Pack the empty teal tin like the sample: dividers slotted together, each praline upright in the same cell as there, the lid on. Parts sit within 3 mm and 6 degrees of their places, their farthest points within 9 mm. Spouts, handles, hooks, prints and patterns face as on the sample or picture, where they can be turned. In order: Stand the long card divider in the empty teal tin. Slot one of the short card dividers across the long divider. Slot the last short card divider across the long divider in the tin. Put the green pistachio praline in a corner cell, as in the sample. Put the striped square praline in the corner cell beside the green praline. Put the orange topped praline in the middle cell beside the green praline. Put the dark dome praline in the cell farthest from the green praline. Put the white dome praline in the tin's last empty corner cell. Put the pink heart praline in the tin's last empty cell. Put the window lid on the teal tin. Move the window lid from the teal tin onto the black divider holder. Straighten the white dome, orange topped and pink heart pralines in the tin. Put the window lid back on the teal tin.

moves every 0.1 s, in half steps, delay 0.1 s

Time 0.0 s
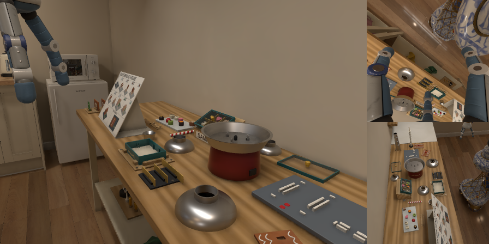C516 R443507330501600500435501576142t500418647i571541647m429541647e363432319

hold
B503504500
B510513500
B520525500
B528536500
B534543500
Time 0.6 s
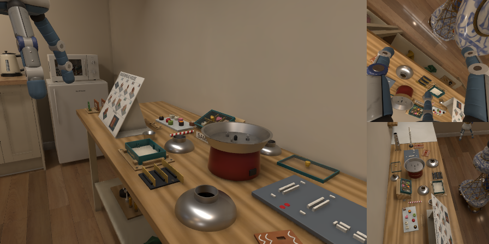C516 R442507338501600500435501576142t500418647i571541647m429541647e362432325

B536546500
B534544500
B529537500
B521527500
B512515500
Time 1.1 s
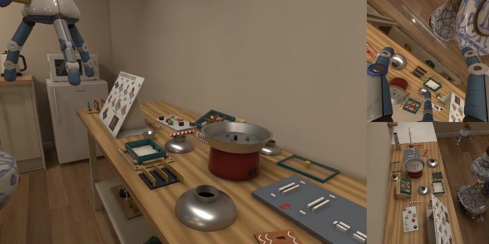C516 R441507366501600499435501576142t500418647i571541647m429541647e361432353

hold
hold
hold
hold
hold
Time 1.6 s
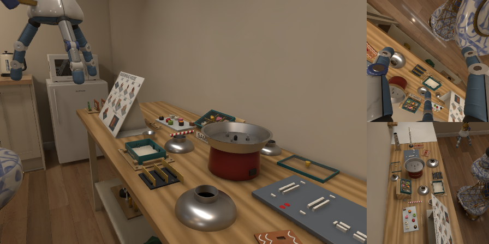C516 R441507369501600500435501576142t500418647i571541647m429541647e361432358

R505506504t500506500i495497500m505497500
R510512511500502500500t500512500i490494500m510494500
R517520521500504500500i490494500m510494500
R522526525500510500500t500509499i491495499m509495499
R528532530500518500500t500506500i491495500m509495500
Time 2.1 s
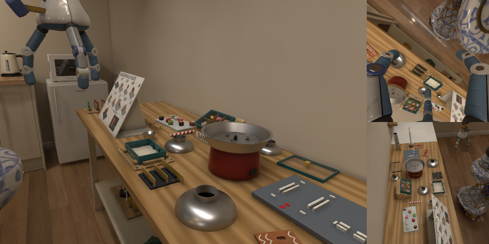C516 R443510372501600499436501577124t500430647i561535647m439535647e363432359

R530536535500524500500t500506500i490495500m510495500
R533540539500530500500t500506500i490494500m510494500
R535540540500536500500t500507500i490494500m510494500
R535540540500538500500t500507500i490494500m510494500
R535540540501536498500t500508500i490494500m510494500
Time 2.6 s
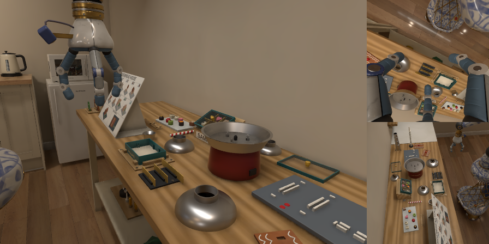C516 R452520381500600499458501591096t500439647i547527647m453527647e375432363

R533540539501536498500t500508500i490494500m510494500
R535540540501536498500t500509500i490494500m510494500
R535542540500536500500t500509500i489494500m511494500
R536542538500536500500t500509500i489494500m511494500
R533540539501536498500t500512500i489494500m511494500
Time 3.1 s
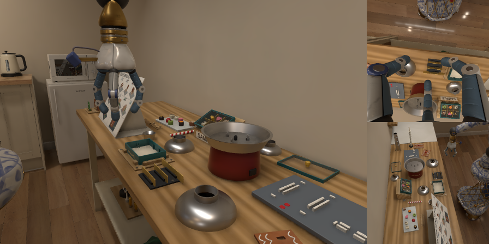C516 R461531392499600499490501600065t500452647i532519647m468519647e389435370

R535540540501536498500t500512500i489494500m511494500
R535540540501536498500t500512500i489493500m511494500
R535542540501536498500t500512500i495497500m505497500
R535540540501536498500t500512500i495497500m505497500
R535540540500536500500t500512500i496498500m504498500
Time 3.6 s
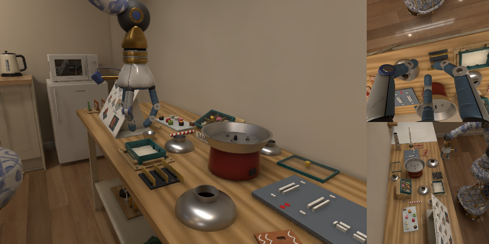C516 R470542402500600499523501597033t500470647i519511647m481511647e401441378

R535540540502536501500t500502499i495497498m505497498
R535542540503536499500t500509496i485491493m515491493
R536540538501536498500t500504500i499500500m501499500
R535540540501538498500t500506498i495497497m505497497
R535542540500538500500t500511495i489494493m511494493
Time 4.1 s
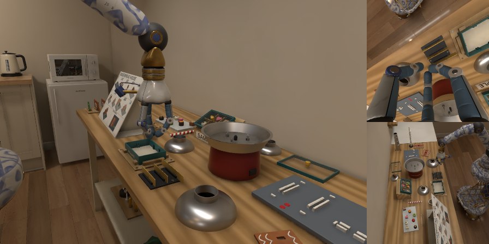C516 R480553412499600500553501585011t500482645i510506644m490506644e412450387

R534542537500536500500t500500501i505503502m495503502
R534544537501536498500
R532546536501536498500
R530548535501534498500
R527550532501530498500
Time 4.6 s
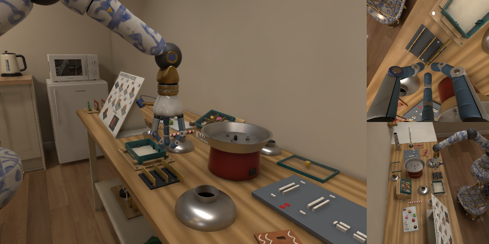C516 R488565422499600500578501562018t500483646i514508646m486508646e421462396

R522546525501522498500
R516542518500514500500
R510536511500508500500
R507530505
R502522501
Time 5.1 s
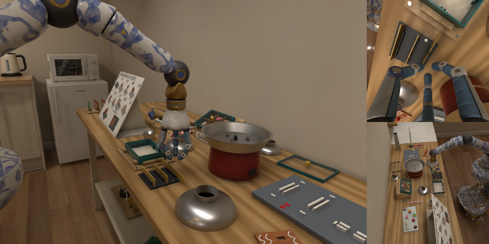C516 R493576428499600499587501550019t500482646i515509647m485509647e427473402

R500514500501500498500
R500508500
R500504500
hold
hold
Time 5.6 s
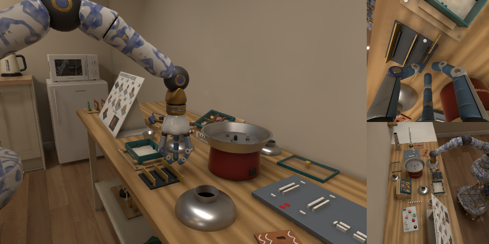C516 R493579428500600500587500550019t500482646i515509647m485509647e428475402

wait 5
R496514494
R493528490500498500500
R494536489
R495534491
R498528495
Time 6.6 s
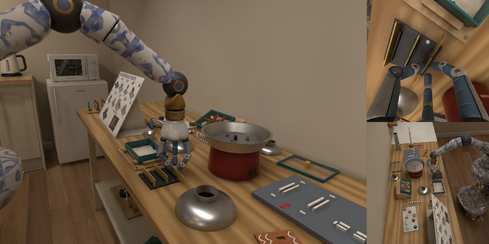C516 R492584426500600500586500551019t500482646i515509647m485509647e428476402

R498518499
R500510500
hold
hold
Ri496497500m504498500
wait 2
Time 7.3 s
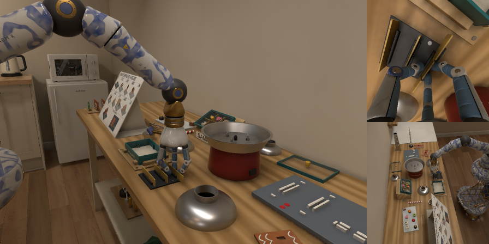C516 R492588426500600500586500551019t500482646i515509646m485509646e429478402

Ri495497500m504497500
Rm504497500
Ri495497500m504497500
Ri494496499m505497499
Ri494496499m506496499
Ri494496499
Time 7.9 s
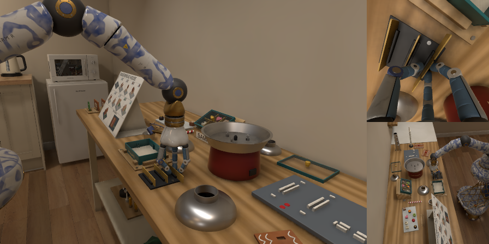C516 R492587426501600500586499551013t500481647i511507648m489507647e429478402

Ri494496499m506496499
Ri495497499m504497499
Rt500504498i494495496m506496496
Rt500506497i491494494m508494494
hold
Rt500506498m507494496
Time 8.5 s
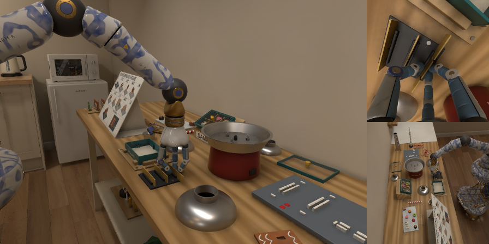C516 R492588426500600500586499551007t500482646i507506647m493506646e429478402

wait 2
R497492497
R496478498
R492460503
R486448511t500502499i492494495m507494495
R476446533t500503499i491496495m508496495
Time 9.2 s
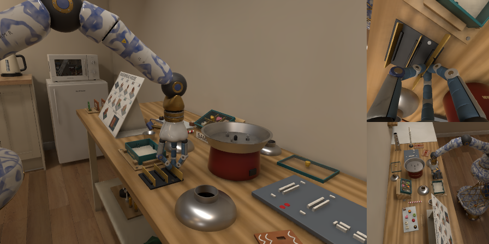C516 R491582426500600500586500550001t500487645i506502646m494502646e428475402

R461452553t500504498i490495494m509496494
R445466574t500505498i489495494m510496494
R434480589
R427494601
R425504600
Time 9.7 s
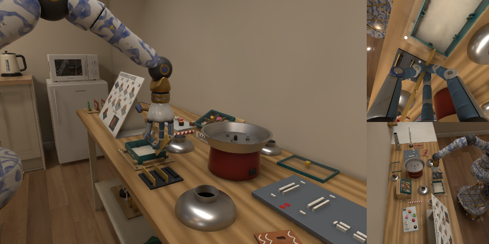C516 R479573443500600500586500550000t500487645i505501645m494501645e419469407

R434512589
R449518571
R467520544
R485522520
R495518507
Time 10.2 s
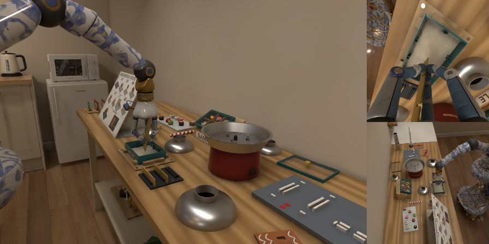C516 R465577462500600500586500550000t500487645i505501646m494501645e411471417

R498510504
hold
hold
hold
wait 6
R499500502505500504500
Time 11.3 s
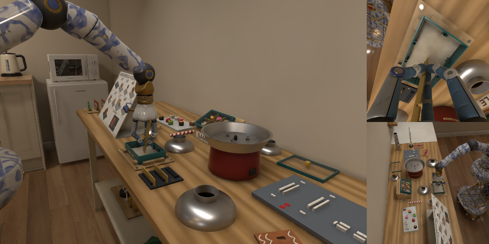C516 R465578462500600500586500550000t500487645i505501646m494501645e411473418

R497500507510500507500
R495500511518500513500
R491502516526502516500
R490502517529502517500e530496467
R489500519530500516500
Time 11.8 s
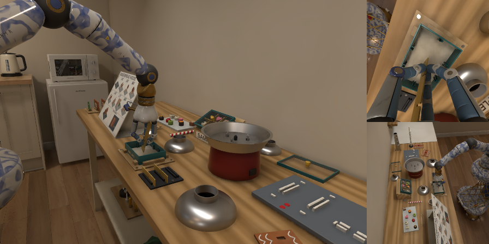C516 R463579465492599512587501550000t500487645i505501646m494501645e416472414

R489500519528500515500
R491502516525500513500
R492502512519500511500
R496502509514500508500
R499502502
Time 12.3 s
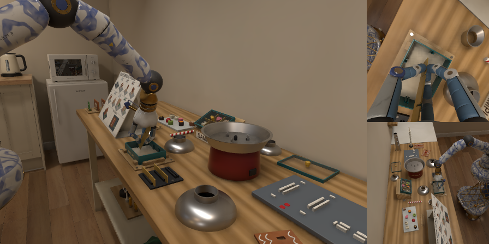C516 R461579470480592534587500550000t500487645i505501646m494501645e423473406

R502504495
R503504493
R504504491
R506502492495500498500
R504502491489500495500
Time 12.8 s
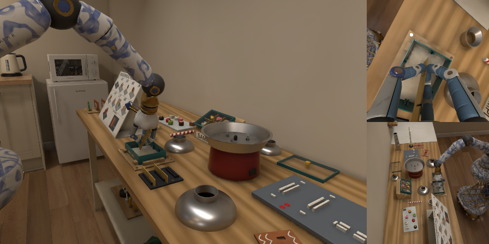C516 R461580469479591536587500550000t500487645i505501646m494501645e425474405

R503502493483500490500
R502502495478500486500
R502504496472500483500
R502504496469500482500
R502504496467500481500
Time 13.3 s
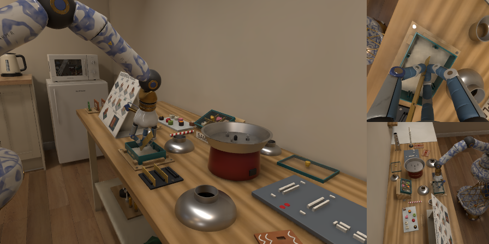C516 R462581467487597521587500550000t500487645i505501646m494501645e419473411

R502504496467500481500
R501504498465500480500m511496494
R501504498465500480500
R501504498467498481500
R501504498467498481500
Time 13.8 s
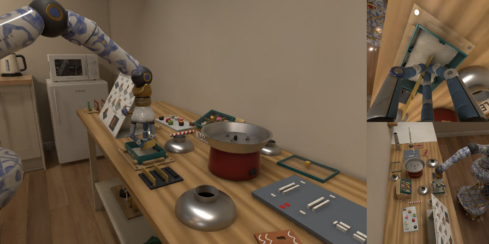C516 R463582466504600492587501550000t500487645i505501646m494502645e408478424

R501504498471500483500
R500502500476500485500
R500496500486500492500
R499490502496500498500
R498484504508500506500
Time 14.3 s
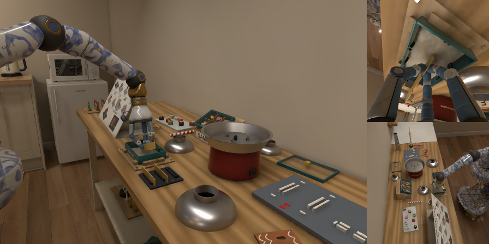C516 R463582465517594470586500550000t500487645i505501646m494501645e401486432

R495480507516500509500
R493476510521500512500
R492478514525500513500
R491484516526500516500
R491488516524500515500
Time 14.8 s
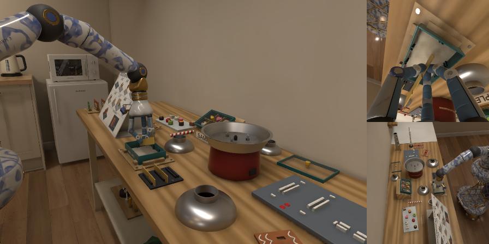C516 R462577468509598484586500550000t500487645i505501646m494501645e403479427

R491494516521500512500
R492498514516500509500
R494500508508500506500
R498500505
R498500504502500501500
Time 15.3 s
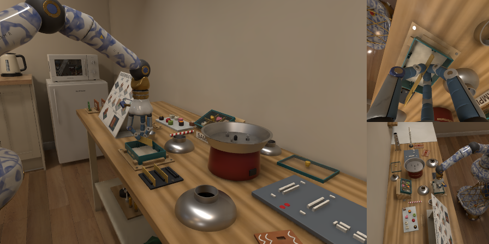C516 R460576472500600499586501550000t500487645i505501646m494501645e407475423

hold
hold
hold
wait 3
R501500498506500501500
R501502498513502501500
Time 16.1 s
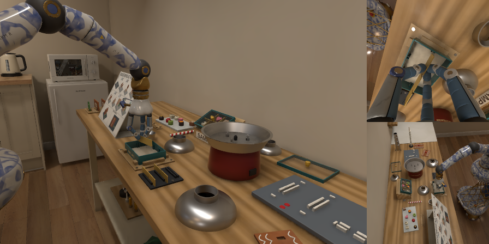C516 R459576472500600500586500550000t500487645i505501646m494501645e407475422

R501502498516502503500
R501500498516500503500
R501500498517500501500
R501500498513500499500
R501502498508500501500
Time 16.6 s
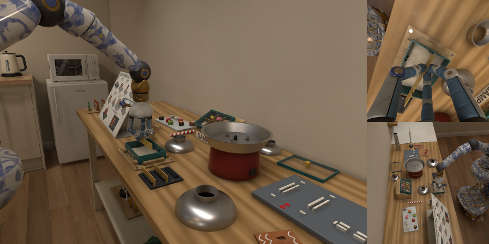C516 R460576472498599513587495550000t500487645i505501646m494501645e410470417

R500502500504500502500
hold
hold
hold
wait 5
R500504500502500501500
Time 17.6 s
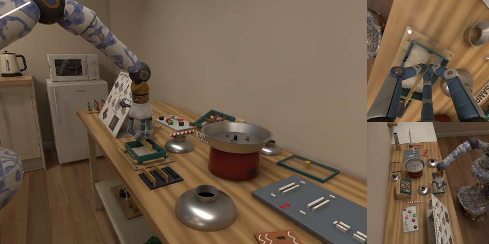C516 R460577472498599517587494549000t500487645i505501646m494501645e411470416

R500510500
R501516498
R501518498
R500518500
R500518500
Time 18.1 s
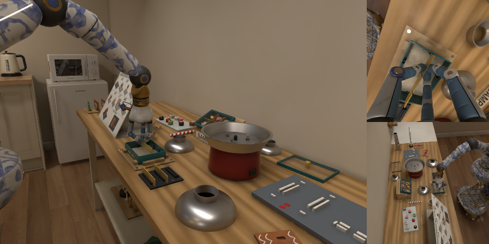C516 R460580472497598517587494549000t500487645i505501646m494501645e412471416

R500518500
R500518500
R500518500
hold
R500502500501500498500
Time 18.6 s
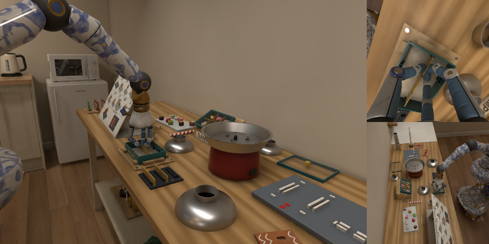C516 R460585472497598517587494549000t500487645i505501646m494501645e413474417

hold
R500500500
Rt500504499i492497496m508497496
Rt500501500i497499499m503499499
Rt500499500i501500500m499500500
Rt500499500i501501500m499501500
Rt500498499i502501499m498501499
Rt500497499i502501499m498501499
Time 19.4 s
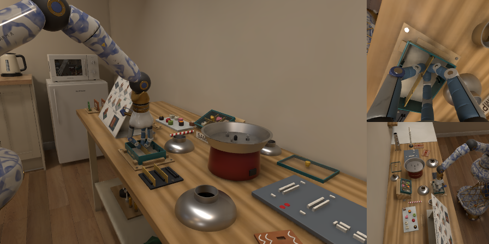C516 R460585472498598518587493549003t500486645i507502646m493502646e413474417

Rt500496500i503502500m497502500
Ri505503501m495503501
Rt500498501i507505501m494505501
Rt500500502
Rt500501501
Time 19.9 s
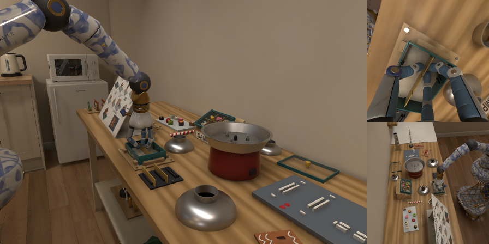C516 R460585472498598518587493549013t500482645i512505646m488505646e413474417

Ri502502500
Rt500501500m499501500
R500496500
R501480498
R502460495
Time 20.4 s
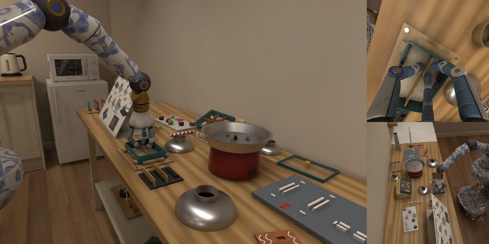C516 R460585472498598518587493549019t500483646i515508646m485508646e413474417

R510450478497500501500
R520452454494500499500
R535464426492498499500
R546476402489498500500
R552490387487500499500
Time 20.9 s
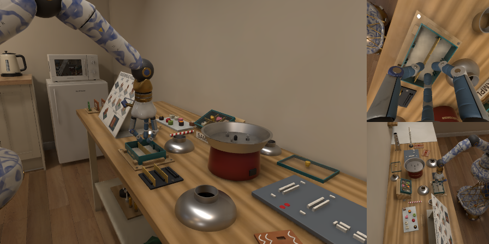C516 R465574460499599514586494550019t500483646i516509646m485508646e412466412

R551496385487500499500
R551502385487500499500
R549504388487500499500e521500477
R545512404487500499500
R534520423
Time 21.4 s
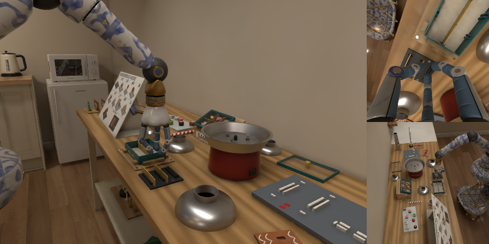C516 R479573431499600503586499551019t500483646i516509646m485508646e418463402

R521526452494500499500
R509524480
R502518496
R500510500
hold
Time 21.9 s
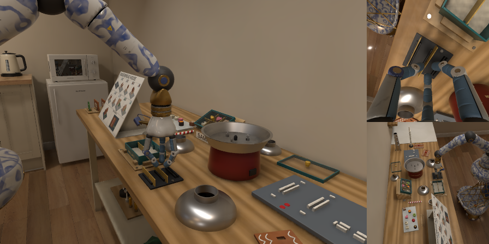C516 R482579422500600499586501551019t500483646i516509646m485508646e422466401

hold
hold
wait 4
R498514499502500501500
R496528498
R499530497
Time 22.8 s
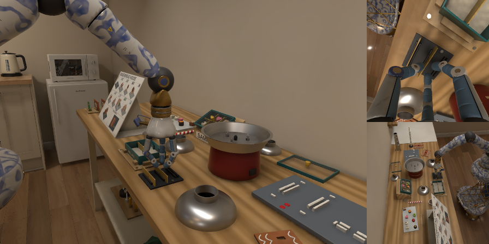C516 R482580422500600500586501551019t500483646i516509646m485508646e422467401

R499522497501500498500
hold
R500504500
hold
hold
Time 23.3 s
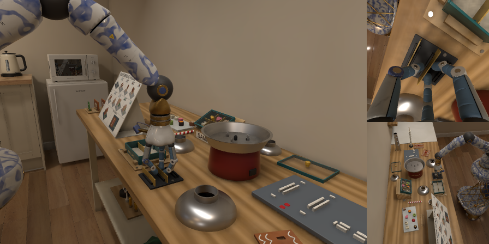C516 R482585422500600500586500551019t500483646i516509646m485508646e424469401

R500498500t500502500i498499500m502499500
Rt500504500i496498500m504498500
Rt500504500
Rt500504500i496498500m504498500
Rt500504500i496498500m504498500
Rt500504500i496498500m504498500
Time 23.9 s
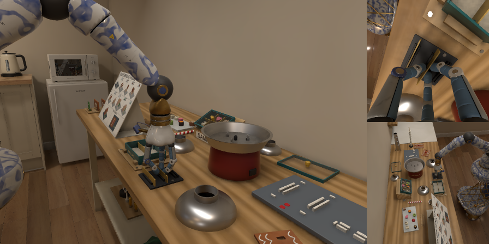C516 R482585422500600500586500551010t500487646i512506647m489506646e424469401

Rt500504500i496498500m504498500
Rt500499500i495497500m504497500
Rt500499500i495497500m499500500
Rt500502499i498499499m501499499
Rt500507498i496497497m505497497
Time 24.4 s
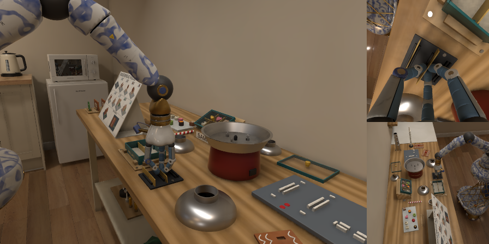C516 R482585422500600500586500551004t500488647i507504648m492505647e424469401

Rt500510496i492495494m510494495
Rt500510495i489493492m512493493
hold
Rt500510495i492493494
hold
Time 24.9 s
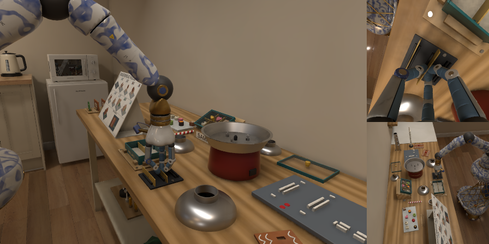C516 R482585422500600500586500551000t500491646i505504645m495504646e424469401

Ri491493494
R500498500
R500486500
R500470500500498500500
R497454507500486500500
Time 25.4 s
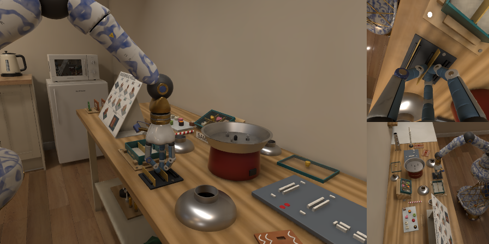C516 R482583422500600501586500551000t500491647i505504645m495504645e423468401

R491444520500472500500
R481448538500454500500
R474456554500440500500t500509495
R470472563500434500500
R467484569500432500500
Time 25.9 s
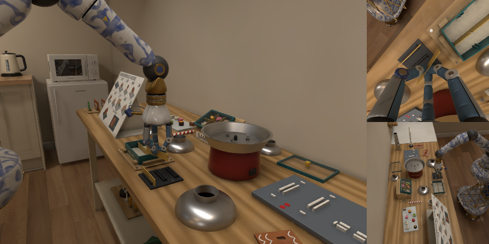C516 R478571431500600500562499578000t500491647i505504646m495504646e418462400

R467492570500432500500
R467496570502432501500
R465500570502432501500
R467500570502434501500
R466500572501434498500
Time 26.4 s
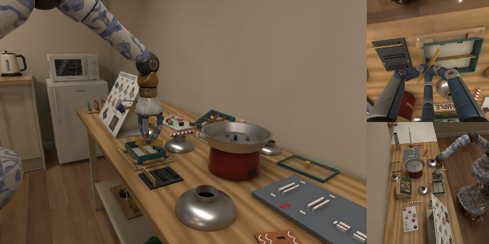C516 R469570449500600500505500600000t500491646i505504646m495504645e417463404

R466502572501434498500
R467508570502436501500
R469514565502444501500
R477522547500464500500
R489524526501484498500
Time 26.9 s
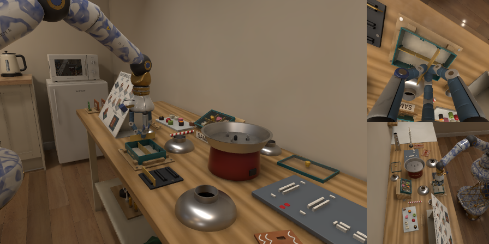C516 R461572467500600500452500588000t500491646i505504646m495504645e416469410

R496518509
R498510504
hold
hold
hold
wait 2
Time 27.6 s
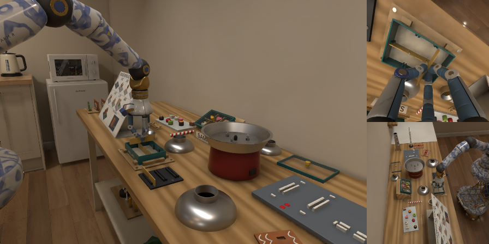C516 R460575469500600500449500586000t500491646i505504646m495504645e417472413

hold
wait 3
R500502500496500498500
R500506500493502497500
R500508500491502496500
R500508500492502494500
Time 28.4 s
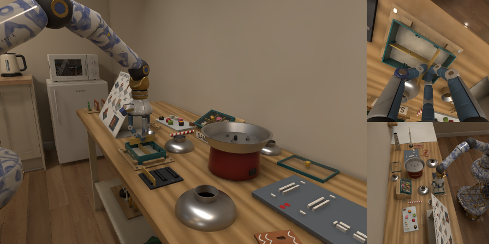C516 R460576469502600497450503587000t500491646i505504646m495504645e416472414

R500506500
hold
hold
hold
hold
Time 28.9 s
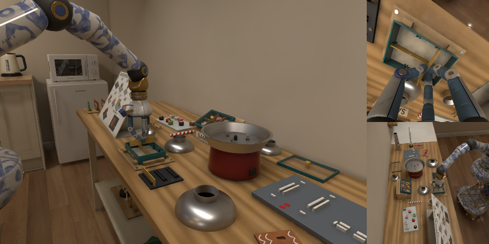C516 R460577469504600494451507587000t500491646i505504646m495504645e415474416

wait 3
R499502502
R499508502
R500514500
R500516500
R500516500
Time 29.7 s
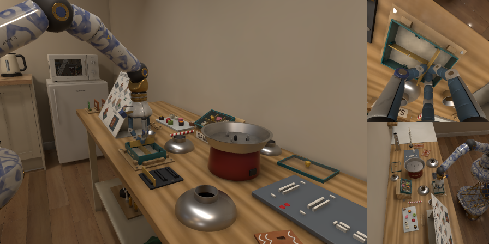C516 R460579469504600494451507587000t500491646i505504646m495504645e415475416

R498510499
hold
hold
hold
Rt500505498i496497498m504497498
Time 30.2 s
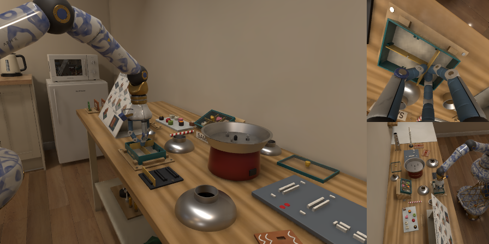C516 R460581469504600495451507587000t500491646i505504646m495504645e415476417

Rt500499500i501500500m499500500
hold
Rt500498500i502500500m498501500
Rt500498500i502501500m498501500
Rt500498500i502501500m498501500
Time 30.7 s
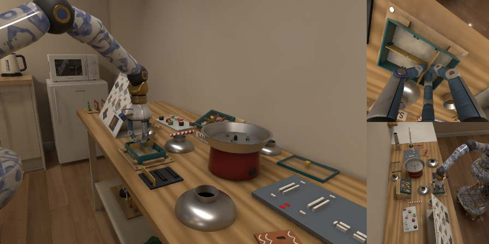C516 R460581469504600495451507587002t500489647i506505646m493505646e415476417

Rt500496499i505502500m496502500
Ri505502500m495502500
Rt500498500
Rm497501501
hold
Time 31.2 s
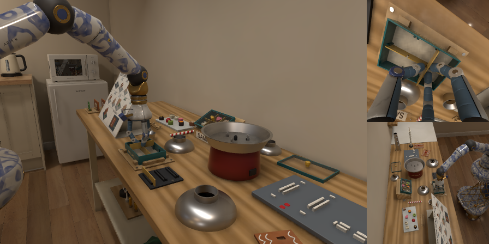C516 R460581469504600495451507587013t500484646i512507646m488507646e415476417

hold
R500488500
R500476500
R501474498501500503500
R504482495505500504500
R509490489508500506500
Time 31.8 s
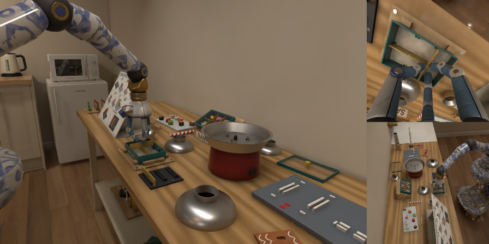C516 R460577469503600495451506587014t500485647i513508646m487508647e415474416

R509498484508500506500
R508500488
hold
hold
hold
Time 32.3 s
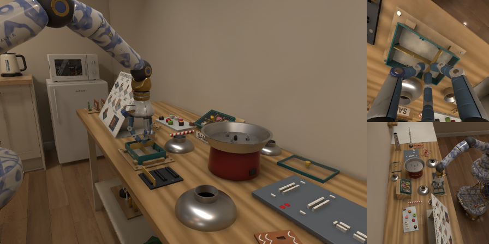C516 R461576467500600499450500587014t500485647i513508646m487508647e418472412

hold
R501504498
R499506497
R499508497
R501510498
R500512500i501500501
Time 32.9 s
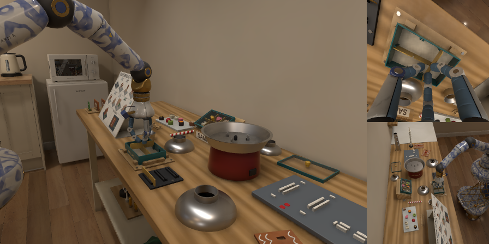C516 R461577466500600499450500587014t500485647i512507646m487508647e418472412

R500512500
R500512500m499500500
R500512500
R500512500
R500510500
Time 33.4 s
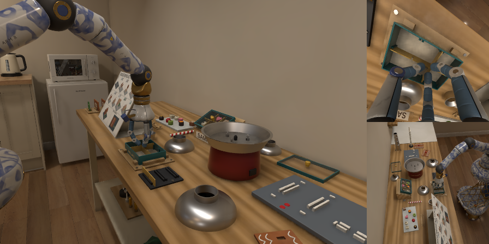C516 R461580466500600499450500587014t500484647i513507647m487508646e419474413

Ri501501500m498500501
R500506500i502500500
Rm499500500
hold
R501502498t500497501i503501501m497501501
R502486496502502501500i503502501m497502501
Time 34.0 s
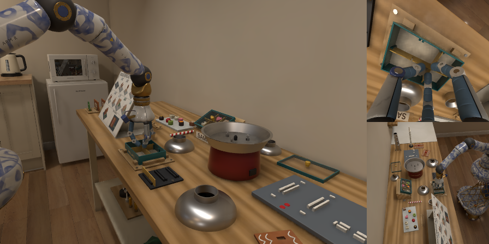C516 R461581466500600499450501587014t500485646i514508646m487508646e419474413

R503470488502508501500t500496501i503502501m497502501
R507464468500526500500t500498500i501501500m499501500
R512472448500544500500
R515482437500558500500t500501500i499499500e486464478
R517488433500562500500t500501500
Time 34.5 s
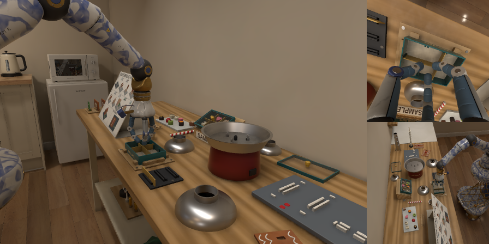C516 R463575459500600501471499596021t500482647i516509647m484509647e417468409

R517494433497564501500
R519498432499564502500
R517500433499564502500
R517500433500564500500
R516500435497564501500
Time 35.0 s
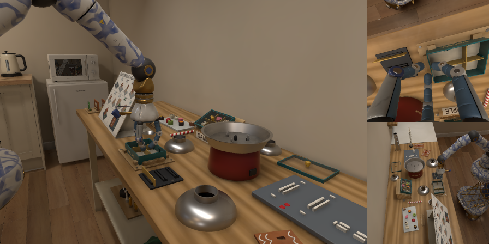C516 R468574441500600501529499596019t500482647i515509647m485509647e415462403

R517502433497564501500
R517504433500564500500
R517506433500562500500
R516510435500556500500
R513518442497546501500
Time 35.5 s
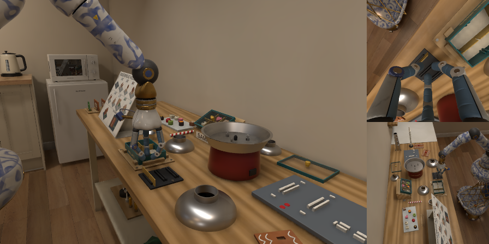C516 R472575424500600501576499565019t500482647i515509647m485509647e415458399

R509524460498530499500
R504526482
R502518495500502500500
R501510498
R500504500
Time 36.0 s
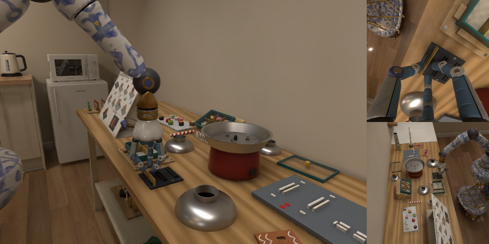C516 R474580416500600501587500550019t500482647i515509647m485509647e418460398

hold
hold
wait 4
R500510500500498500500
R499522502
R499524502
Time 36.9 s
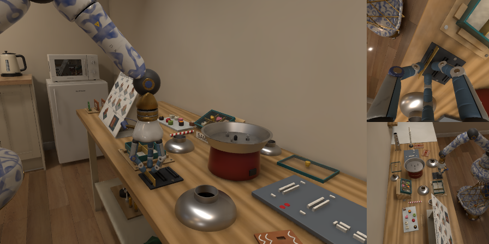C516 R474581417500600501586500550019t500482647i515509647m485509647e418461398

R500518500
R498510499
hold
hold
hold
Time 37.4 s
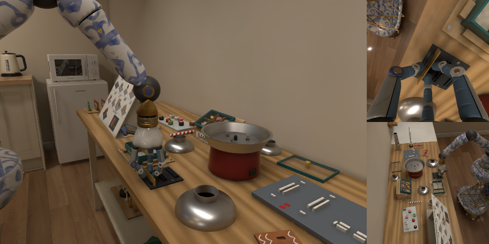C516 R473585417500600501586500551019t500482647i515509647m485509647e420463399

Rt500506500i495497500m504497500
hold
Rt500506500i494497500m504497500
Rt500506500i494497500m505497500
Rt500506500i494497500m505498500
Rt500502499i496498499m505497500
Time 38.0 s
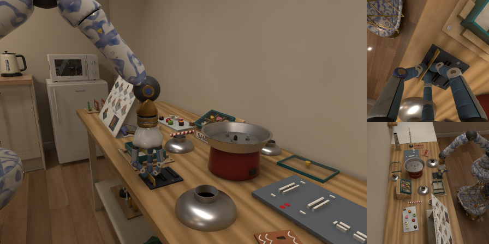C516 R473585417500600501586500551007t500489647i510506648m489506647e420463399

Rt500500499i499499499m506497500
Rt500502499i497497498m504497499
Rt500508497i493495496m504497496
Rt500512495i489493494m507495494
Rt500513494i487492493m510493493
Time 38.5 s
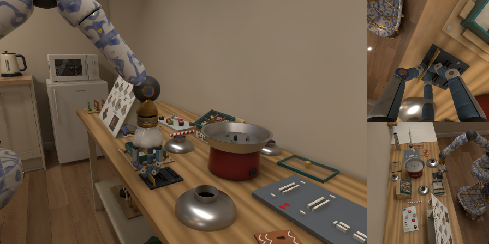C516 R473585417500600501586500551002t500490648i507505647m493505648e420463399

Rm510492493
Rt500510495i490491493
Ri492491494m508492494
hold
hold
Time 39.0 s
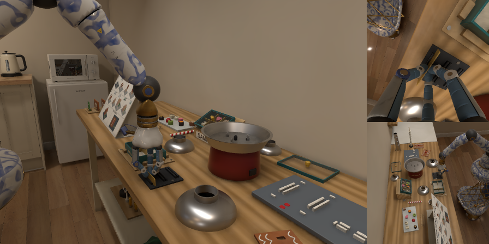C516 R473585417500600501586500551000t500492647i504505647m494505646e420463399

R500486500
R500470500498498499500t500511494i493490494
R499456506498484499500i490492493m509493494
R497448516500470500500
R495450531501452503500
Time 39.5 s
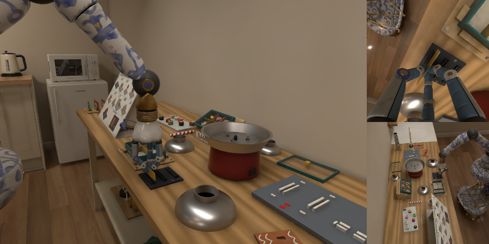C516 R473580417501600500584500554000t500492647i504505647m494505646e418460398

R493460545499440502500
R491472555500436500500
R488480561500434500500
R488488561502434501500
R490496561502434501500
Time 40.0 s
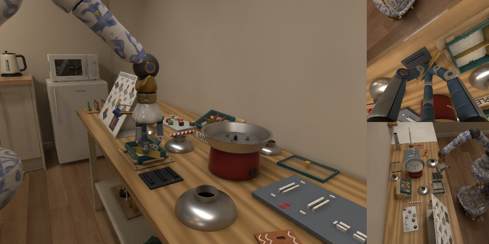C516 R471570429500600500546500589000t500492647i504505647m494505646e415457397

R488498561502434501500
R488500562501434498500
R487502564501434498500
R489504563502436501500e505522524
R489508563502438501500e507526525
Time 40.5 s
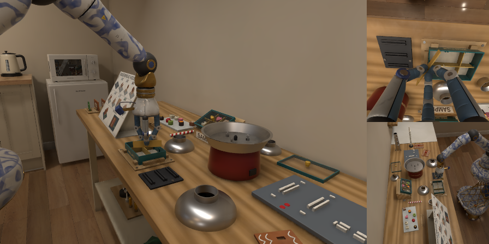C516 R468570445500600499488501599000t500492647i504505647m494505646e417462401

R489514559503444499500
R490520542501464498500
R497524523500484500500
R498518510
R500510504
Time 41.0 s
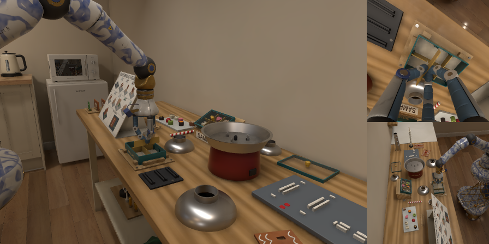C516 R466574458500600499450500587000t500492647i504505647m494505646e419468407

R500502500503500499500
hold
hold
R500500500i491490493
hold
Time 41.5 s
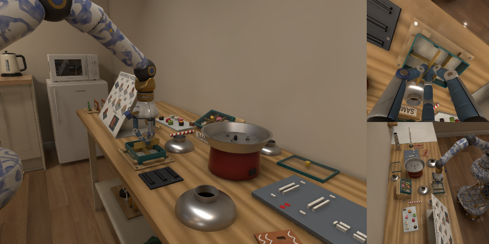C516 R466575458500600501450499586000t500492647i504505647m494505646e419469407

hold
hold
hold
hold
R500504500496498500500
R500506500491496500500
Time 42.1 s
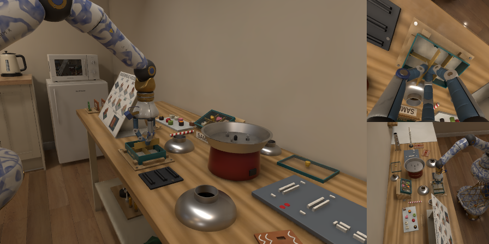C516 R466575458500600500450500586000t500492647i504505647m494505646e419469407

R500508500488496501500
R500508500489496500500
R500506500
hold
hold
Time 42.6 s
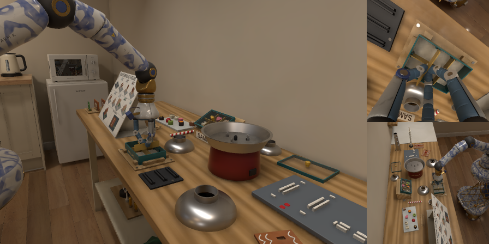C516 R466577458500600493447506585000t500492647i504505647m494505646e419473411

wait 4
R500500500
R499502502500502500500
R499510502
R500516500
R501518498
R500516500
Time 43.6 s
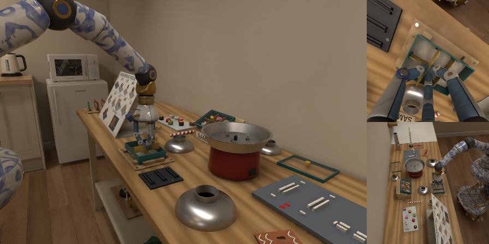C516 R466580458500600493448506585000t500492647i504505647m494505646e420474411

R500510500
hold
hold
Rt500505497i495495496m505496497
Rt500499500i499500500m500499500
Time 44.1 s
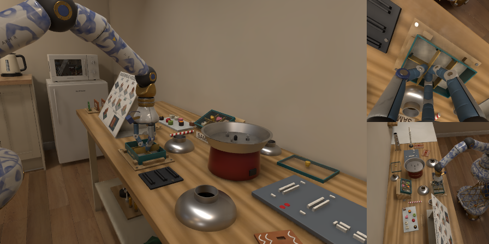C516 R466581458500600493448506585000t500492647i504505647m494505646e420475412

Ri501500500m499500500
Rt500498500i501501500m498501500
Rt500498500i502501500m498501500
Rt500497500i502501499m498501499
Rt500493500i507502499m495502500
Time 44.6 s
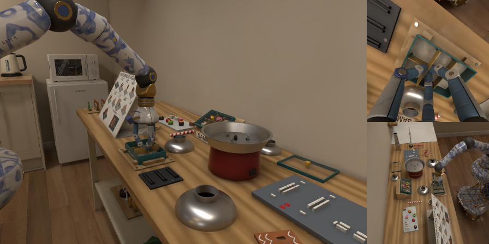C516 R466581458500600493448506585003t500490646i506507647m492506646e420475412

Rt500492500
Rt500492501m496501501
Rt500494501
hold
Rt500497501i501499500
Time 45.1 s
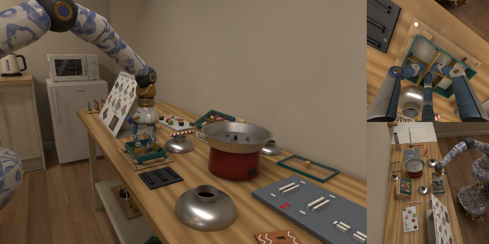C516 R466581458500600493448506585015t500483646i513508646m487508647e420475412

hold
Rt500499501
hold
Rt500500501
Rt500500501
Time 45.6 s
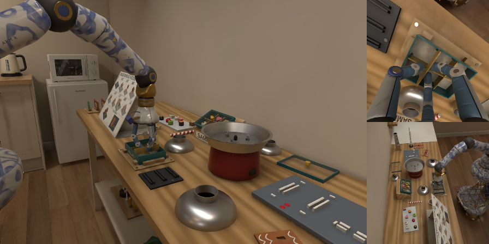C516 R466581458500600493448506585016t500482646i513507646m487508647e420475412

R500498500t500501501
R500488500
R500478500502500501500
R501476498506500501500t500501500
R502482495508500501500t500501499
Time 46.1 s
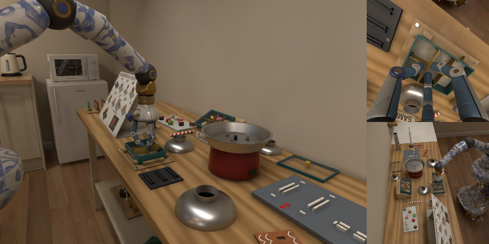C516 R466578458500600494448505585015t500483647i513507646m487508647e420473411

R507492490511500500500
R508498486509500500500
hold
R502498496502500501500
hold
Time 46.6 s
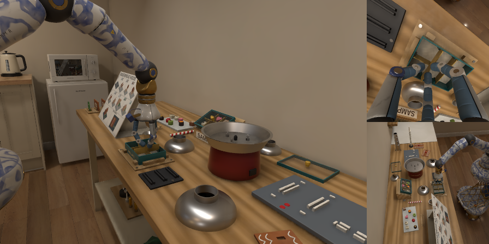C516 R467577456500600500448500585015t500484646i513507646m487508647e420470406

R500500500
hold
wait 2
R501502498
R501506498
R501508498498500499500
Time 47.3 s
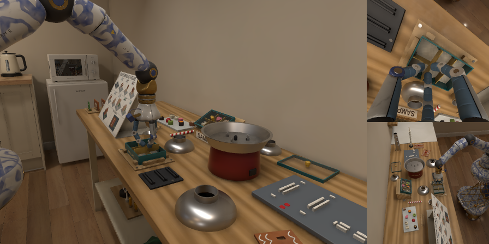C516 R467577456499600500448499585015t500484646i513507646m487508647e421470406

R499510497
R500512500i500501501
R500512500
R500512500
R500512500m499500500
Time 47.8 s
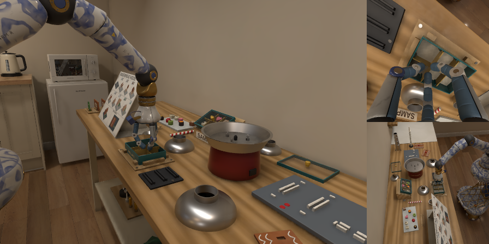C516 R468579456500600500448500585015t500484646i513507646m487508647e421471407

R501512498
R501510498
R500508500
hold
hold
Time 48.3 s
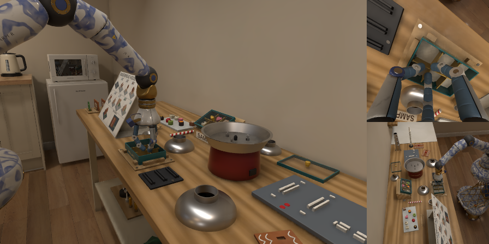C516 R468581456500600500448500585014t500485646i513508646m487508646e422472407

R503490499t500493501i507504501m493503501
R507468499t500486500i513507500m487506500
R521442498t500489500i511506500m489506500
R534426498t500495500i506503500m495503500
R550420496i501500500
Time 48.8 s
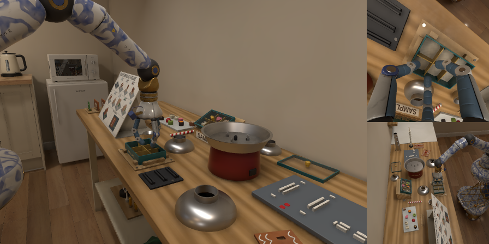C516 R470573455500600500448500585038t500473646i523513647m477513646e421470406

R556424492
R549440493
R535460496
R518480499501500498500
R506492501
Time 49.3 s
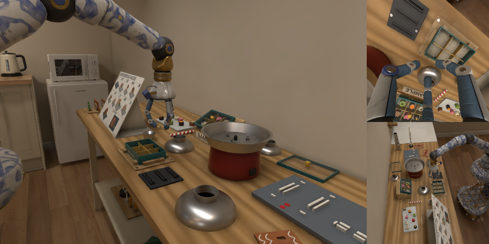C516 R482557454500600500448500585037t500473647i523513647m477513647e423470403

hold
R500500500
hold
B503503500
B507507500
B513513500
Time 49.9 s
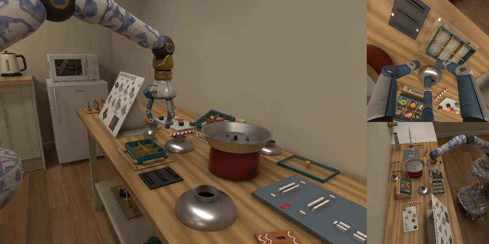C516 R482557454500600500448500585037t500473647i523513647m477513647e423470403

B519519500
B524525500
B529529500
B533533500
B536537499
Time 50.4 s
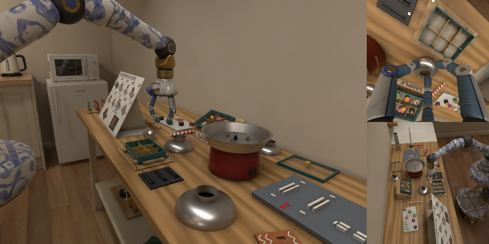C516 R483557469500600500448500585037t500473647i523513647m477513647e424470418

B539541499
B542543500
B544544500
B545545500
B545546500
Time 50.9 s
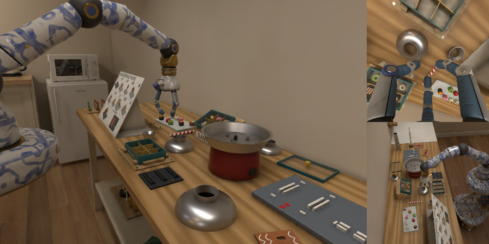C516 R485557499500600500448500586037t500473647i523513647m477513647e426470447

B544546500
B544545499
B542543499
B540540500
B536537500
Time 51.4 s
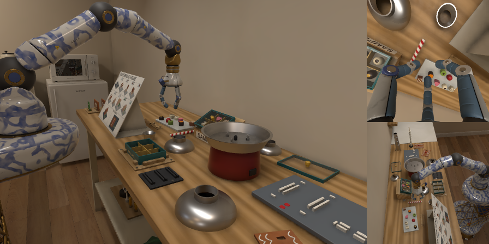C516 R487557531500600500448500586037t500473647i523513647m477513647e428470480

B533533500
B528529500
B524524500
B519519500
B514514500
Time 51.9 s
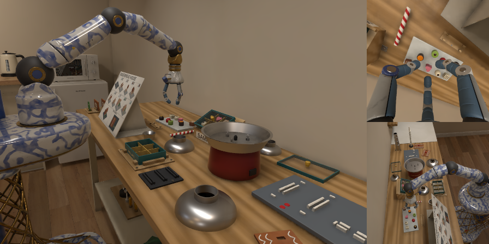C516 R489557555500600500448500586037t500473647i523513647m477513647e430470503

B507508500
hold
hold
hold
hold
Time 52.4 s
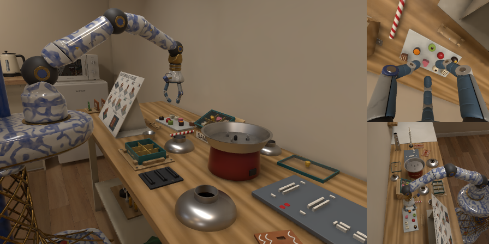C516 R489557560500600500448500586037t500473647i523513647m477513647e430470508

hold
hold
R496516494
R490536487
R487556481
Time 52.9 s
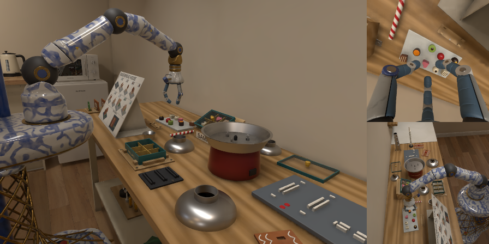C516 R488559559500600500448500586037t500473647i523513647m477513647e430470508

R486566478
R487558481
R490542487
R496524494
R497514497
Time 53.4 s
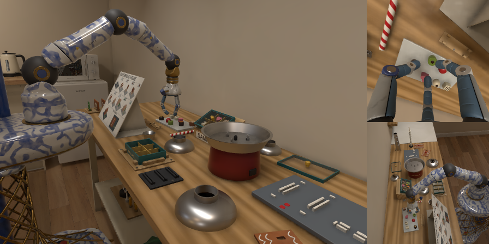C516 R485573555500600500448500586037t500473647i523513647m477513647e431470508

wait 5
R500500500
hold
hold
hold
R499518502499498502500
R498536504
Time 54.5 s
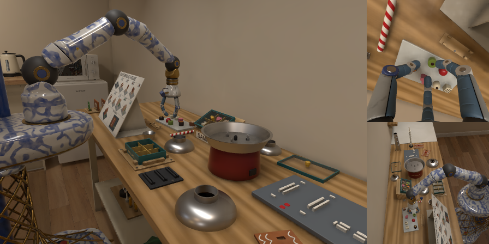C516 R485574555500600500448500586037t500473647i523513647m477513647e432471508

R498540504
R497534501
R500526500
R500520500
R500510500
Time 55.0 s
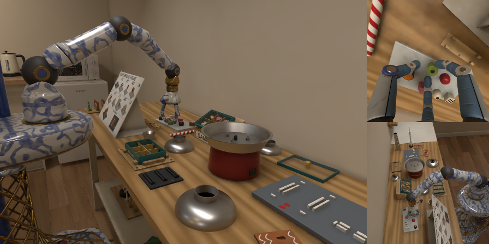C516 R485583555499600499447500585037t500473647i523513647m477513647e434476510

hold
hold
Rt500503500i497499500m503499500
Rt500506500i495498500m505498500
Ri495498500
Rt500503499i496498499m503498499
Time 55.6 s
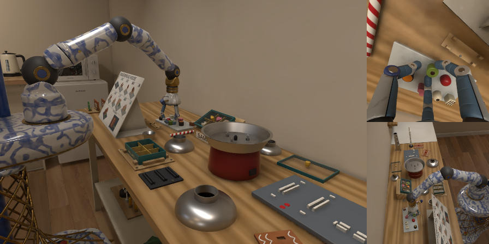C516 R485584555500600500447500585031t500477647i521512647m480512647e434477510

Rm503498499
Rt500501500i498499500m502499500
Rt500500501i498499500m503499500
Ri497499500
Ri497499499
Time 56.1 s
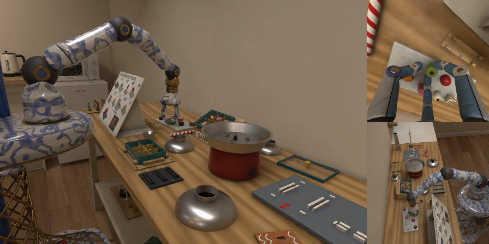C516 R485584555500600500447500585028t500479647i520511647m480510647e434477510

R500496500m503500499
R501482498i496499499m504500499
R501462498
R501440498
R499422497500502500500i496499498m504500498
R498398490498508499500i495499498m505499498
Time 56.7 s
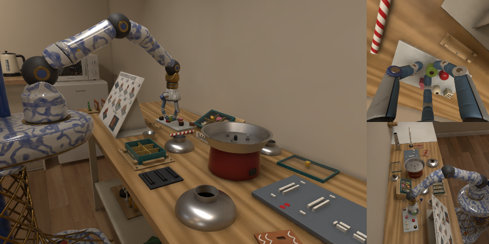C516 R485577555500600500448500585027t500479647i520511647m481511647e433473508

R497382481496514498500
R496380465495518498500
R494390449492520499500
R494414430492520499500i495499498
R496442411492518499500m506500499
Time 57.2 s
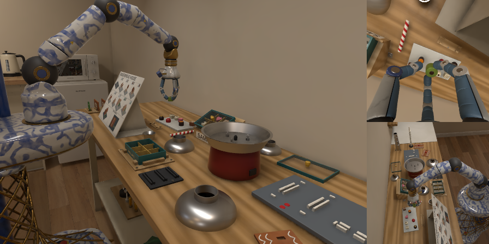C516 R484549548501600497459504591027t500479647i519510647m481510647e424458502

R498472392492518499500i494500498m506500498
R500490377492520499500
R498498372492522499500m506499498
R494500370492522499500
R485500371491520500500m507499498
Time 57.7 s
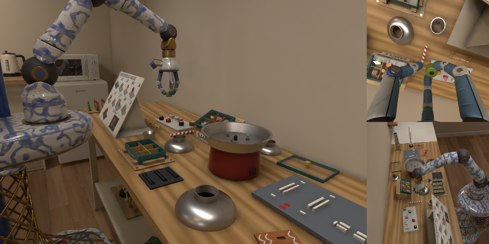C516 R483541520502600490475510596027t500479647i519511647m481511647e416447489

R478500372491520500500i494499498
R472500376491522500500i493499498
R467500376491522500500
R464498375491522500500
R463500376491520500500m507499497
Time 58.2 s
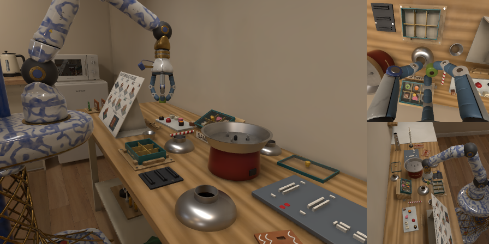C516 R477541486500599484494516599027t500479647i519511647m481511647e408440479

R463508381491520500500m508499497
R465520386491520500500
R472542400490520502500i492499497
R479566419490520502500
R487594442493518501500
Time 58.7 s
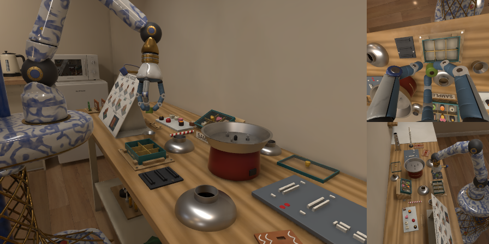C516 R468545456497597477512523597027t500479647i519511647m481510647e403437472

R491610461493516501500
R495602478496510500500i492499497
R499582493498504499500m508499497
R498554499498502499500i491499497
R498534499
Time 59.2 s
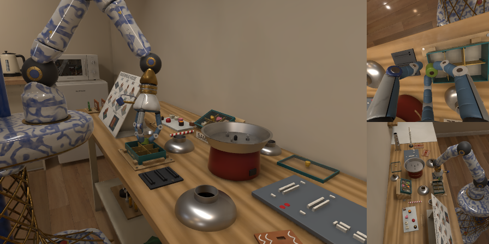C516 R466570446492596474523527593027t500479647i519510647m481510647e420446473

R500518500
R500510500
Rm509499498
hold
hold
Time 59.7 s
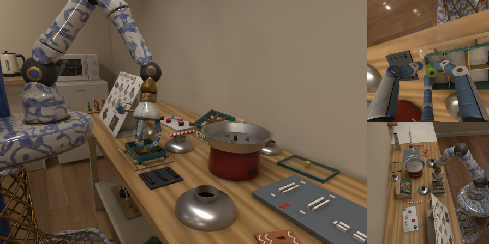C516 R466575446492596473524528593027t500479647i519511647m481510647e424449474

Rm509499497
Ri490499497
Rm509499496
Rm510499496
hold
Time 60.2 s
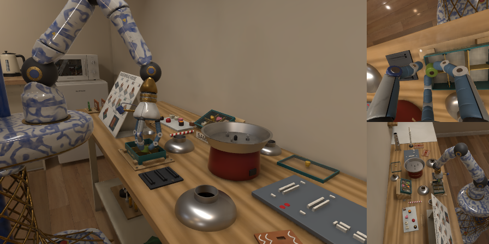C516 R466575446493596473523528593027t500479647i519511647m481510647e424449474

Ri490498496
hold
hold
R492510503m510499496
R485518504
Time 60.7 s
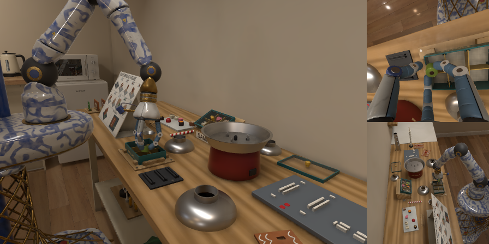C516 R466575446493596473523528593026t500479647i519511647m481510647e424449474

R488520503501500498500i489498496
R494518499
R496516498
R500514500
hold
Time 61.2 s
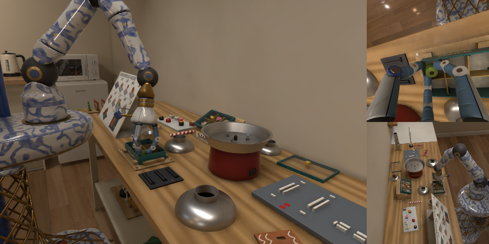C516 R463580446493596473524527593026t500479647i519511647m481510647e426450474

R500502500
hold
Rm511499496
Rt500497499i491499496m509501496
Rt500495499i493501496m506502496
hold
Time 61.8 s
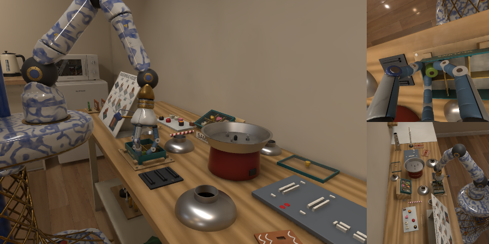C516 R463581446493596473524527593027t500478647i519511646m481511646e426451475

Rt500498500i494501497m506501497
Ri495501498m505501498
hold
Ri496500498
Rm504500499
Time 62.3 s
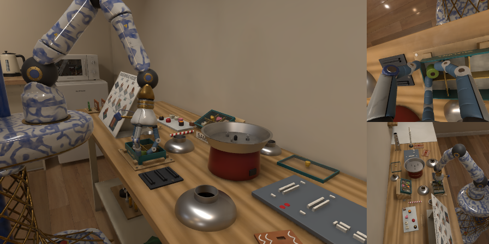C516 R463581446493596473524527593032t500475646i519513645m481513645e426451475

Ri497499499
hold
Ri497499500m503499500
Ri498499500
R500496500m502498500
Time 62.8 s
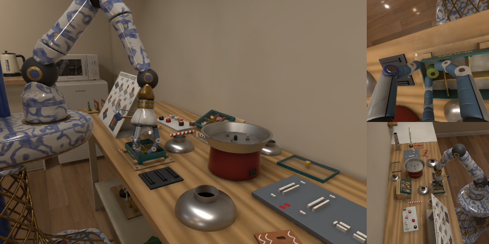C516 R463581446493596473524527593032t500475646i520513646m480514646e426451475

R500490500
R500486500i498499500m501499500
R500486500i499499500m501499500
R500488500
R500492500m501499500
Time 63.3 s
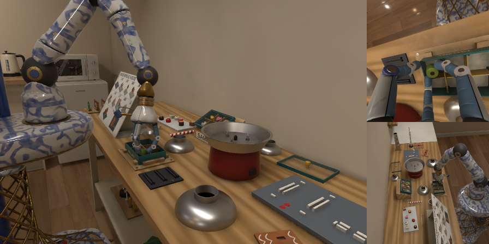C516 R463578446493596473524527593032t500475646i520512646m480512646e425450474

R500496500i499500500
R500498500i500501500m500500499
Rm500500499
Rm500501500
hold
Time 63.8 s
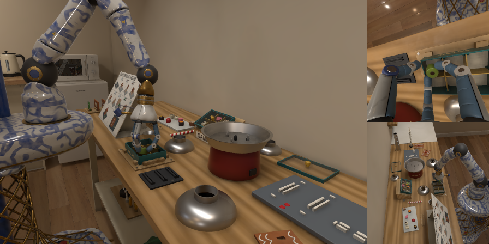C516 R463578446493596473524527593033t500475646i521513647m480512646e424449474

Ri501500500m499501500
Rm499500500
hold
hold
hold
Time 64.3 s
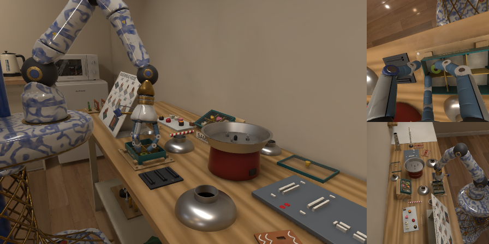C516 R463578446493596473524527593034t500475646i521513647m479512646e424449474

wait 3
R501498498513486499500
R503496499526470496500
R504494495533462495500
R503496497534462498500
R506496496535462500500
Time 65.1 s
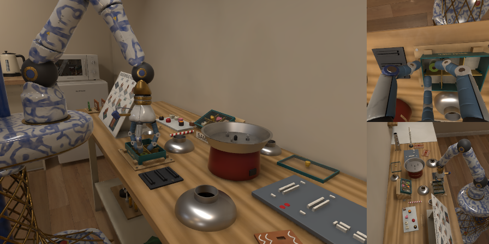C516 R464577446499599489504511599034t500475646i521513647m479512646e421447464

R506496496534462502500
R507496499536462503500
R507498499535462505500
R508500497532464507500
R508500497525468509500e516532455
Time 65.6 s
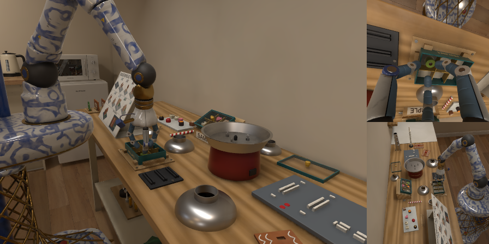C516 R465577446494598518471480594034t500475646i521513647m479512646e419450442

R504500500517478505500
R502500501510490502500
hold
hold
hold
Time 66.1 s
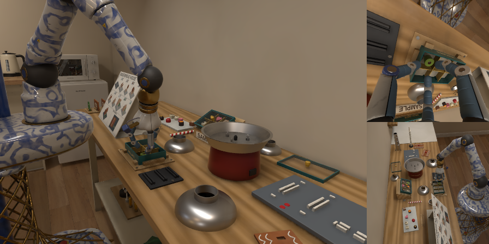C516 R466577446487595528460469586034t500475646i521513647m479512646e421455435

R500500500
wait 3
R495500515500498500500
R489500535
R483500547
R482500551499500502500
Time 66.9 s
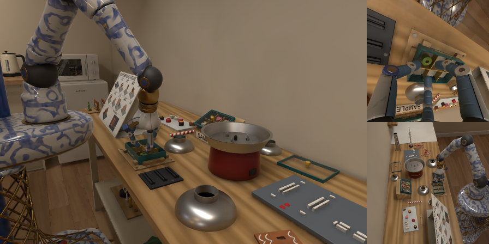C516 R465577450487595528459469586034t500475646i521513647m479512646e421454436

R486506542
R493512525
R497516512
R499514502
R500512500
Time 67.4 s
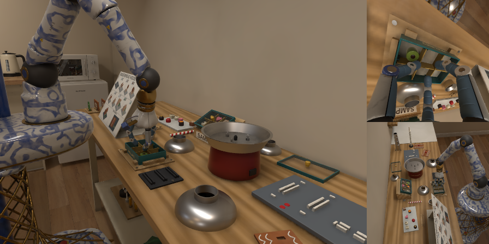C516 R462579459486595527459469586034t500475646i521513647m479512646e422453440

R501508498
R499504497
R500502496t500499501
R498500495
R499500493
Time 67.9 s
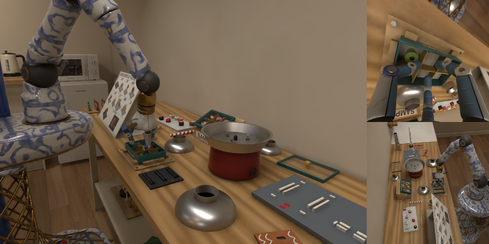C516 R462581458486595527459469586033t500476646i521513647m479512646e423455439

hold
R500500496
hold
hold
R500496500
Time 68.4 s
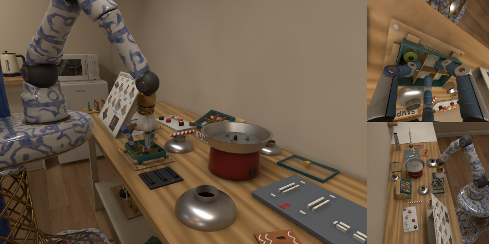C516 R462581457486595527459469586034t500475647i521513647m479512646e423455438

R500492504
R501486507
R502484505
R508486482
R514490454
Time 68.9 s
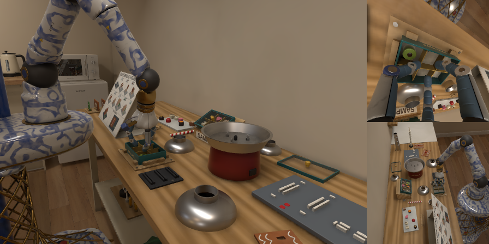C516 R462579458486595527459469586034t500475647i521513647m479512646e422453439

R515496441
R513500447
R507502464
R505500478
hold
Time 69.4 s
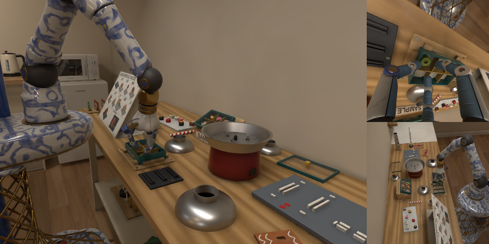C516 R465578446486595527459469586034t500475647i521513647m479512646e421455434

hold
hold
hold
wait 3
R499500506481498503500
R500498511462496503500
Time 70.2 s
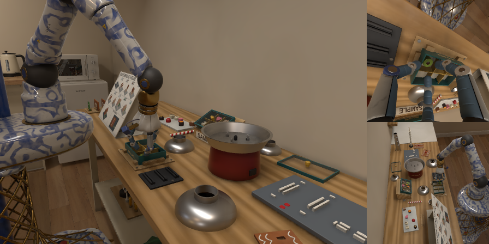C516 R465577445486595527459469586034t500475647i521513647m479512646e421455434

R502498516450494504500
R502500514448496503500
R502502514453496503500
R503502512458496501500
R501502507471498500500
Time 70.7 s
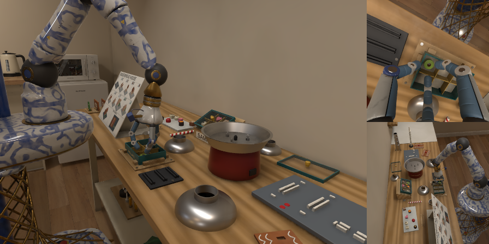C516 R466578447483598489457502590034t500475647i521513647m479512646e426452456

R500502504484498502500
R499500502493498501500
hold
hold
hold
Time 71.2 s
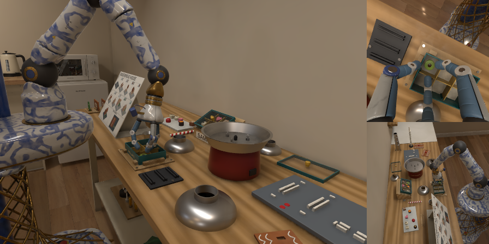C516 R466578448483595475455515588034t500475647i521513647m479512646e428452464

hold
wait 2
R487500481500502500500
R474500464
R471502457
R474506460
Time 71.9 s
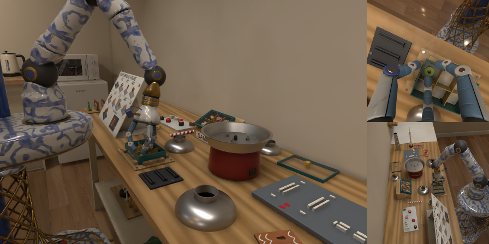C516 R463578443483595475456515588034t500475647i521513647m479512646e427451462

R483510475
R491512490
R498512499
R500510500
R501504503
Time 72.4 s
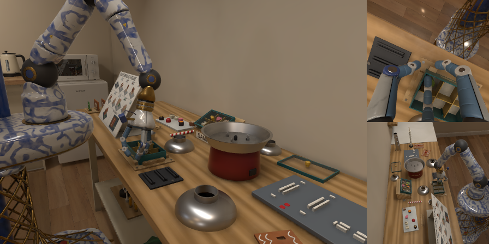C516 R460581439483595475456515588034t500475647i521513647m479512646e427452460

R502500505
R502500505m499501501
R502500505
hold
hold
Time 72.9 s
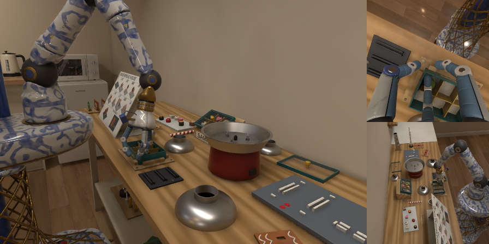C516 R460581440483595475456515588033t500475647i521513647m479512646e428452461

R501498498
R499494497m498501501
R498486495m499501500
R499482497
R511486516
R526492536
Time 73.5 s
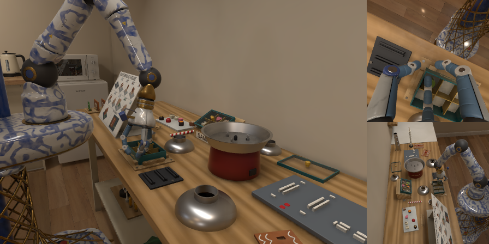C516 R460578439483595475456515588034t500475647i521513647m478513647e426451460

R532496542m500499500
R527498538
R516500527
R511500516
R504500506
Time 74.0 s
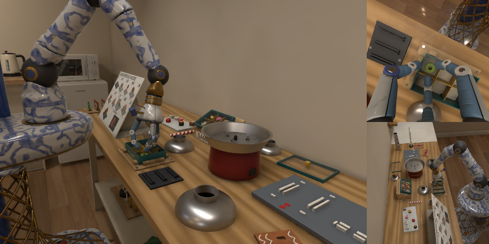C516 R466577448483595475456515588034t500475647i521513647m478512647e428452464

hold
hold
hold
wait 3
R495496498508500482500
R487496494515500465500
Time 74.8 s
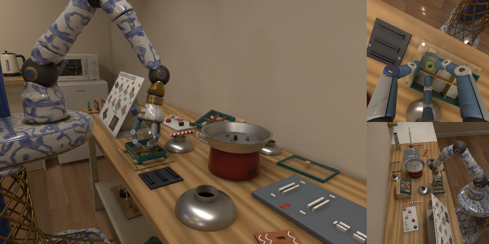C516 R467577449483595475456515588034t500475647i521513647m478512647e428452464

R482494492520498454500
R484498493520498454500
R485498494519498458500
R486500496516500463500
R490500498511500474500
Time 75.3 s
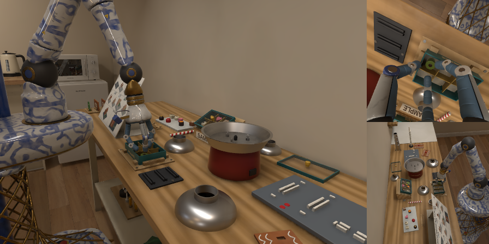C516 R464577448518598491460516590034t500475647i521513647m478512647e415443458

R496500498506500485500
hold
hold
hold
hold
hold
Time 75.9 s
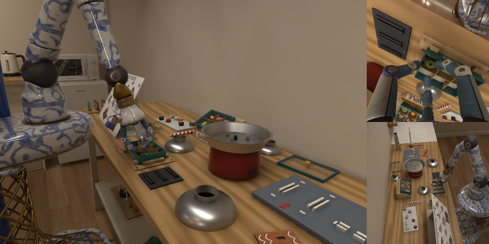C516 R463577447530595496462516591034t500475647i521513647m478512647e412442455

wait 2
R515500500
R532500501500498500500
R546500501
R550500500
R539508502
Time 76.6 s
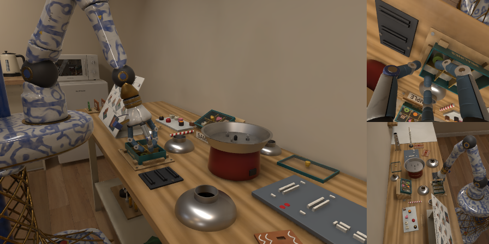C516 R470577448530595496461515591034t500475647i521513647m478512647e414444454

R523514502
R508514501
R503512499
R500510500
R500508500
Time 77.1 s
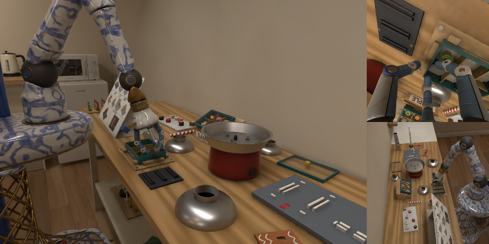C516 R474580448530595497461516591034t500475647i521513647m478512647e420447454

R497504501
R496502500
R496500500
hold
R500496500
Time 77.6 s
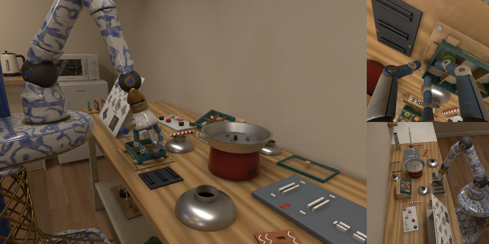C516 R474581448530595496461516591034t500475647i521512646m478512647e420447454

R503492499
R504486500
R500482500
R480486500
R457492498
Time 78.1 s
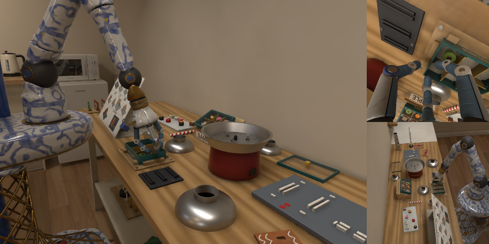C516 R474578448530595496461516591034t500475647i521513646m478512647e418446454

R448496499
R452498500
R467500501
R480500500
hold
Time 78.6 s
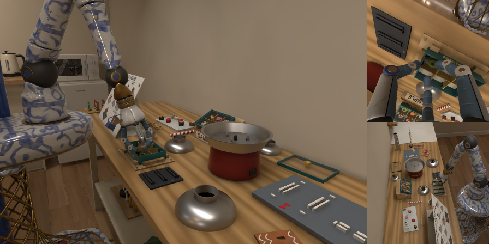C516 R463577448530595497461516591034t500475647i521513646m478512647e413442455

hold
hold
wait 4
R502498496507512510500
R504498495513526521500
R505498493517534525500
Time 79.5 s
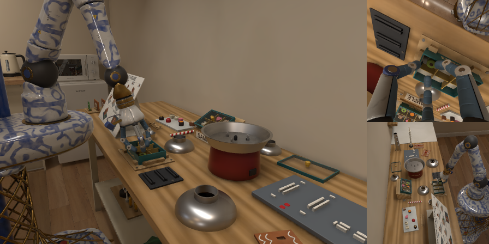C516 R463577448528596497464513592034t500475647i521513646m478512647e412442454

R506498496520534524500e507516450
R504500495523532523500
R504502495523532521500
R504502495522530519500
R503500497520526515500
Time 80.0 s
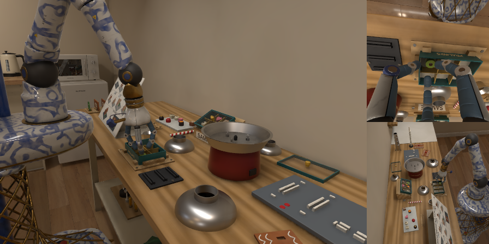C516 R463577446507599510492491599034t500475647i521513646m478512647e413447441

R501500498513518510500
R501502498507510505500
hold
hold
hold
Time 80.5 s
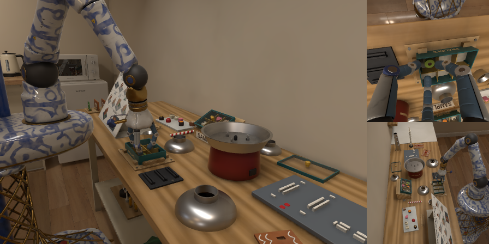C516 R463578446501598519508481598034t500475647i521513646m478512647e415450435

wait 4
R491500520
R484500541
R481502548
R484508541
R489514524
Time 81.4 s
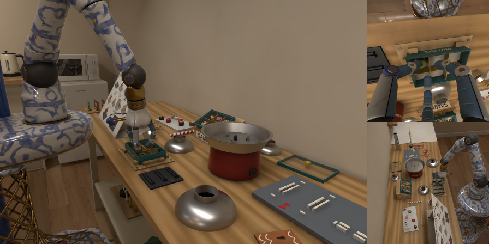C516 R461578453502598519508481598034t500475647i521513646m478512647e415448438

R496516509
R500512500
R500508500
R502504501
R503502499
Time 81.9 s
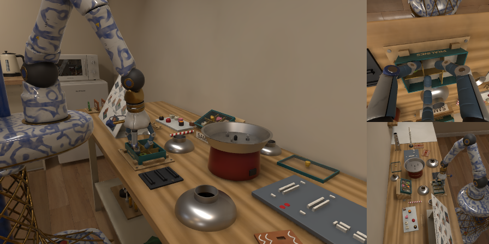C516 R459581456502598519508481598034t500475647i521513646m478512647e417449439

hold
R501502498
Rm499500500
hold
R500498500
R499494502m499500501
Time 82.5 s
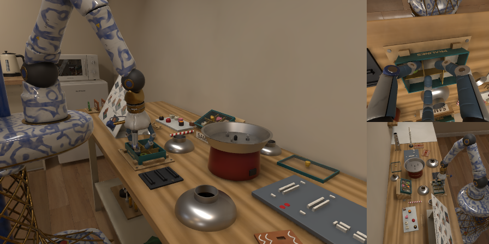C516 R460582456502598519508481598033t500475647i521513646m479513646e417450439

R497486501
R499480497
R506484481
R514490463
R518496455
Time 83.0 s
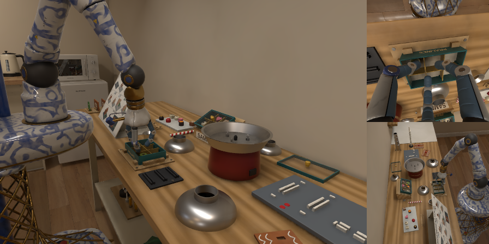C516 R460578453502598519508481598034t500475647i521513646m478513647e415448439

R516498459
R512500473
R507500484
hold
hold
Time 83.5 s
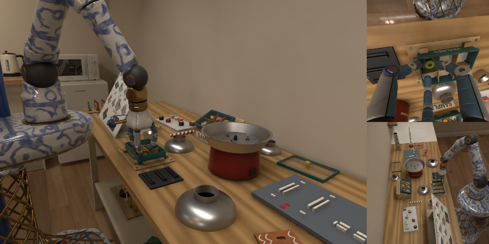C516 R464578445502598519508481598034t500475647i521513646m478513647e415450435

hold
hold
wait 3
R502478501
R503452503500502500500
R505422513499506502500
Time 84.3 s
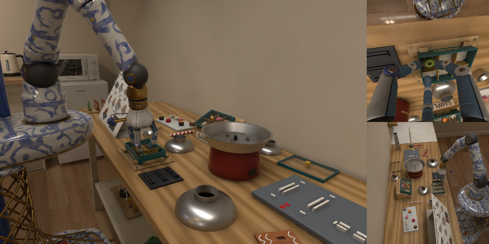C516 R464575445502598519508481598034t500475647i521513646m478513647e414449435

R510406526497510501500
R521408551497514501500
R526424575497516503500
R532454595495518502500
R534478611495518502500
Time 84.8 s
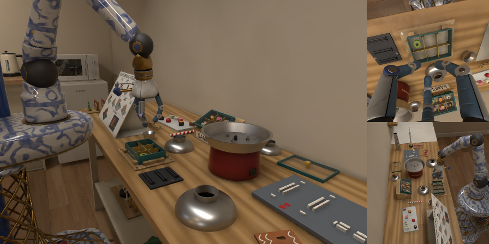C516 R468554458503599516519484597034t500475647i521513646m478513647e404440448

R535492618495518502500
R536498621497518503500
R540500621497518501500
R546500619496520500500
R549498616496520500500
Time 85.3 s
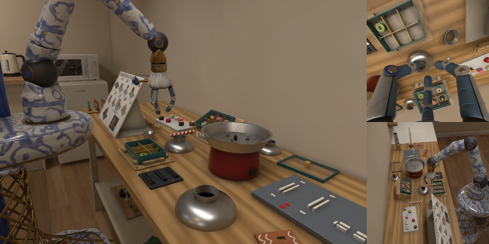C516 R478552489503599510535489593034t500475647i521513646m478513647e412441460

R554498616496520500500
R557500613497518501500
R560500612497518503500
R562500611497520503500
R563502609497520501500
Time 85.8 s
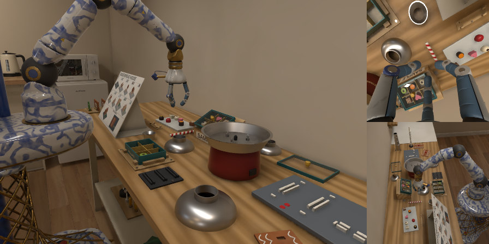C516 R493552519502600505551495586034t500475647i521513646m478513647e427452476

R561510608497518501500
R559522603497518501500
R551546593497518501500
R539570574497516501500
R524588550497512501500
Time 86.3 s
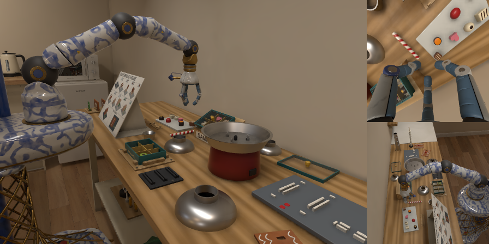C516 R507559545500600501565499576034t500475647i521513646m478513647e441475497

R516594529498510499500
R510574511
R505548502
R501526498
R501512498
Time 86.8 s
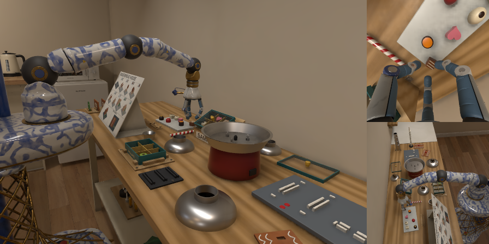C516 R510577551500600500569500573034t500475647i521513646m478513647e445494506

hold
hold
R500500500
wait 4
R496512498t500498500i502501500m499501500
R495524498
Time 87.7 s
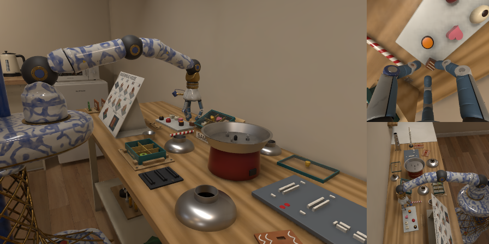C516 R510578550500600500569500573034t500475647i521513646m478513647e445494505

R496526498t500499500
R498522499
hold
hold
hold
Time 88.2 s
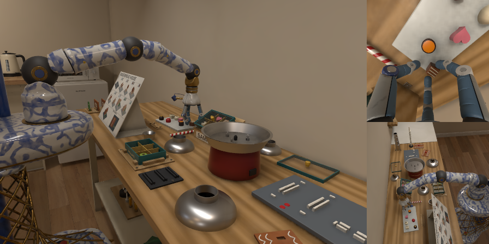C516 R509583550500600500569500573037t500474647i523514646m477514647e446496505

hold
R500500500t500504500i498499500m503498500
Rt500506500i496497500m505497500
hold
Rt500504499i496497500m504497499
Ri498499499
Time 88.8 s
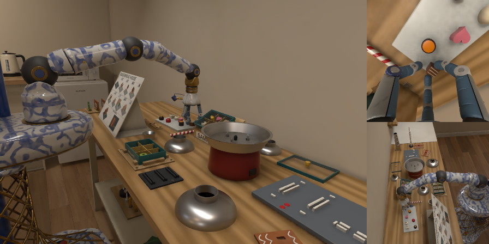C516 R509583550500600500569500573028t500479647i520511647m481511647e446495505

Rt500502499i498499499m504498498
hold
hold
hold
hold
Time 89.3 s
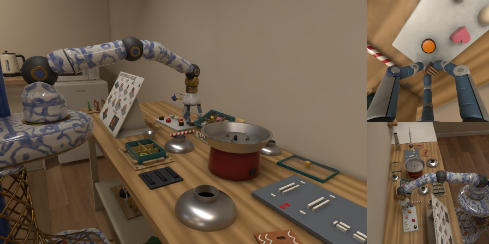C516 R509583550500600500569500573025t500481646i520510646m482509646e446495505

R500482500
R500460500
R499438497
R499422493499502502500
R492406479497504501500
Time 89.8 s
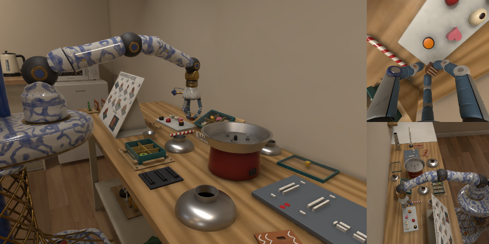C516 R509574550500600500569500573025t500481646i520510646m482509646e445491505

R484396462496506500500
R472408440496508498500
R461432419496508500500e463400440
R450460401494508499500e458402433
R442480389494508499500
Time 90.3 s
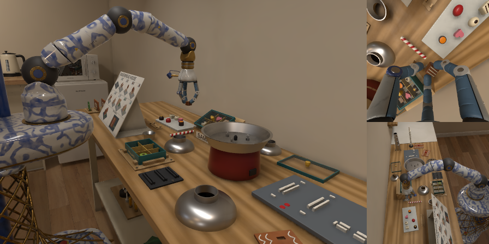C516 R503552536501600497573501568025t500481646i520510646m482509646e438470496

R439494386493508501500
R440498384493510501500
R443500383493510501500
R444500379495510502500
R450500377495508502500
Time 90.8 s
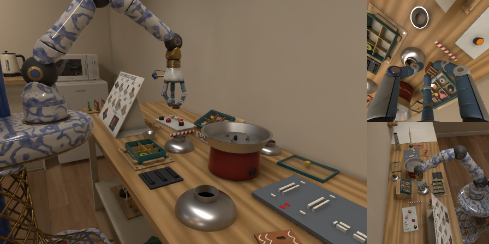C516 R488551506501600492578504562025t500481646i520510646m482509646e424450480

R456502378493508501500
R463502376493510501500
R468502374494510499500
R472512376494508499500
R472528385493508501500
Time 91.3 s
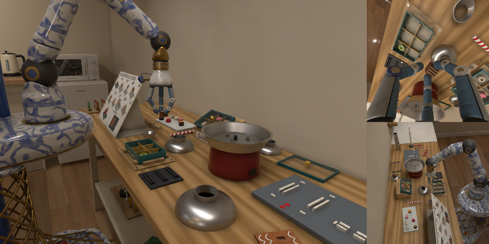C516 R477551473501599488583506555025t500481646i520510646m482509646e412441470

R476556406495508502500
R479580429496508500500
R486584459
R492574483
R497554497498502499500
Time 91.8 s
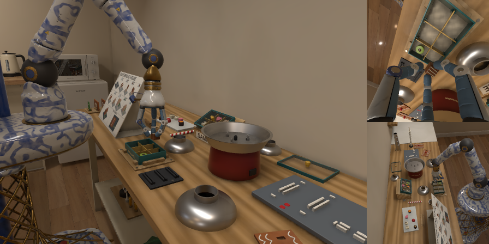C516 R472568454500599485586508550025t500481646i520510646m482509646e417444464

R500536500
R500518500
R500508500
hold
hold
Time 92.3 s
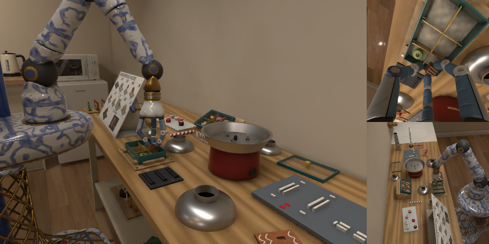C516 R472575454500599484586508550025t500481646i520510646m482509646e423448465

hold
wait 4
R502514501500494500500
R502528501500488500500
R502530501
R500520500
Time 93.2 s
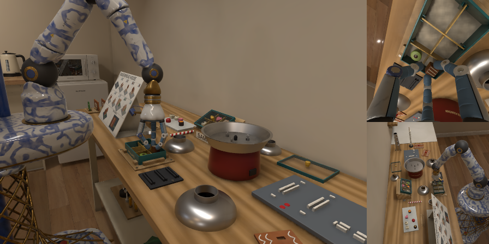C516 R472579454501599484584508554025t500481646i520510646m482509646e425449465

R500510500
hold
hold
hold
hold
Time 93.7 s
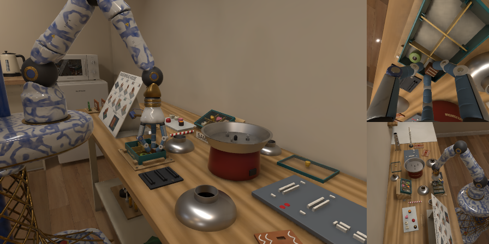C516 R472581454501599484584508554024t500481646i519509645m482509646e427451465

Ri499501500m502500499
Rt500498500i500502500m501501499
Rt500495501i502503501m498502500
Rt500494501m497503501
Ri503503502m497503501
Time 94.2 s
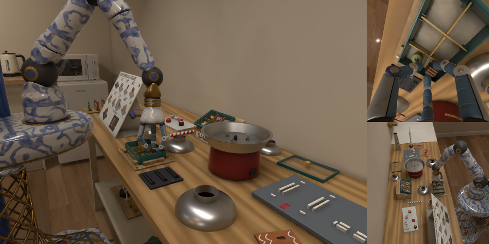C516 R472581454501599484584508554027t500478646i519510645m481510646e427451465

Ri504504502m497503501
Rm496504501
Ri505504502
Ri506505502
Rm496503502
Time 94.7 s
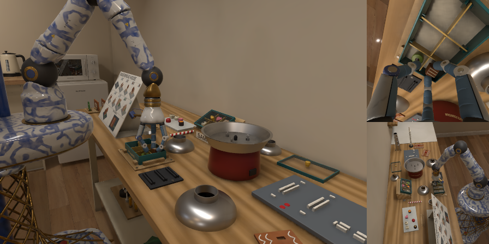C516 R472581454501599484584508554030t500475647i519511646m480512646e427451465

Ri506505502m495503502
Ri507505503m495503502
Ri507505503
Ri508505503
Ri508506503m494503502
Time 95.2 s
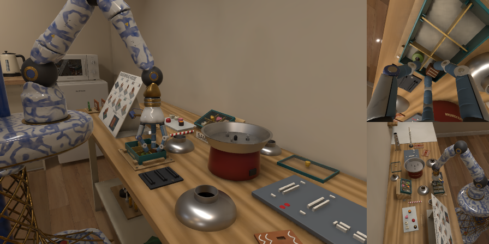C516 R472581454501599484584508554031t500475647i519511646m480512646e426451465

hold
Ri509506503
Rm493503503
Ri510506503
hold
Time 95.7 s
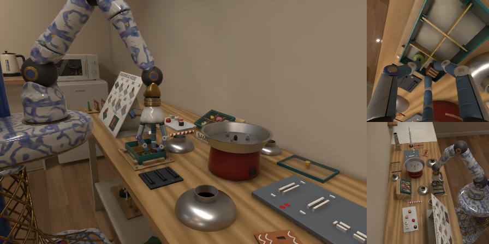C516 R472581454501599484584508554032t500475647i520512646m480513646e426451465

Ri511506504m492503503
Ri511506503
hold
Rt500498500i513507503m490504502
Ri514507503m489504502
Rm488505502
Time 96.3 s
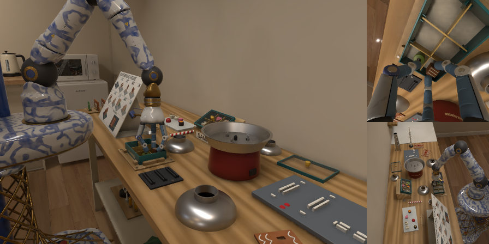C516 R472580454501599484584508554032t500475647i520512646m480513647e426450465

Ri515507503
Ri515507503m488504502
hold
hold
Ri515507504
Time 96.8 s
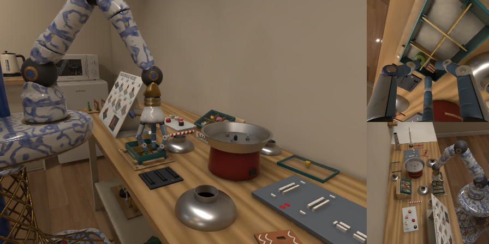C516 R472580454501599484584508554037t500473647i522513646m477514646e426450465

R499506502499500502500m491503503
hold
hold
R501510503m493502503
Rm494502503
R501506503
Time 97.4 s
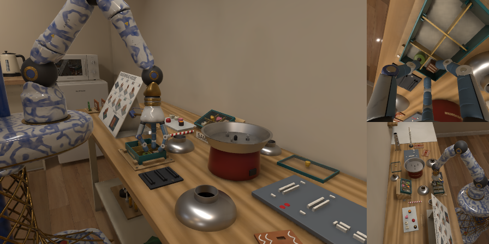C516 R472580454501599484584508554039t500473647i523513646m474514647e426450465

R499500502m495503503
R499494502
R499492502m497502501
R500494500m504499499
R500494500i494497499m506498498
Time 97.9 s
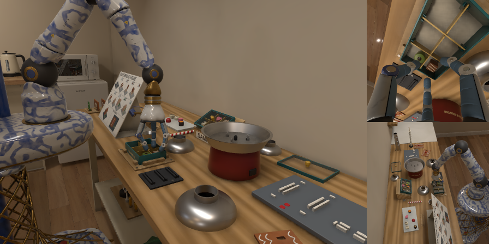C516 R472579454501599484584508554051t500473647i535519650m470516649e425450465

Ri489494498m506498498
Ri488494497
Rm502499499
hold
hold
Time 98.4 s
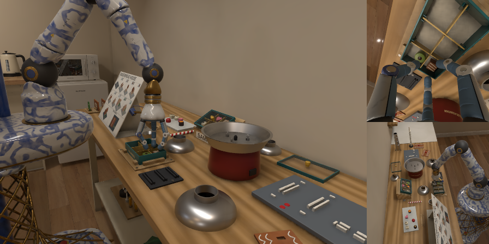C516 R472578454500599484584509554039t500473647i524514647m476514647e425449465

R489496491512498492500
R477494483523498482500
R467492476533498475500
R466494478536498474500
R470496478530498476500
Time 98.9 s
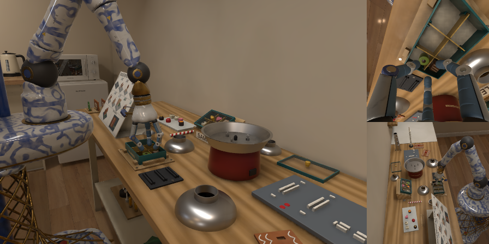C516 R468577451513599501583489555038t500473647i524513647m476514647e418446455

R475496482524498480500
R483498490516498488500
R492498494510500493500
R496500498505500498500
hold
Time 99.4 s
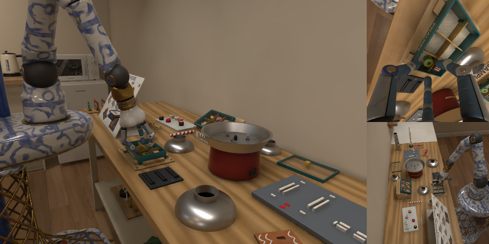C516 R463576448525595516579470553038t500473647i524513647m476514647e407446434

hold
hold
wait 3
R518500513
R535500524
R542504529
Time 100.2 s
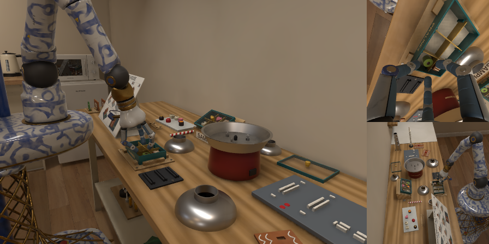C516 R464576449525595517579469553038t500473647i524513647m476514647e407446434

R535508524
R522512514
R509514504
R502512501
R500510500
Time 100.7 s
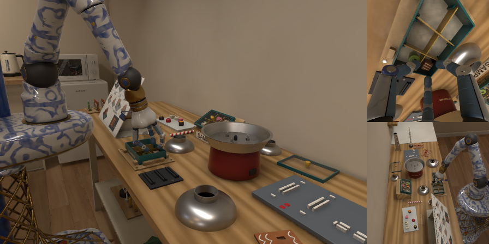C516 R472579454525595517579470553038t500473647i524513647m476514647e415449437

hold
R500502500
R498502499
R496502498
R495502498t500498501
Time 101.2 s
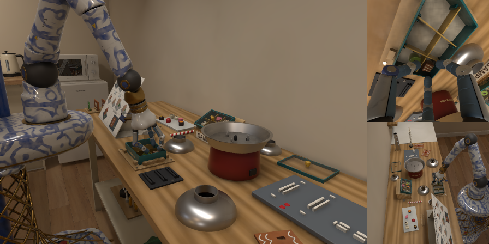C516 R471580454525595517580470553037t500475646i524513647m476514647e415449437

R495500496t500497501
R493500495t500496501
Rt500496501
R493502497t500496501
R493502497t500496501
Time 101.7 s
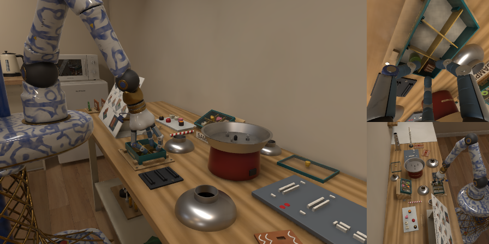C516 R470580453525595517579470553037t500474646i524513647m476514647e414449436

hold
Rt500495502
hold
hold
R500502500t500495502
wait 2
R500500500t500495501
R500496500
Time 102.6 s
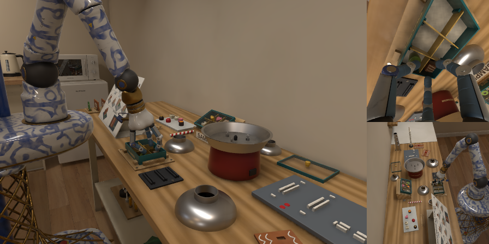C516 R470580453525595517580470553038t500474647i524513647m476514647e414449436

R505490502t500495501
R512484508
R530486516t500502500
R545494522t500504499
R543504521t500504499
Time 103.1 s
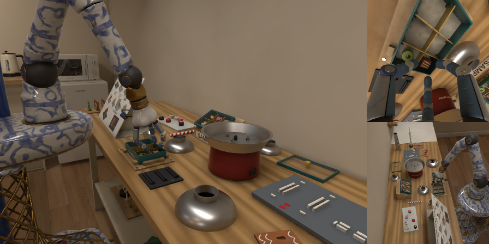C516 R474577455525595517579470553040t500470648i524513647m476514647e414448438

R532508516
R516510509
R505512502
R500510500
R500508500
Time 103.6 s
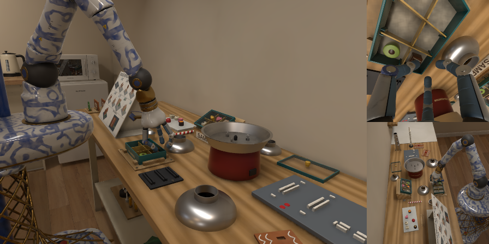C516 R480580458525595517579470553038t500473647i524513647m476514647e420451440

hold
hold
hold
R498502504
R499502506t500498501
R499502506
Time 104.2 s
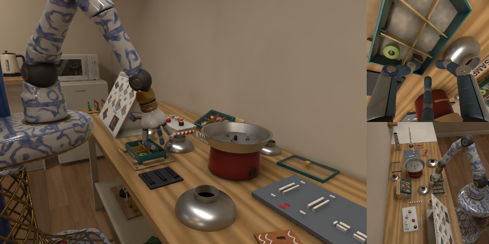C516 R479580458525595517579470553037t500474646i524513647m476514647e420451440

hold
Rt500497501
hold
hold
Rt500496502
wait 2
R500500500t500495501
R500496500501498498500
R498490499
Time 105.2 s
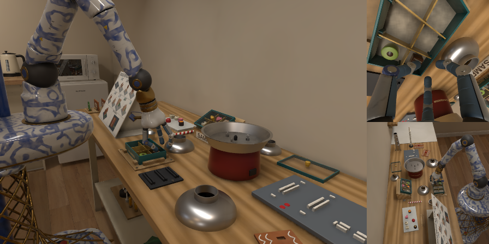C516 R479580459525595517579470553037t500474647i524513647m476514647e420451441

R498484499t500497501
R500482500t500501500
R500484500t500503499
R500488500
R500492500
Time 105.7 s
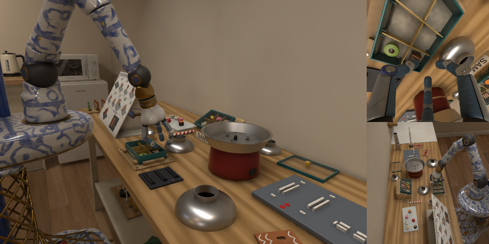C516 R479576459526595517579469553040t500471647i524513647m476514647e417449441

Rt500501500
hold
hold
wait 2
R499476502499502502500
R501448507499504502500
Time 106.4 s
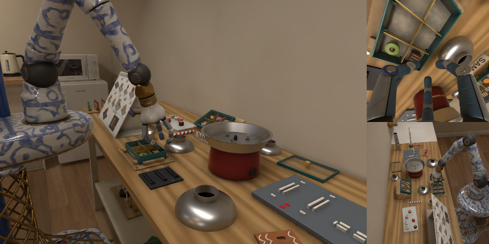C516 R479575459526595517579469553038t500473647i524513647m476514647e417449441

R504420521497508503500
R509408539496514505500
R518416569497518507500e467470569
R524436594496522509500e491486564
R533464609496524509500
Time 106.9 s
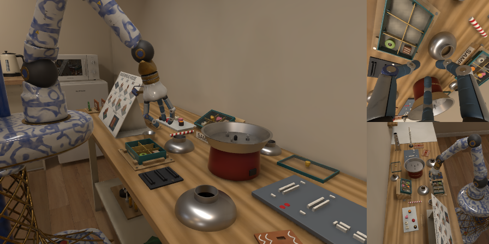C516 R481556467524596513585473546038t500473647i524513647m476514647e407440454

R539484620496524509500
R542498628497524512500
R539500629498526510500
R532500630498526510500
R525500631498526510500
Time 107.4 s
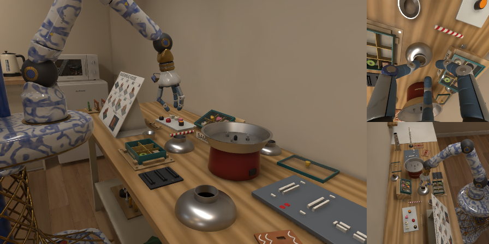C516 R491552498517599504595483527038t500473647i524513647m476514647e417444470

R516502632498524510500
R509502633499524508500
R502504630500524509500
R496514627500524509500
R499540611502524510500
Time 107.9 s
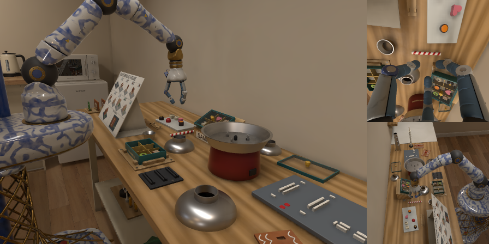C516 R494552532508600499600492505038t500473647i524513647m476514647e428456490

R502568593502524510500
R506592562501520507500
R506602536502514505500
R504582515
R503554503503504499500
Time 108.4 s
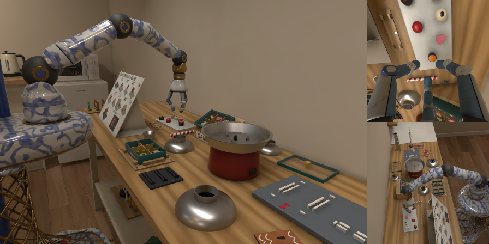C516 R494570553500600499599500486038t500473647i524513647m476514647e436476506

R501528498
R501514498
hold
hold
hold
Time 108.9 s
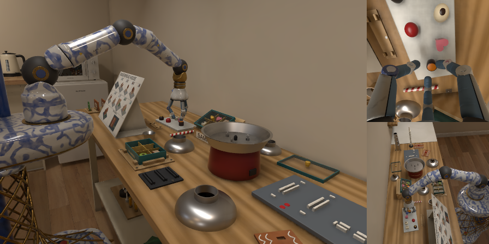C516 R494578554500600500599500484038t500473647i524513647m476514647e438480507

hold
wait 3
R498514499500498500500e509508495
R497526501
R497528501
R499520502
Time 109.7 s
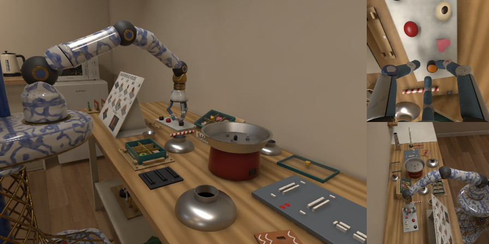C516 R494581554500600500599500485038t500473647i524513647m476514647e439481507

R500510500
hold
hold
Rt500503500i497499500m503498500
R500500500t500505500i495497500m505497500
Rt500505500
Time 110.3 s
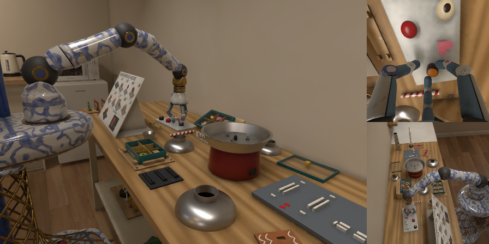C516 R494584554500600500599500485037t500474647i523513647m477513647e440483507

Rt500502499i497498499m503498499
Rt500502499i497499498m503499498
hold
Rt500501500i498499499m502499499
hold
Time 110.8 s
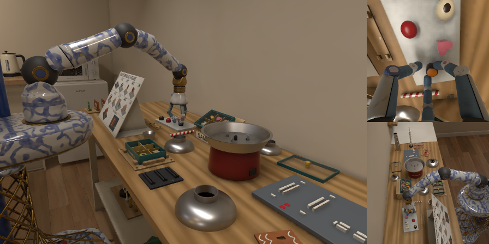C516 R494584554500600500599500485028t500479646i520511646m480511646e440483507

hold
R500482500
R500460500
R498438495501500503500
R495424487
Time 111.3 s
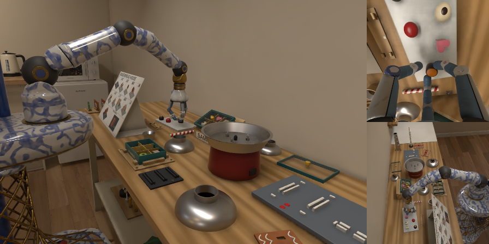C516 R494578554500600500599500485028t500479646i520510646m480510646e439481507

R489418465500502504500
R482420442499502506500
R475440412500504509500
R470464390502504510500
R469484377501504512500
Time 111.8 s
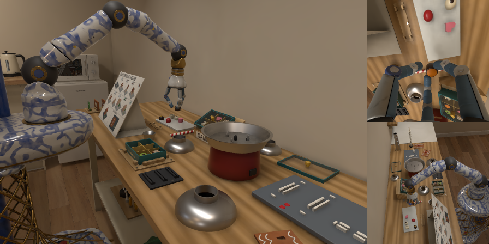C516 R490560540495600501598505483028t500479646i520510646m480510646e434465497

R469494372501504512500
R465500373501504512500
R457500374500504511500
R448500376500504511500
R443500381501506512500e470470439
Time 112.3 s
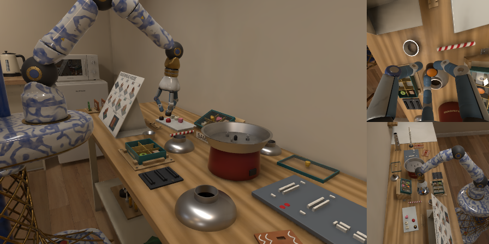C516 R480559507487599503597514480028t500479646i520510646m480510646e427452478

R441500382501506512500
R439502381501504512500
R438504383501504512500
R441510386501504512500
R449524398500504511500
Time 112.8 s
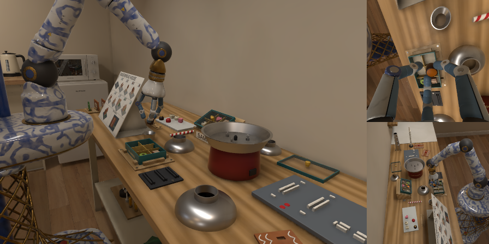C516 R464559477478597506594523476028t500479646i520510646m480510646e418445464

R459538416500502509500
R473552442
R484558467
R495546487499500502500
R499532497
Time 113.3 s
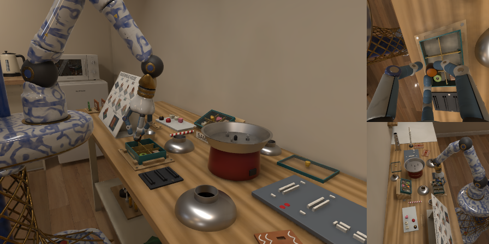C516 R456571461473596507593528475028t500479646i520510646m480510646e420447457

R500518500
R500508500
hold
R500502500
hold
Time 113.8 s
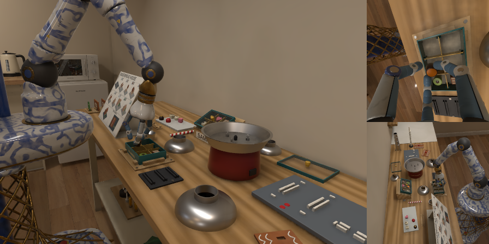C516 R456575460473596507593528475028t500479646i520510646m480510646e424449456

hold
R500498500
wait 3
R500512500
R500522500498500499500
R500522500
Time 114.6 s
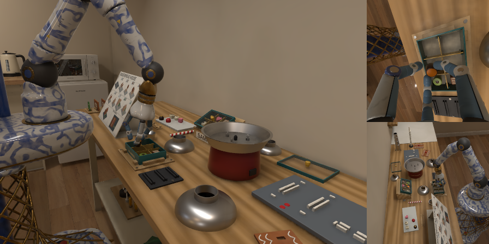C516 R456576460473596507593528475028t500479646i520510646m480510646e424450456

R500516500
R498514499
R501512498501500498500e507508490
R500508500
hold
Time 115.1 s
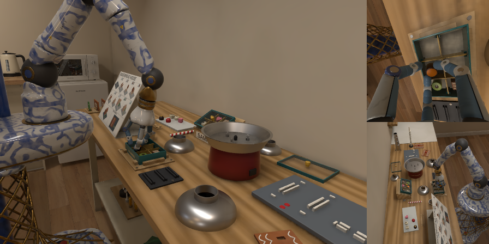C516 R456580460473596507593528475028t500479646i520510646m480510646e427452455

hold
hold
hold
Rt500499500i499501500m501501500
Rt500496500i501502500m499502500
Rt500495501i503503501m497503501
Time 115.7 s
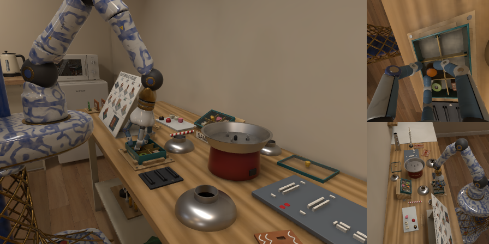C516 R456581460474596507593527475028t500479646i520511646m480511646e427452455

hold
hold
Rt500499500
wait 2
R500498500
R500496500
R500490500
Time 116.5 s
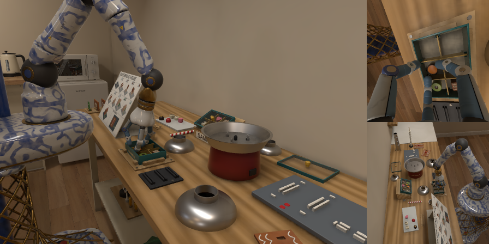C516 R456581460474596507593527475036t500474647i523513647m477513647e427452455

R500486500
R500486500
R500488500501500503500
R500492500
hold
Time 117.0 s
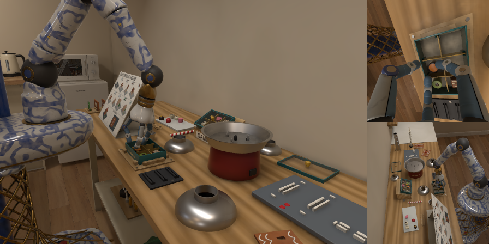C516 R456578460473596507593528475036t500474647i523513647m477513647e425451455

R500498500
hold
hold
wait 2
R501478503
R500454509
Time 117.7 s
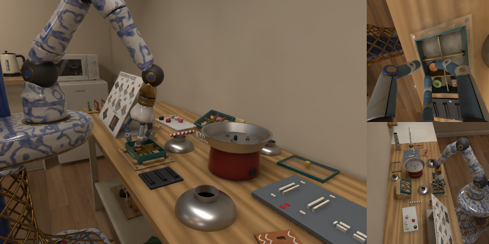C516 R456577460472596507593529475036t500474647i523513647m477513647e425451455

R505438528500506500500
R511436549500510500500
R525446577500516500500
R538462598499522502500
R549480611501526503500
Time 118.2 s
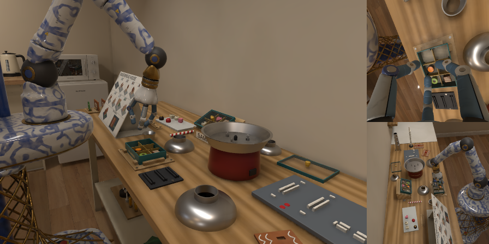C516 R459562473474596509590528467036t500474647i523513647m477513647e418445461

R555492612502526501500
R558498611502526501500
R562500613502526501500e544536535
R562502613502526501500
R561500610503526499500
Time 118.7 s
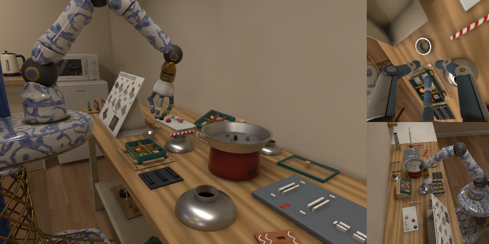C516 R474560503475596515580529447036t500474647i523513647m477513647e426451471

R556500615503526499500
R552502615503526499500
R539502614502526501500
R526502610503524499500
R507500602503522499500
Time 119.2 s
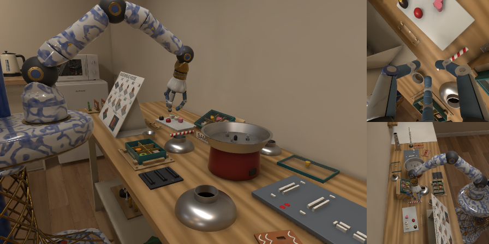C516 R487560532478595522565531431036t500474647i523513647m477513647e435462484

R487500597501522498500
R461502592501522498500
R442502590503522499500
R429502591502524501500
R426504592502524501500
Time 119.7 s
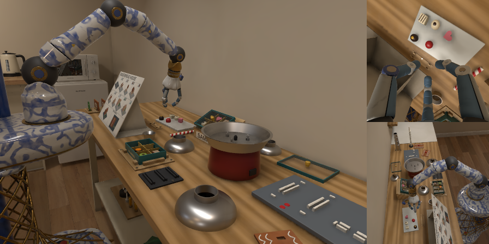C516 R479561558483595526551531420036t500474647i523513647m477513647e432464497

R442516590502522501500
R467532579500518500500e492520542
R488552562500514500500
R496564544503510499500
R499558526
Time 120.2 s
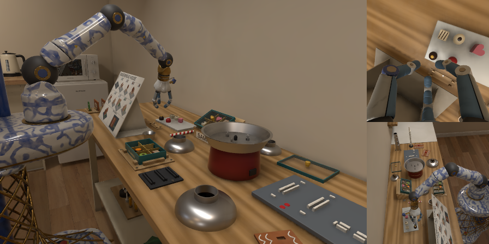C516 R468569578487595529536532412036t500474647i523513647m477513647e427466508

R502544510
R502524501
R501512498
R500504500
hold
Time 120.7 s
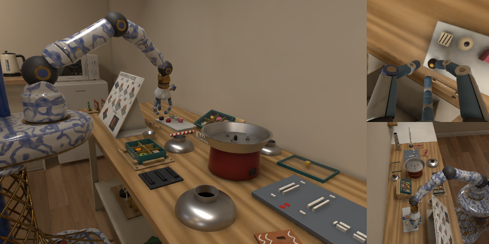C516 R469577580488595530535532412036t500474647i523513647m477513647e430472512

hold
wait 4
R500508509499502502500
R500516515
R499522513
R500520504
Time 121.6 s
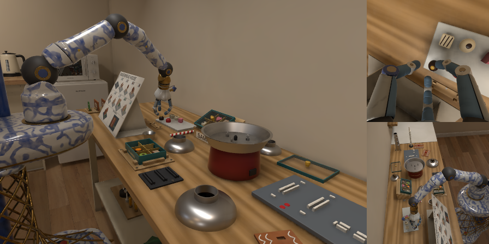C516 R468579582488595530534532412036t500474647i523513647m477513647e430474513

R500518500
R500514500
R500508500
hold
hold
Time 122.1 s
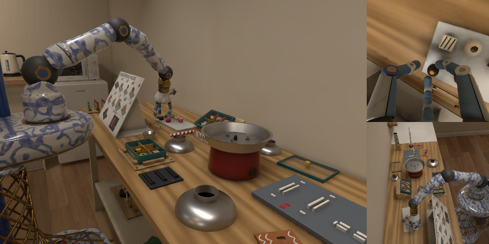C516 R469583583488595530534532412036t500474647i523513647m477513647e431477515

hold
Rt500505500i495497500m505497500
hold
Rt500505500i495497500m505497500
Rt500502499i497498498m504498498
Rt500502499i497498498m503498498
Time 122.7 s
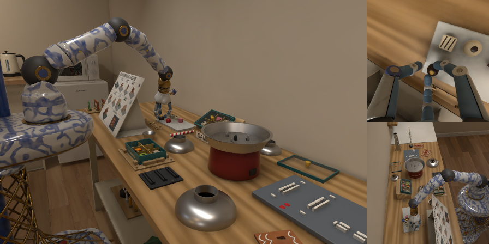C516 R469583583488595530534532412027t500479647i519511647m481511647e431477515

hold
hold
hold
R500482500
R501462498
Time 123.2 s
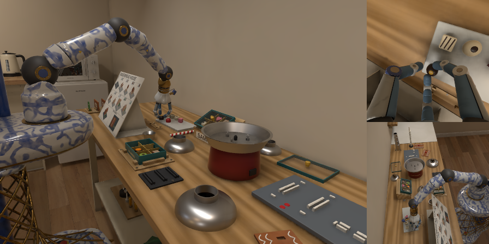C516 R469583583488595530534532412024t500480646i518509646m482509646e431477515

R499446487500502500500
R503444473
R515450452500506500500
R530464432500510500500
R556478422500516500500
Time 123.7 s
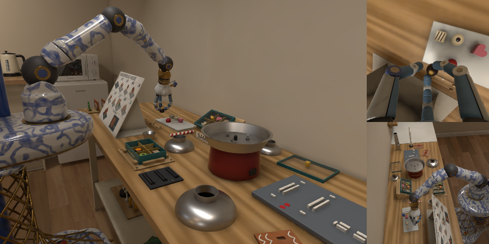C516 R471570576489595531531533411024t500480646i518509646m482509646e428468509

R580490419497518501500
R586498420497520501500
R575500420500518500500
R551500415500518500500e517494451
R525498408500516500500
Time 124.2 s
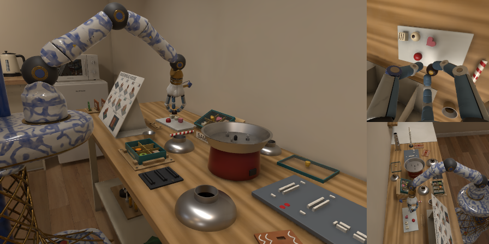C516 R489569554494595532517532407024t500480646i518509646m482509646e433466499

R496498400500516500500
R476498391498518499500
R457500385498520499500
R446500384498522499500
R437498385499522502500
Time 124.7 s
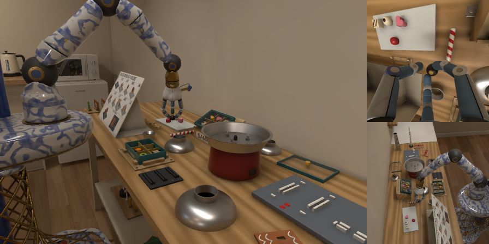C516 R485569527500595532501532405024t500480646i518509646m482509646e430456484

R435498386499522502500
R435500386499520502500
R438500387497520501500
R445502388497518501500
R452508391499516502500
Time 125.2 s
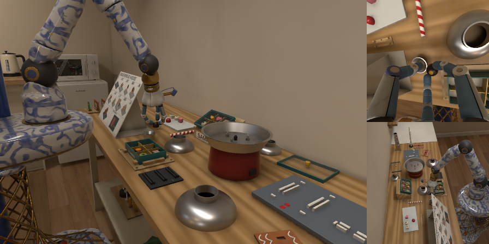C516 R469568497507595531482532407024t500480646i518509646m482509646e418444469

R467516411499510502500
R485522436499506502500e505504463
R495526467
R498524486
R498516499
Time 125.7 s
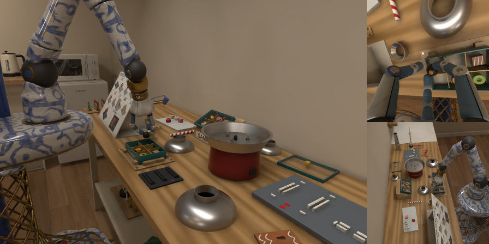C516 R463573479508595531475532409024t500480646i518509646m482509646e415443459

R499508502
R502504501
hold
hold
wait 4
R500514500
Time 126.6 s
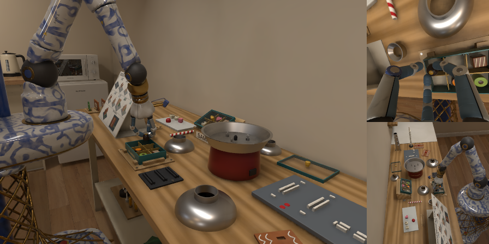C516 R463575479508595531475532408024t500480646i518509646m482509646e417445458

R500526500501498498500
R500528500
R498522499
hold
hold
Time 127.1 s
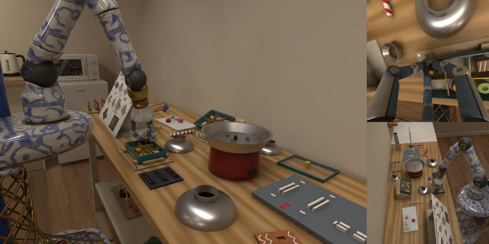C516 R463580479508595531477532408024t500480646i518509646m482509646e422448455

hold
R500500500
Rt500499500i499501500m501501500
Rt500497500i501502500m499502500
Rt500496501i503503501m497503501
Rt500496501
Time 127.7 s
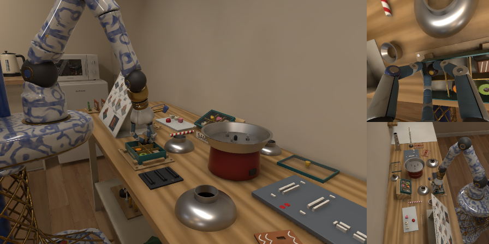C516 R463581479508595531477532408027t500478646i519510646m481510646e422448455

hold
Rm499501500
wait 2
R500498500
R502494501499502502500
R502490501
R500488500
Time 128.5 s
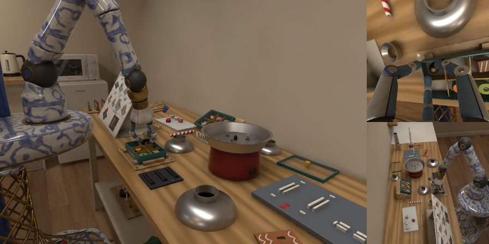C516 R463580479508595531476532408033t500475647i521512647m479512647e422448456

R500488500
R500488500
R500492500
R500496500
R500498500
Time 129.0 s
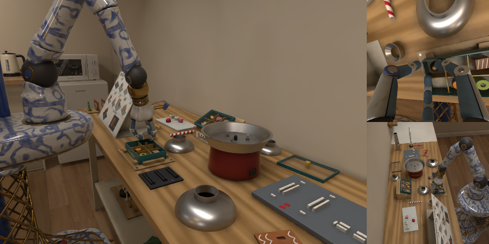C516 R463578479508595531475532408033t500475647i521512647m479512647e419446457

hold
hold
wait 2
R502480510
R508464526
R520460555500498500500
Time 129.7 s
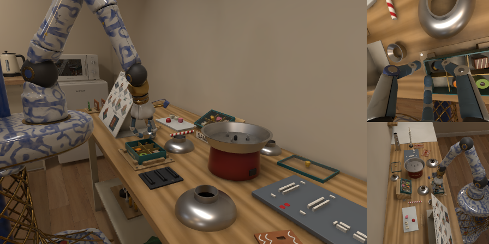C516 R464575480508595531475532409033t500475647i521512647m479512647e418445458

R533468583
R548480604502496501500
R556490615503496499500
R561496614501496498500
R560498616501496498500
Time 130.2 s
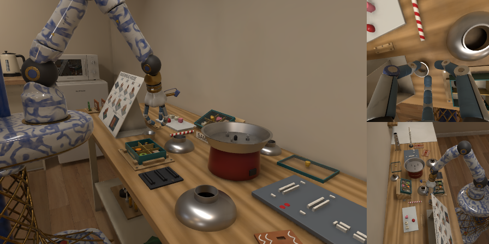C516 R475569504507595531478532408033t500475647i521512647m479512647e419445471

R559498618501496498500
R558500620503496499500
R550500623503496499500e532544562
R541500625501496498500e525546562
R525498627501496498500e515542566
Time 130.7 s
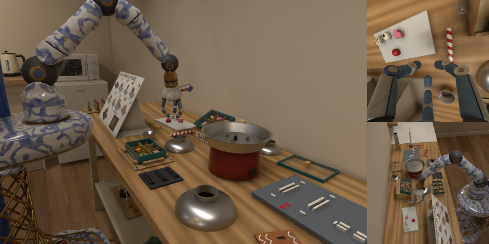C516 R489569536505595532482532407033t500475647i521512647m479512647e428455488

R508498630
R494500631503496499500
R490504627503496499500
R496516617
R505526598501498498500
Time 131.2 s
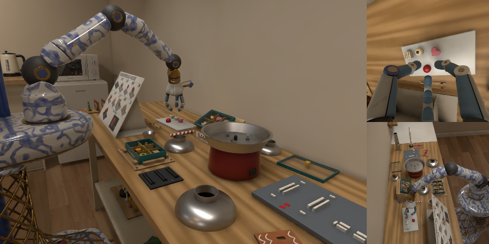C516 R489569569504595532485532407033t500475647i521512647m479512647e429467507

R507532562
R507532529
R504522506
R504512502
R502504501
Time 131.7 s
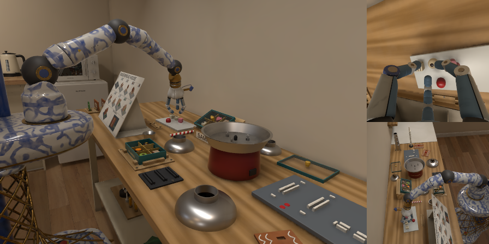C516 R490576581505595532486532406033t500475647i521512647m479512647e431478516

hold
hold
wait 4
R501512507t500498500i502501500m498501500
R503522512
R504528511
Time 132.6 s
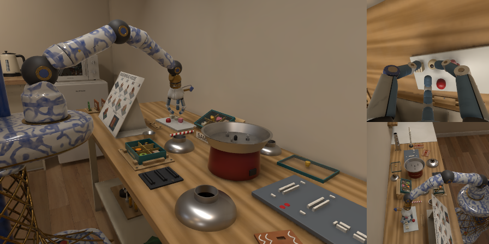C516 R491577582505594532486533407034t500475647i522512647m479513647e431479517

R503524503
R500520500
R500514500
R500508500
hold
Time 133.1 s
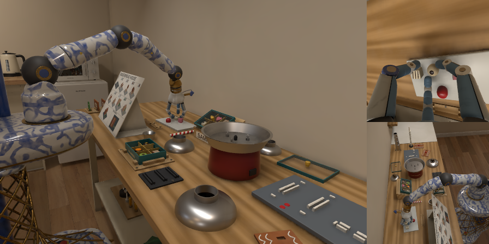C516 R491583583505595532486533406037t500474647i523513647m477513647e432484518

hold
hold
Rt500505500i495497500m505497500
hold
Rt500505500i495497500
Rt500502499i497498499m503498499
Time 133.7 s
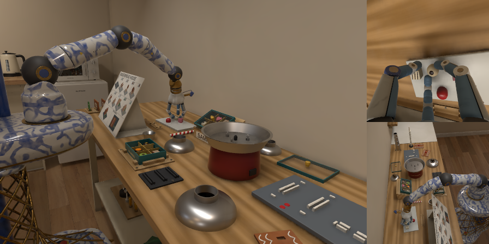C516 R491583583505594532486533407029t500478647i520511647m481511647e433484518

Rt500502499i496498498m503498498
Rt500503499i496498498m504498498
hold
Rm503499499
hold
hold
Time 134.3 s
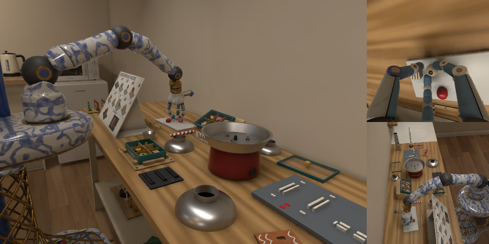C516 R491583583505594532486533407024t500482646i518509646m482510646e433484518

R500480500
R500460500
R498438495500498500500
R496428485499494502500
R491420465500484500500
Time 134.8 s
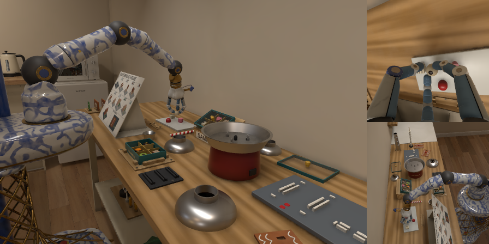C516 R491574582505594533487533406023t500482646i518509646m481510646e431480517

R489424445500476500500
R494444421500468500500
R503466405499464502500
R513486387499460502500
R517496378500458500500
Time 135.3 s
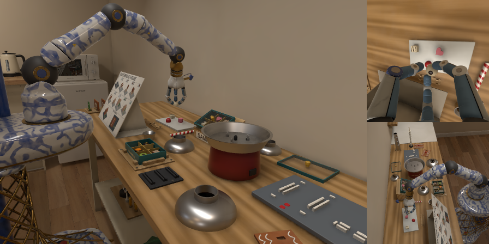C516 R490560564497595532511533406023t500482646i518509646m481510646e430466505

R507500376500456500500
R488500379499458502500
R466500384499458502500e498470431
R451500384499456502500
R439500386500454500500
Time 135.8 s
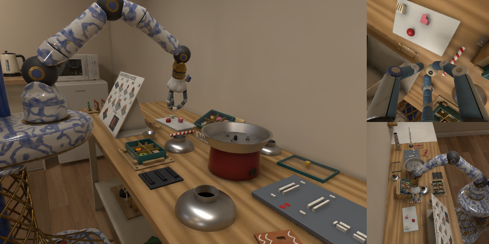C516 R487560532485595529545533417023t500482646i518509646m481510646e433459487

R433500389500456500500
R428500391499456502500
R428500391499456502500
R427500393497454501500
R425502392497454501500
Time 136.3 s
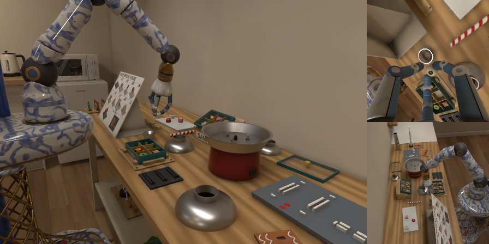C516 R469560503476595522574533441023t500482646i518509646m481510646e425449473

R427506393497456501500
R433512394499458502500
R446524406499464502500
R459538420499472502500
R474550445497482501500e519516476
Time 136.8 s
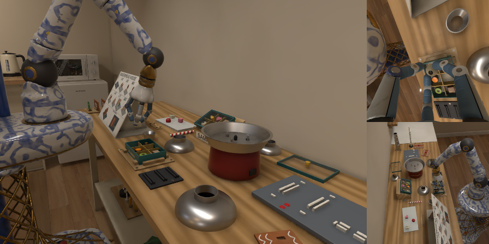C516 R452563477470595511590532470023t500482646i518509646m481510646e416444464

R485556469497490501500
R495548487
R497532497
R500518500
R500508500
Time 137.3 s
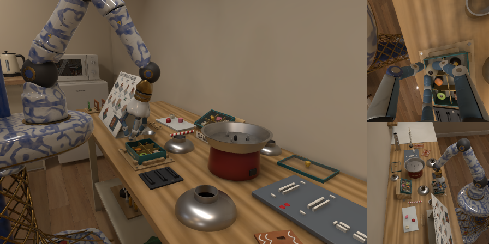C516 R449575471468594508591533476023t500482646i518509646m481510646e423448460

hold
R500500500
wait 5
R503514499
R504526500
R504528500
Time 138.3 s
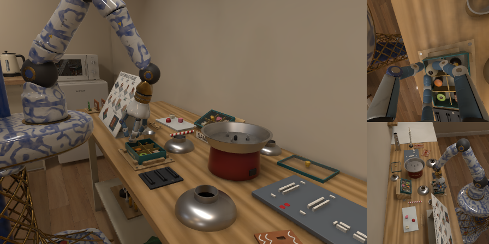C516 R449577471468595508591533476023t500482646i518509646m481510646e424449460

R500520500
R500512500
hold
hold
hold
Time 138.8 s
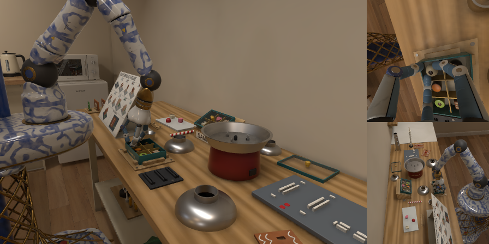C516 R450581471468595508591533476023t500482646i518509646m481510646e428452460

Rt500499500i497500499
Rt500497501i500501500m501501500
Rt500495501i502503500m498502500
Rt500495501i503503501m497503501
Ri503503500
Ri502501500
Rm499501500
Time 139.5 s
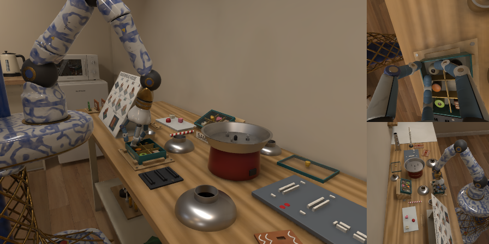C516 R450581471468595508591533476031t500476647i521512647m479512647e428452460

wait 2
R498498499500502500500
R499496497
R501492498
R500488500
R499486502
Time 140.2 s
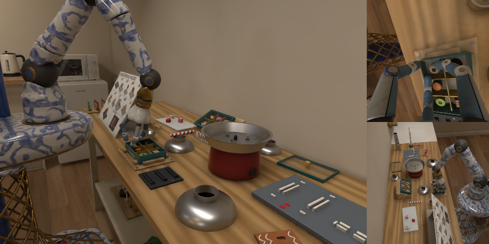C516 R450580471469595509591533475033t500476647i521512646m479512647e427452460

R500488500
R500492500
hold
R500498500
hold
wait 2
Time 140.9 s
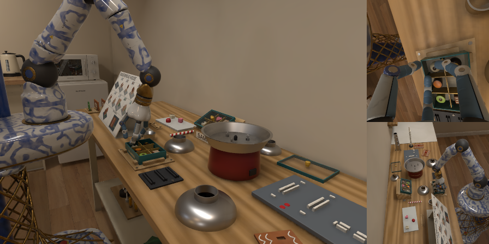C516 R450578471469595509591533475033t500476647i521512646m479512647e425450460

hold
R501478503
R503454508500502500500
R511436525500506500500
R523432543500512500500
R541442566500518500500
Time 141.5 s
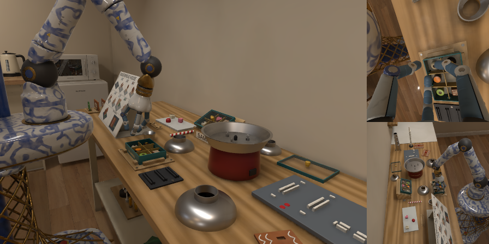C516 R452568474469595509591532473033t500476647i521512646m479512647e420446462

R553458587500520500500
R565478601499522502500
R570492603500524500500
R573498602502526501500
R571500601503524499500
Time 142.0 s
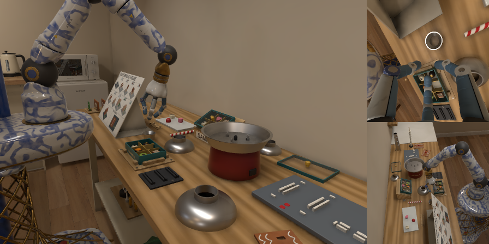C516 R467560498471595514583532455033t500476647i521512646m479512647e423448470

R570502603501524498500e545542537
R569502607501524498500
R564502607501526498500
R558502611501526498500
R547502615501524498500
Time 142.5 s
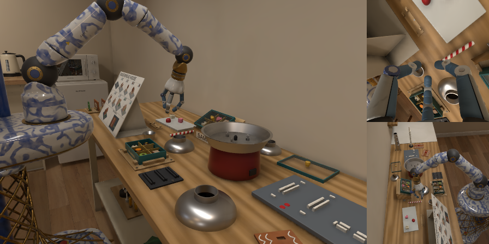C516 R484560525475595520572532438033t500476647i521512646m479512647e434460481

R536502617503524499500
R525502621503526499500
R519506620501524498500
R519518611501522498500
R522534593501520498500
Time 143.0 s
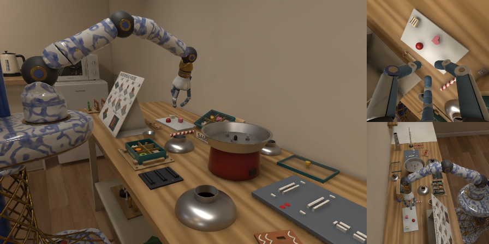C516 R492561556480595525557532424033t500476647i522512646m479512647e439473498

R521554566501516498500
R517566545501512498500
R512560523
R508544508
R503526499
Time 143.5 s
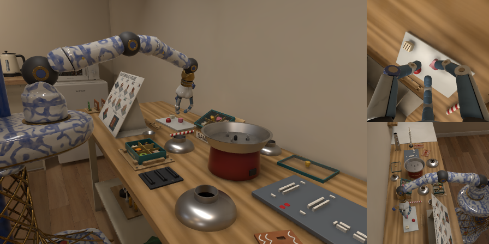C516 R496574570483595527549532419033t500476647i522512646m479512647e442491509

R503512499
R500504500
R500502500
hold
hold
hold
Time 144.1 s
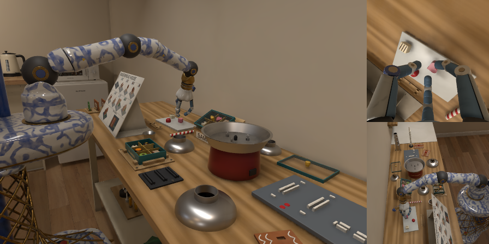C516 R496577570483595527549532419033t500476647i522512646m479512647e443493509

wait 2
R496508505502500501500t500498500i501501500m498501500
R494518508
R495522507t500498500
R498520504
R500516500
R500514500
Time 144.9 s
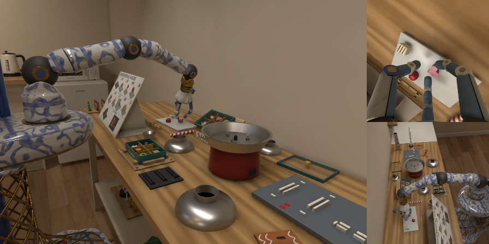C516 R495581571483595528549533419036t500474647i522513647m477513647e443495510

R500508500
hold
hold
Rt500503500i498499500m502498500
Rt500506500i496498500m504497500
hold
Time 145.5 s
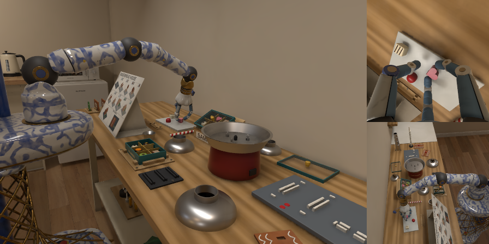C516 R495583571483594528549533419035t500475647i522513647m477513647e443496510

Rt500504500i496498500m505498500
Rt500502499i497498499m503499499
hold
Rt500501500i498499500m503499500
Rt500500501i497499500m503499500
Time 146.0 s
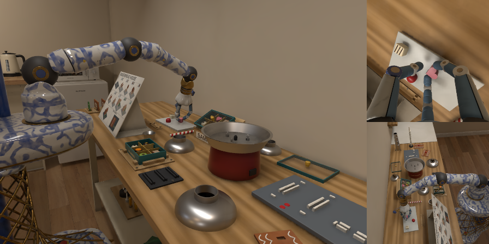C516 R495583571483594528549533419026t500480646i519510647m480511647e443496510

hold
Rm504499499
Ri496500499
R500496500m504499499
R500480500m505499499
R499460497i495499498m505499498
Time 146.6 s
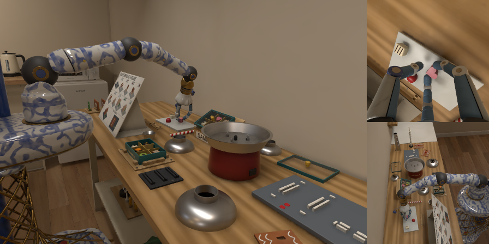C516 R495582571483594528549533419026t500480647i519510647m481510647e443496510

R497438492500498500500
R495422482500494500500m505499498
R488416458500486500500i494499498
R481422430500480500500m506499498
R472444400500474500500
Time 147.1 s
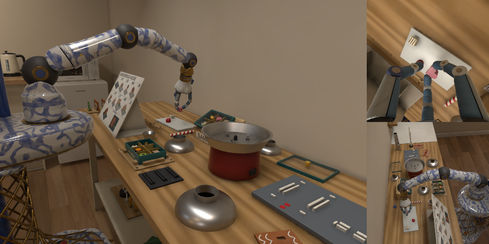C516 R494565565482595527555533423025t500480647i519510647m481510647e441484506

R465470382500470500500e485422425
R464488370499470502500i494500498
R464496368499470502500i493500498m507499498
R464500368499470502500
R463502367499470502500
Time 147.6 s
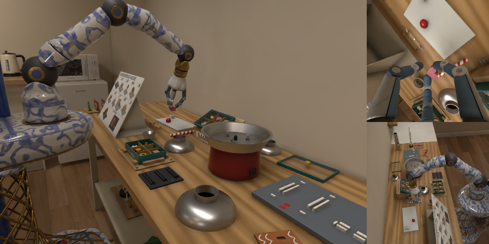C516 R485559534476595522572533439025t500480647i518510647m482510647e436464488

R463502367497470501500m507499497
R464502368497470501500i493499497
R464500368499470502500
R464502368500470500500i492499497m507500497
R464504368500470500500m508500497
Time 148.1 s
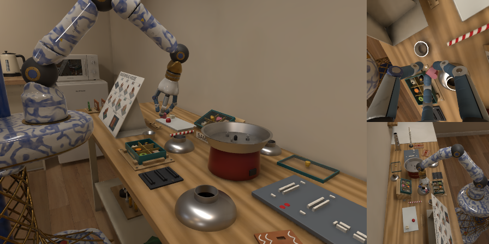C516 R476559499471595515585533460025t500480647i518510647m482510647e430454473

R465508373497470501500
R468522385497474501500e492494455
R473538403497478501500
R484554434499486502500m508499498
R490560463499492502500i491499498
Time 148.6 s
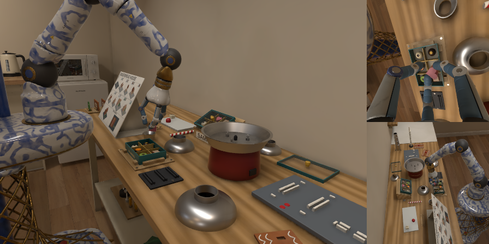C516 R467565470469595508592532479025t500480647i518510647m482510646e426450461

R495550482i491499497
R499534493m509499497
R500518500i491498497
R499510502m510498497
hold
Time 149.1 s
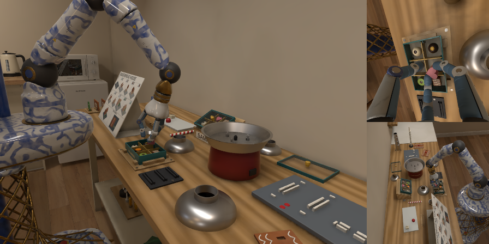C516 R467575467468594507592533481025t500480647i518510647m482510647e431455458

R500500500
hold
Ri490499496m510498496
R500500500
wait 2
R501512498
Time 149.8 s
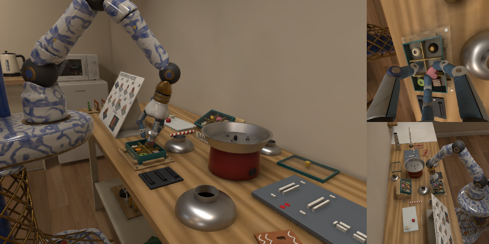C516 R466575467468594507593533481024t500480647i518510647m482510647e431456459

R501522498499498497500
R501524498m510499496
R498518499i490499496
R500510500
Ri489499496
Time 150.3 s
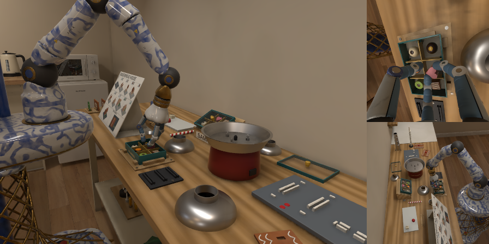C516 R467579466469595506593532482024t500480647i518510647m482510647e433458459

Rm510499496
hold
Rt500498500i491500496m509500496
Rt500494499i495502496m505502496
Ri496503496m504503496
Rt500496500m503502497
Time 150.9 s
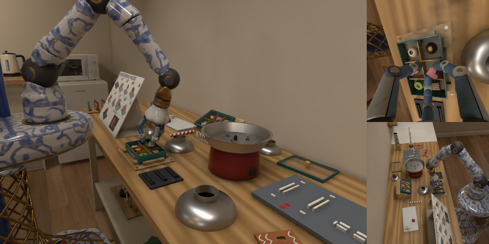C516 R467580466469595506593532482028t500477647i518511646m482511646e434458459

Ri497502498m503502498
Ri497501499m502501499
Ri498500500
Ri499500501m502500500
Rm501499500
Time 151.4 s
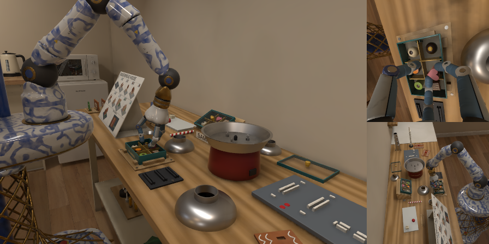C516 R467580466469595506593532482032t500474647i519514645m481514645e434458459

Ri499499501
Ri500499500m500499501
Rm500499501
Ri501499500m500499501
Rm500499500
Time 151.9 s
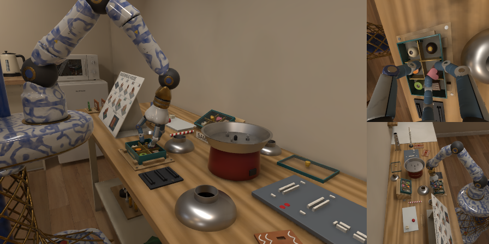C516 R467580466469595506593532482033t500474647i520513646m480513646e434458459

R501498498501502503500i501499500m499499500
R501496498i502500500m498500500
R500492500
R500488500
R498486499
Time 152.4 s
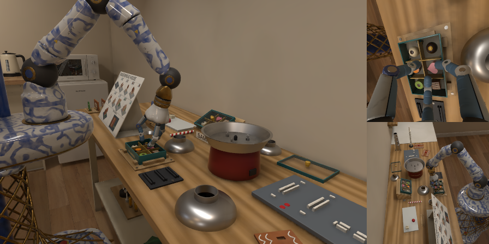C516 R467579466468594507593533481035t500474647i522512646m478513646e434458458

R500488500
R500490500
hold
hold
hold
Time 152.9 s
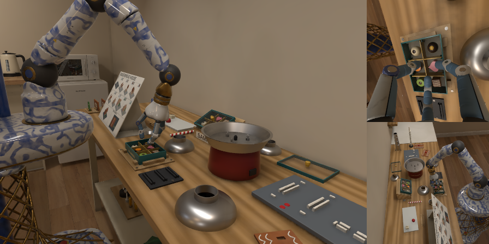C516 R467576466468594507593533481035t500474647i522513646m478513646e432456458

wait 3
R494498499497492483500
R489498500494486464500
R485496500493482456500
R488500497494482454500
R488502497496482455500
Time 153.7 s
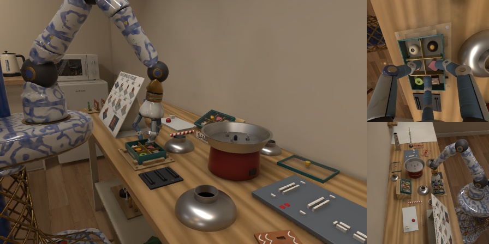C516 R465576466487599502598513488035t500474647i522513646m478513646e424449461

R488502497498482455500
R490502498499482458500
R492502499500486465500
R494502499500490476500
R496500498499494487500
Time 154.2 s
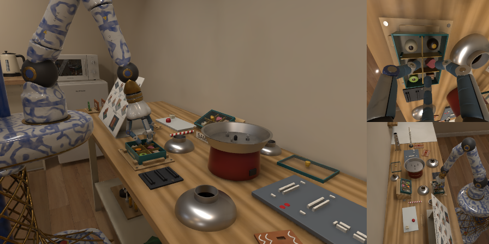C516 R464577465524597501597476504035t500474647i522513646m478513646e414442463

R498500499501498494500
hold
hold
hold
hold
hold
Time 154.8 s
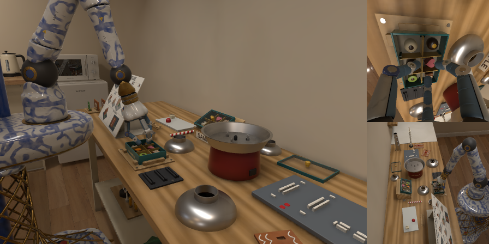C516 R464577465531595502595469506035t500474647i522513646m478513646e413442464

hold
R516500507
R532502512
R534506513
R524510511
R513514506
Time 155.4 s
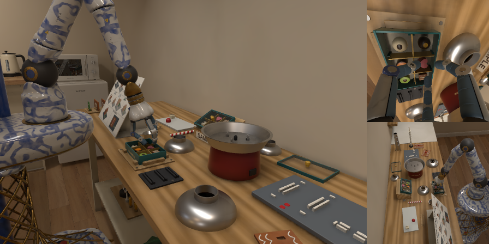C516 R469578468530595502595470506035t500474647i522513646m478513646e416443465

R506512501500500500500
R500510500
R500508500
hold
R503500499
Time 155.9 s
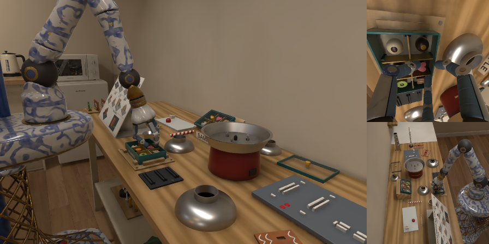C516 R470581468530595502595470506035t500474647i522513646m478513646e419446466

R503500499
R504500500
R504500500
R504500500
hold
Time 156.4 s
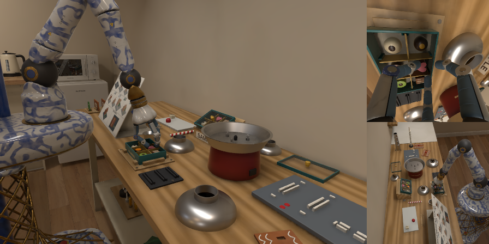C516 R471581468530595502595470506035t500474647i522513646m478513646e420446466

hold
R498496499
R496492500
R493486501
R493482501
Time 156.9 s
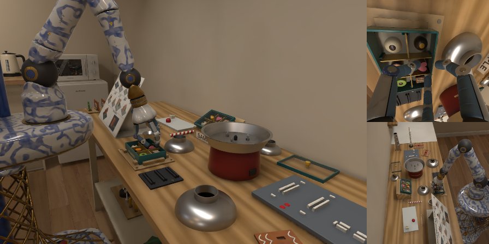C516 R471580468530595502595470506035t500474647i522513646m478513646e419445466

R486484496
R480490491
R478496490
R480498491
R485498494
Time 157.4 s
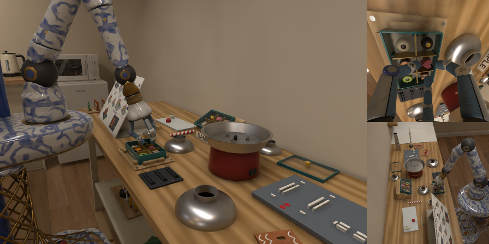C516 R466577466530595502595470506035t500474647i522513646m478513646e415443464

R492498494
R496500498
hold
hold
hold
hold
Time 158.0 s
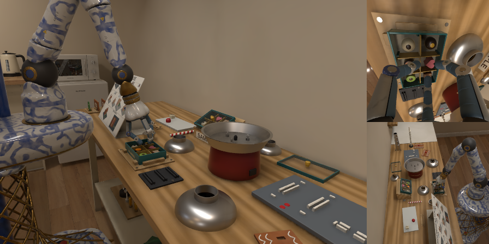C516 R465577466530595502595470506035t500474647i522513646m478513646e414442464

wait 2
R522500501
R543500502
R551504503
R545506502
R528510501
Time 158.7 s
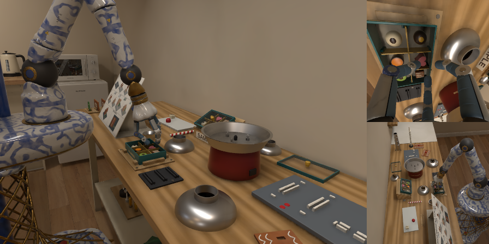C516 R473577466530595502595470506035t500474647i522513646m478513646e417444463

R511512500
R502512501
R500508500
hold
Rt500499500
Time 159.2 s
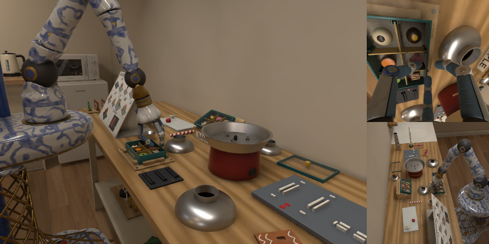C516 R475580466530595502595470506034t500475646i522513646m478513646e421447463

R497502501
hold
R497502503
R497500503t500497501
R497500501
hold
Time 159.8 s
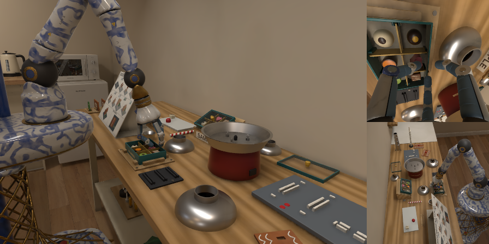C516 R475580467530595502595470506034t500476646i522513646m478513646e421446464

R498498499t500497501
R500496500
R500496500t500497501
Rt500499500
Rt500501500
hold
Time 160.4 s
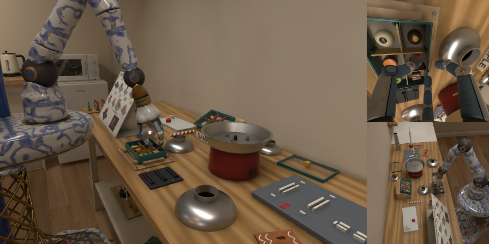C516 R475579466530595502595470506036t500473647i522513646m478513646e420446464

R499498502
R498490505t500501500
R492482512
R482484531
R474494548
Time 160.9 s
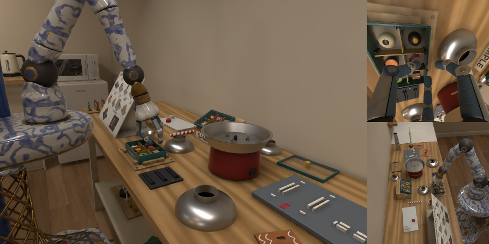C516 R473577468530595502595470506035t500474647i522513646m478513646e418445465

R474502548
R480506535
R488510517
R497512507
R500512500
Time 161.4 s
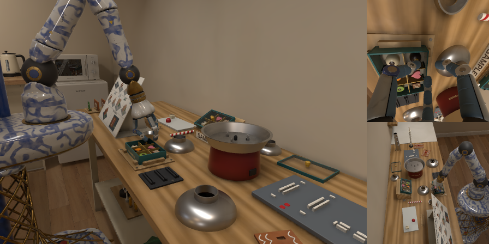C516 R468578477530595502595470506035t500474647i522513646m478513646e416444474

R500508500
R500504500
hold
R501500498
R499500497
R497500497500502500500
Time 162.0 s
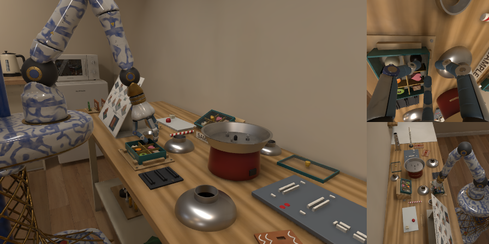C516 R468580477530595502595470506035t500475647i522513646m478513646e418445474

Rt500499500
hold
R501500498
R501498498t500499500
R500494500
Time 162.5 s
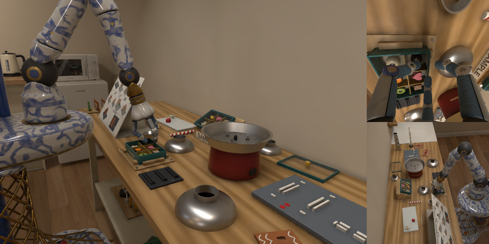C516 R468580477530595502595470505035t500475647i522513646m478513646e418445474

R498486499
R493480495
R485484485
R476494474
R475500472
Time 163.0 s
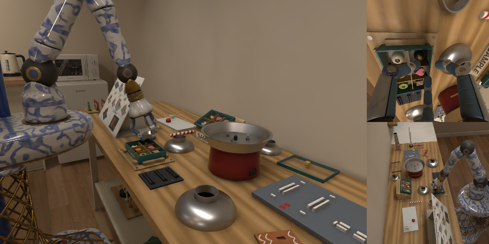C516 R466576475530595502595470505035t500474647i522513646m478513646e414442472

R476502476
R487502485
hold
R500500500
hold
hold
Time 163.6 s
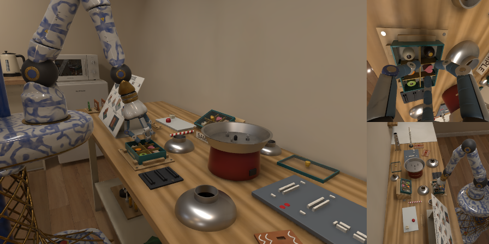C516 R462577471530595502595470505035t500474647i522513646m478513646e412441469

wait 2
R500484500500498504500
R497464501500498511500
R496444500498500519500t500501500
R495432502499500528500
R495424502499498532500
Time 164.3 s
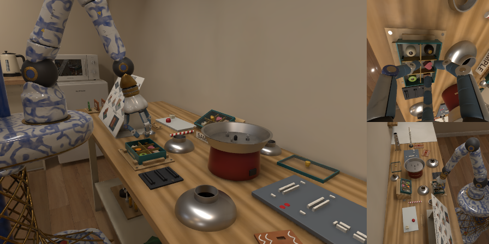C516 R461570471523597501597477506035t500474647i522513646m478513646e406438466

R497424503500498530500
R496438505498498523500
R497458503500500515500
R497476501500500509500
R500488500
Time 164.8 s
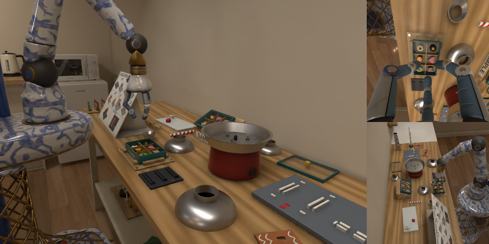C516 R460554471502600500600498507035t500475647i522513646m478513646e399436465

hold
R500498500
hold
R500500500
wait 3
B500499500
B499496500
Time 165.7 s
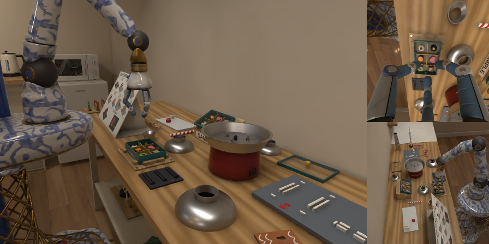C516 R459552471500600500600500507035t500475647i522513646m478513646e398436465

B498491500
B497486500
B497481500
B496477500
B495473500
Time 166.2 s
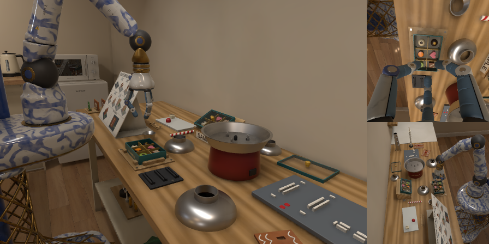C516 R463552465500600500600500507035t500475647i522513646m478513646e401436460

B493468500
B493464501
B493461501
B492458500
B491454500
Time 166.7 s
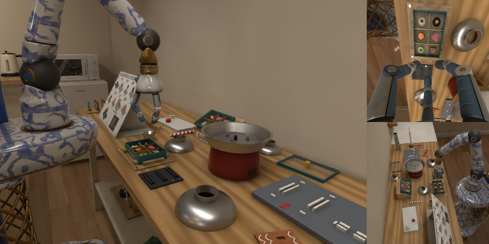C516 R472552450500600500600500507035t500475647i522513646m478513646e410435445

B491452500
B490450500
B490448500
B490446501
B490445501
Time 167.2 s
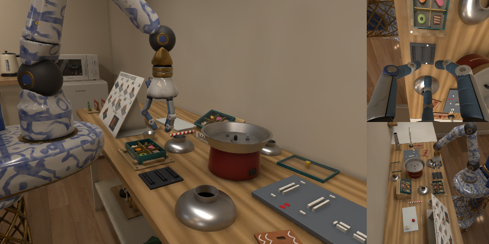C516 R485552427500600500600500507035t500475647i522513646m478513646e422436422

B489445500
B489445500
B489445500
B490446500
B490447500
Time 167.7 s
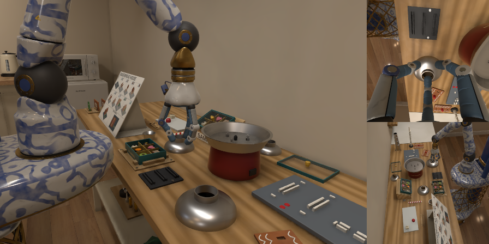C516 R500552401500600500600500507035t500475647i522513646m478513646e437436397

B490448501
B490451501
B491454500
B492456500
B492458500
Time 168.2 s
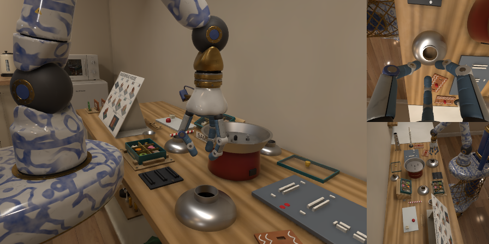C516 R513552379500600500600500508035t500475647i522513646m478513646e450436374

B492462500
B493466500
B495470500
B495474500
B496479500
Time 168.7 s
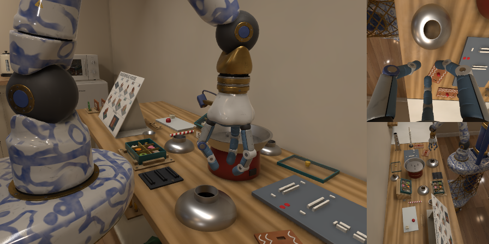C516 R522552362500600500600500508035t500475647i522513646m478513646e460436357

B497483501
B498488500
B498493500
hold
hold
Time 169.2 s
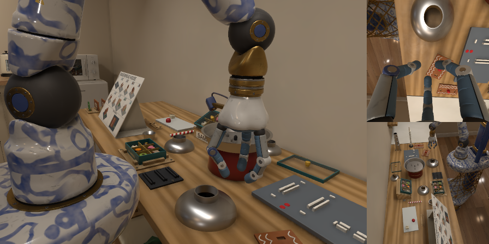C516 R526552356500600500600500508035t500475647i522513646m478513646e464436350

hold
hold
R515500515t500501500
R534500537501502498500i499500500m501499500
R556500560503508497500t500505498i495497498m505497498
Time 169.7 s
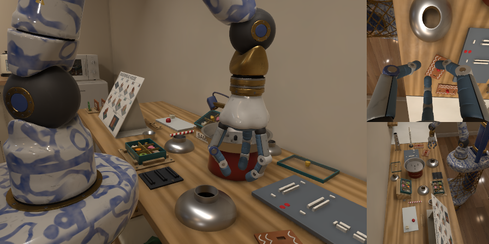C516 R527552359500600500600500507034t500475647i522513646m478513646e465436350

R571500577506512496500t500501500i500500501m500500501
R581500588509516495500t500503499i497498499m503498499
R586500593512518492500t500499501i501500501m500500501
R588500594513520490500t500501500i498499499m503499499
R588500594511520490500t500504499i494497498m506497498
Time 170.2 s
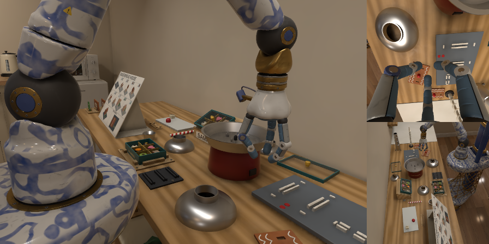C516 R547552380505600507600496495029t500478646i520511646m480511646e479442354

R587500595510520491500t500501500i499500500m501500500
R587500595511520490500t500498501i501501501m498501501
R588500594511520490500t500497501
R588500594509520489500
R589500596510520487500e547558547
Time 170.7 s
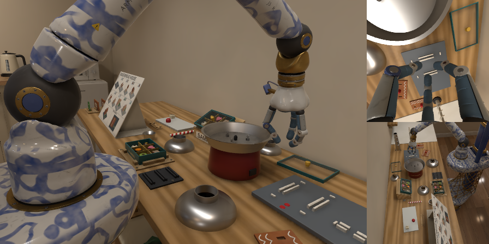C516 R570552405513598513597490476028t500478646i519511646m481511646e494453364

R589500596510520487500
R588506594510520487500
R587516591510520487500
R576540580508520488500
R562566567508518488500
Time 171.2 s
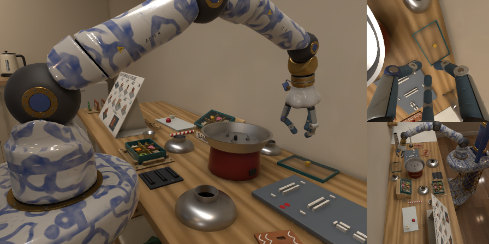C516 R592555429525595517590484459029t500477646i519511646m480511646e506472379

R543590545506516487500
R527598527505512489500
R514580513503508493500
R507552503
R503528499
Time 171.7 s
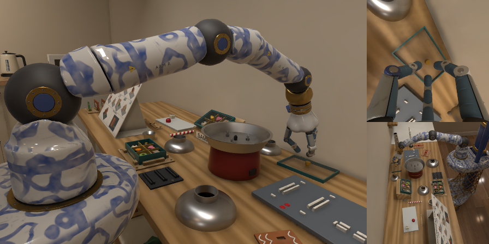C516 R601575438533593517583480449029t500477646i519511646m480511646e512493389

R500514500
R500506500
hold
hold
hold
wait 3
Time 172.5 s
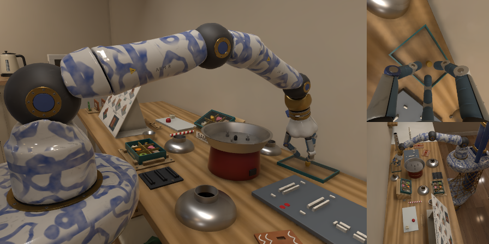C516 R601578438534592518583479449029t500477646i519511646m480511646e512495389

R509512500
R515526500t500504498i496497498m505497498
R517532501t500502500i499499500m501499500
R513526501t500501500i499499500m501499500
R508520501t500503499i496498498m504498498
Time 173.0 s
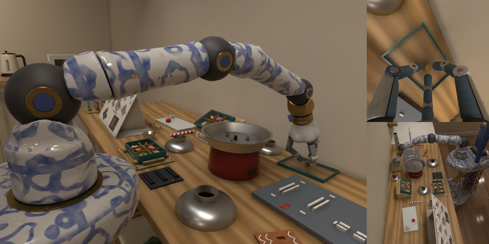C516 R604583438533593517583479449024t500480646i518510646m483510646e513501390

R505516502t500499500i501501500m499500500
Rt500502499i497498499m503498499
R502502501t500505499i494497498m506497498
Rt500506498i491495496m509495496
hold
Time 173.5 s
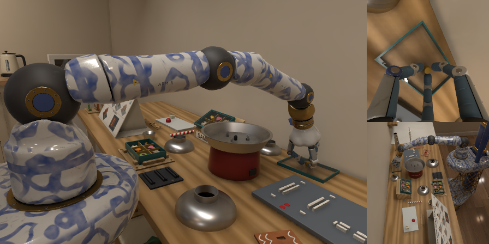C516 R605586439534592518583479449016t500483645i514508644m487508644e514507390

Rt500503499i496498499m504498499
Rt500504499i495497499m505497498
Rt500505498i495497498m506496497
Rt500506498i494496497m507496497
Rt500507497i493496496m508495496
hold
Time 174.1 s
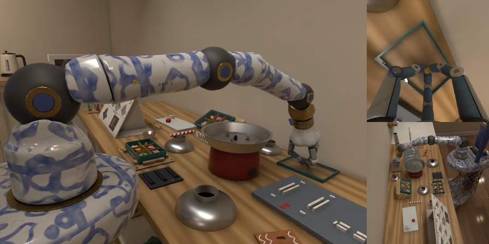C516 R605586439534592518583479449011t500485645i511507644m489506644e514507390

Ri492495496m508495496
hold
R500498500t500507497m509495495
R500496500
R500492500i491495495
R500490500t500508496m510494494
R500488500
R500486500i491494494
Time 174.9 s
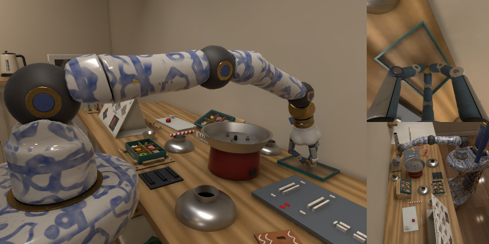C516 R605585439534592518583479449010t500486645i511506644m489506644e514506390

R498484499t500509496i490494494
R498480499m511493494
R500478500
R500480500
R500484500
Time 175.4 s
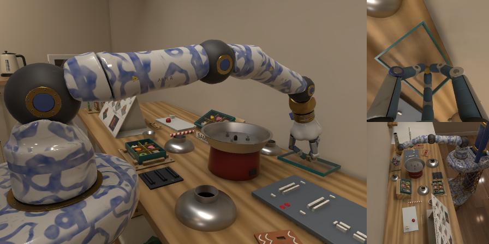C516 R605580439534592518583479449010t500486645i511506644m489506644e514503390

R500486500
hold
R500494500
hold
R500498500
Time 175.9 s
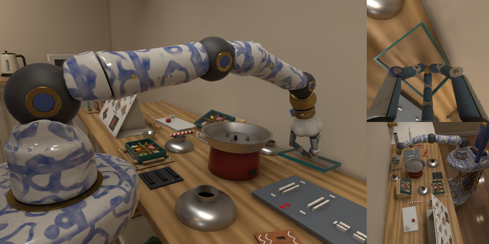C516 R605578439534592517583479449010t500486645i510506643m489506644e513501390

hold
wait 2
Ri492494495
hold
hold
R490502487502502501500
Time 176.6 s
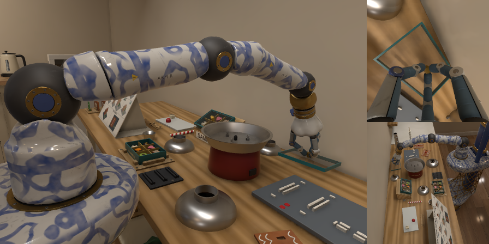C516 R605577439534592517583479449010t500486645i510505644m489506644e513501390

R480508471503506499500
R471514461503508497500
R472518464504508495500
R481522474i492495495m510492493
R490524487501504498500
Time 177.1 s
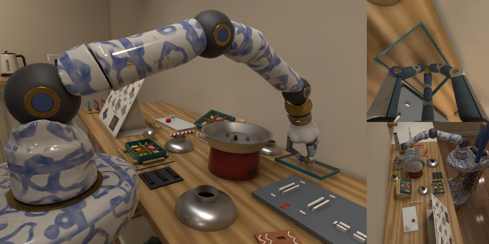C516 R600581431537591519580479444010t500486645i510505644m489506644e511489386

R497522497500502500500
R499518502
R500508500t500508496i494497497m507494495
R500504500t500506497i497498499m505495497
hold
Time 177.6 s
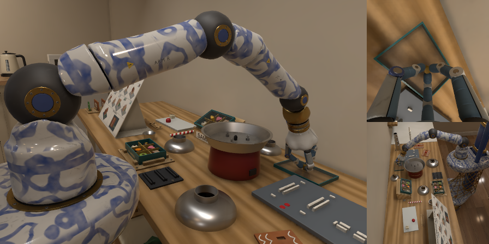C516 R599585431537591518579479443010t500485645i510506644m489506644e512489386

hold
Rm506495496
hold
Rt500505498i497498499m505496497
Rt500502499i499499499m502499499
Rt500499500i501500500m499500500
Rt500499500i501501500m499501500
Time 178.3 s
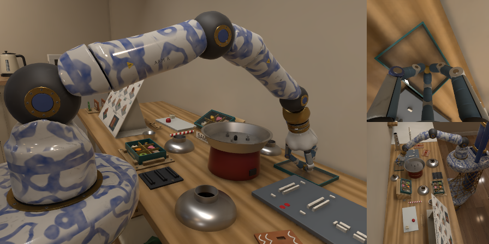C516 R599585431537591518579479443011t500485645i511506644m488506645e512489386

Rt500498500i502501500m498501500
Rt500498500i502502500m498501500
Rt500498500i503501500m498501500
Rt500498500i503502501m497502501
Rt500497501i504502502m496502501
Ri504503502m496503501
Rt500498501m497502501
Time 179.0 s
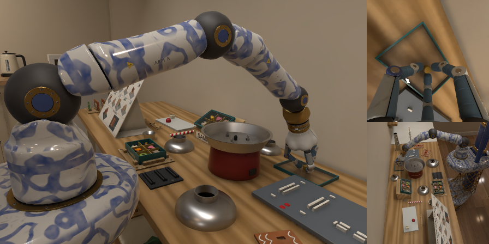C516 R599585431537591518579479443020t500481646i515508645m484509645e512489386

Rt500498501
R500498500
R500496500497498507500t500498500i501500500
R501496503492496514500t500498500
R504498502490496517500t500499500
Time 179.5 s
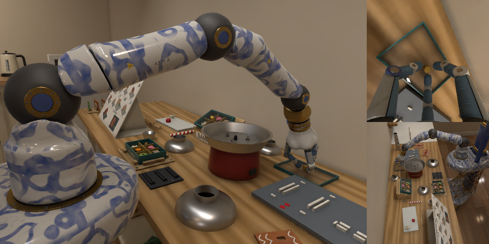C516 R599585431534592517581481444026t500478647i518511646m481510646e512490386

R505498504490496517500
R505496502490496517500
R501496503493496516500
R500498500496498509500i501501501
hold
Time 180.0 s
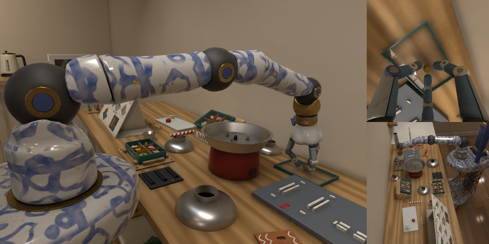C516 R599584431519598510585489448027t500477647i518510646m481510646e515507389

hold
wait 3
R500502500
R500504500
R500506500
R500506500
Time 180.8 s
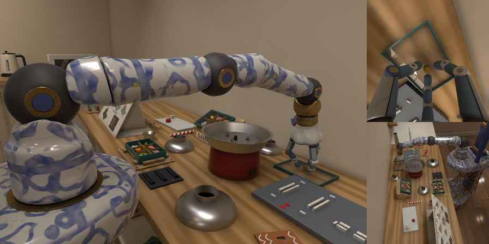C516 R599585431519598510585489448028t500477647i519511647m481510646e515510389

hold
hold
hold
Rt500505500i495497500m504498501
hold
Rt500505500i495497500m504498500
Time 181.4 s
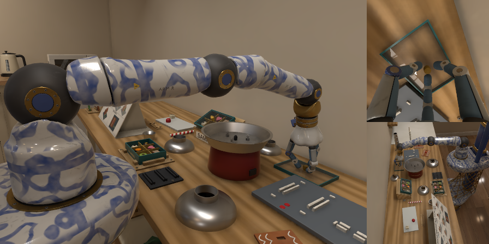C516 R599586431519598510585489448024t500480647i518510647m483510647e515510389

Rt500505500i495497500m505497500
Rt500505500i495497500m505497500
Rt500505500i495497500m505497500
Rt500500499i494497499m501499499
Rt500505497i493496496m507496496
Rt500510495i487493492m513492492
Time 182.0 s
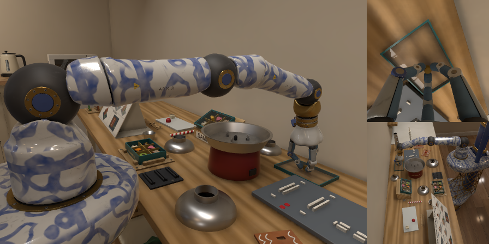C516 R599586431519598510585489448013t500485647i511507648m487507648e515510389

Rt500513494i486492490m516491490
Rt500510496i489493493m513493493
hold
hold
R500496500
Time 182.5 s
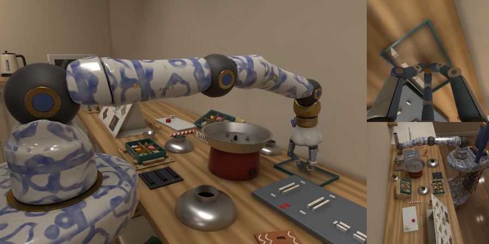C516 R599586431519598510585489448010t500486646i511506647m488507647e515510389

R500490500
R500484500
R500480500
R500472500
R500468500
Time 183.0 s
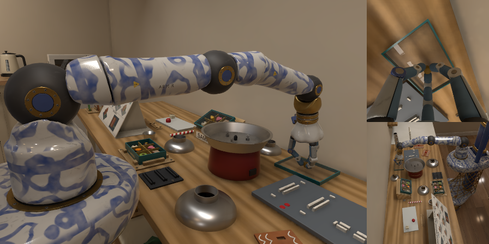C516 R599582431519598510585489448010t500486647i511506647m488507647e515509389

R498466499
R500468500
R500476500
R500484500
hold
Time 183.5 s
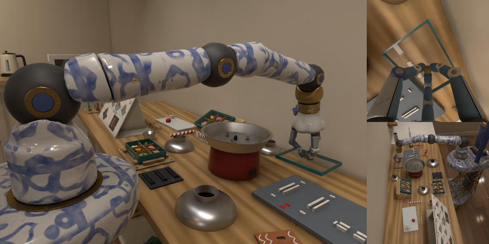C516 R599575431519598510585488448010t500486647i511506647m488507647e515505389

Rt500510495m512492493
hold
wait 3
Ri488493493m512491493
hold
Rt500511494i487492492m513491492
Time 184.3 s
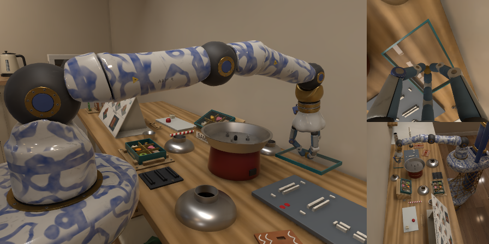C516 R599574431519598510585489448010t500486646i511506647m488506647e514504389

hold
R500494500m514490491
R498476499t500512494
R496450498
R490418498i486491491m515490491
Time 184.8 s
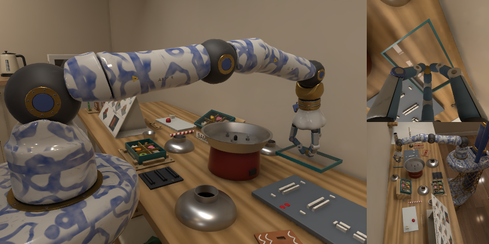C516 R599571431519598510585489448010t500486646i510506646m488506647e514503388

R483394499
R467392505t500513494
R448404514i485490491m516489490
R418430523499500502500t500513493e445384491
R394456527e432384490
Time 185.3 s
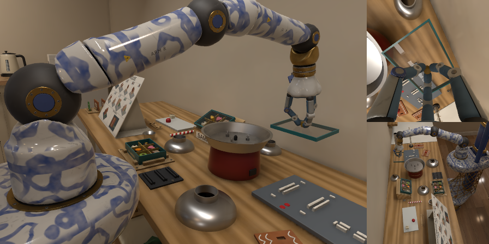C516 R591547433520598510585488448010t500486646i510506646m488506647e508483387

R378478529499500502500e426396494
R373492529498500504500
R371500530
R371502528498500504500
R371502528
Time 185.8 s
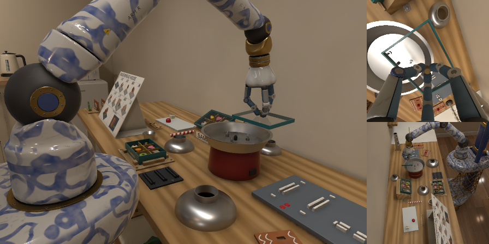C516 R559543441519598510585489448010t500486646i510506646m488506647e489457386

R371502528498502504500
R373500529
R373500529
R373500529498500504500
R373500529
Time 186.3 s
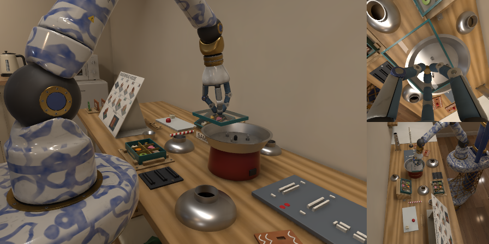C516 R526543448518598510584490447010t500486646i510506646m488506647e471445385

R375500530
R373502529
R376506528498500504500
R378514529
R383532527
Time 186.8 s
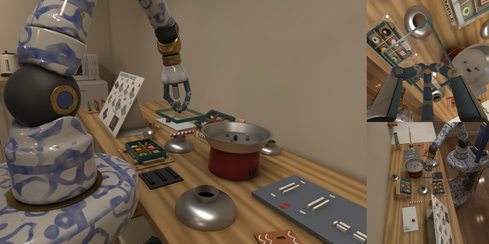C516 R493544456516598509584491447010t500486646i510506646m488506647e457441386

R388552525499502502500
R400574523
R413586518501500503500
R435586513e492530553
R455576508
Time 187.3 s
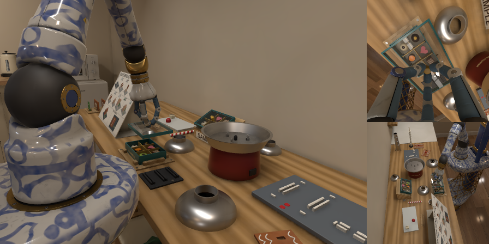C516 R466561463515598509584491447010t500486646i510506646m488506647e449444395

R476554505
R488534501
R498518499
R500510500
hold
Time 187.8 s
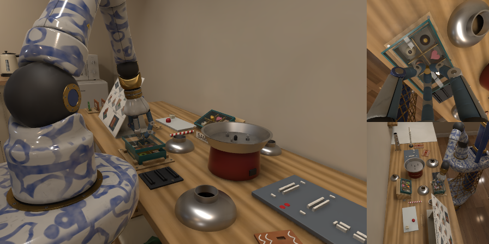C516 R462572464515598509584492447010t500486646i510506646m488506647e448450404

hold
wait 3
Rt499513493i486490491
hold
hold
R504502502499500502500
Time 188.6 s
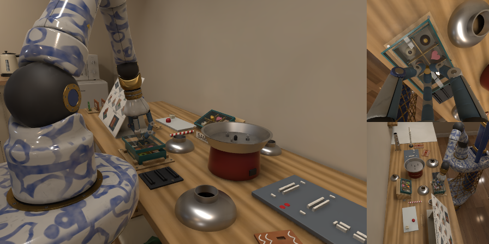C516 R462573464515598509584492447010t500486646i510506646m488506646e448450404

R505504502
R507506503497500503500
R507506503496498505500
R507506503
R505506502498500504500
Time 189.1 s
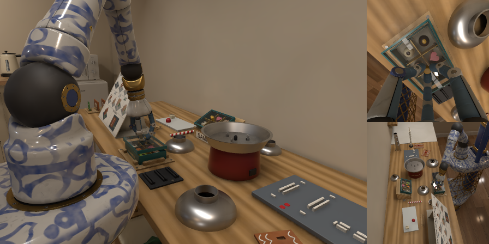C516 R463574464512599507585493448010t500486646i510506646m488506646e450451405

R502506501
R503508499
R501508498
R500508500
R500510500
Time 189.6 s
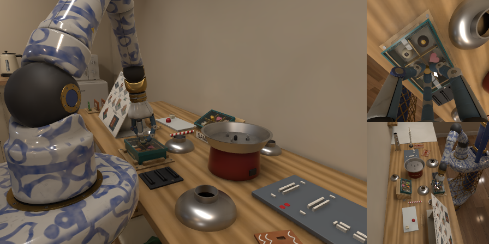C516 R464576464511599506585494447010t500486646i510506646m488506646e452452406

R500508500
hold
R500504500
hold
hold
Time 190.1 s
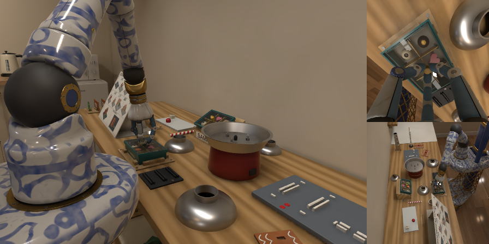C516 R464577465511599506585494447010t500486646i510506646m488506646e452453407

hold
R500508500
R500514500
R501516498
R500518500
R500522500t499513493i487491492m515489490
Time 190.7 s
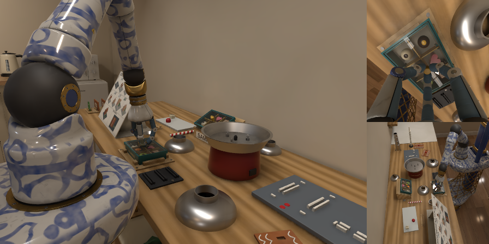C516 R464579464511599507585494447010t500486646i510506646m488506646e452454408

R500526500t500513494i484491490m517491490
hold
hold
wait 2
R503526499497500503500
R504528502496498505500
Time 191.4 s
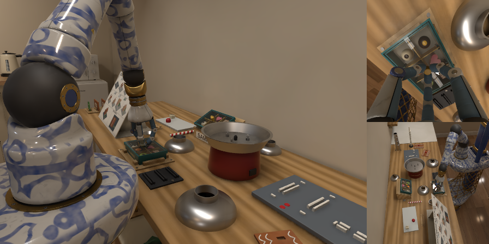C516 R463579465511599507585494447009t500487645i510506646m489507645e452454408

R504530502495498507500
R504532502495500507500
hold
hold
R503524499
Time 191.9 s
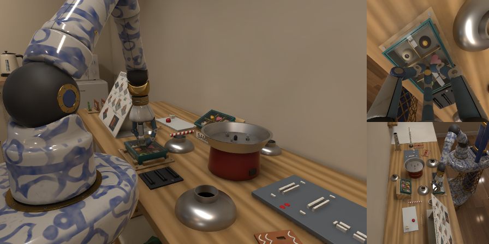C516 R464579465506600505585497448009t500487645i510506645m489507645e456455409

R503516499
R501510498
R500504500
R500502500
R500500500
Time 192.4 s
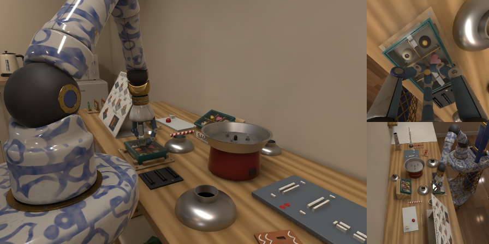C516 R464579465506600504585497448010t500487646i510506645m488507646e455455408

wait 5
Rt500506497i492495496m509495496
Rt500499500i499500500m501500500
Ri501500500m499500500
Rt500499500i501501500m499501500
Rt500498500i502501500m498501500
Rt500497500i502501500
Rt500492500i508504500m493504500
Rt500494500m492505500
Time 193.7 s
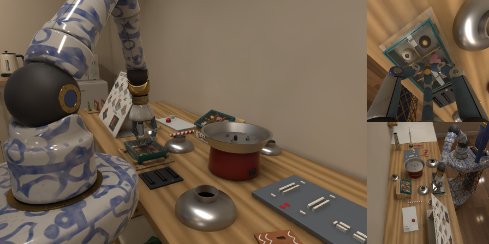C516 R464579465507600504585497448015t500483646i512508646m487508647e455455408

Rm491505500
Rm493504500
Rt500499500
hold
Rt500502499i497498499m502499499
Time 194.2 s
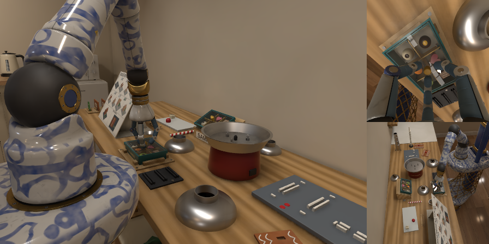C516 R464579465506600504585497448032t500477646i520512646m477513646e455455408

Rt500506498i492495497m508495498
Rt500510496i487492494m514492495
R500494500t500505498i492495496m509495497
R500484500t500490501i508505501m494503501
R500472500500496500500t500475503i523514504m479512504
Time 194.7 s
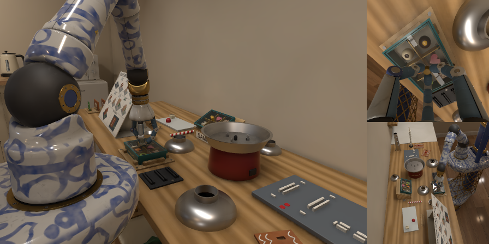C516 R464578465507600504585497448013t500484643i511506643m487508643e455455408

R499466502499492502500t500473503i527516504m475514504
R499464506498486504500m481511502
R499462508497478503500t500491500
R497462512497472503500
R495462517496470505500
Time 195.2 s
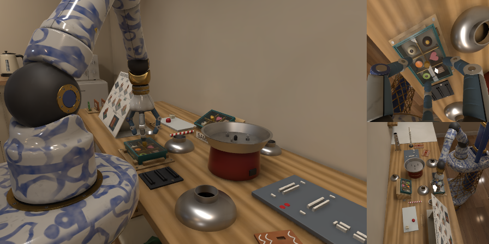C516 R463569466504600503591497459072t500456647i538522647m462522647e456451404

R494464519496472505500
R493464521496472505500
R494468519497476503500e516504498
R495472515498482504500e513504499
R497480512498488504500
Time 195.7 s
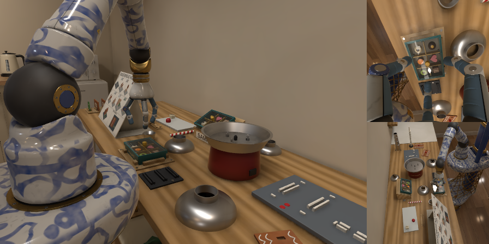C516 R461560471501600500598499482074t500455646i538522647m461522647e459451403

R497488507
R500496504500498500500
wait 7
Rt500497501i504502501m497502501
Rt500480501i518510501m483510501
Rt500458495i536520495m462522494
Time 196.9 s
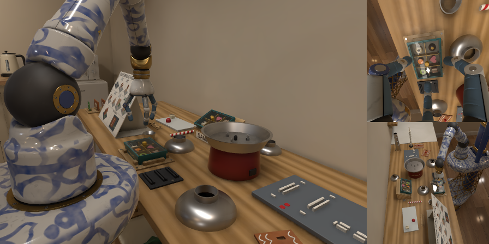C516 R461558472500600500599500486075t500454647i539523647m461523647e460452403

Rt500448485i548527485m455526486
Rt500457481i541524481m459523481
Rt500475485i526515484m475515484
Rt500488492
hold
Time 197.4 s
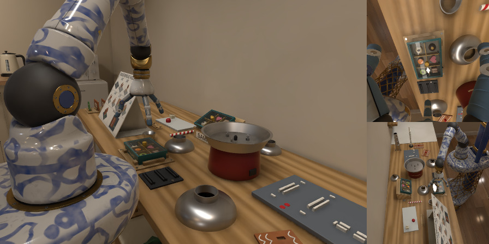C516 R461558472500600500599500486142t500401635i592553632m409553632e460452403

Rt500494494
Rt500499497
hold
R501508492498510499500
R506522481499526497500
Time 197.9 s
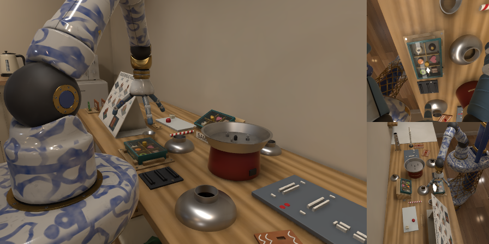C516 R461558472500600500599500486142t500392627i596555629m405555629e460452403

R510532474499544497500
R510534472499556497500
R510536472498560495500
R509538471498562495500
R508540473497562497500
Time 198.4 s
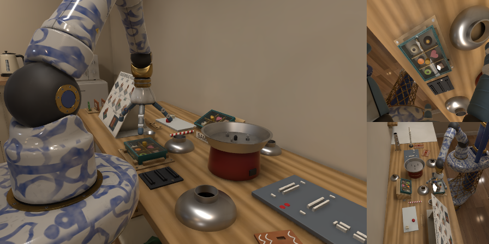C516 R464566466502600498586498449142t500392627i596555629m405555629e457451404

R507542479497560497500
R506540487497550497500
R503534493496534498500
R502522496498518499500
R501512498500508500500
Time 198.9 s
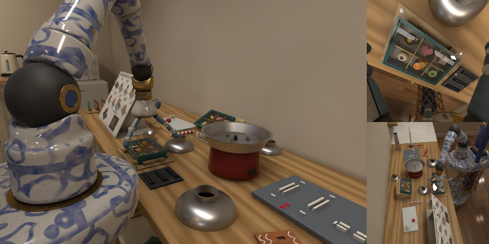C516 R465576461503600495553494415142t500392627i596555629m405555629e454455408

hold
hold
hold
hold
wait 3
R503516499
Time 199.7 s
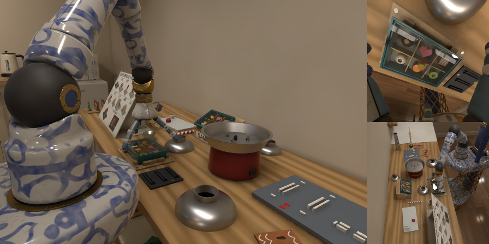C516 R465578461503600495550494414142t500392627i596555629m405555629e454455409

R503530499
R503532499
R500524500
R500514500
hold
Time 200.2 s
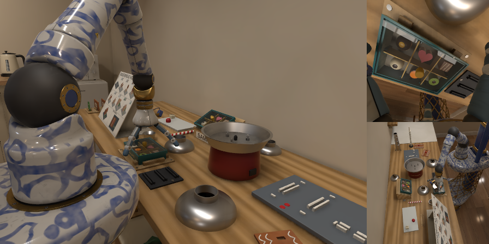C516 R466584461503600495550494414142t500392627i596555629m405555629e455458412

hold
hold
Rt500506505i495497503m505497503
hold
Ri496498503m505497504
Rt500504504i495497503m505497503
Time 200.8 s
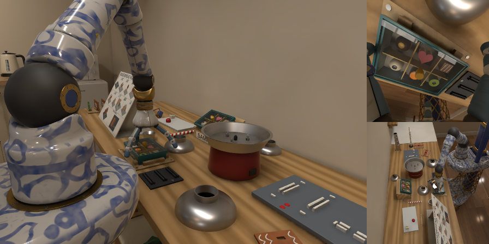C516 R466584461503600495550494414142t500396631i590552632m411552633e455459412

Rt500499499i495497503m504497503
Rm504497503
Ri495498504m504497504
Ri496498504m504497504
Rm504498504
Ri496497504m505497504
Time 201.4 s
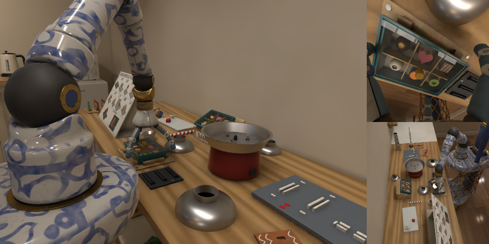C516 R466584461503600495550494414142t500396630i584549637m416548638e455459412

Ri495497504m506497504
Ri494497504m506497504
Ri494497504m505497504
Ri495497504m504497503
Ri496497503m505497503
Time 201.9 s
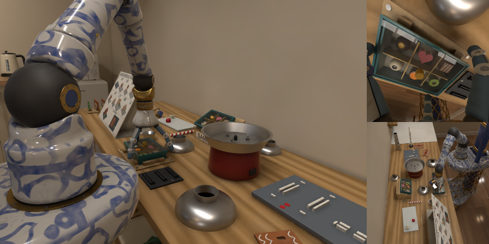C516 R466584461503600495550494414142t500396630i577545642m424544643e455459412

Ri495497503m506497502
Ri494496502m505497502
hold
Rm505497501
Ri495498500
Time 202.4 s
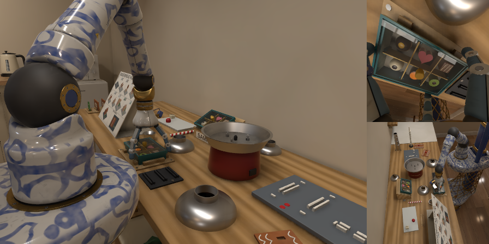C516 R466584461503600495550494414142t500396630i569540647m430540647e455459412

Ri495498500m504498500
Ri496498500m503498500
Ri496497500m503498500
Ri496497500m503498500
Ri496498500m503498500
Rt500501502i499500500m500501500
Rt500509506i487493502m513493502
Rt500518510i473484502m527485503
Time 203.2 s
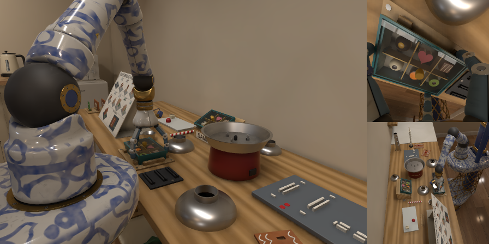C516 R466584461503600495550494414142t500396631i562535646m436536647e455459412

Rt500524511i462478499m539478500
hold
Ri463480498
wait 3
R502502496496498498500e504502502
R503502493495498498500
R506502492495500496500
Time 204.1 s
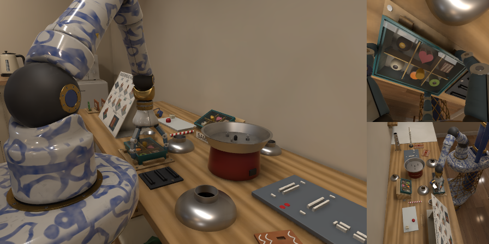C516 R465584461502600495551495414142t500399634i560534647m439534647e456459412

R503500493493500495500
R503500493491500496500
R505500493t500521509i462481498m538481499
R502500495493500495500
R502500495493500495500
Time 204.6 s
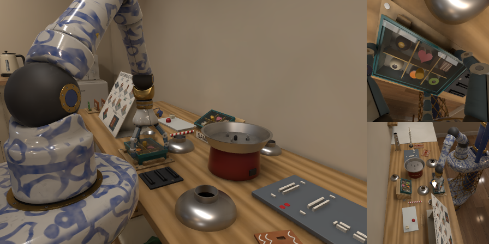C516 R466583460504600493550492414142t500398634i560533647m439534648e455459412

R502500495
hold
hold
R503500493495498498500
R503498493493498497500
R502496495t500520509i462482498m539483499
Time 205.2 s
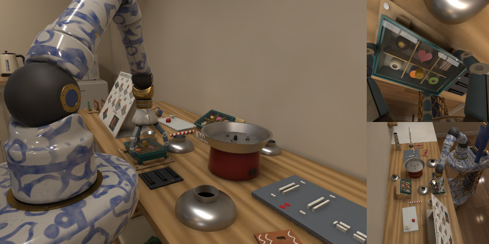C516 R466583460505599491550490414142t500398633i559533647m438533647e454459412

R502496495493500495500
hold
hold
hold
R502496495495498498500
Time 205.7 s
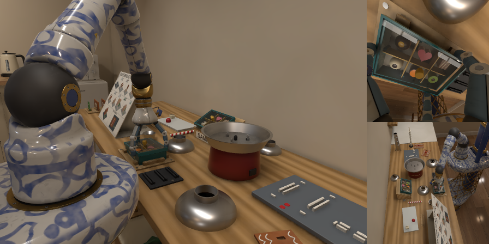C516 R466582460506599489550487414142t500398633i559533647m439533648e453459413

R502494495493498497500
R502492495492500494500
R502492495492500494500
hold
R504496495496498498500
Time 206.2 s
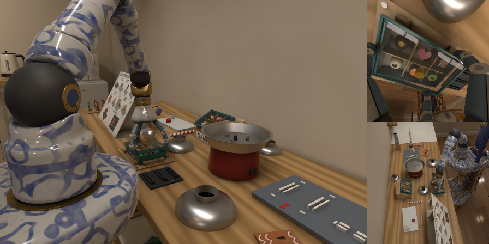C516 R466581460509598485549482415142t500398633i560532647m439533648e452460414

hold
hold
Rt500519509i462484498m540484499
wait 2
R502498496
R501498498
R501498498500498500500
R500498500
R500494500
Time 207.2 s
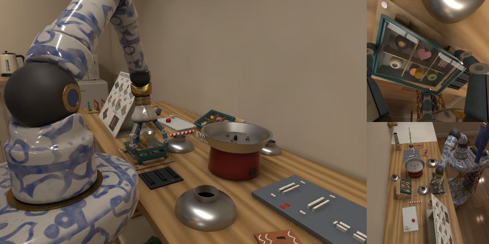C516 R466581460509598484550482415142t500397633i559532647m439533648e452460414

R500492500
R500488500501500498500
R499484502
R499480502
R499480502
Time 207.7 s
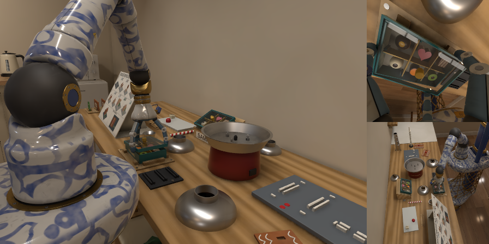C516 R466579461510598485549482415142t500398633i559533647m439534648e451459413

hold
R499494502
R500496500
hold
Rt500517508i461483498m541484499
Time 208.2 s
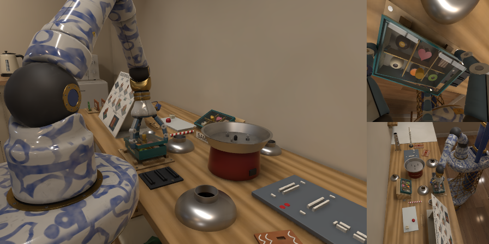C516 R466576461510598485550482415142t500398634i560533647m439534648e451458412

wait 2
R500504500
R500508500
R501510498
R501510498
R501508498
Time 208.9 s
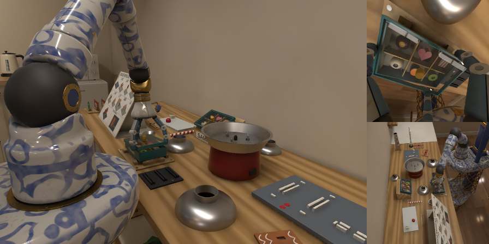C516 R466578461510598485550482415142t500398634i560533647m439534648e451458413

R501508498t500516507i459483498m541483499
R501506498
R501506498
R501506498
hold
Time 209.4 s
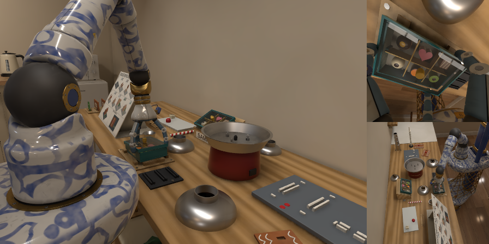C516 R466580461510598485550482415142t500399634i560533647m439535648e451459414

R501504498
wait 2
R500498500
R500494500499500502500t500514507i458483498m541481499
R499494502
R498494504499502502500
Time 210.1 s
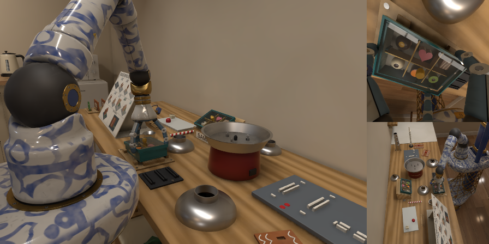C516 R466580461509598485550483415142t500399634i560534648m439535648e451459414

R496498505
R496498505499502502500
R497500503
R500502500504500502500
R501504498505500502500t500513506
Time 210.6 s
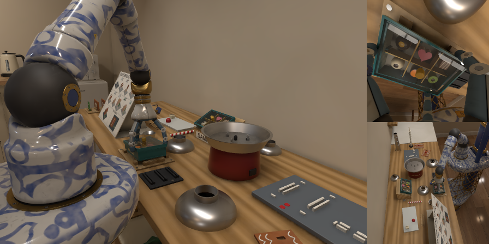C516 R465580461508598484549483415142t500399634i559534648m439534648e451460414

R501502498505500502500
R501502498505500504500
R501502498
R501500498
R501498498502500501500
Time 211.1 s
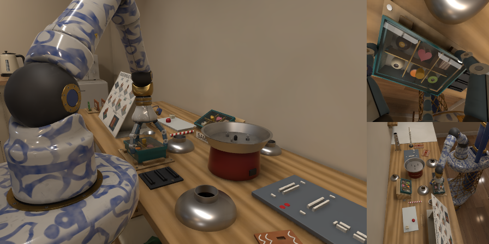C516 R465581461505599488549487414142t500399634i559534648m439534648e453459413

hold
Rt500512505m543482498
hold
hold
R501502498502500501500
R502504496503500499500
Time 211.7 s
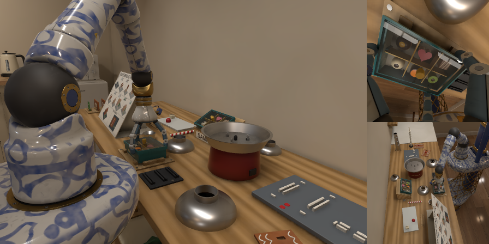C516 R465581461505599489550488414142t500399634i560534648m439535648e453459413

R503504493
R506500492
R505498493498500499500
R502496495495500498500
R502496495493500497500t500511505i457483497
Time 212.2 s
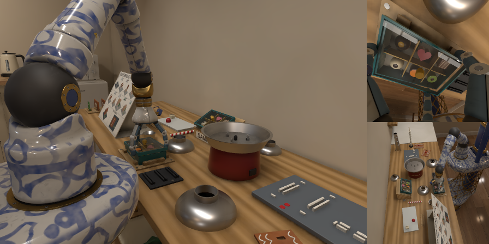C516 R466582460506599489550488414142t500398634i560533648m439534648e453458413

R502494495493500497500
R502494495493500495500
R502494496493500495500
R502494496493500497500
R504494495493500497500
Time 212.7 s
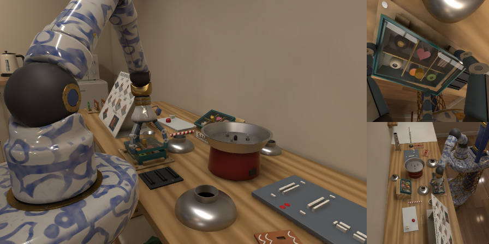C516 R466580460509598485549482415142t500398633i559533648m439533648e451459414

R504496495493500497500
R502496495
R502496495495500498500t500511505
hold
hold
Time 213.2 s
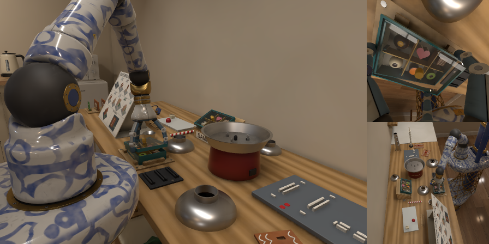C516 R466580460510598481549479416142t500397633i559532648m439533648e450460415

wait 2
R502498495496500498500
R502496495
R501496498496500498500
R499494502
R499492502
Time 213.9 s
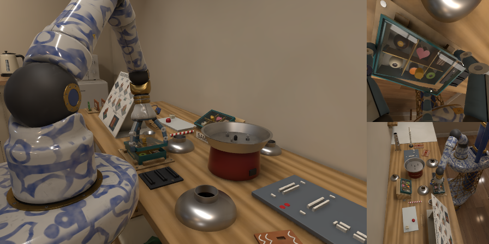C516 R466579460511597480549477416142t500397633i559532648m438533648e450461415

R499488502i458484497m545484498
hold
hold
hold
hold
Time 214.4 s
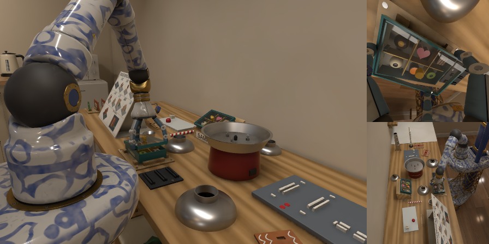C516 R466578461512597479549476416142t500398633i559533648m439534648e449460415

hold
R500502500
R501504498
R501506498
R501504498
R504502495500504500500
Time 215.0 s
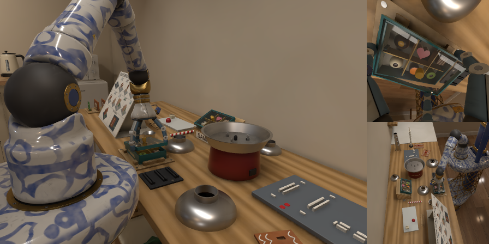C516 R466579461511597479549476416142t500398633i559533648m439534648e449461416

R507500494500506500500
R507498494502504496500
R504496495502502495500
R502496495501502492500
R504496495502504490500e491494496
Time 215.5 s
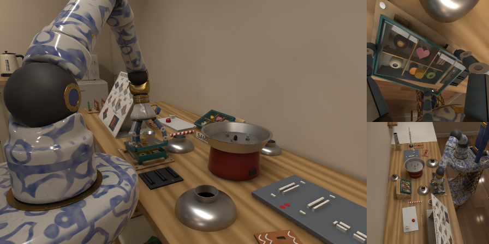C516 R466579461513597481547477415142t500397633i560532648m439533648e449461415

R504494495504504491500i457486497m544483498
R505494493504502491500
hold
hold
hold
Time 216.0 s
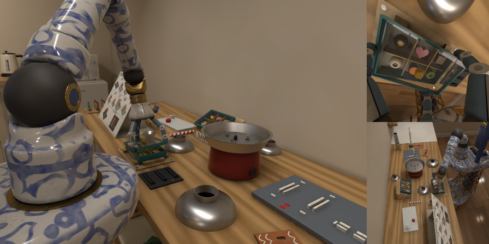C516 R465578460518597483546477414142t500397633i560532648m439533648e447459414

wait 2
R504498495501504494500
R504496495501504492500
R503494493504504491500
R502496495504502491500
R501498498502498495500i456486497m543483498
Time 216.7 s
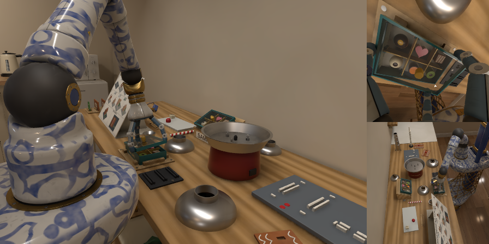C516 R465578460521597485545477414142t500397633i559532648m439533648e444458413

R498496499499496497500
R497492501
R497490501500498500500
R498492499
hold
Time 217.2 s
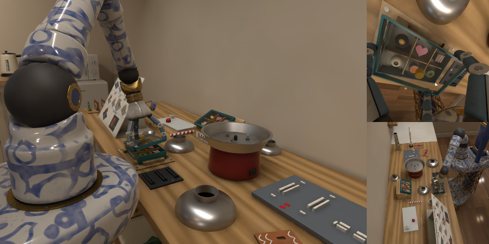C516 R465576460523596486546477414142t500398633i559533648m438533648e443457413

hold
hold
Ri457485497m545484498
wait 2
R500492500
R501484498
R503482493
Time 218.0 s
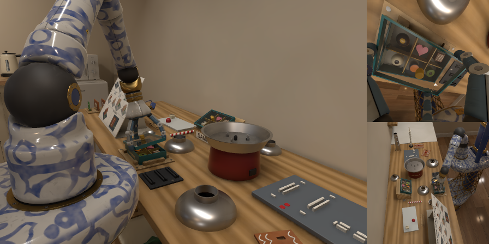C516 R464576460523596487546477415142t500398633i559533648m439534648e443456412

R507486484499500502500
R520488461500500504500
R533490436501500507500
R541496418502500510500
R545502408503500512500
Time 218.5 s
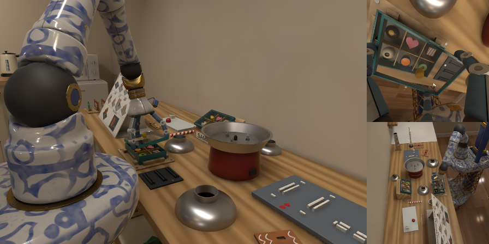C516 R468572452521597487547479414142t500398633i559533648m439534648e445451406

R546506407505500513500
R547506405505500513500
R544506406505500513500
R544510410503500512500
R539526423503500512500
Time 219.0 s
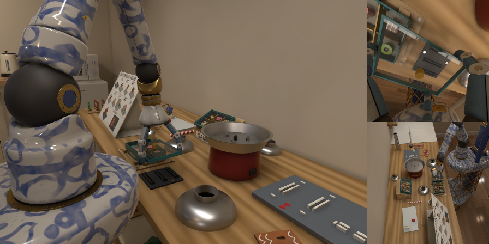C516 R480574428509599492550488414142t500398633i559533648m439534648e455443392

R530544441502500510500
R517552466
R506552485499500502500
R502542496
R501530498
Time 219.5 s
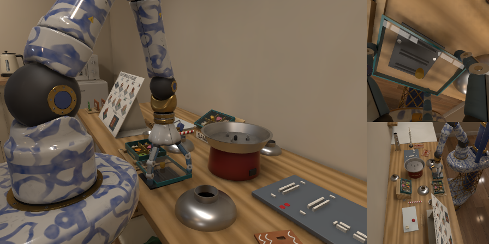C516 R486584415502600494550493414142t500398633i559533648m439534648e466447393

R500516500
R499508502
hold
R500500500
hold
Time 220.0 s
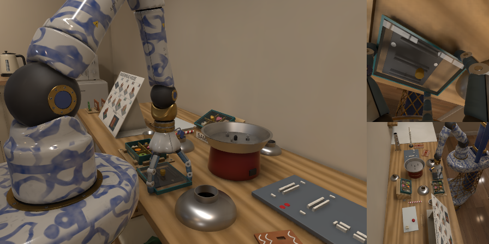C516 R486589415502600493550493414142t500398633i559533648m439534648e468450396

hold
hold
R500502500
R500504500
Ri458484497m546484498
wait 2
Rt500504502i478491501m523491502
Rt500499500i499500500m500499500
Ri501500500m499500500
Rt500499500i501501501m499501501
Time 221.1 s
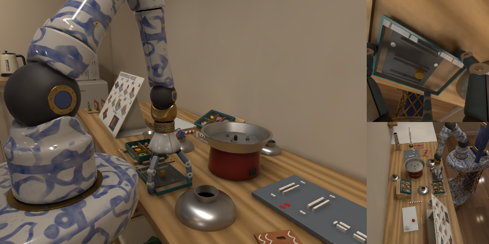C516 R486590415502600494550493414142t500397633i561534647m437534648e468450397

Rt500499500i501501501m499501501
Rt500498499i501501501m499501501
Rt500502501i511507497m491506497
Rt500504502i519512492m487509494
Rt500509506m488508494
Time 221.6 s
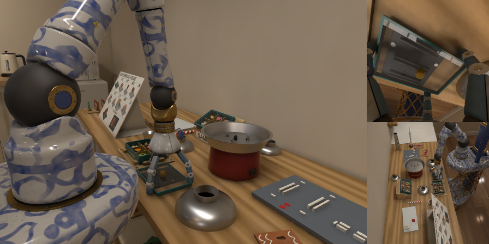C516 R486590415502600494550493414142t500396633i567538647m432538647e468450397

Rt500509506i508505495
Rt500508506i501501499m496503498
Rt500506504
Rm499501499
hold
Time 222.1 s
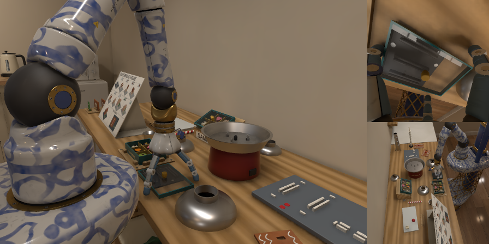C516 R486590415502600493550493414142t500407640i579545641m421545642e468450397

hold
hold
hold
Rt500502501
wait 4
R500484500
R499464502e492478468
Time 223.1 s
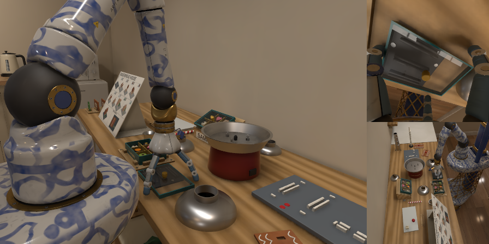C516 R486590415502600494550493414142t500408641i578545642m421545641e468450397

R495442511502496501500e481466454
R489430524502490501500e469462451
R480430541502480501500
R472436553502468501500
R469444561501462503500
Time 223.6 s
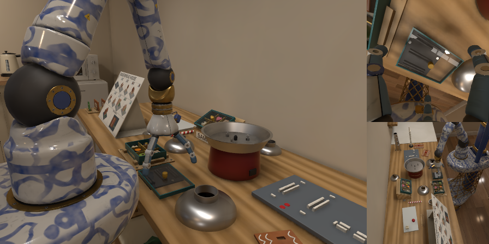C516 R484575420503600495557494418142t500409641i578545642m421545641e462442387

R470448563501462503500
R470454568501462503500
R467462570503462503500
R467474575503462503500
R465484579503462503500
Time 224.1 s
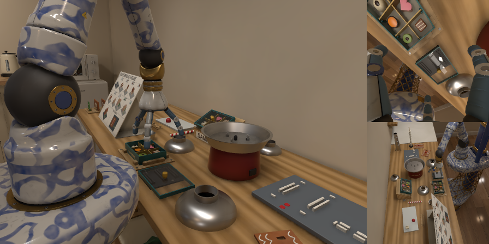C516 R475562437502600497581496442142t500409641i578545642m421545641e457440385

R466490581503462503500
R466494581503462503500
R466494581503462503500
R467494579503464503500
R470496568502474501500
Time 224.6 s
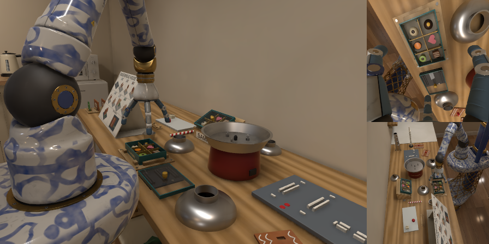C516 R466559458500600499596499473142t500409641i578545642m421545641e459446395

R477496551502486501500e507522529
R486498531502494501500
R495498515
hold
hold
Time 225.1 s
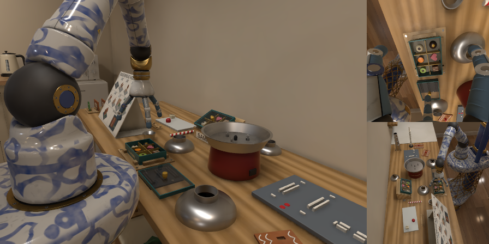C516 R461559470500600499599500486142t500409641i578545642m421545641e460451402

hold
hold
Rt500501501i499500501m501499501
Rt500504503i497498503m504498503
Rt500507504i494497504m506497504
Rt500508504i493496504m507496504
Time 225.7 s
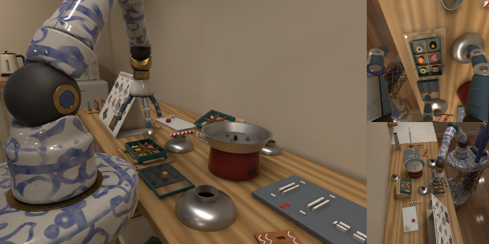C516 R461559470500600500599500486142t500411643i577545643m423544643e460451402

Rm505497503
hold
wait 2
R499502502t500503500i497498500m503498500
R497504501500498500500t500508500i492495500m508496500
R496506500t500512500i489494500m511494500
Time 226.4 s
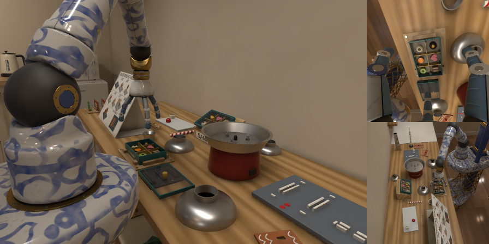C516 R461559470500600500599500486142t500419646i571541646m430541647e460451402

R494506499499498497500t500511500i489494500m510494500
R494508499500498496500t500508500i489494500m510494500
R492510499500498496500t500506500i489494500m510494500
R492510499500496496500t500505500i489494500m510494500
R491512500499496493500t500505500i489494500m510494500
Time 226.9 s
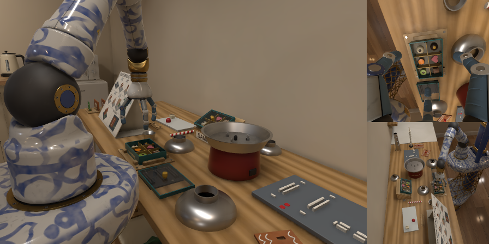C516 R460561470502600499599498488112t500434647i554531646m445532647e458452403

R491512500499496493500t500507500i489494500m510494500
R491512500499496493500t500508500i490494500m510494500
R491512500501496494500t500509500i490494500m510494500
R491514500501494492500t500509500i490494500m510494500
R492512499500494491500t500509500i490494500m510494500
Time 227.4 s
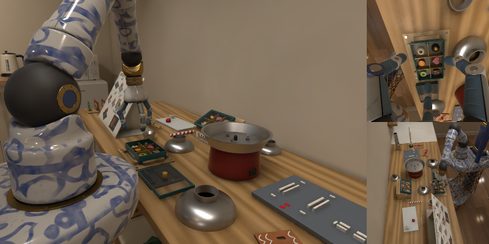C516 R457564470508600499599492492082t500444647i539523646m460523647e455453406

R489512500499496493500t500509500i490494500m511494500
R489512500501496494500t500512500i490494500m511494500
R491512500501496494500t500512500i495497500m510495500
R492512499499496493500t500512500i496497500m505497500
R491512500500496491500t500513500i497498500m503498500
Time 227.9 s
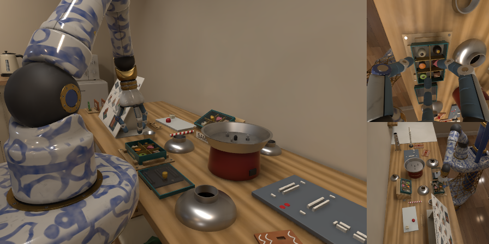C516 R455567470514599499599486496049t500460647i525515647m475515647e451454408

R491512500501494492500t500502499i497498499m503498499
R489512500501494494500t500504498i492495497m508496497
R492512499501496494500t500504500i499499500m501500500
R491512500499496493500t500504500i499499500m502499500
R489512500499496493500t500505499i497498499m504497498
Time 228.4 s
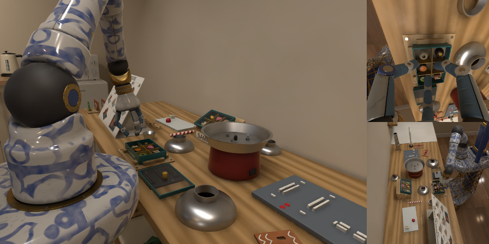C516 R453571471521598500598479500033t500471646i519511645m482511645e447455410

R489512500501496492500t500502501i502501501m497501501
R492512499501496492500t500501501
R492512499501496494500t500500501m495503502
R492512499501496494500
R492512499500496496500
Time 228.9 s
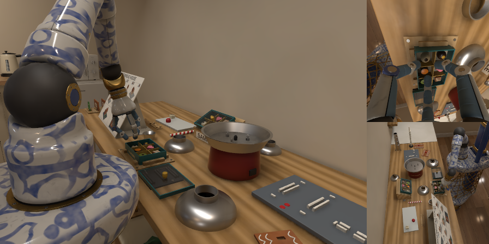C516 R451574471527596501596473504034t500474647i522512646m479512647e443456412

R493510501500496496500
R495508502
R496506500
R496504498
hold
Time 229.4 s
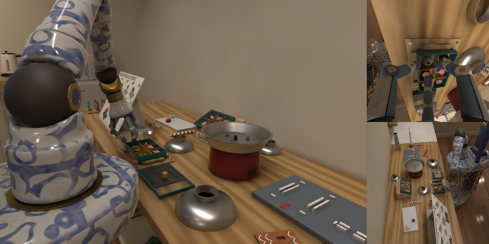C516 R449576471530595502595470506035t500475647i522512647m478513647e440458414

hold
R500500500
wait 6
R520498500
R539498502
R547502503
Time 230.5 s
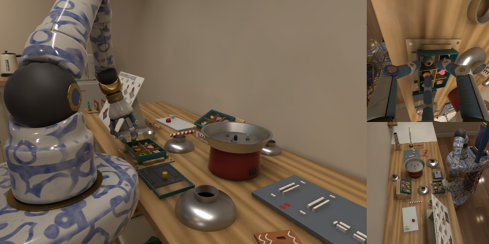C516 R450577471530595502595470506035t500475647i522512647m478513647e441458414

R540506504500502500500
R523510503
R510512502
R502510501
R500508500
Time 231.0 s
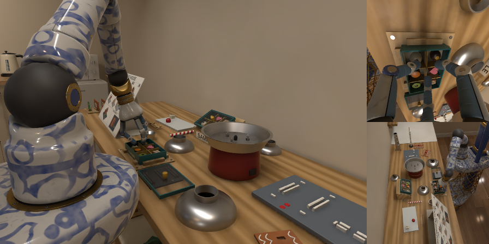C516 R458579471530595501595470505035t500475647i522512647m478513647e444459415

hold
hold
R498500499
R497500501
R497500503
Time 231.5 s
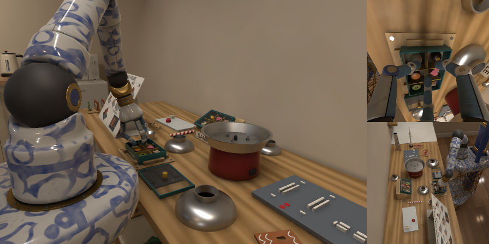C516 R458580471530595501595470505034t500475646i522512647m478513647e444460415

R497500503
R497500503
R497500503t500499500
hold
R500498500
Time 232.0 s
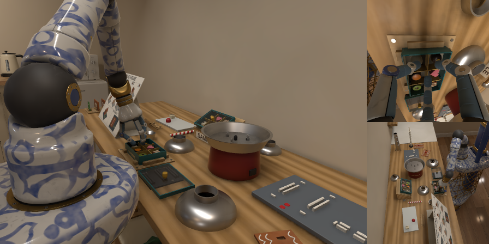C516 R457580472530595501595470505034t500475646i522512647m478513647e444460416

R500496500t500499501
R501492498
R498486495
R496482485t500501500
R490488469
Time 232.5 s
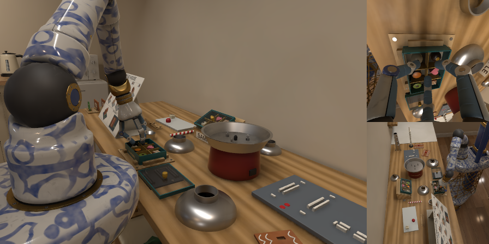C516 R457578471530595501595470505035t500474647i522512647m478513647e444459415

R485496454
R485498454
R488498464500500500500
R495500478
R499500488
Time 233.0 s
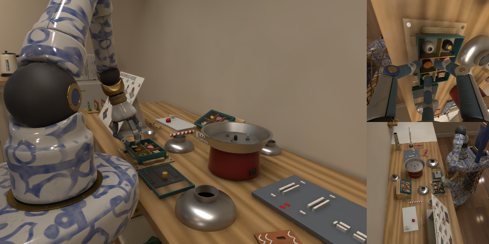C516 R454577462530595502595470505035t500475647i522512647m478513647e441454409

R500500496
hold
hold
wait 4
R519498502
R538500504
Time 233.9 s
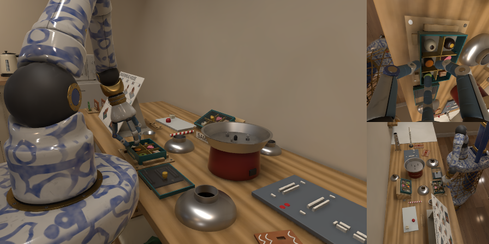C516 R454577461530595502595470505035t500475647i522512647m478513647e441453409

R547502503e528502501
R540506503e525504502
R525510502e513506506
R511514500e503508508
R500512500e499506506
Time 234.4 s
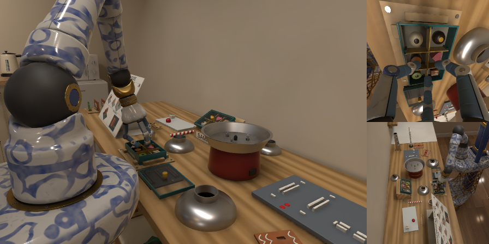C516 R463578462530595501595470505035t500475647i522512647m478513647e446454410

R498508499
hold
hold
R503500499t500499500
R504500500
R505500498
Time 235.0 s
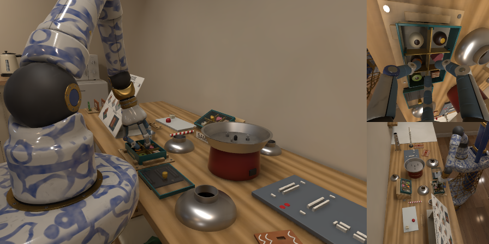C516 R463580462530595502595470505034t500475647i522512647m478513647e446455411

hold
R503500499t500499500
hold
R500498500
R500494500
R498486495
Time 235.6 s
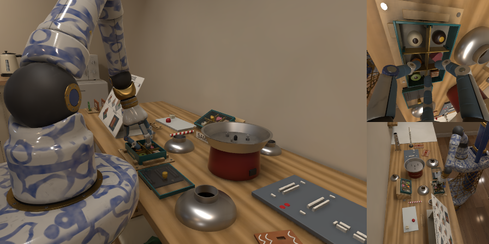C516 R464579462530595502595470505035t500474647i522512647m478513647e446455410

R496482485
R489486467
R484494453
R484498453
R488500464
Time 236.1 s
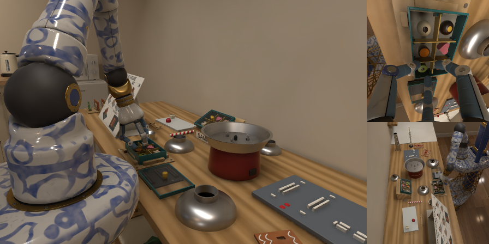C516 R461577454530595502595470505035t500474647i522512647m478513647e444451406

R493500477
R497500488
hold
hold
hold
hold
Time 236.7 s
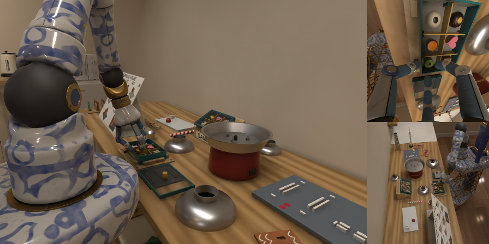C516 R460577450530595502595470505035t500474647i522512647m478513647e443449403

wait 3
R520498500
R539498502501500498500
R547502503
R540506503
R525510502
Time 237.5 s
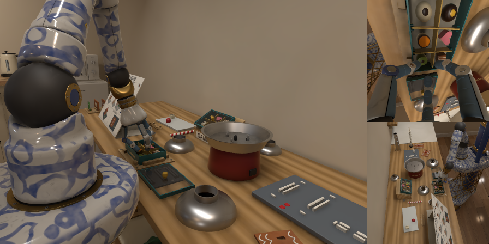C516 R466577450531595502595469505035t500474647i522512647m478513647e445449404

R509512500
R500512500
R500508500
R500504500
hold
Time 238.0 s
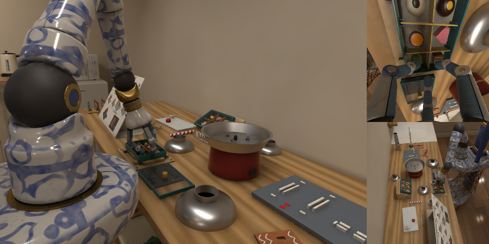C516 R469579451531595502595469505035t500474647i522512647m478513647e446451406

R502500501
R504500502
R503500503
R503500503t500501500
hold
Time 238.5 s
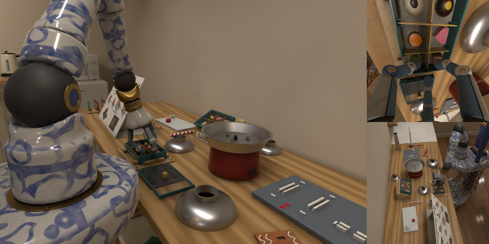C516 R470580451531595502595469505035t500474646i522512647m478513647e447451406

hold
R500496500
R499492502t500499500
R492486508
R482482516
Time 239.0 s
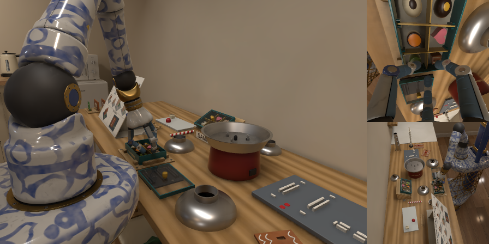C516 R470579452531595502595469505034t500475646i522512647m478513647e447451405

R462486536
R441494555
R426500568e481528533
R426500568
R441500555
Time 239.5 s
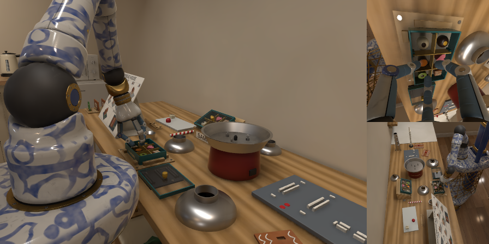C516 R456576464531595502595469505035t500474646i522512647m478513647e443454409

R459500539
R478500521
R489500510
hold
hold
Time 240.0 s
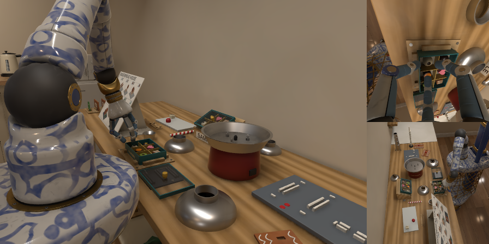C516 R448577471531595502595469505035t500474646i522512647m478513647e440458414

hold
hold
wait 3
R519500502
R539500502499498502500
R547502503
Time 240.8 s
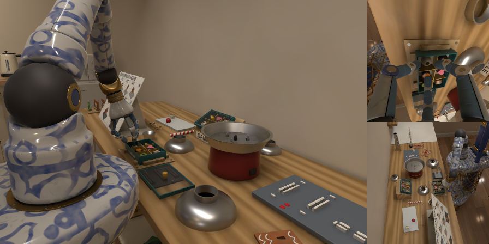C516 R451577472531595502595469505035t500474646i522512647m478513647e440458414

R540504503
R525510502
R511512500
R502512501
R498508499
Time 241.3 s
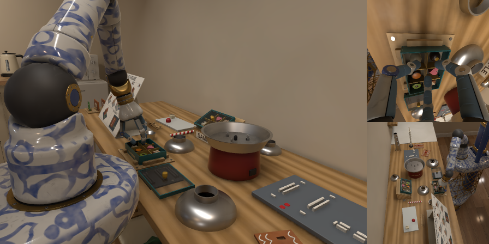C516 R458579472530595502595470506035t500474646i522512647m478513647e444459415

hold
hold
R499500502
R498500504
R497500503
R497500503
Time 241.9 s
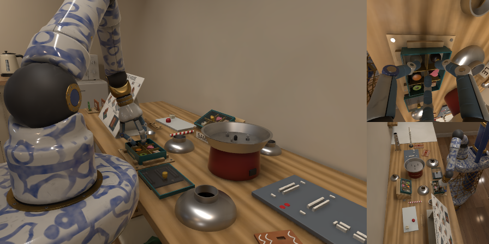C516 R457580472530595502595470506035t500474646i522512647m478513647e444460415

hold
hold
R500498500
R501494498
R507486494
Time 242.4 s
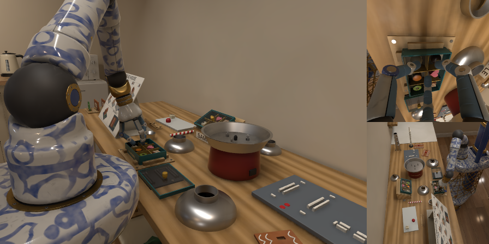C516 R457579473530595502595470506035t500474646i522512647m478513647e444460416

R518482488
R527486484
R530494481
R523498484
R513500490
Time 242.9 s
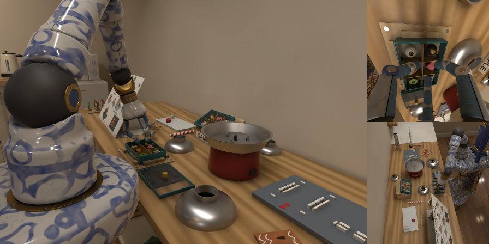C516 R462577469530595502595470506035t500474646i522512647m478513647e446457412

hold
hold
hold
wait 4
R522498501
R541500501500502500500
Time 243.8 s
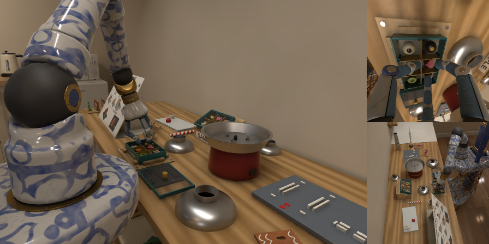C516 R463577468530595502595470506035t500474646i522512647m478513647e447457412

R549504502
R543506502
R526510501
R509512500
R500512500
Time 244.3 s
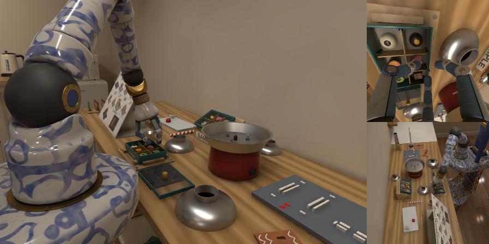C516 R473578469530595501595470505035t500474646i522512647m478513647e451458412

R500508500
hold
hold
R503502499
R503502497
R506500496
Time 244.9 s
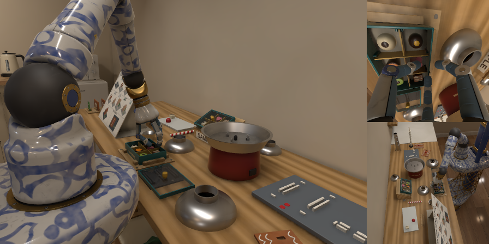C516 R473580469530595502595470505035t500475646i522512647m478513647e451459413

R507500494t500499501
hold
R504500495
hold
hold
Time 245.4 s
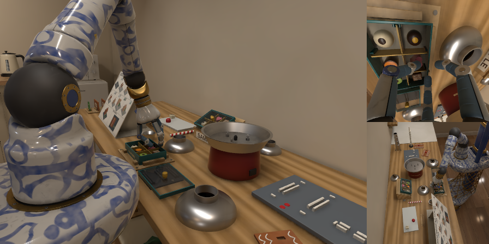C516 R475580468530595502595470505034t500475646i522512647m478513647e452459413

R500498500
R500494500t500498501
R498486495
R495482487t500500499
R491486470t500501499
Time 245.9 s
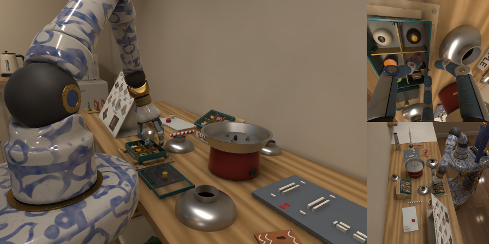C516 R475578467530595501595470505035t500474647i522512647m478513647e452458412

R486492457
R486498457
R489500465
R494500480
R497500488
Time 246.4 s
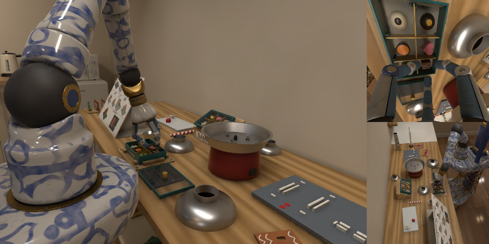C516 R472577458530595502595470505035t500474646i522512647m478513647e449452407

hold
hold
hold
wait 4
R508494482501502503500
R519490462501502507500e526480470
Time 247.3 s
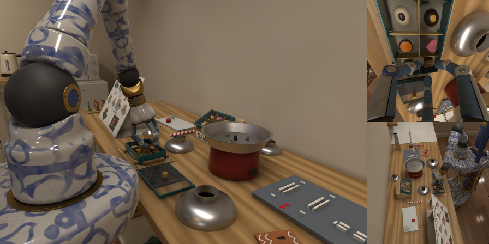C516 R471577457530595501595470505035t500474646i522512647m478513647e449452406

R528486438501504513500
R531488420498506519500
R528490407498506523500
R527494405499506526500
R526502407499506526500
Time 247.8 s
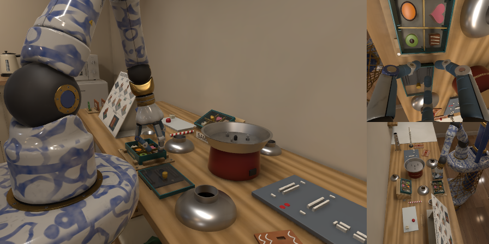C516 R477574440518598501598482502035t500474646i522512647m478513647e458445394

R526512413498506523500
R521516433499506517500
R516516455500504511500
R510510474
R506506487
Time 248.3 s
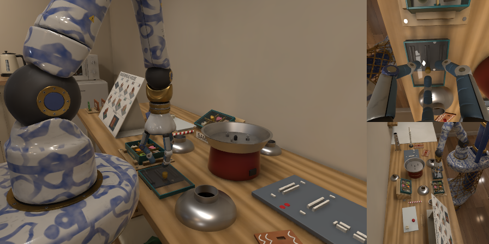C516 R483577420501600501600499497035t500474646i522512647m478513647e469443382

hold
hold
hold
hold
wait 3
R507508490
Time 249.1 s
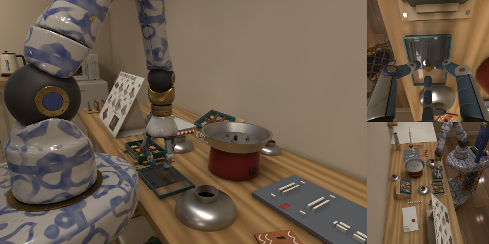C516 R483578419500600500600500497035t500474646i522512647m478513647e470443382

R512518483
R511522485
R506522492
R502522496
R501518498
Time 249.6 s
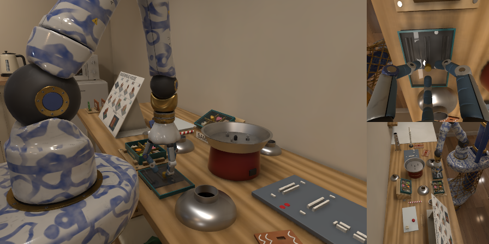C516 R485582416500600500600500497035t500474646i522512647m478513647e473445384

hold
R500502500
hold
hold
Rt500504500i496498500m505497500
hold
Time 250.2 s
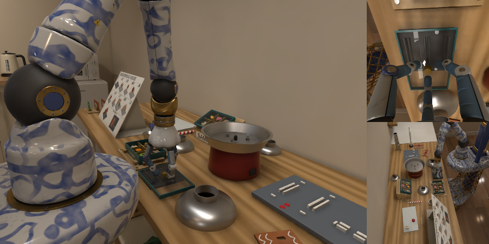C516 R486584416500600500600500497035t500475646i522512647m478513647e474447386

Rt500504500i496498500
Rt500504500i495498500m505497500
Rt500504500i496498500m505497500
Rt500504500i496497500m505497500
Rt500504500i496497500m505497500
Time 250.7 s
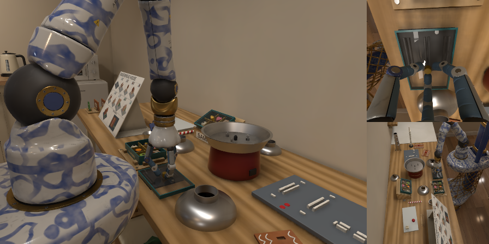C516 R486584416500600500600500497020t500481646i516509647m485508647e474447386

Rt500504500i496497500m505497500
Rt500504501i495498500m505497500
Rt500502500i499500499m501499499
Rt500504497i493497496m507496495
Rt500509494i487493492m513492491
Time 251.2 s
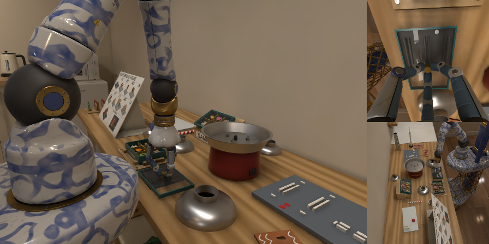C516 R486584416500600500600500497013t500485647i513507647m489506648e474446385

Rt500512493i483490489m518490488
Ri484491490m517491490
hold
hold
R500482500
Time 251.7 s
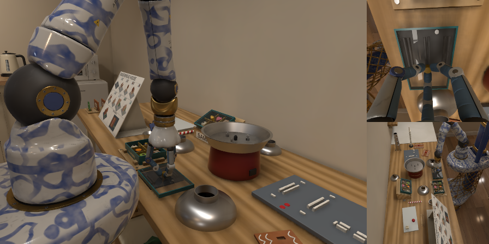C516 R486584416500600500600500497010t500486645i512506646m490505646e474447386

R498464504
R488448517
R480444535
R469450561e476488494
R462464580497500501500
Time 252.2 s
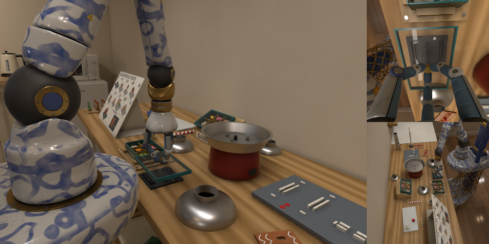C516 R483573421500600500600500497010t500486645i512506646m490505646e468442380

R462480590
R461492597
R461498599
R461502597
R460506594501500498500
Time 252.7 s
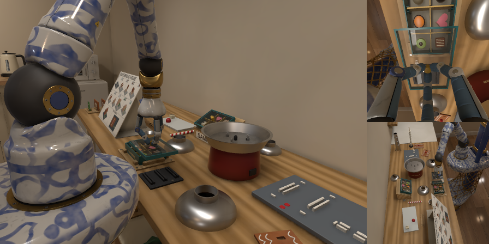C516 R472570445500600499600500497010t500486645i512506646m490505646e466445390

R461512588
R465514570
R475514546
R485508524
R492504512
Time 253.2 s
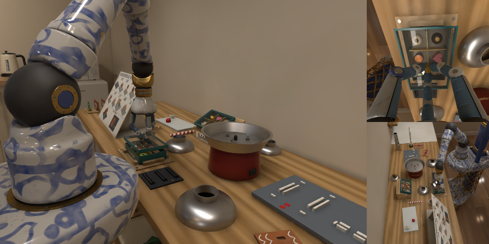C516 R464573463501600498600499497010t500486645i512506646m490505646e463454404

hold
R499500502
hold
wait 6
R503504497
R504508495500502500500
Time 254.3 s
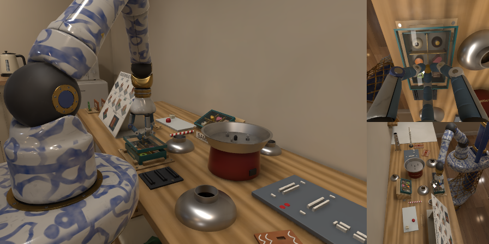C516 R463573464501600499600499497010t500486645i512506646m490505646e463455405

R504508495
R501508498i485490491m516492491
hold
hold
hold
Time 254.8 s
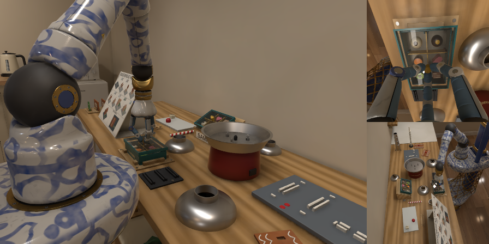C516 R464575464501600499600499496010t500486645i512506646m490505646e463455406

hold
hold
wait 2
R501500498503502499500
R499502497503504499500
R498502499501504498500
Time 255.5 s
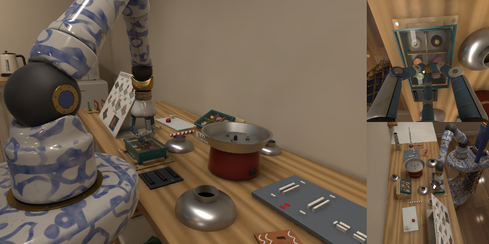C516 R464575464501600500600499495010t500486645i512506646m490506646e463455406

hold
R500502500
R501504498
R500506500i484492491
R500506500
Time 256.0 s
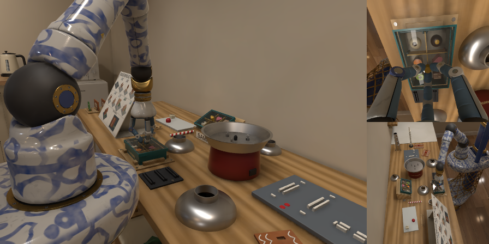C516 R464576464502600500600498494010t500486645i512506646m490506646e462455406

R500506500
R500508500
R500506500
hold
hold
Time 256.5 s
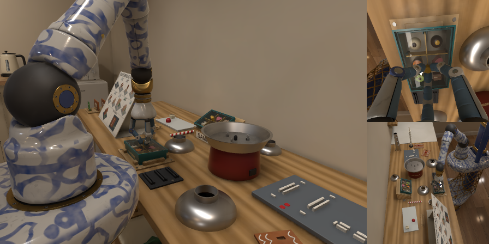C516 R464578464502600500600498494010t500486645i512506646m491506646e463456407

R498508499
R498512499
R501514498
R501516498
R500518500
R500520500
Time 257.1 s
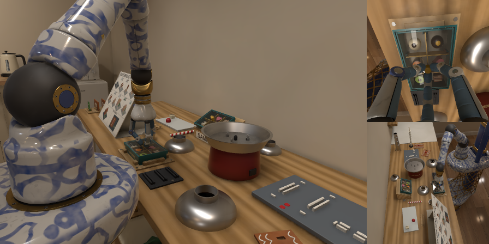C516 R464579464502600500600498494009t500486645i512506646m491506646e463457408

R500520500m516491490
hold
hold
R501514498e511510505
R501508498e511506500
R500504500e504502500
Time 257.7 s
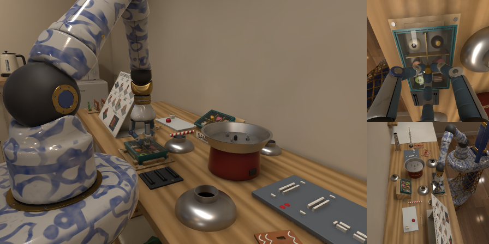C516 R464579464502600500600498494009t500487645i512506645m491506646e463457408

R500500500
R500500500
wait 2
R502498501
R503496499
R502496501
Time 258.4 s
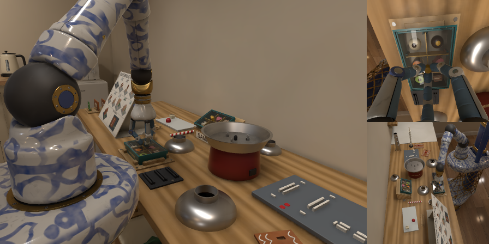C516 R464579464502600500600498494010t500486645i512506646m490506646e464457407

R500494500
hold
hold
hold
hold
hold
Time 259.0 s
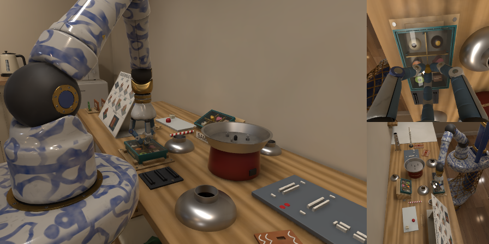C516 R464578464502600500600498494010t500486645i512506646m490506646e463456407

R501500498499502502500
hold
R500502500
hold
R500500500
hold
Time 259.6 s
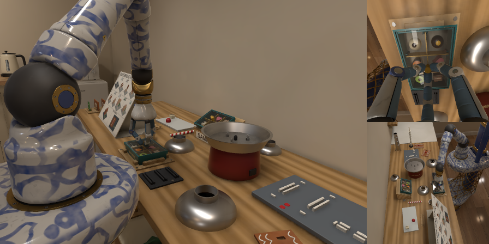C516 R464579464501600499600499493010t500486645i512506646m490506646e464457407

hold
Rt500506498i491496496m508495496
Rt500501500i499500500m501500500
Rt500499500i501500500m499500500
Rt500498500i501501500m499501500
Rt500498499i502501499m498501499
Rt500498499i502501499m498501499
Rt500494500i506504500m492505500
hold
Rt500496501i504503501
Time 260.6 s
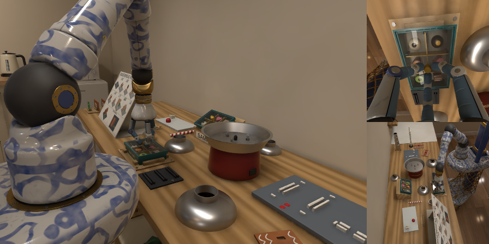C516 R464578464501600500600499493018t500481645i516508646m486508646e464457407

hold
hold
hold
R500486500t500494500i505503500m495503500
R500470500t500488500i510506500m490506500
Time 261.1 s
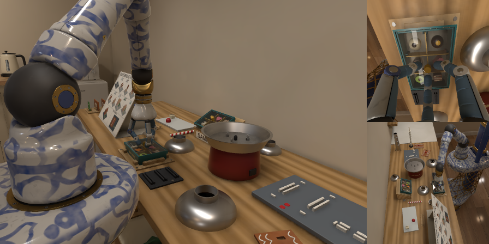C516 R464578464501600499600499493029t500477646i520511647m480511647e464457407

R498454504t500484500i513508500m486508500
R496444509498500499500
R491434520t500494500
R487430529i503502500
R486444527
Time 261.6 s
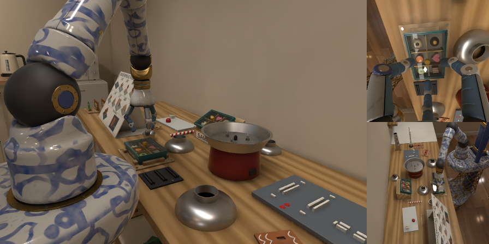C516 R463564466502600499600498493061t500461646i533519647m466519647e462452403

R488464521
R494482515
R497490507
hold
hold
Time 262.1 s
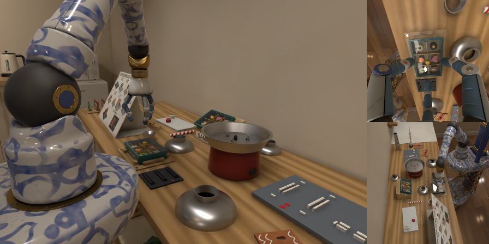C516 R461557471502600499600498493062t500461646i534519647m466520647e460451402

hold
hold
R500500500
hold
hold
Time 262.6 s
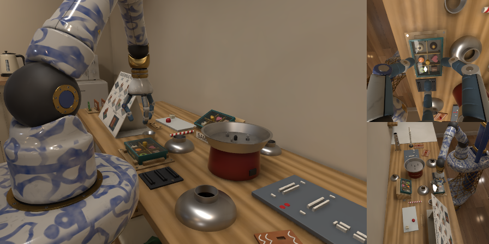C516 R460557471502600499600498493062t500461646i534519647m466520647e460451402

hold
hold
hold
hold
hold
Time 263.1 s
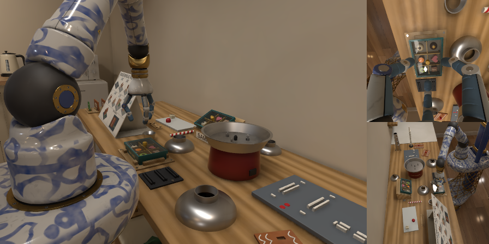C516 R460557471502600499600498493062t500461646i534519647m466520647e460451402

done
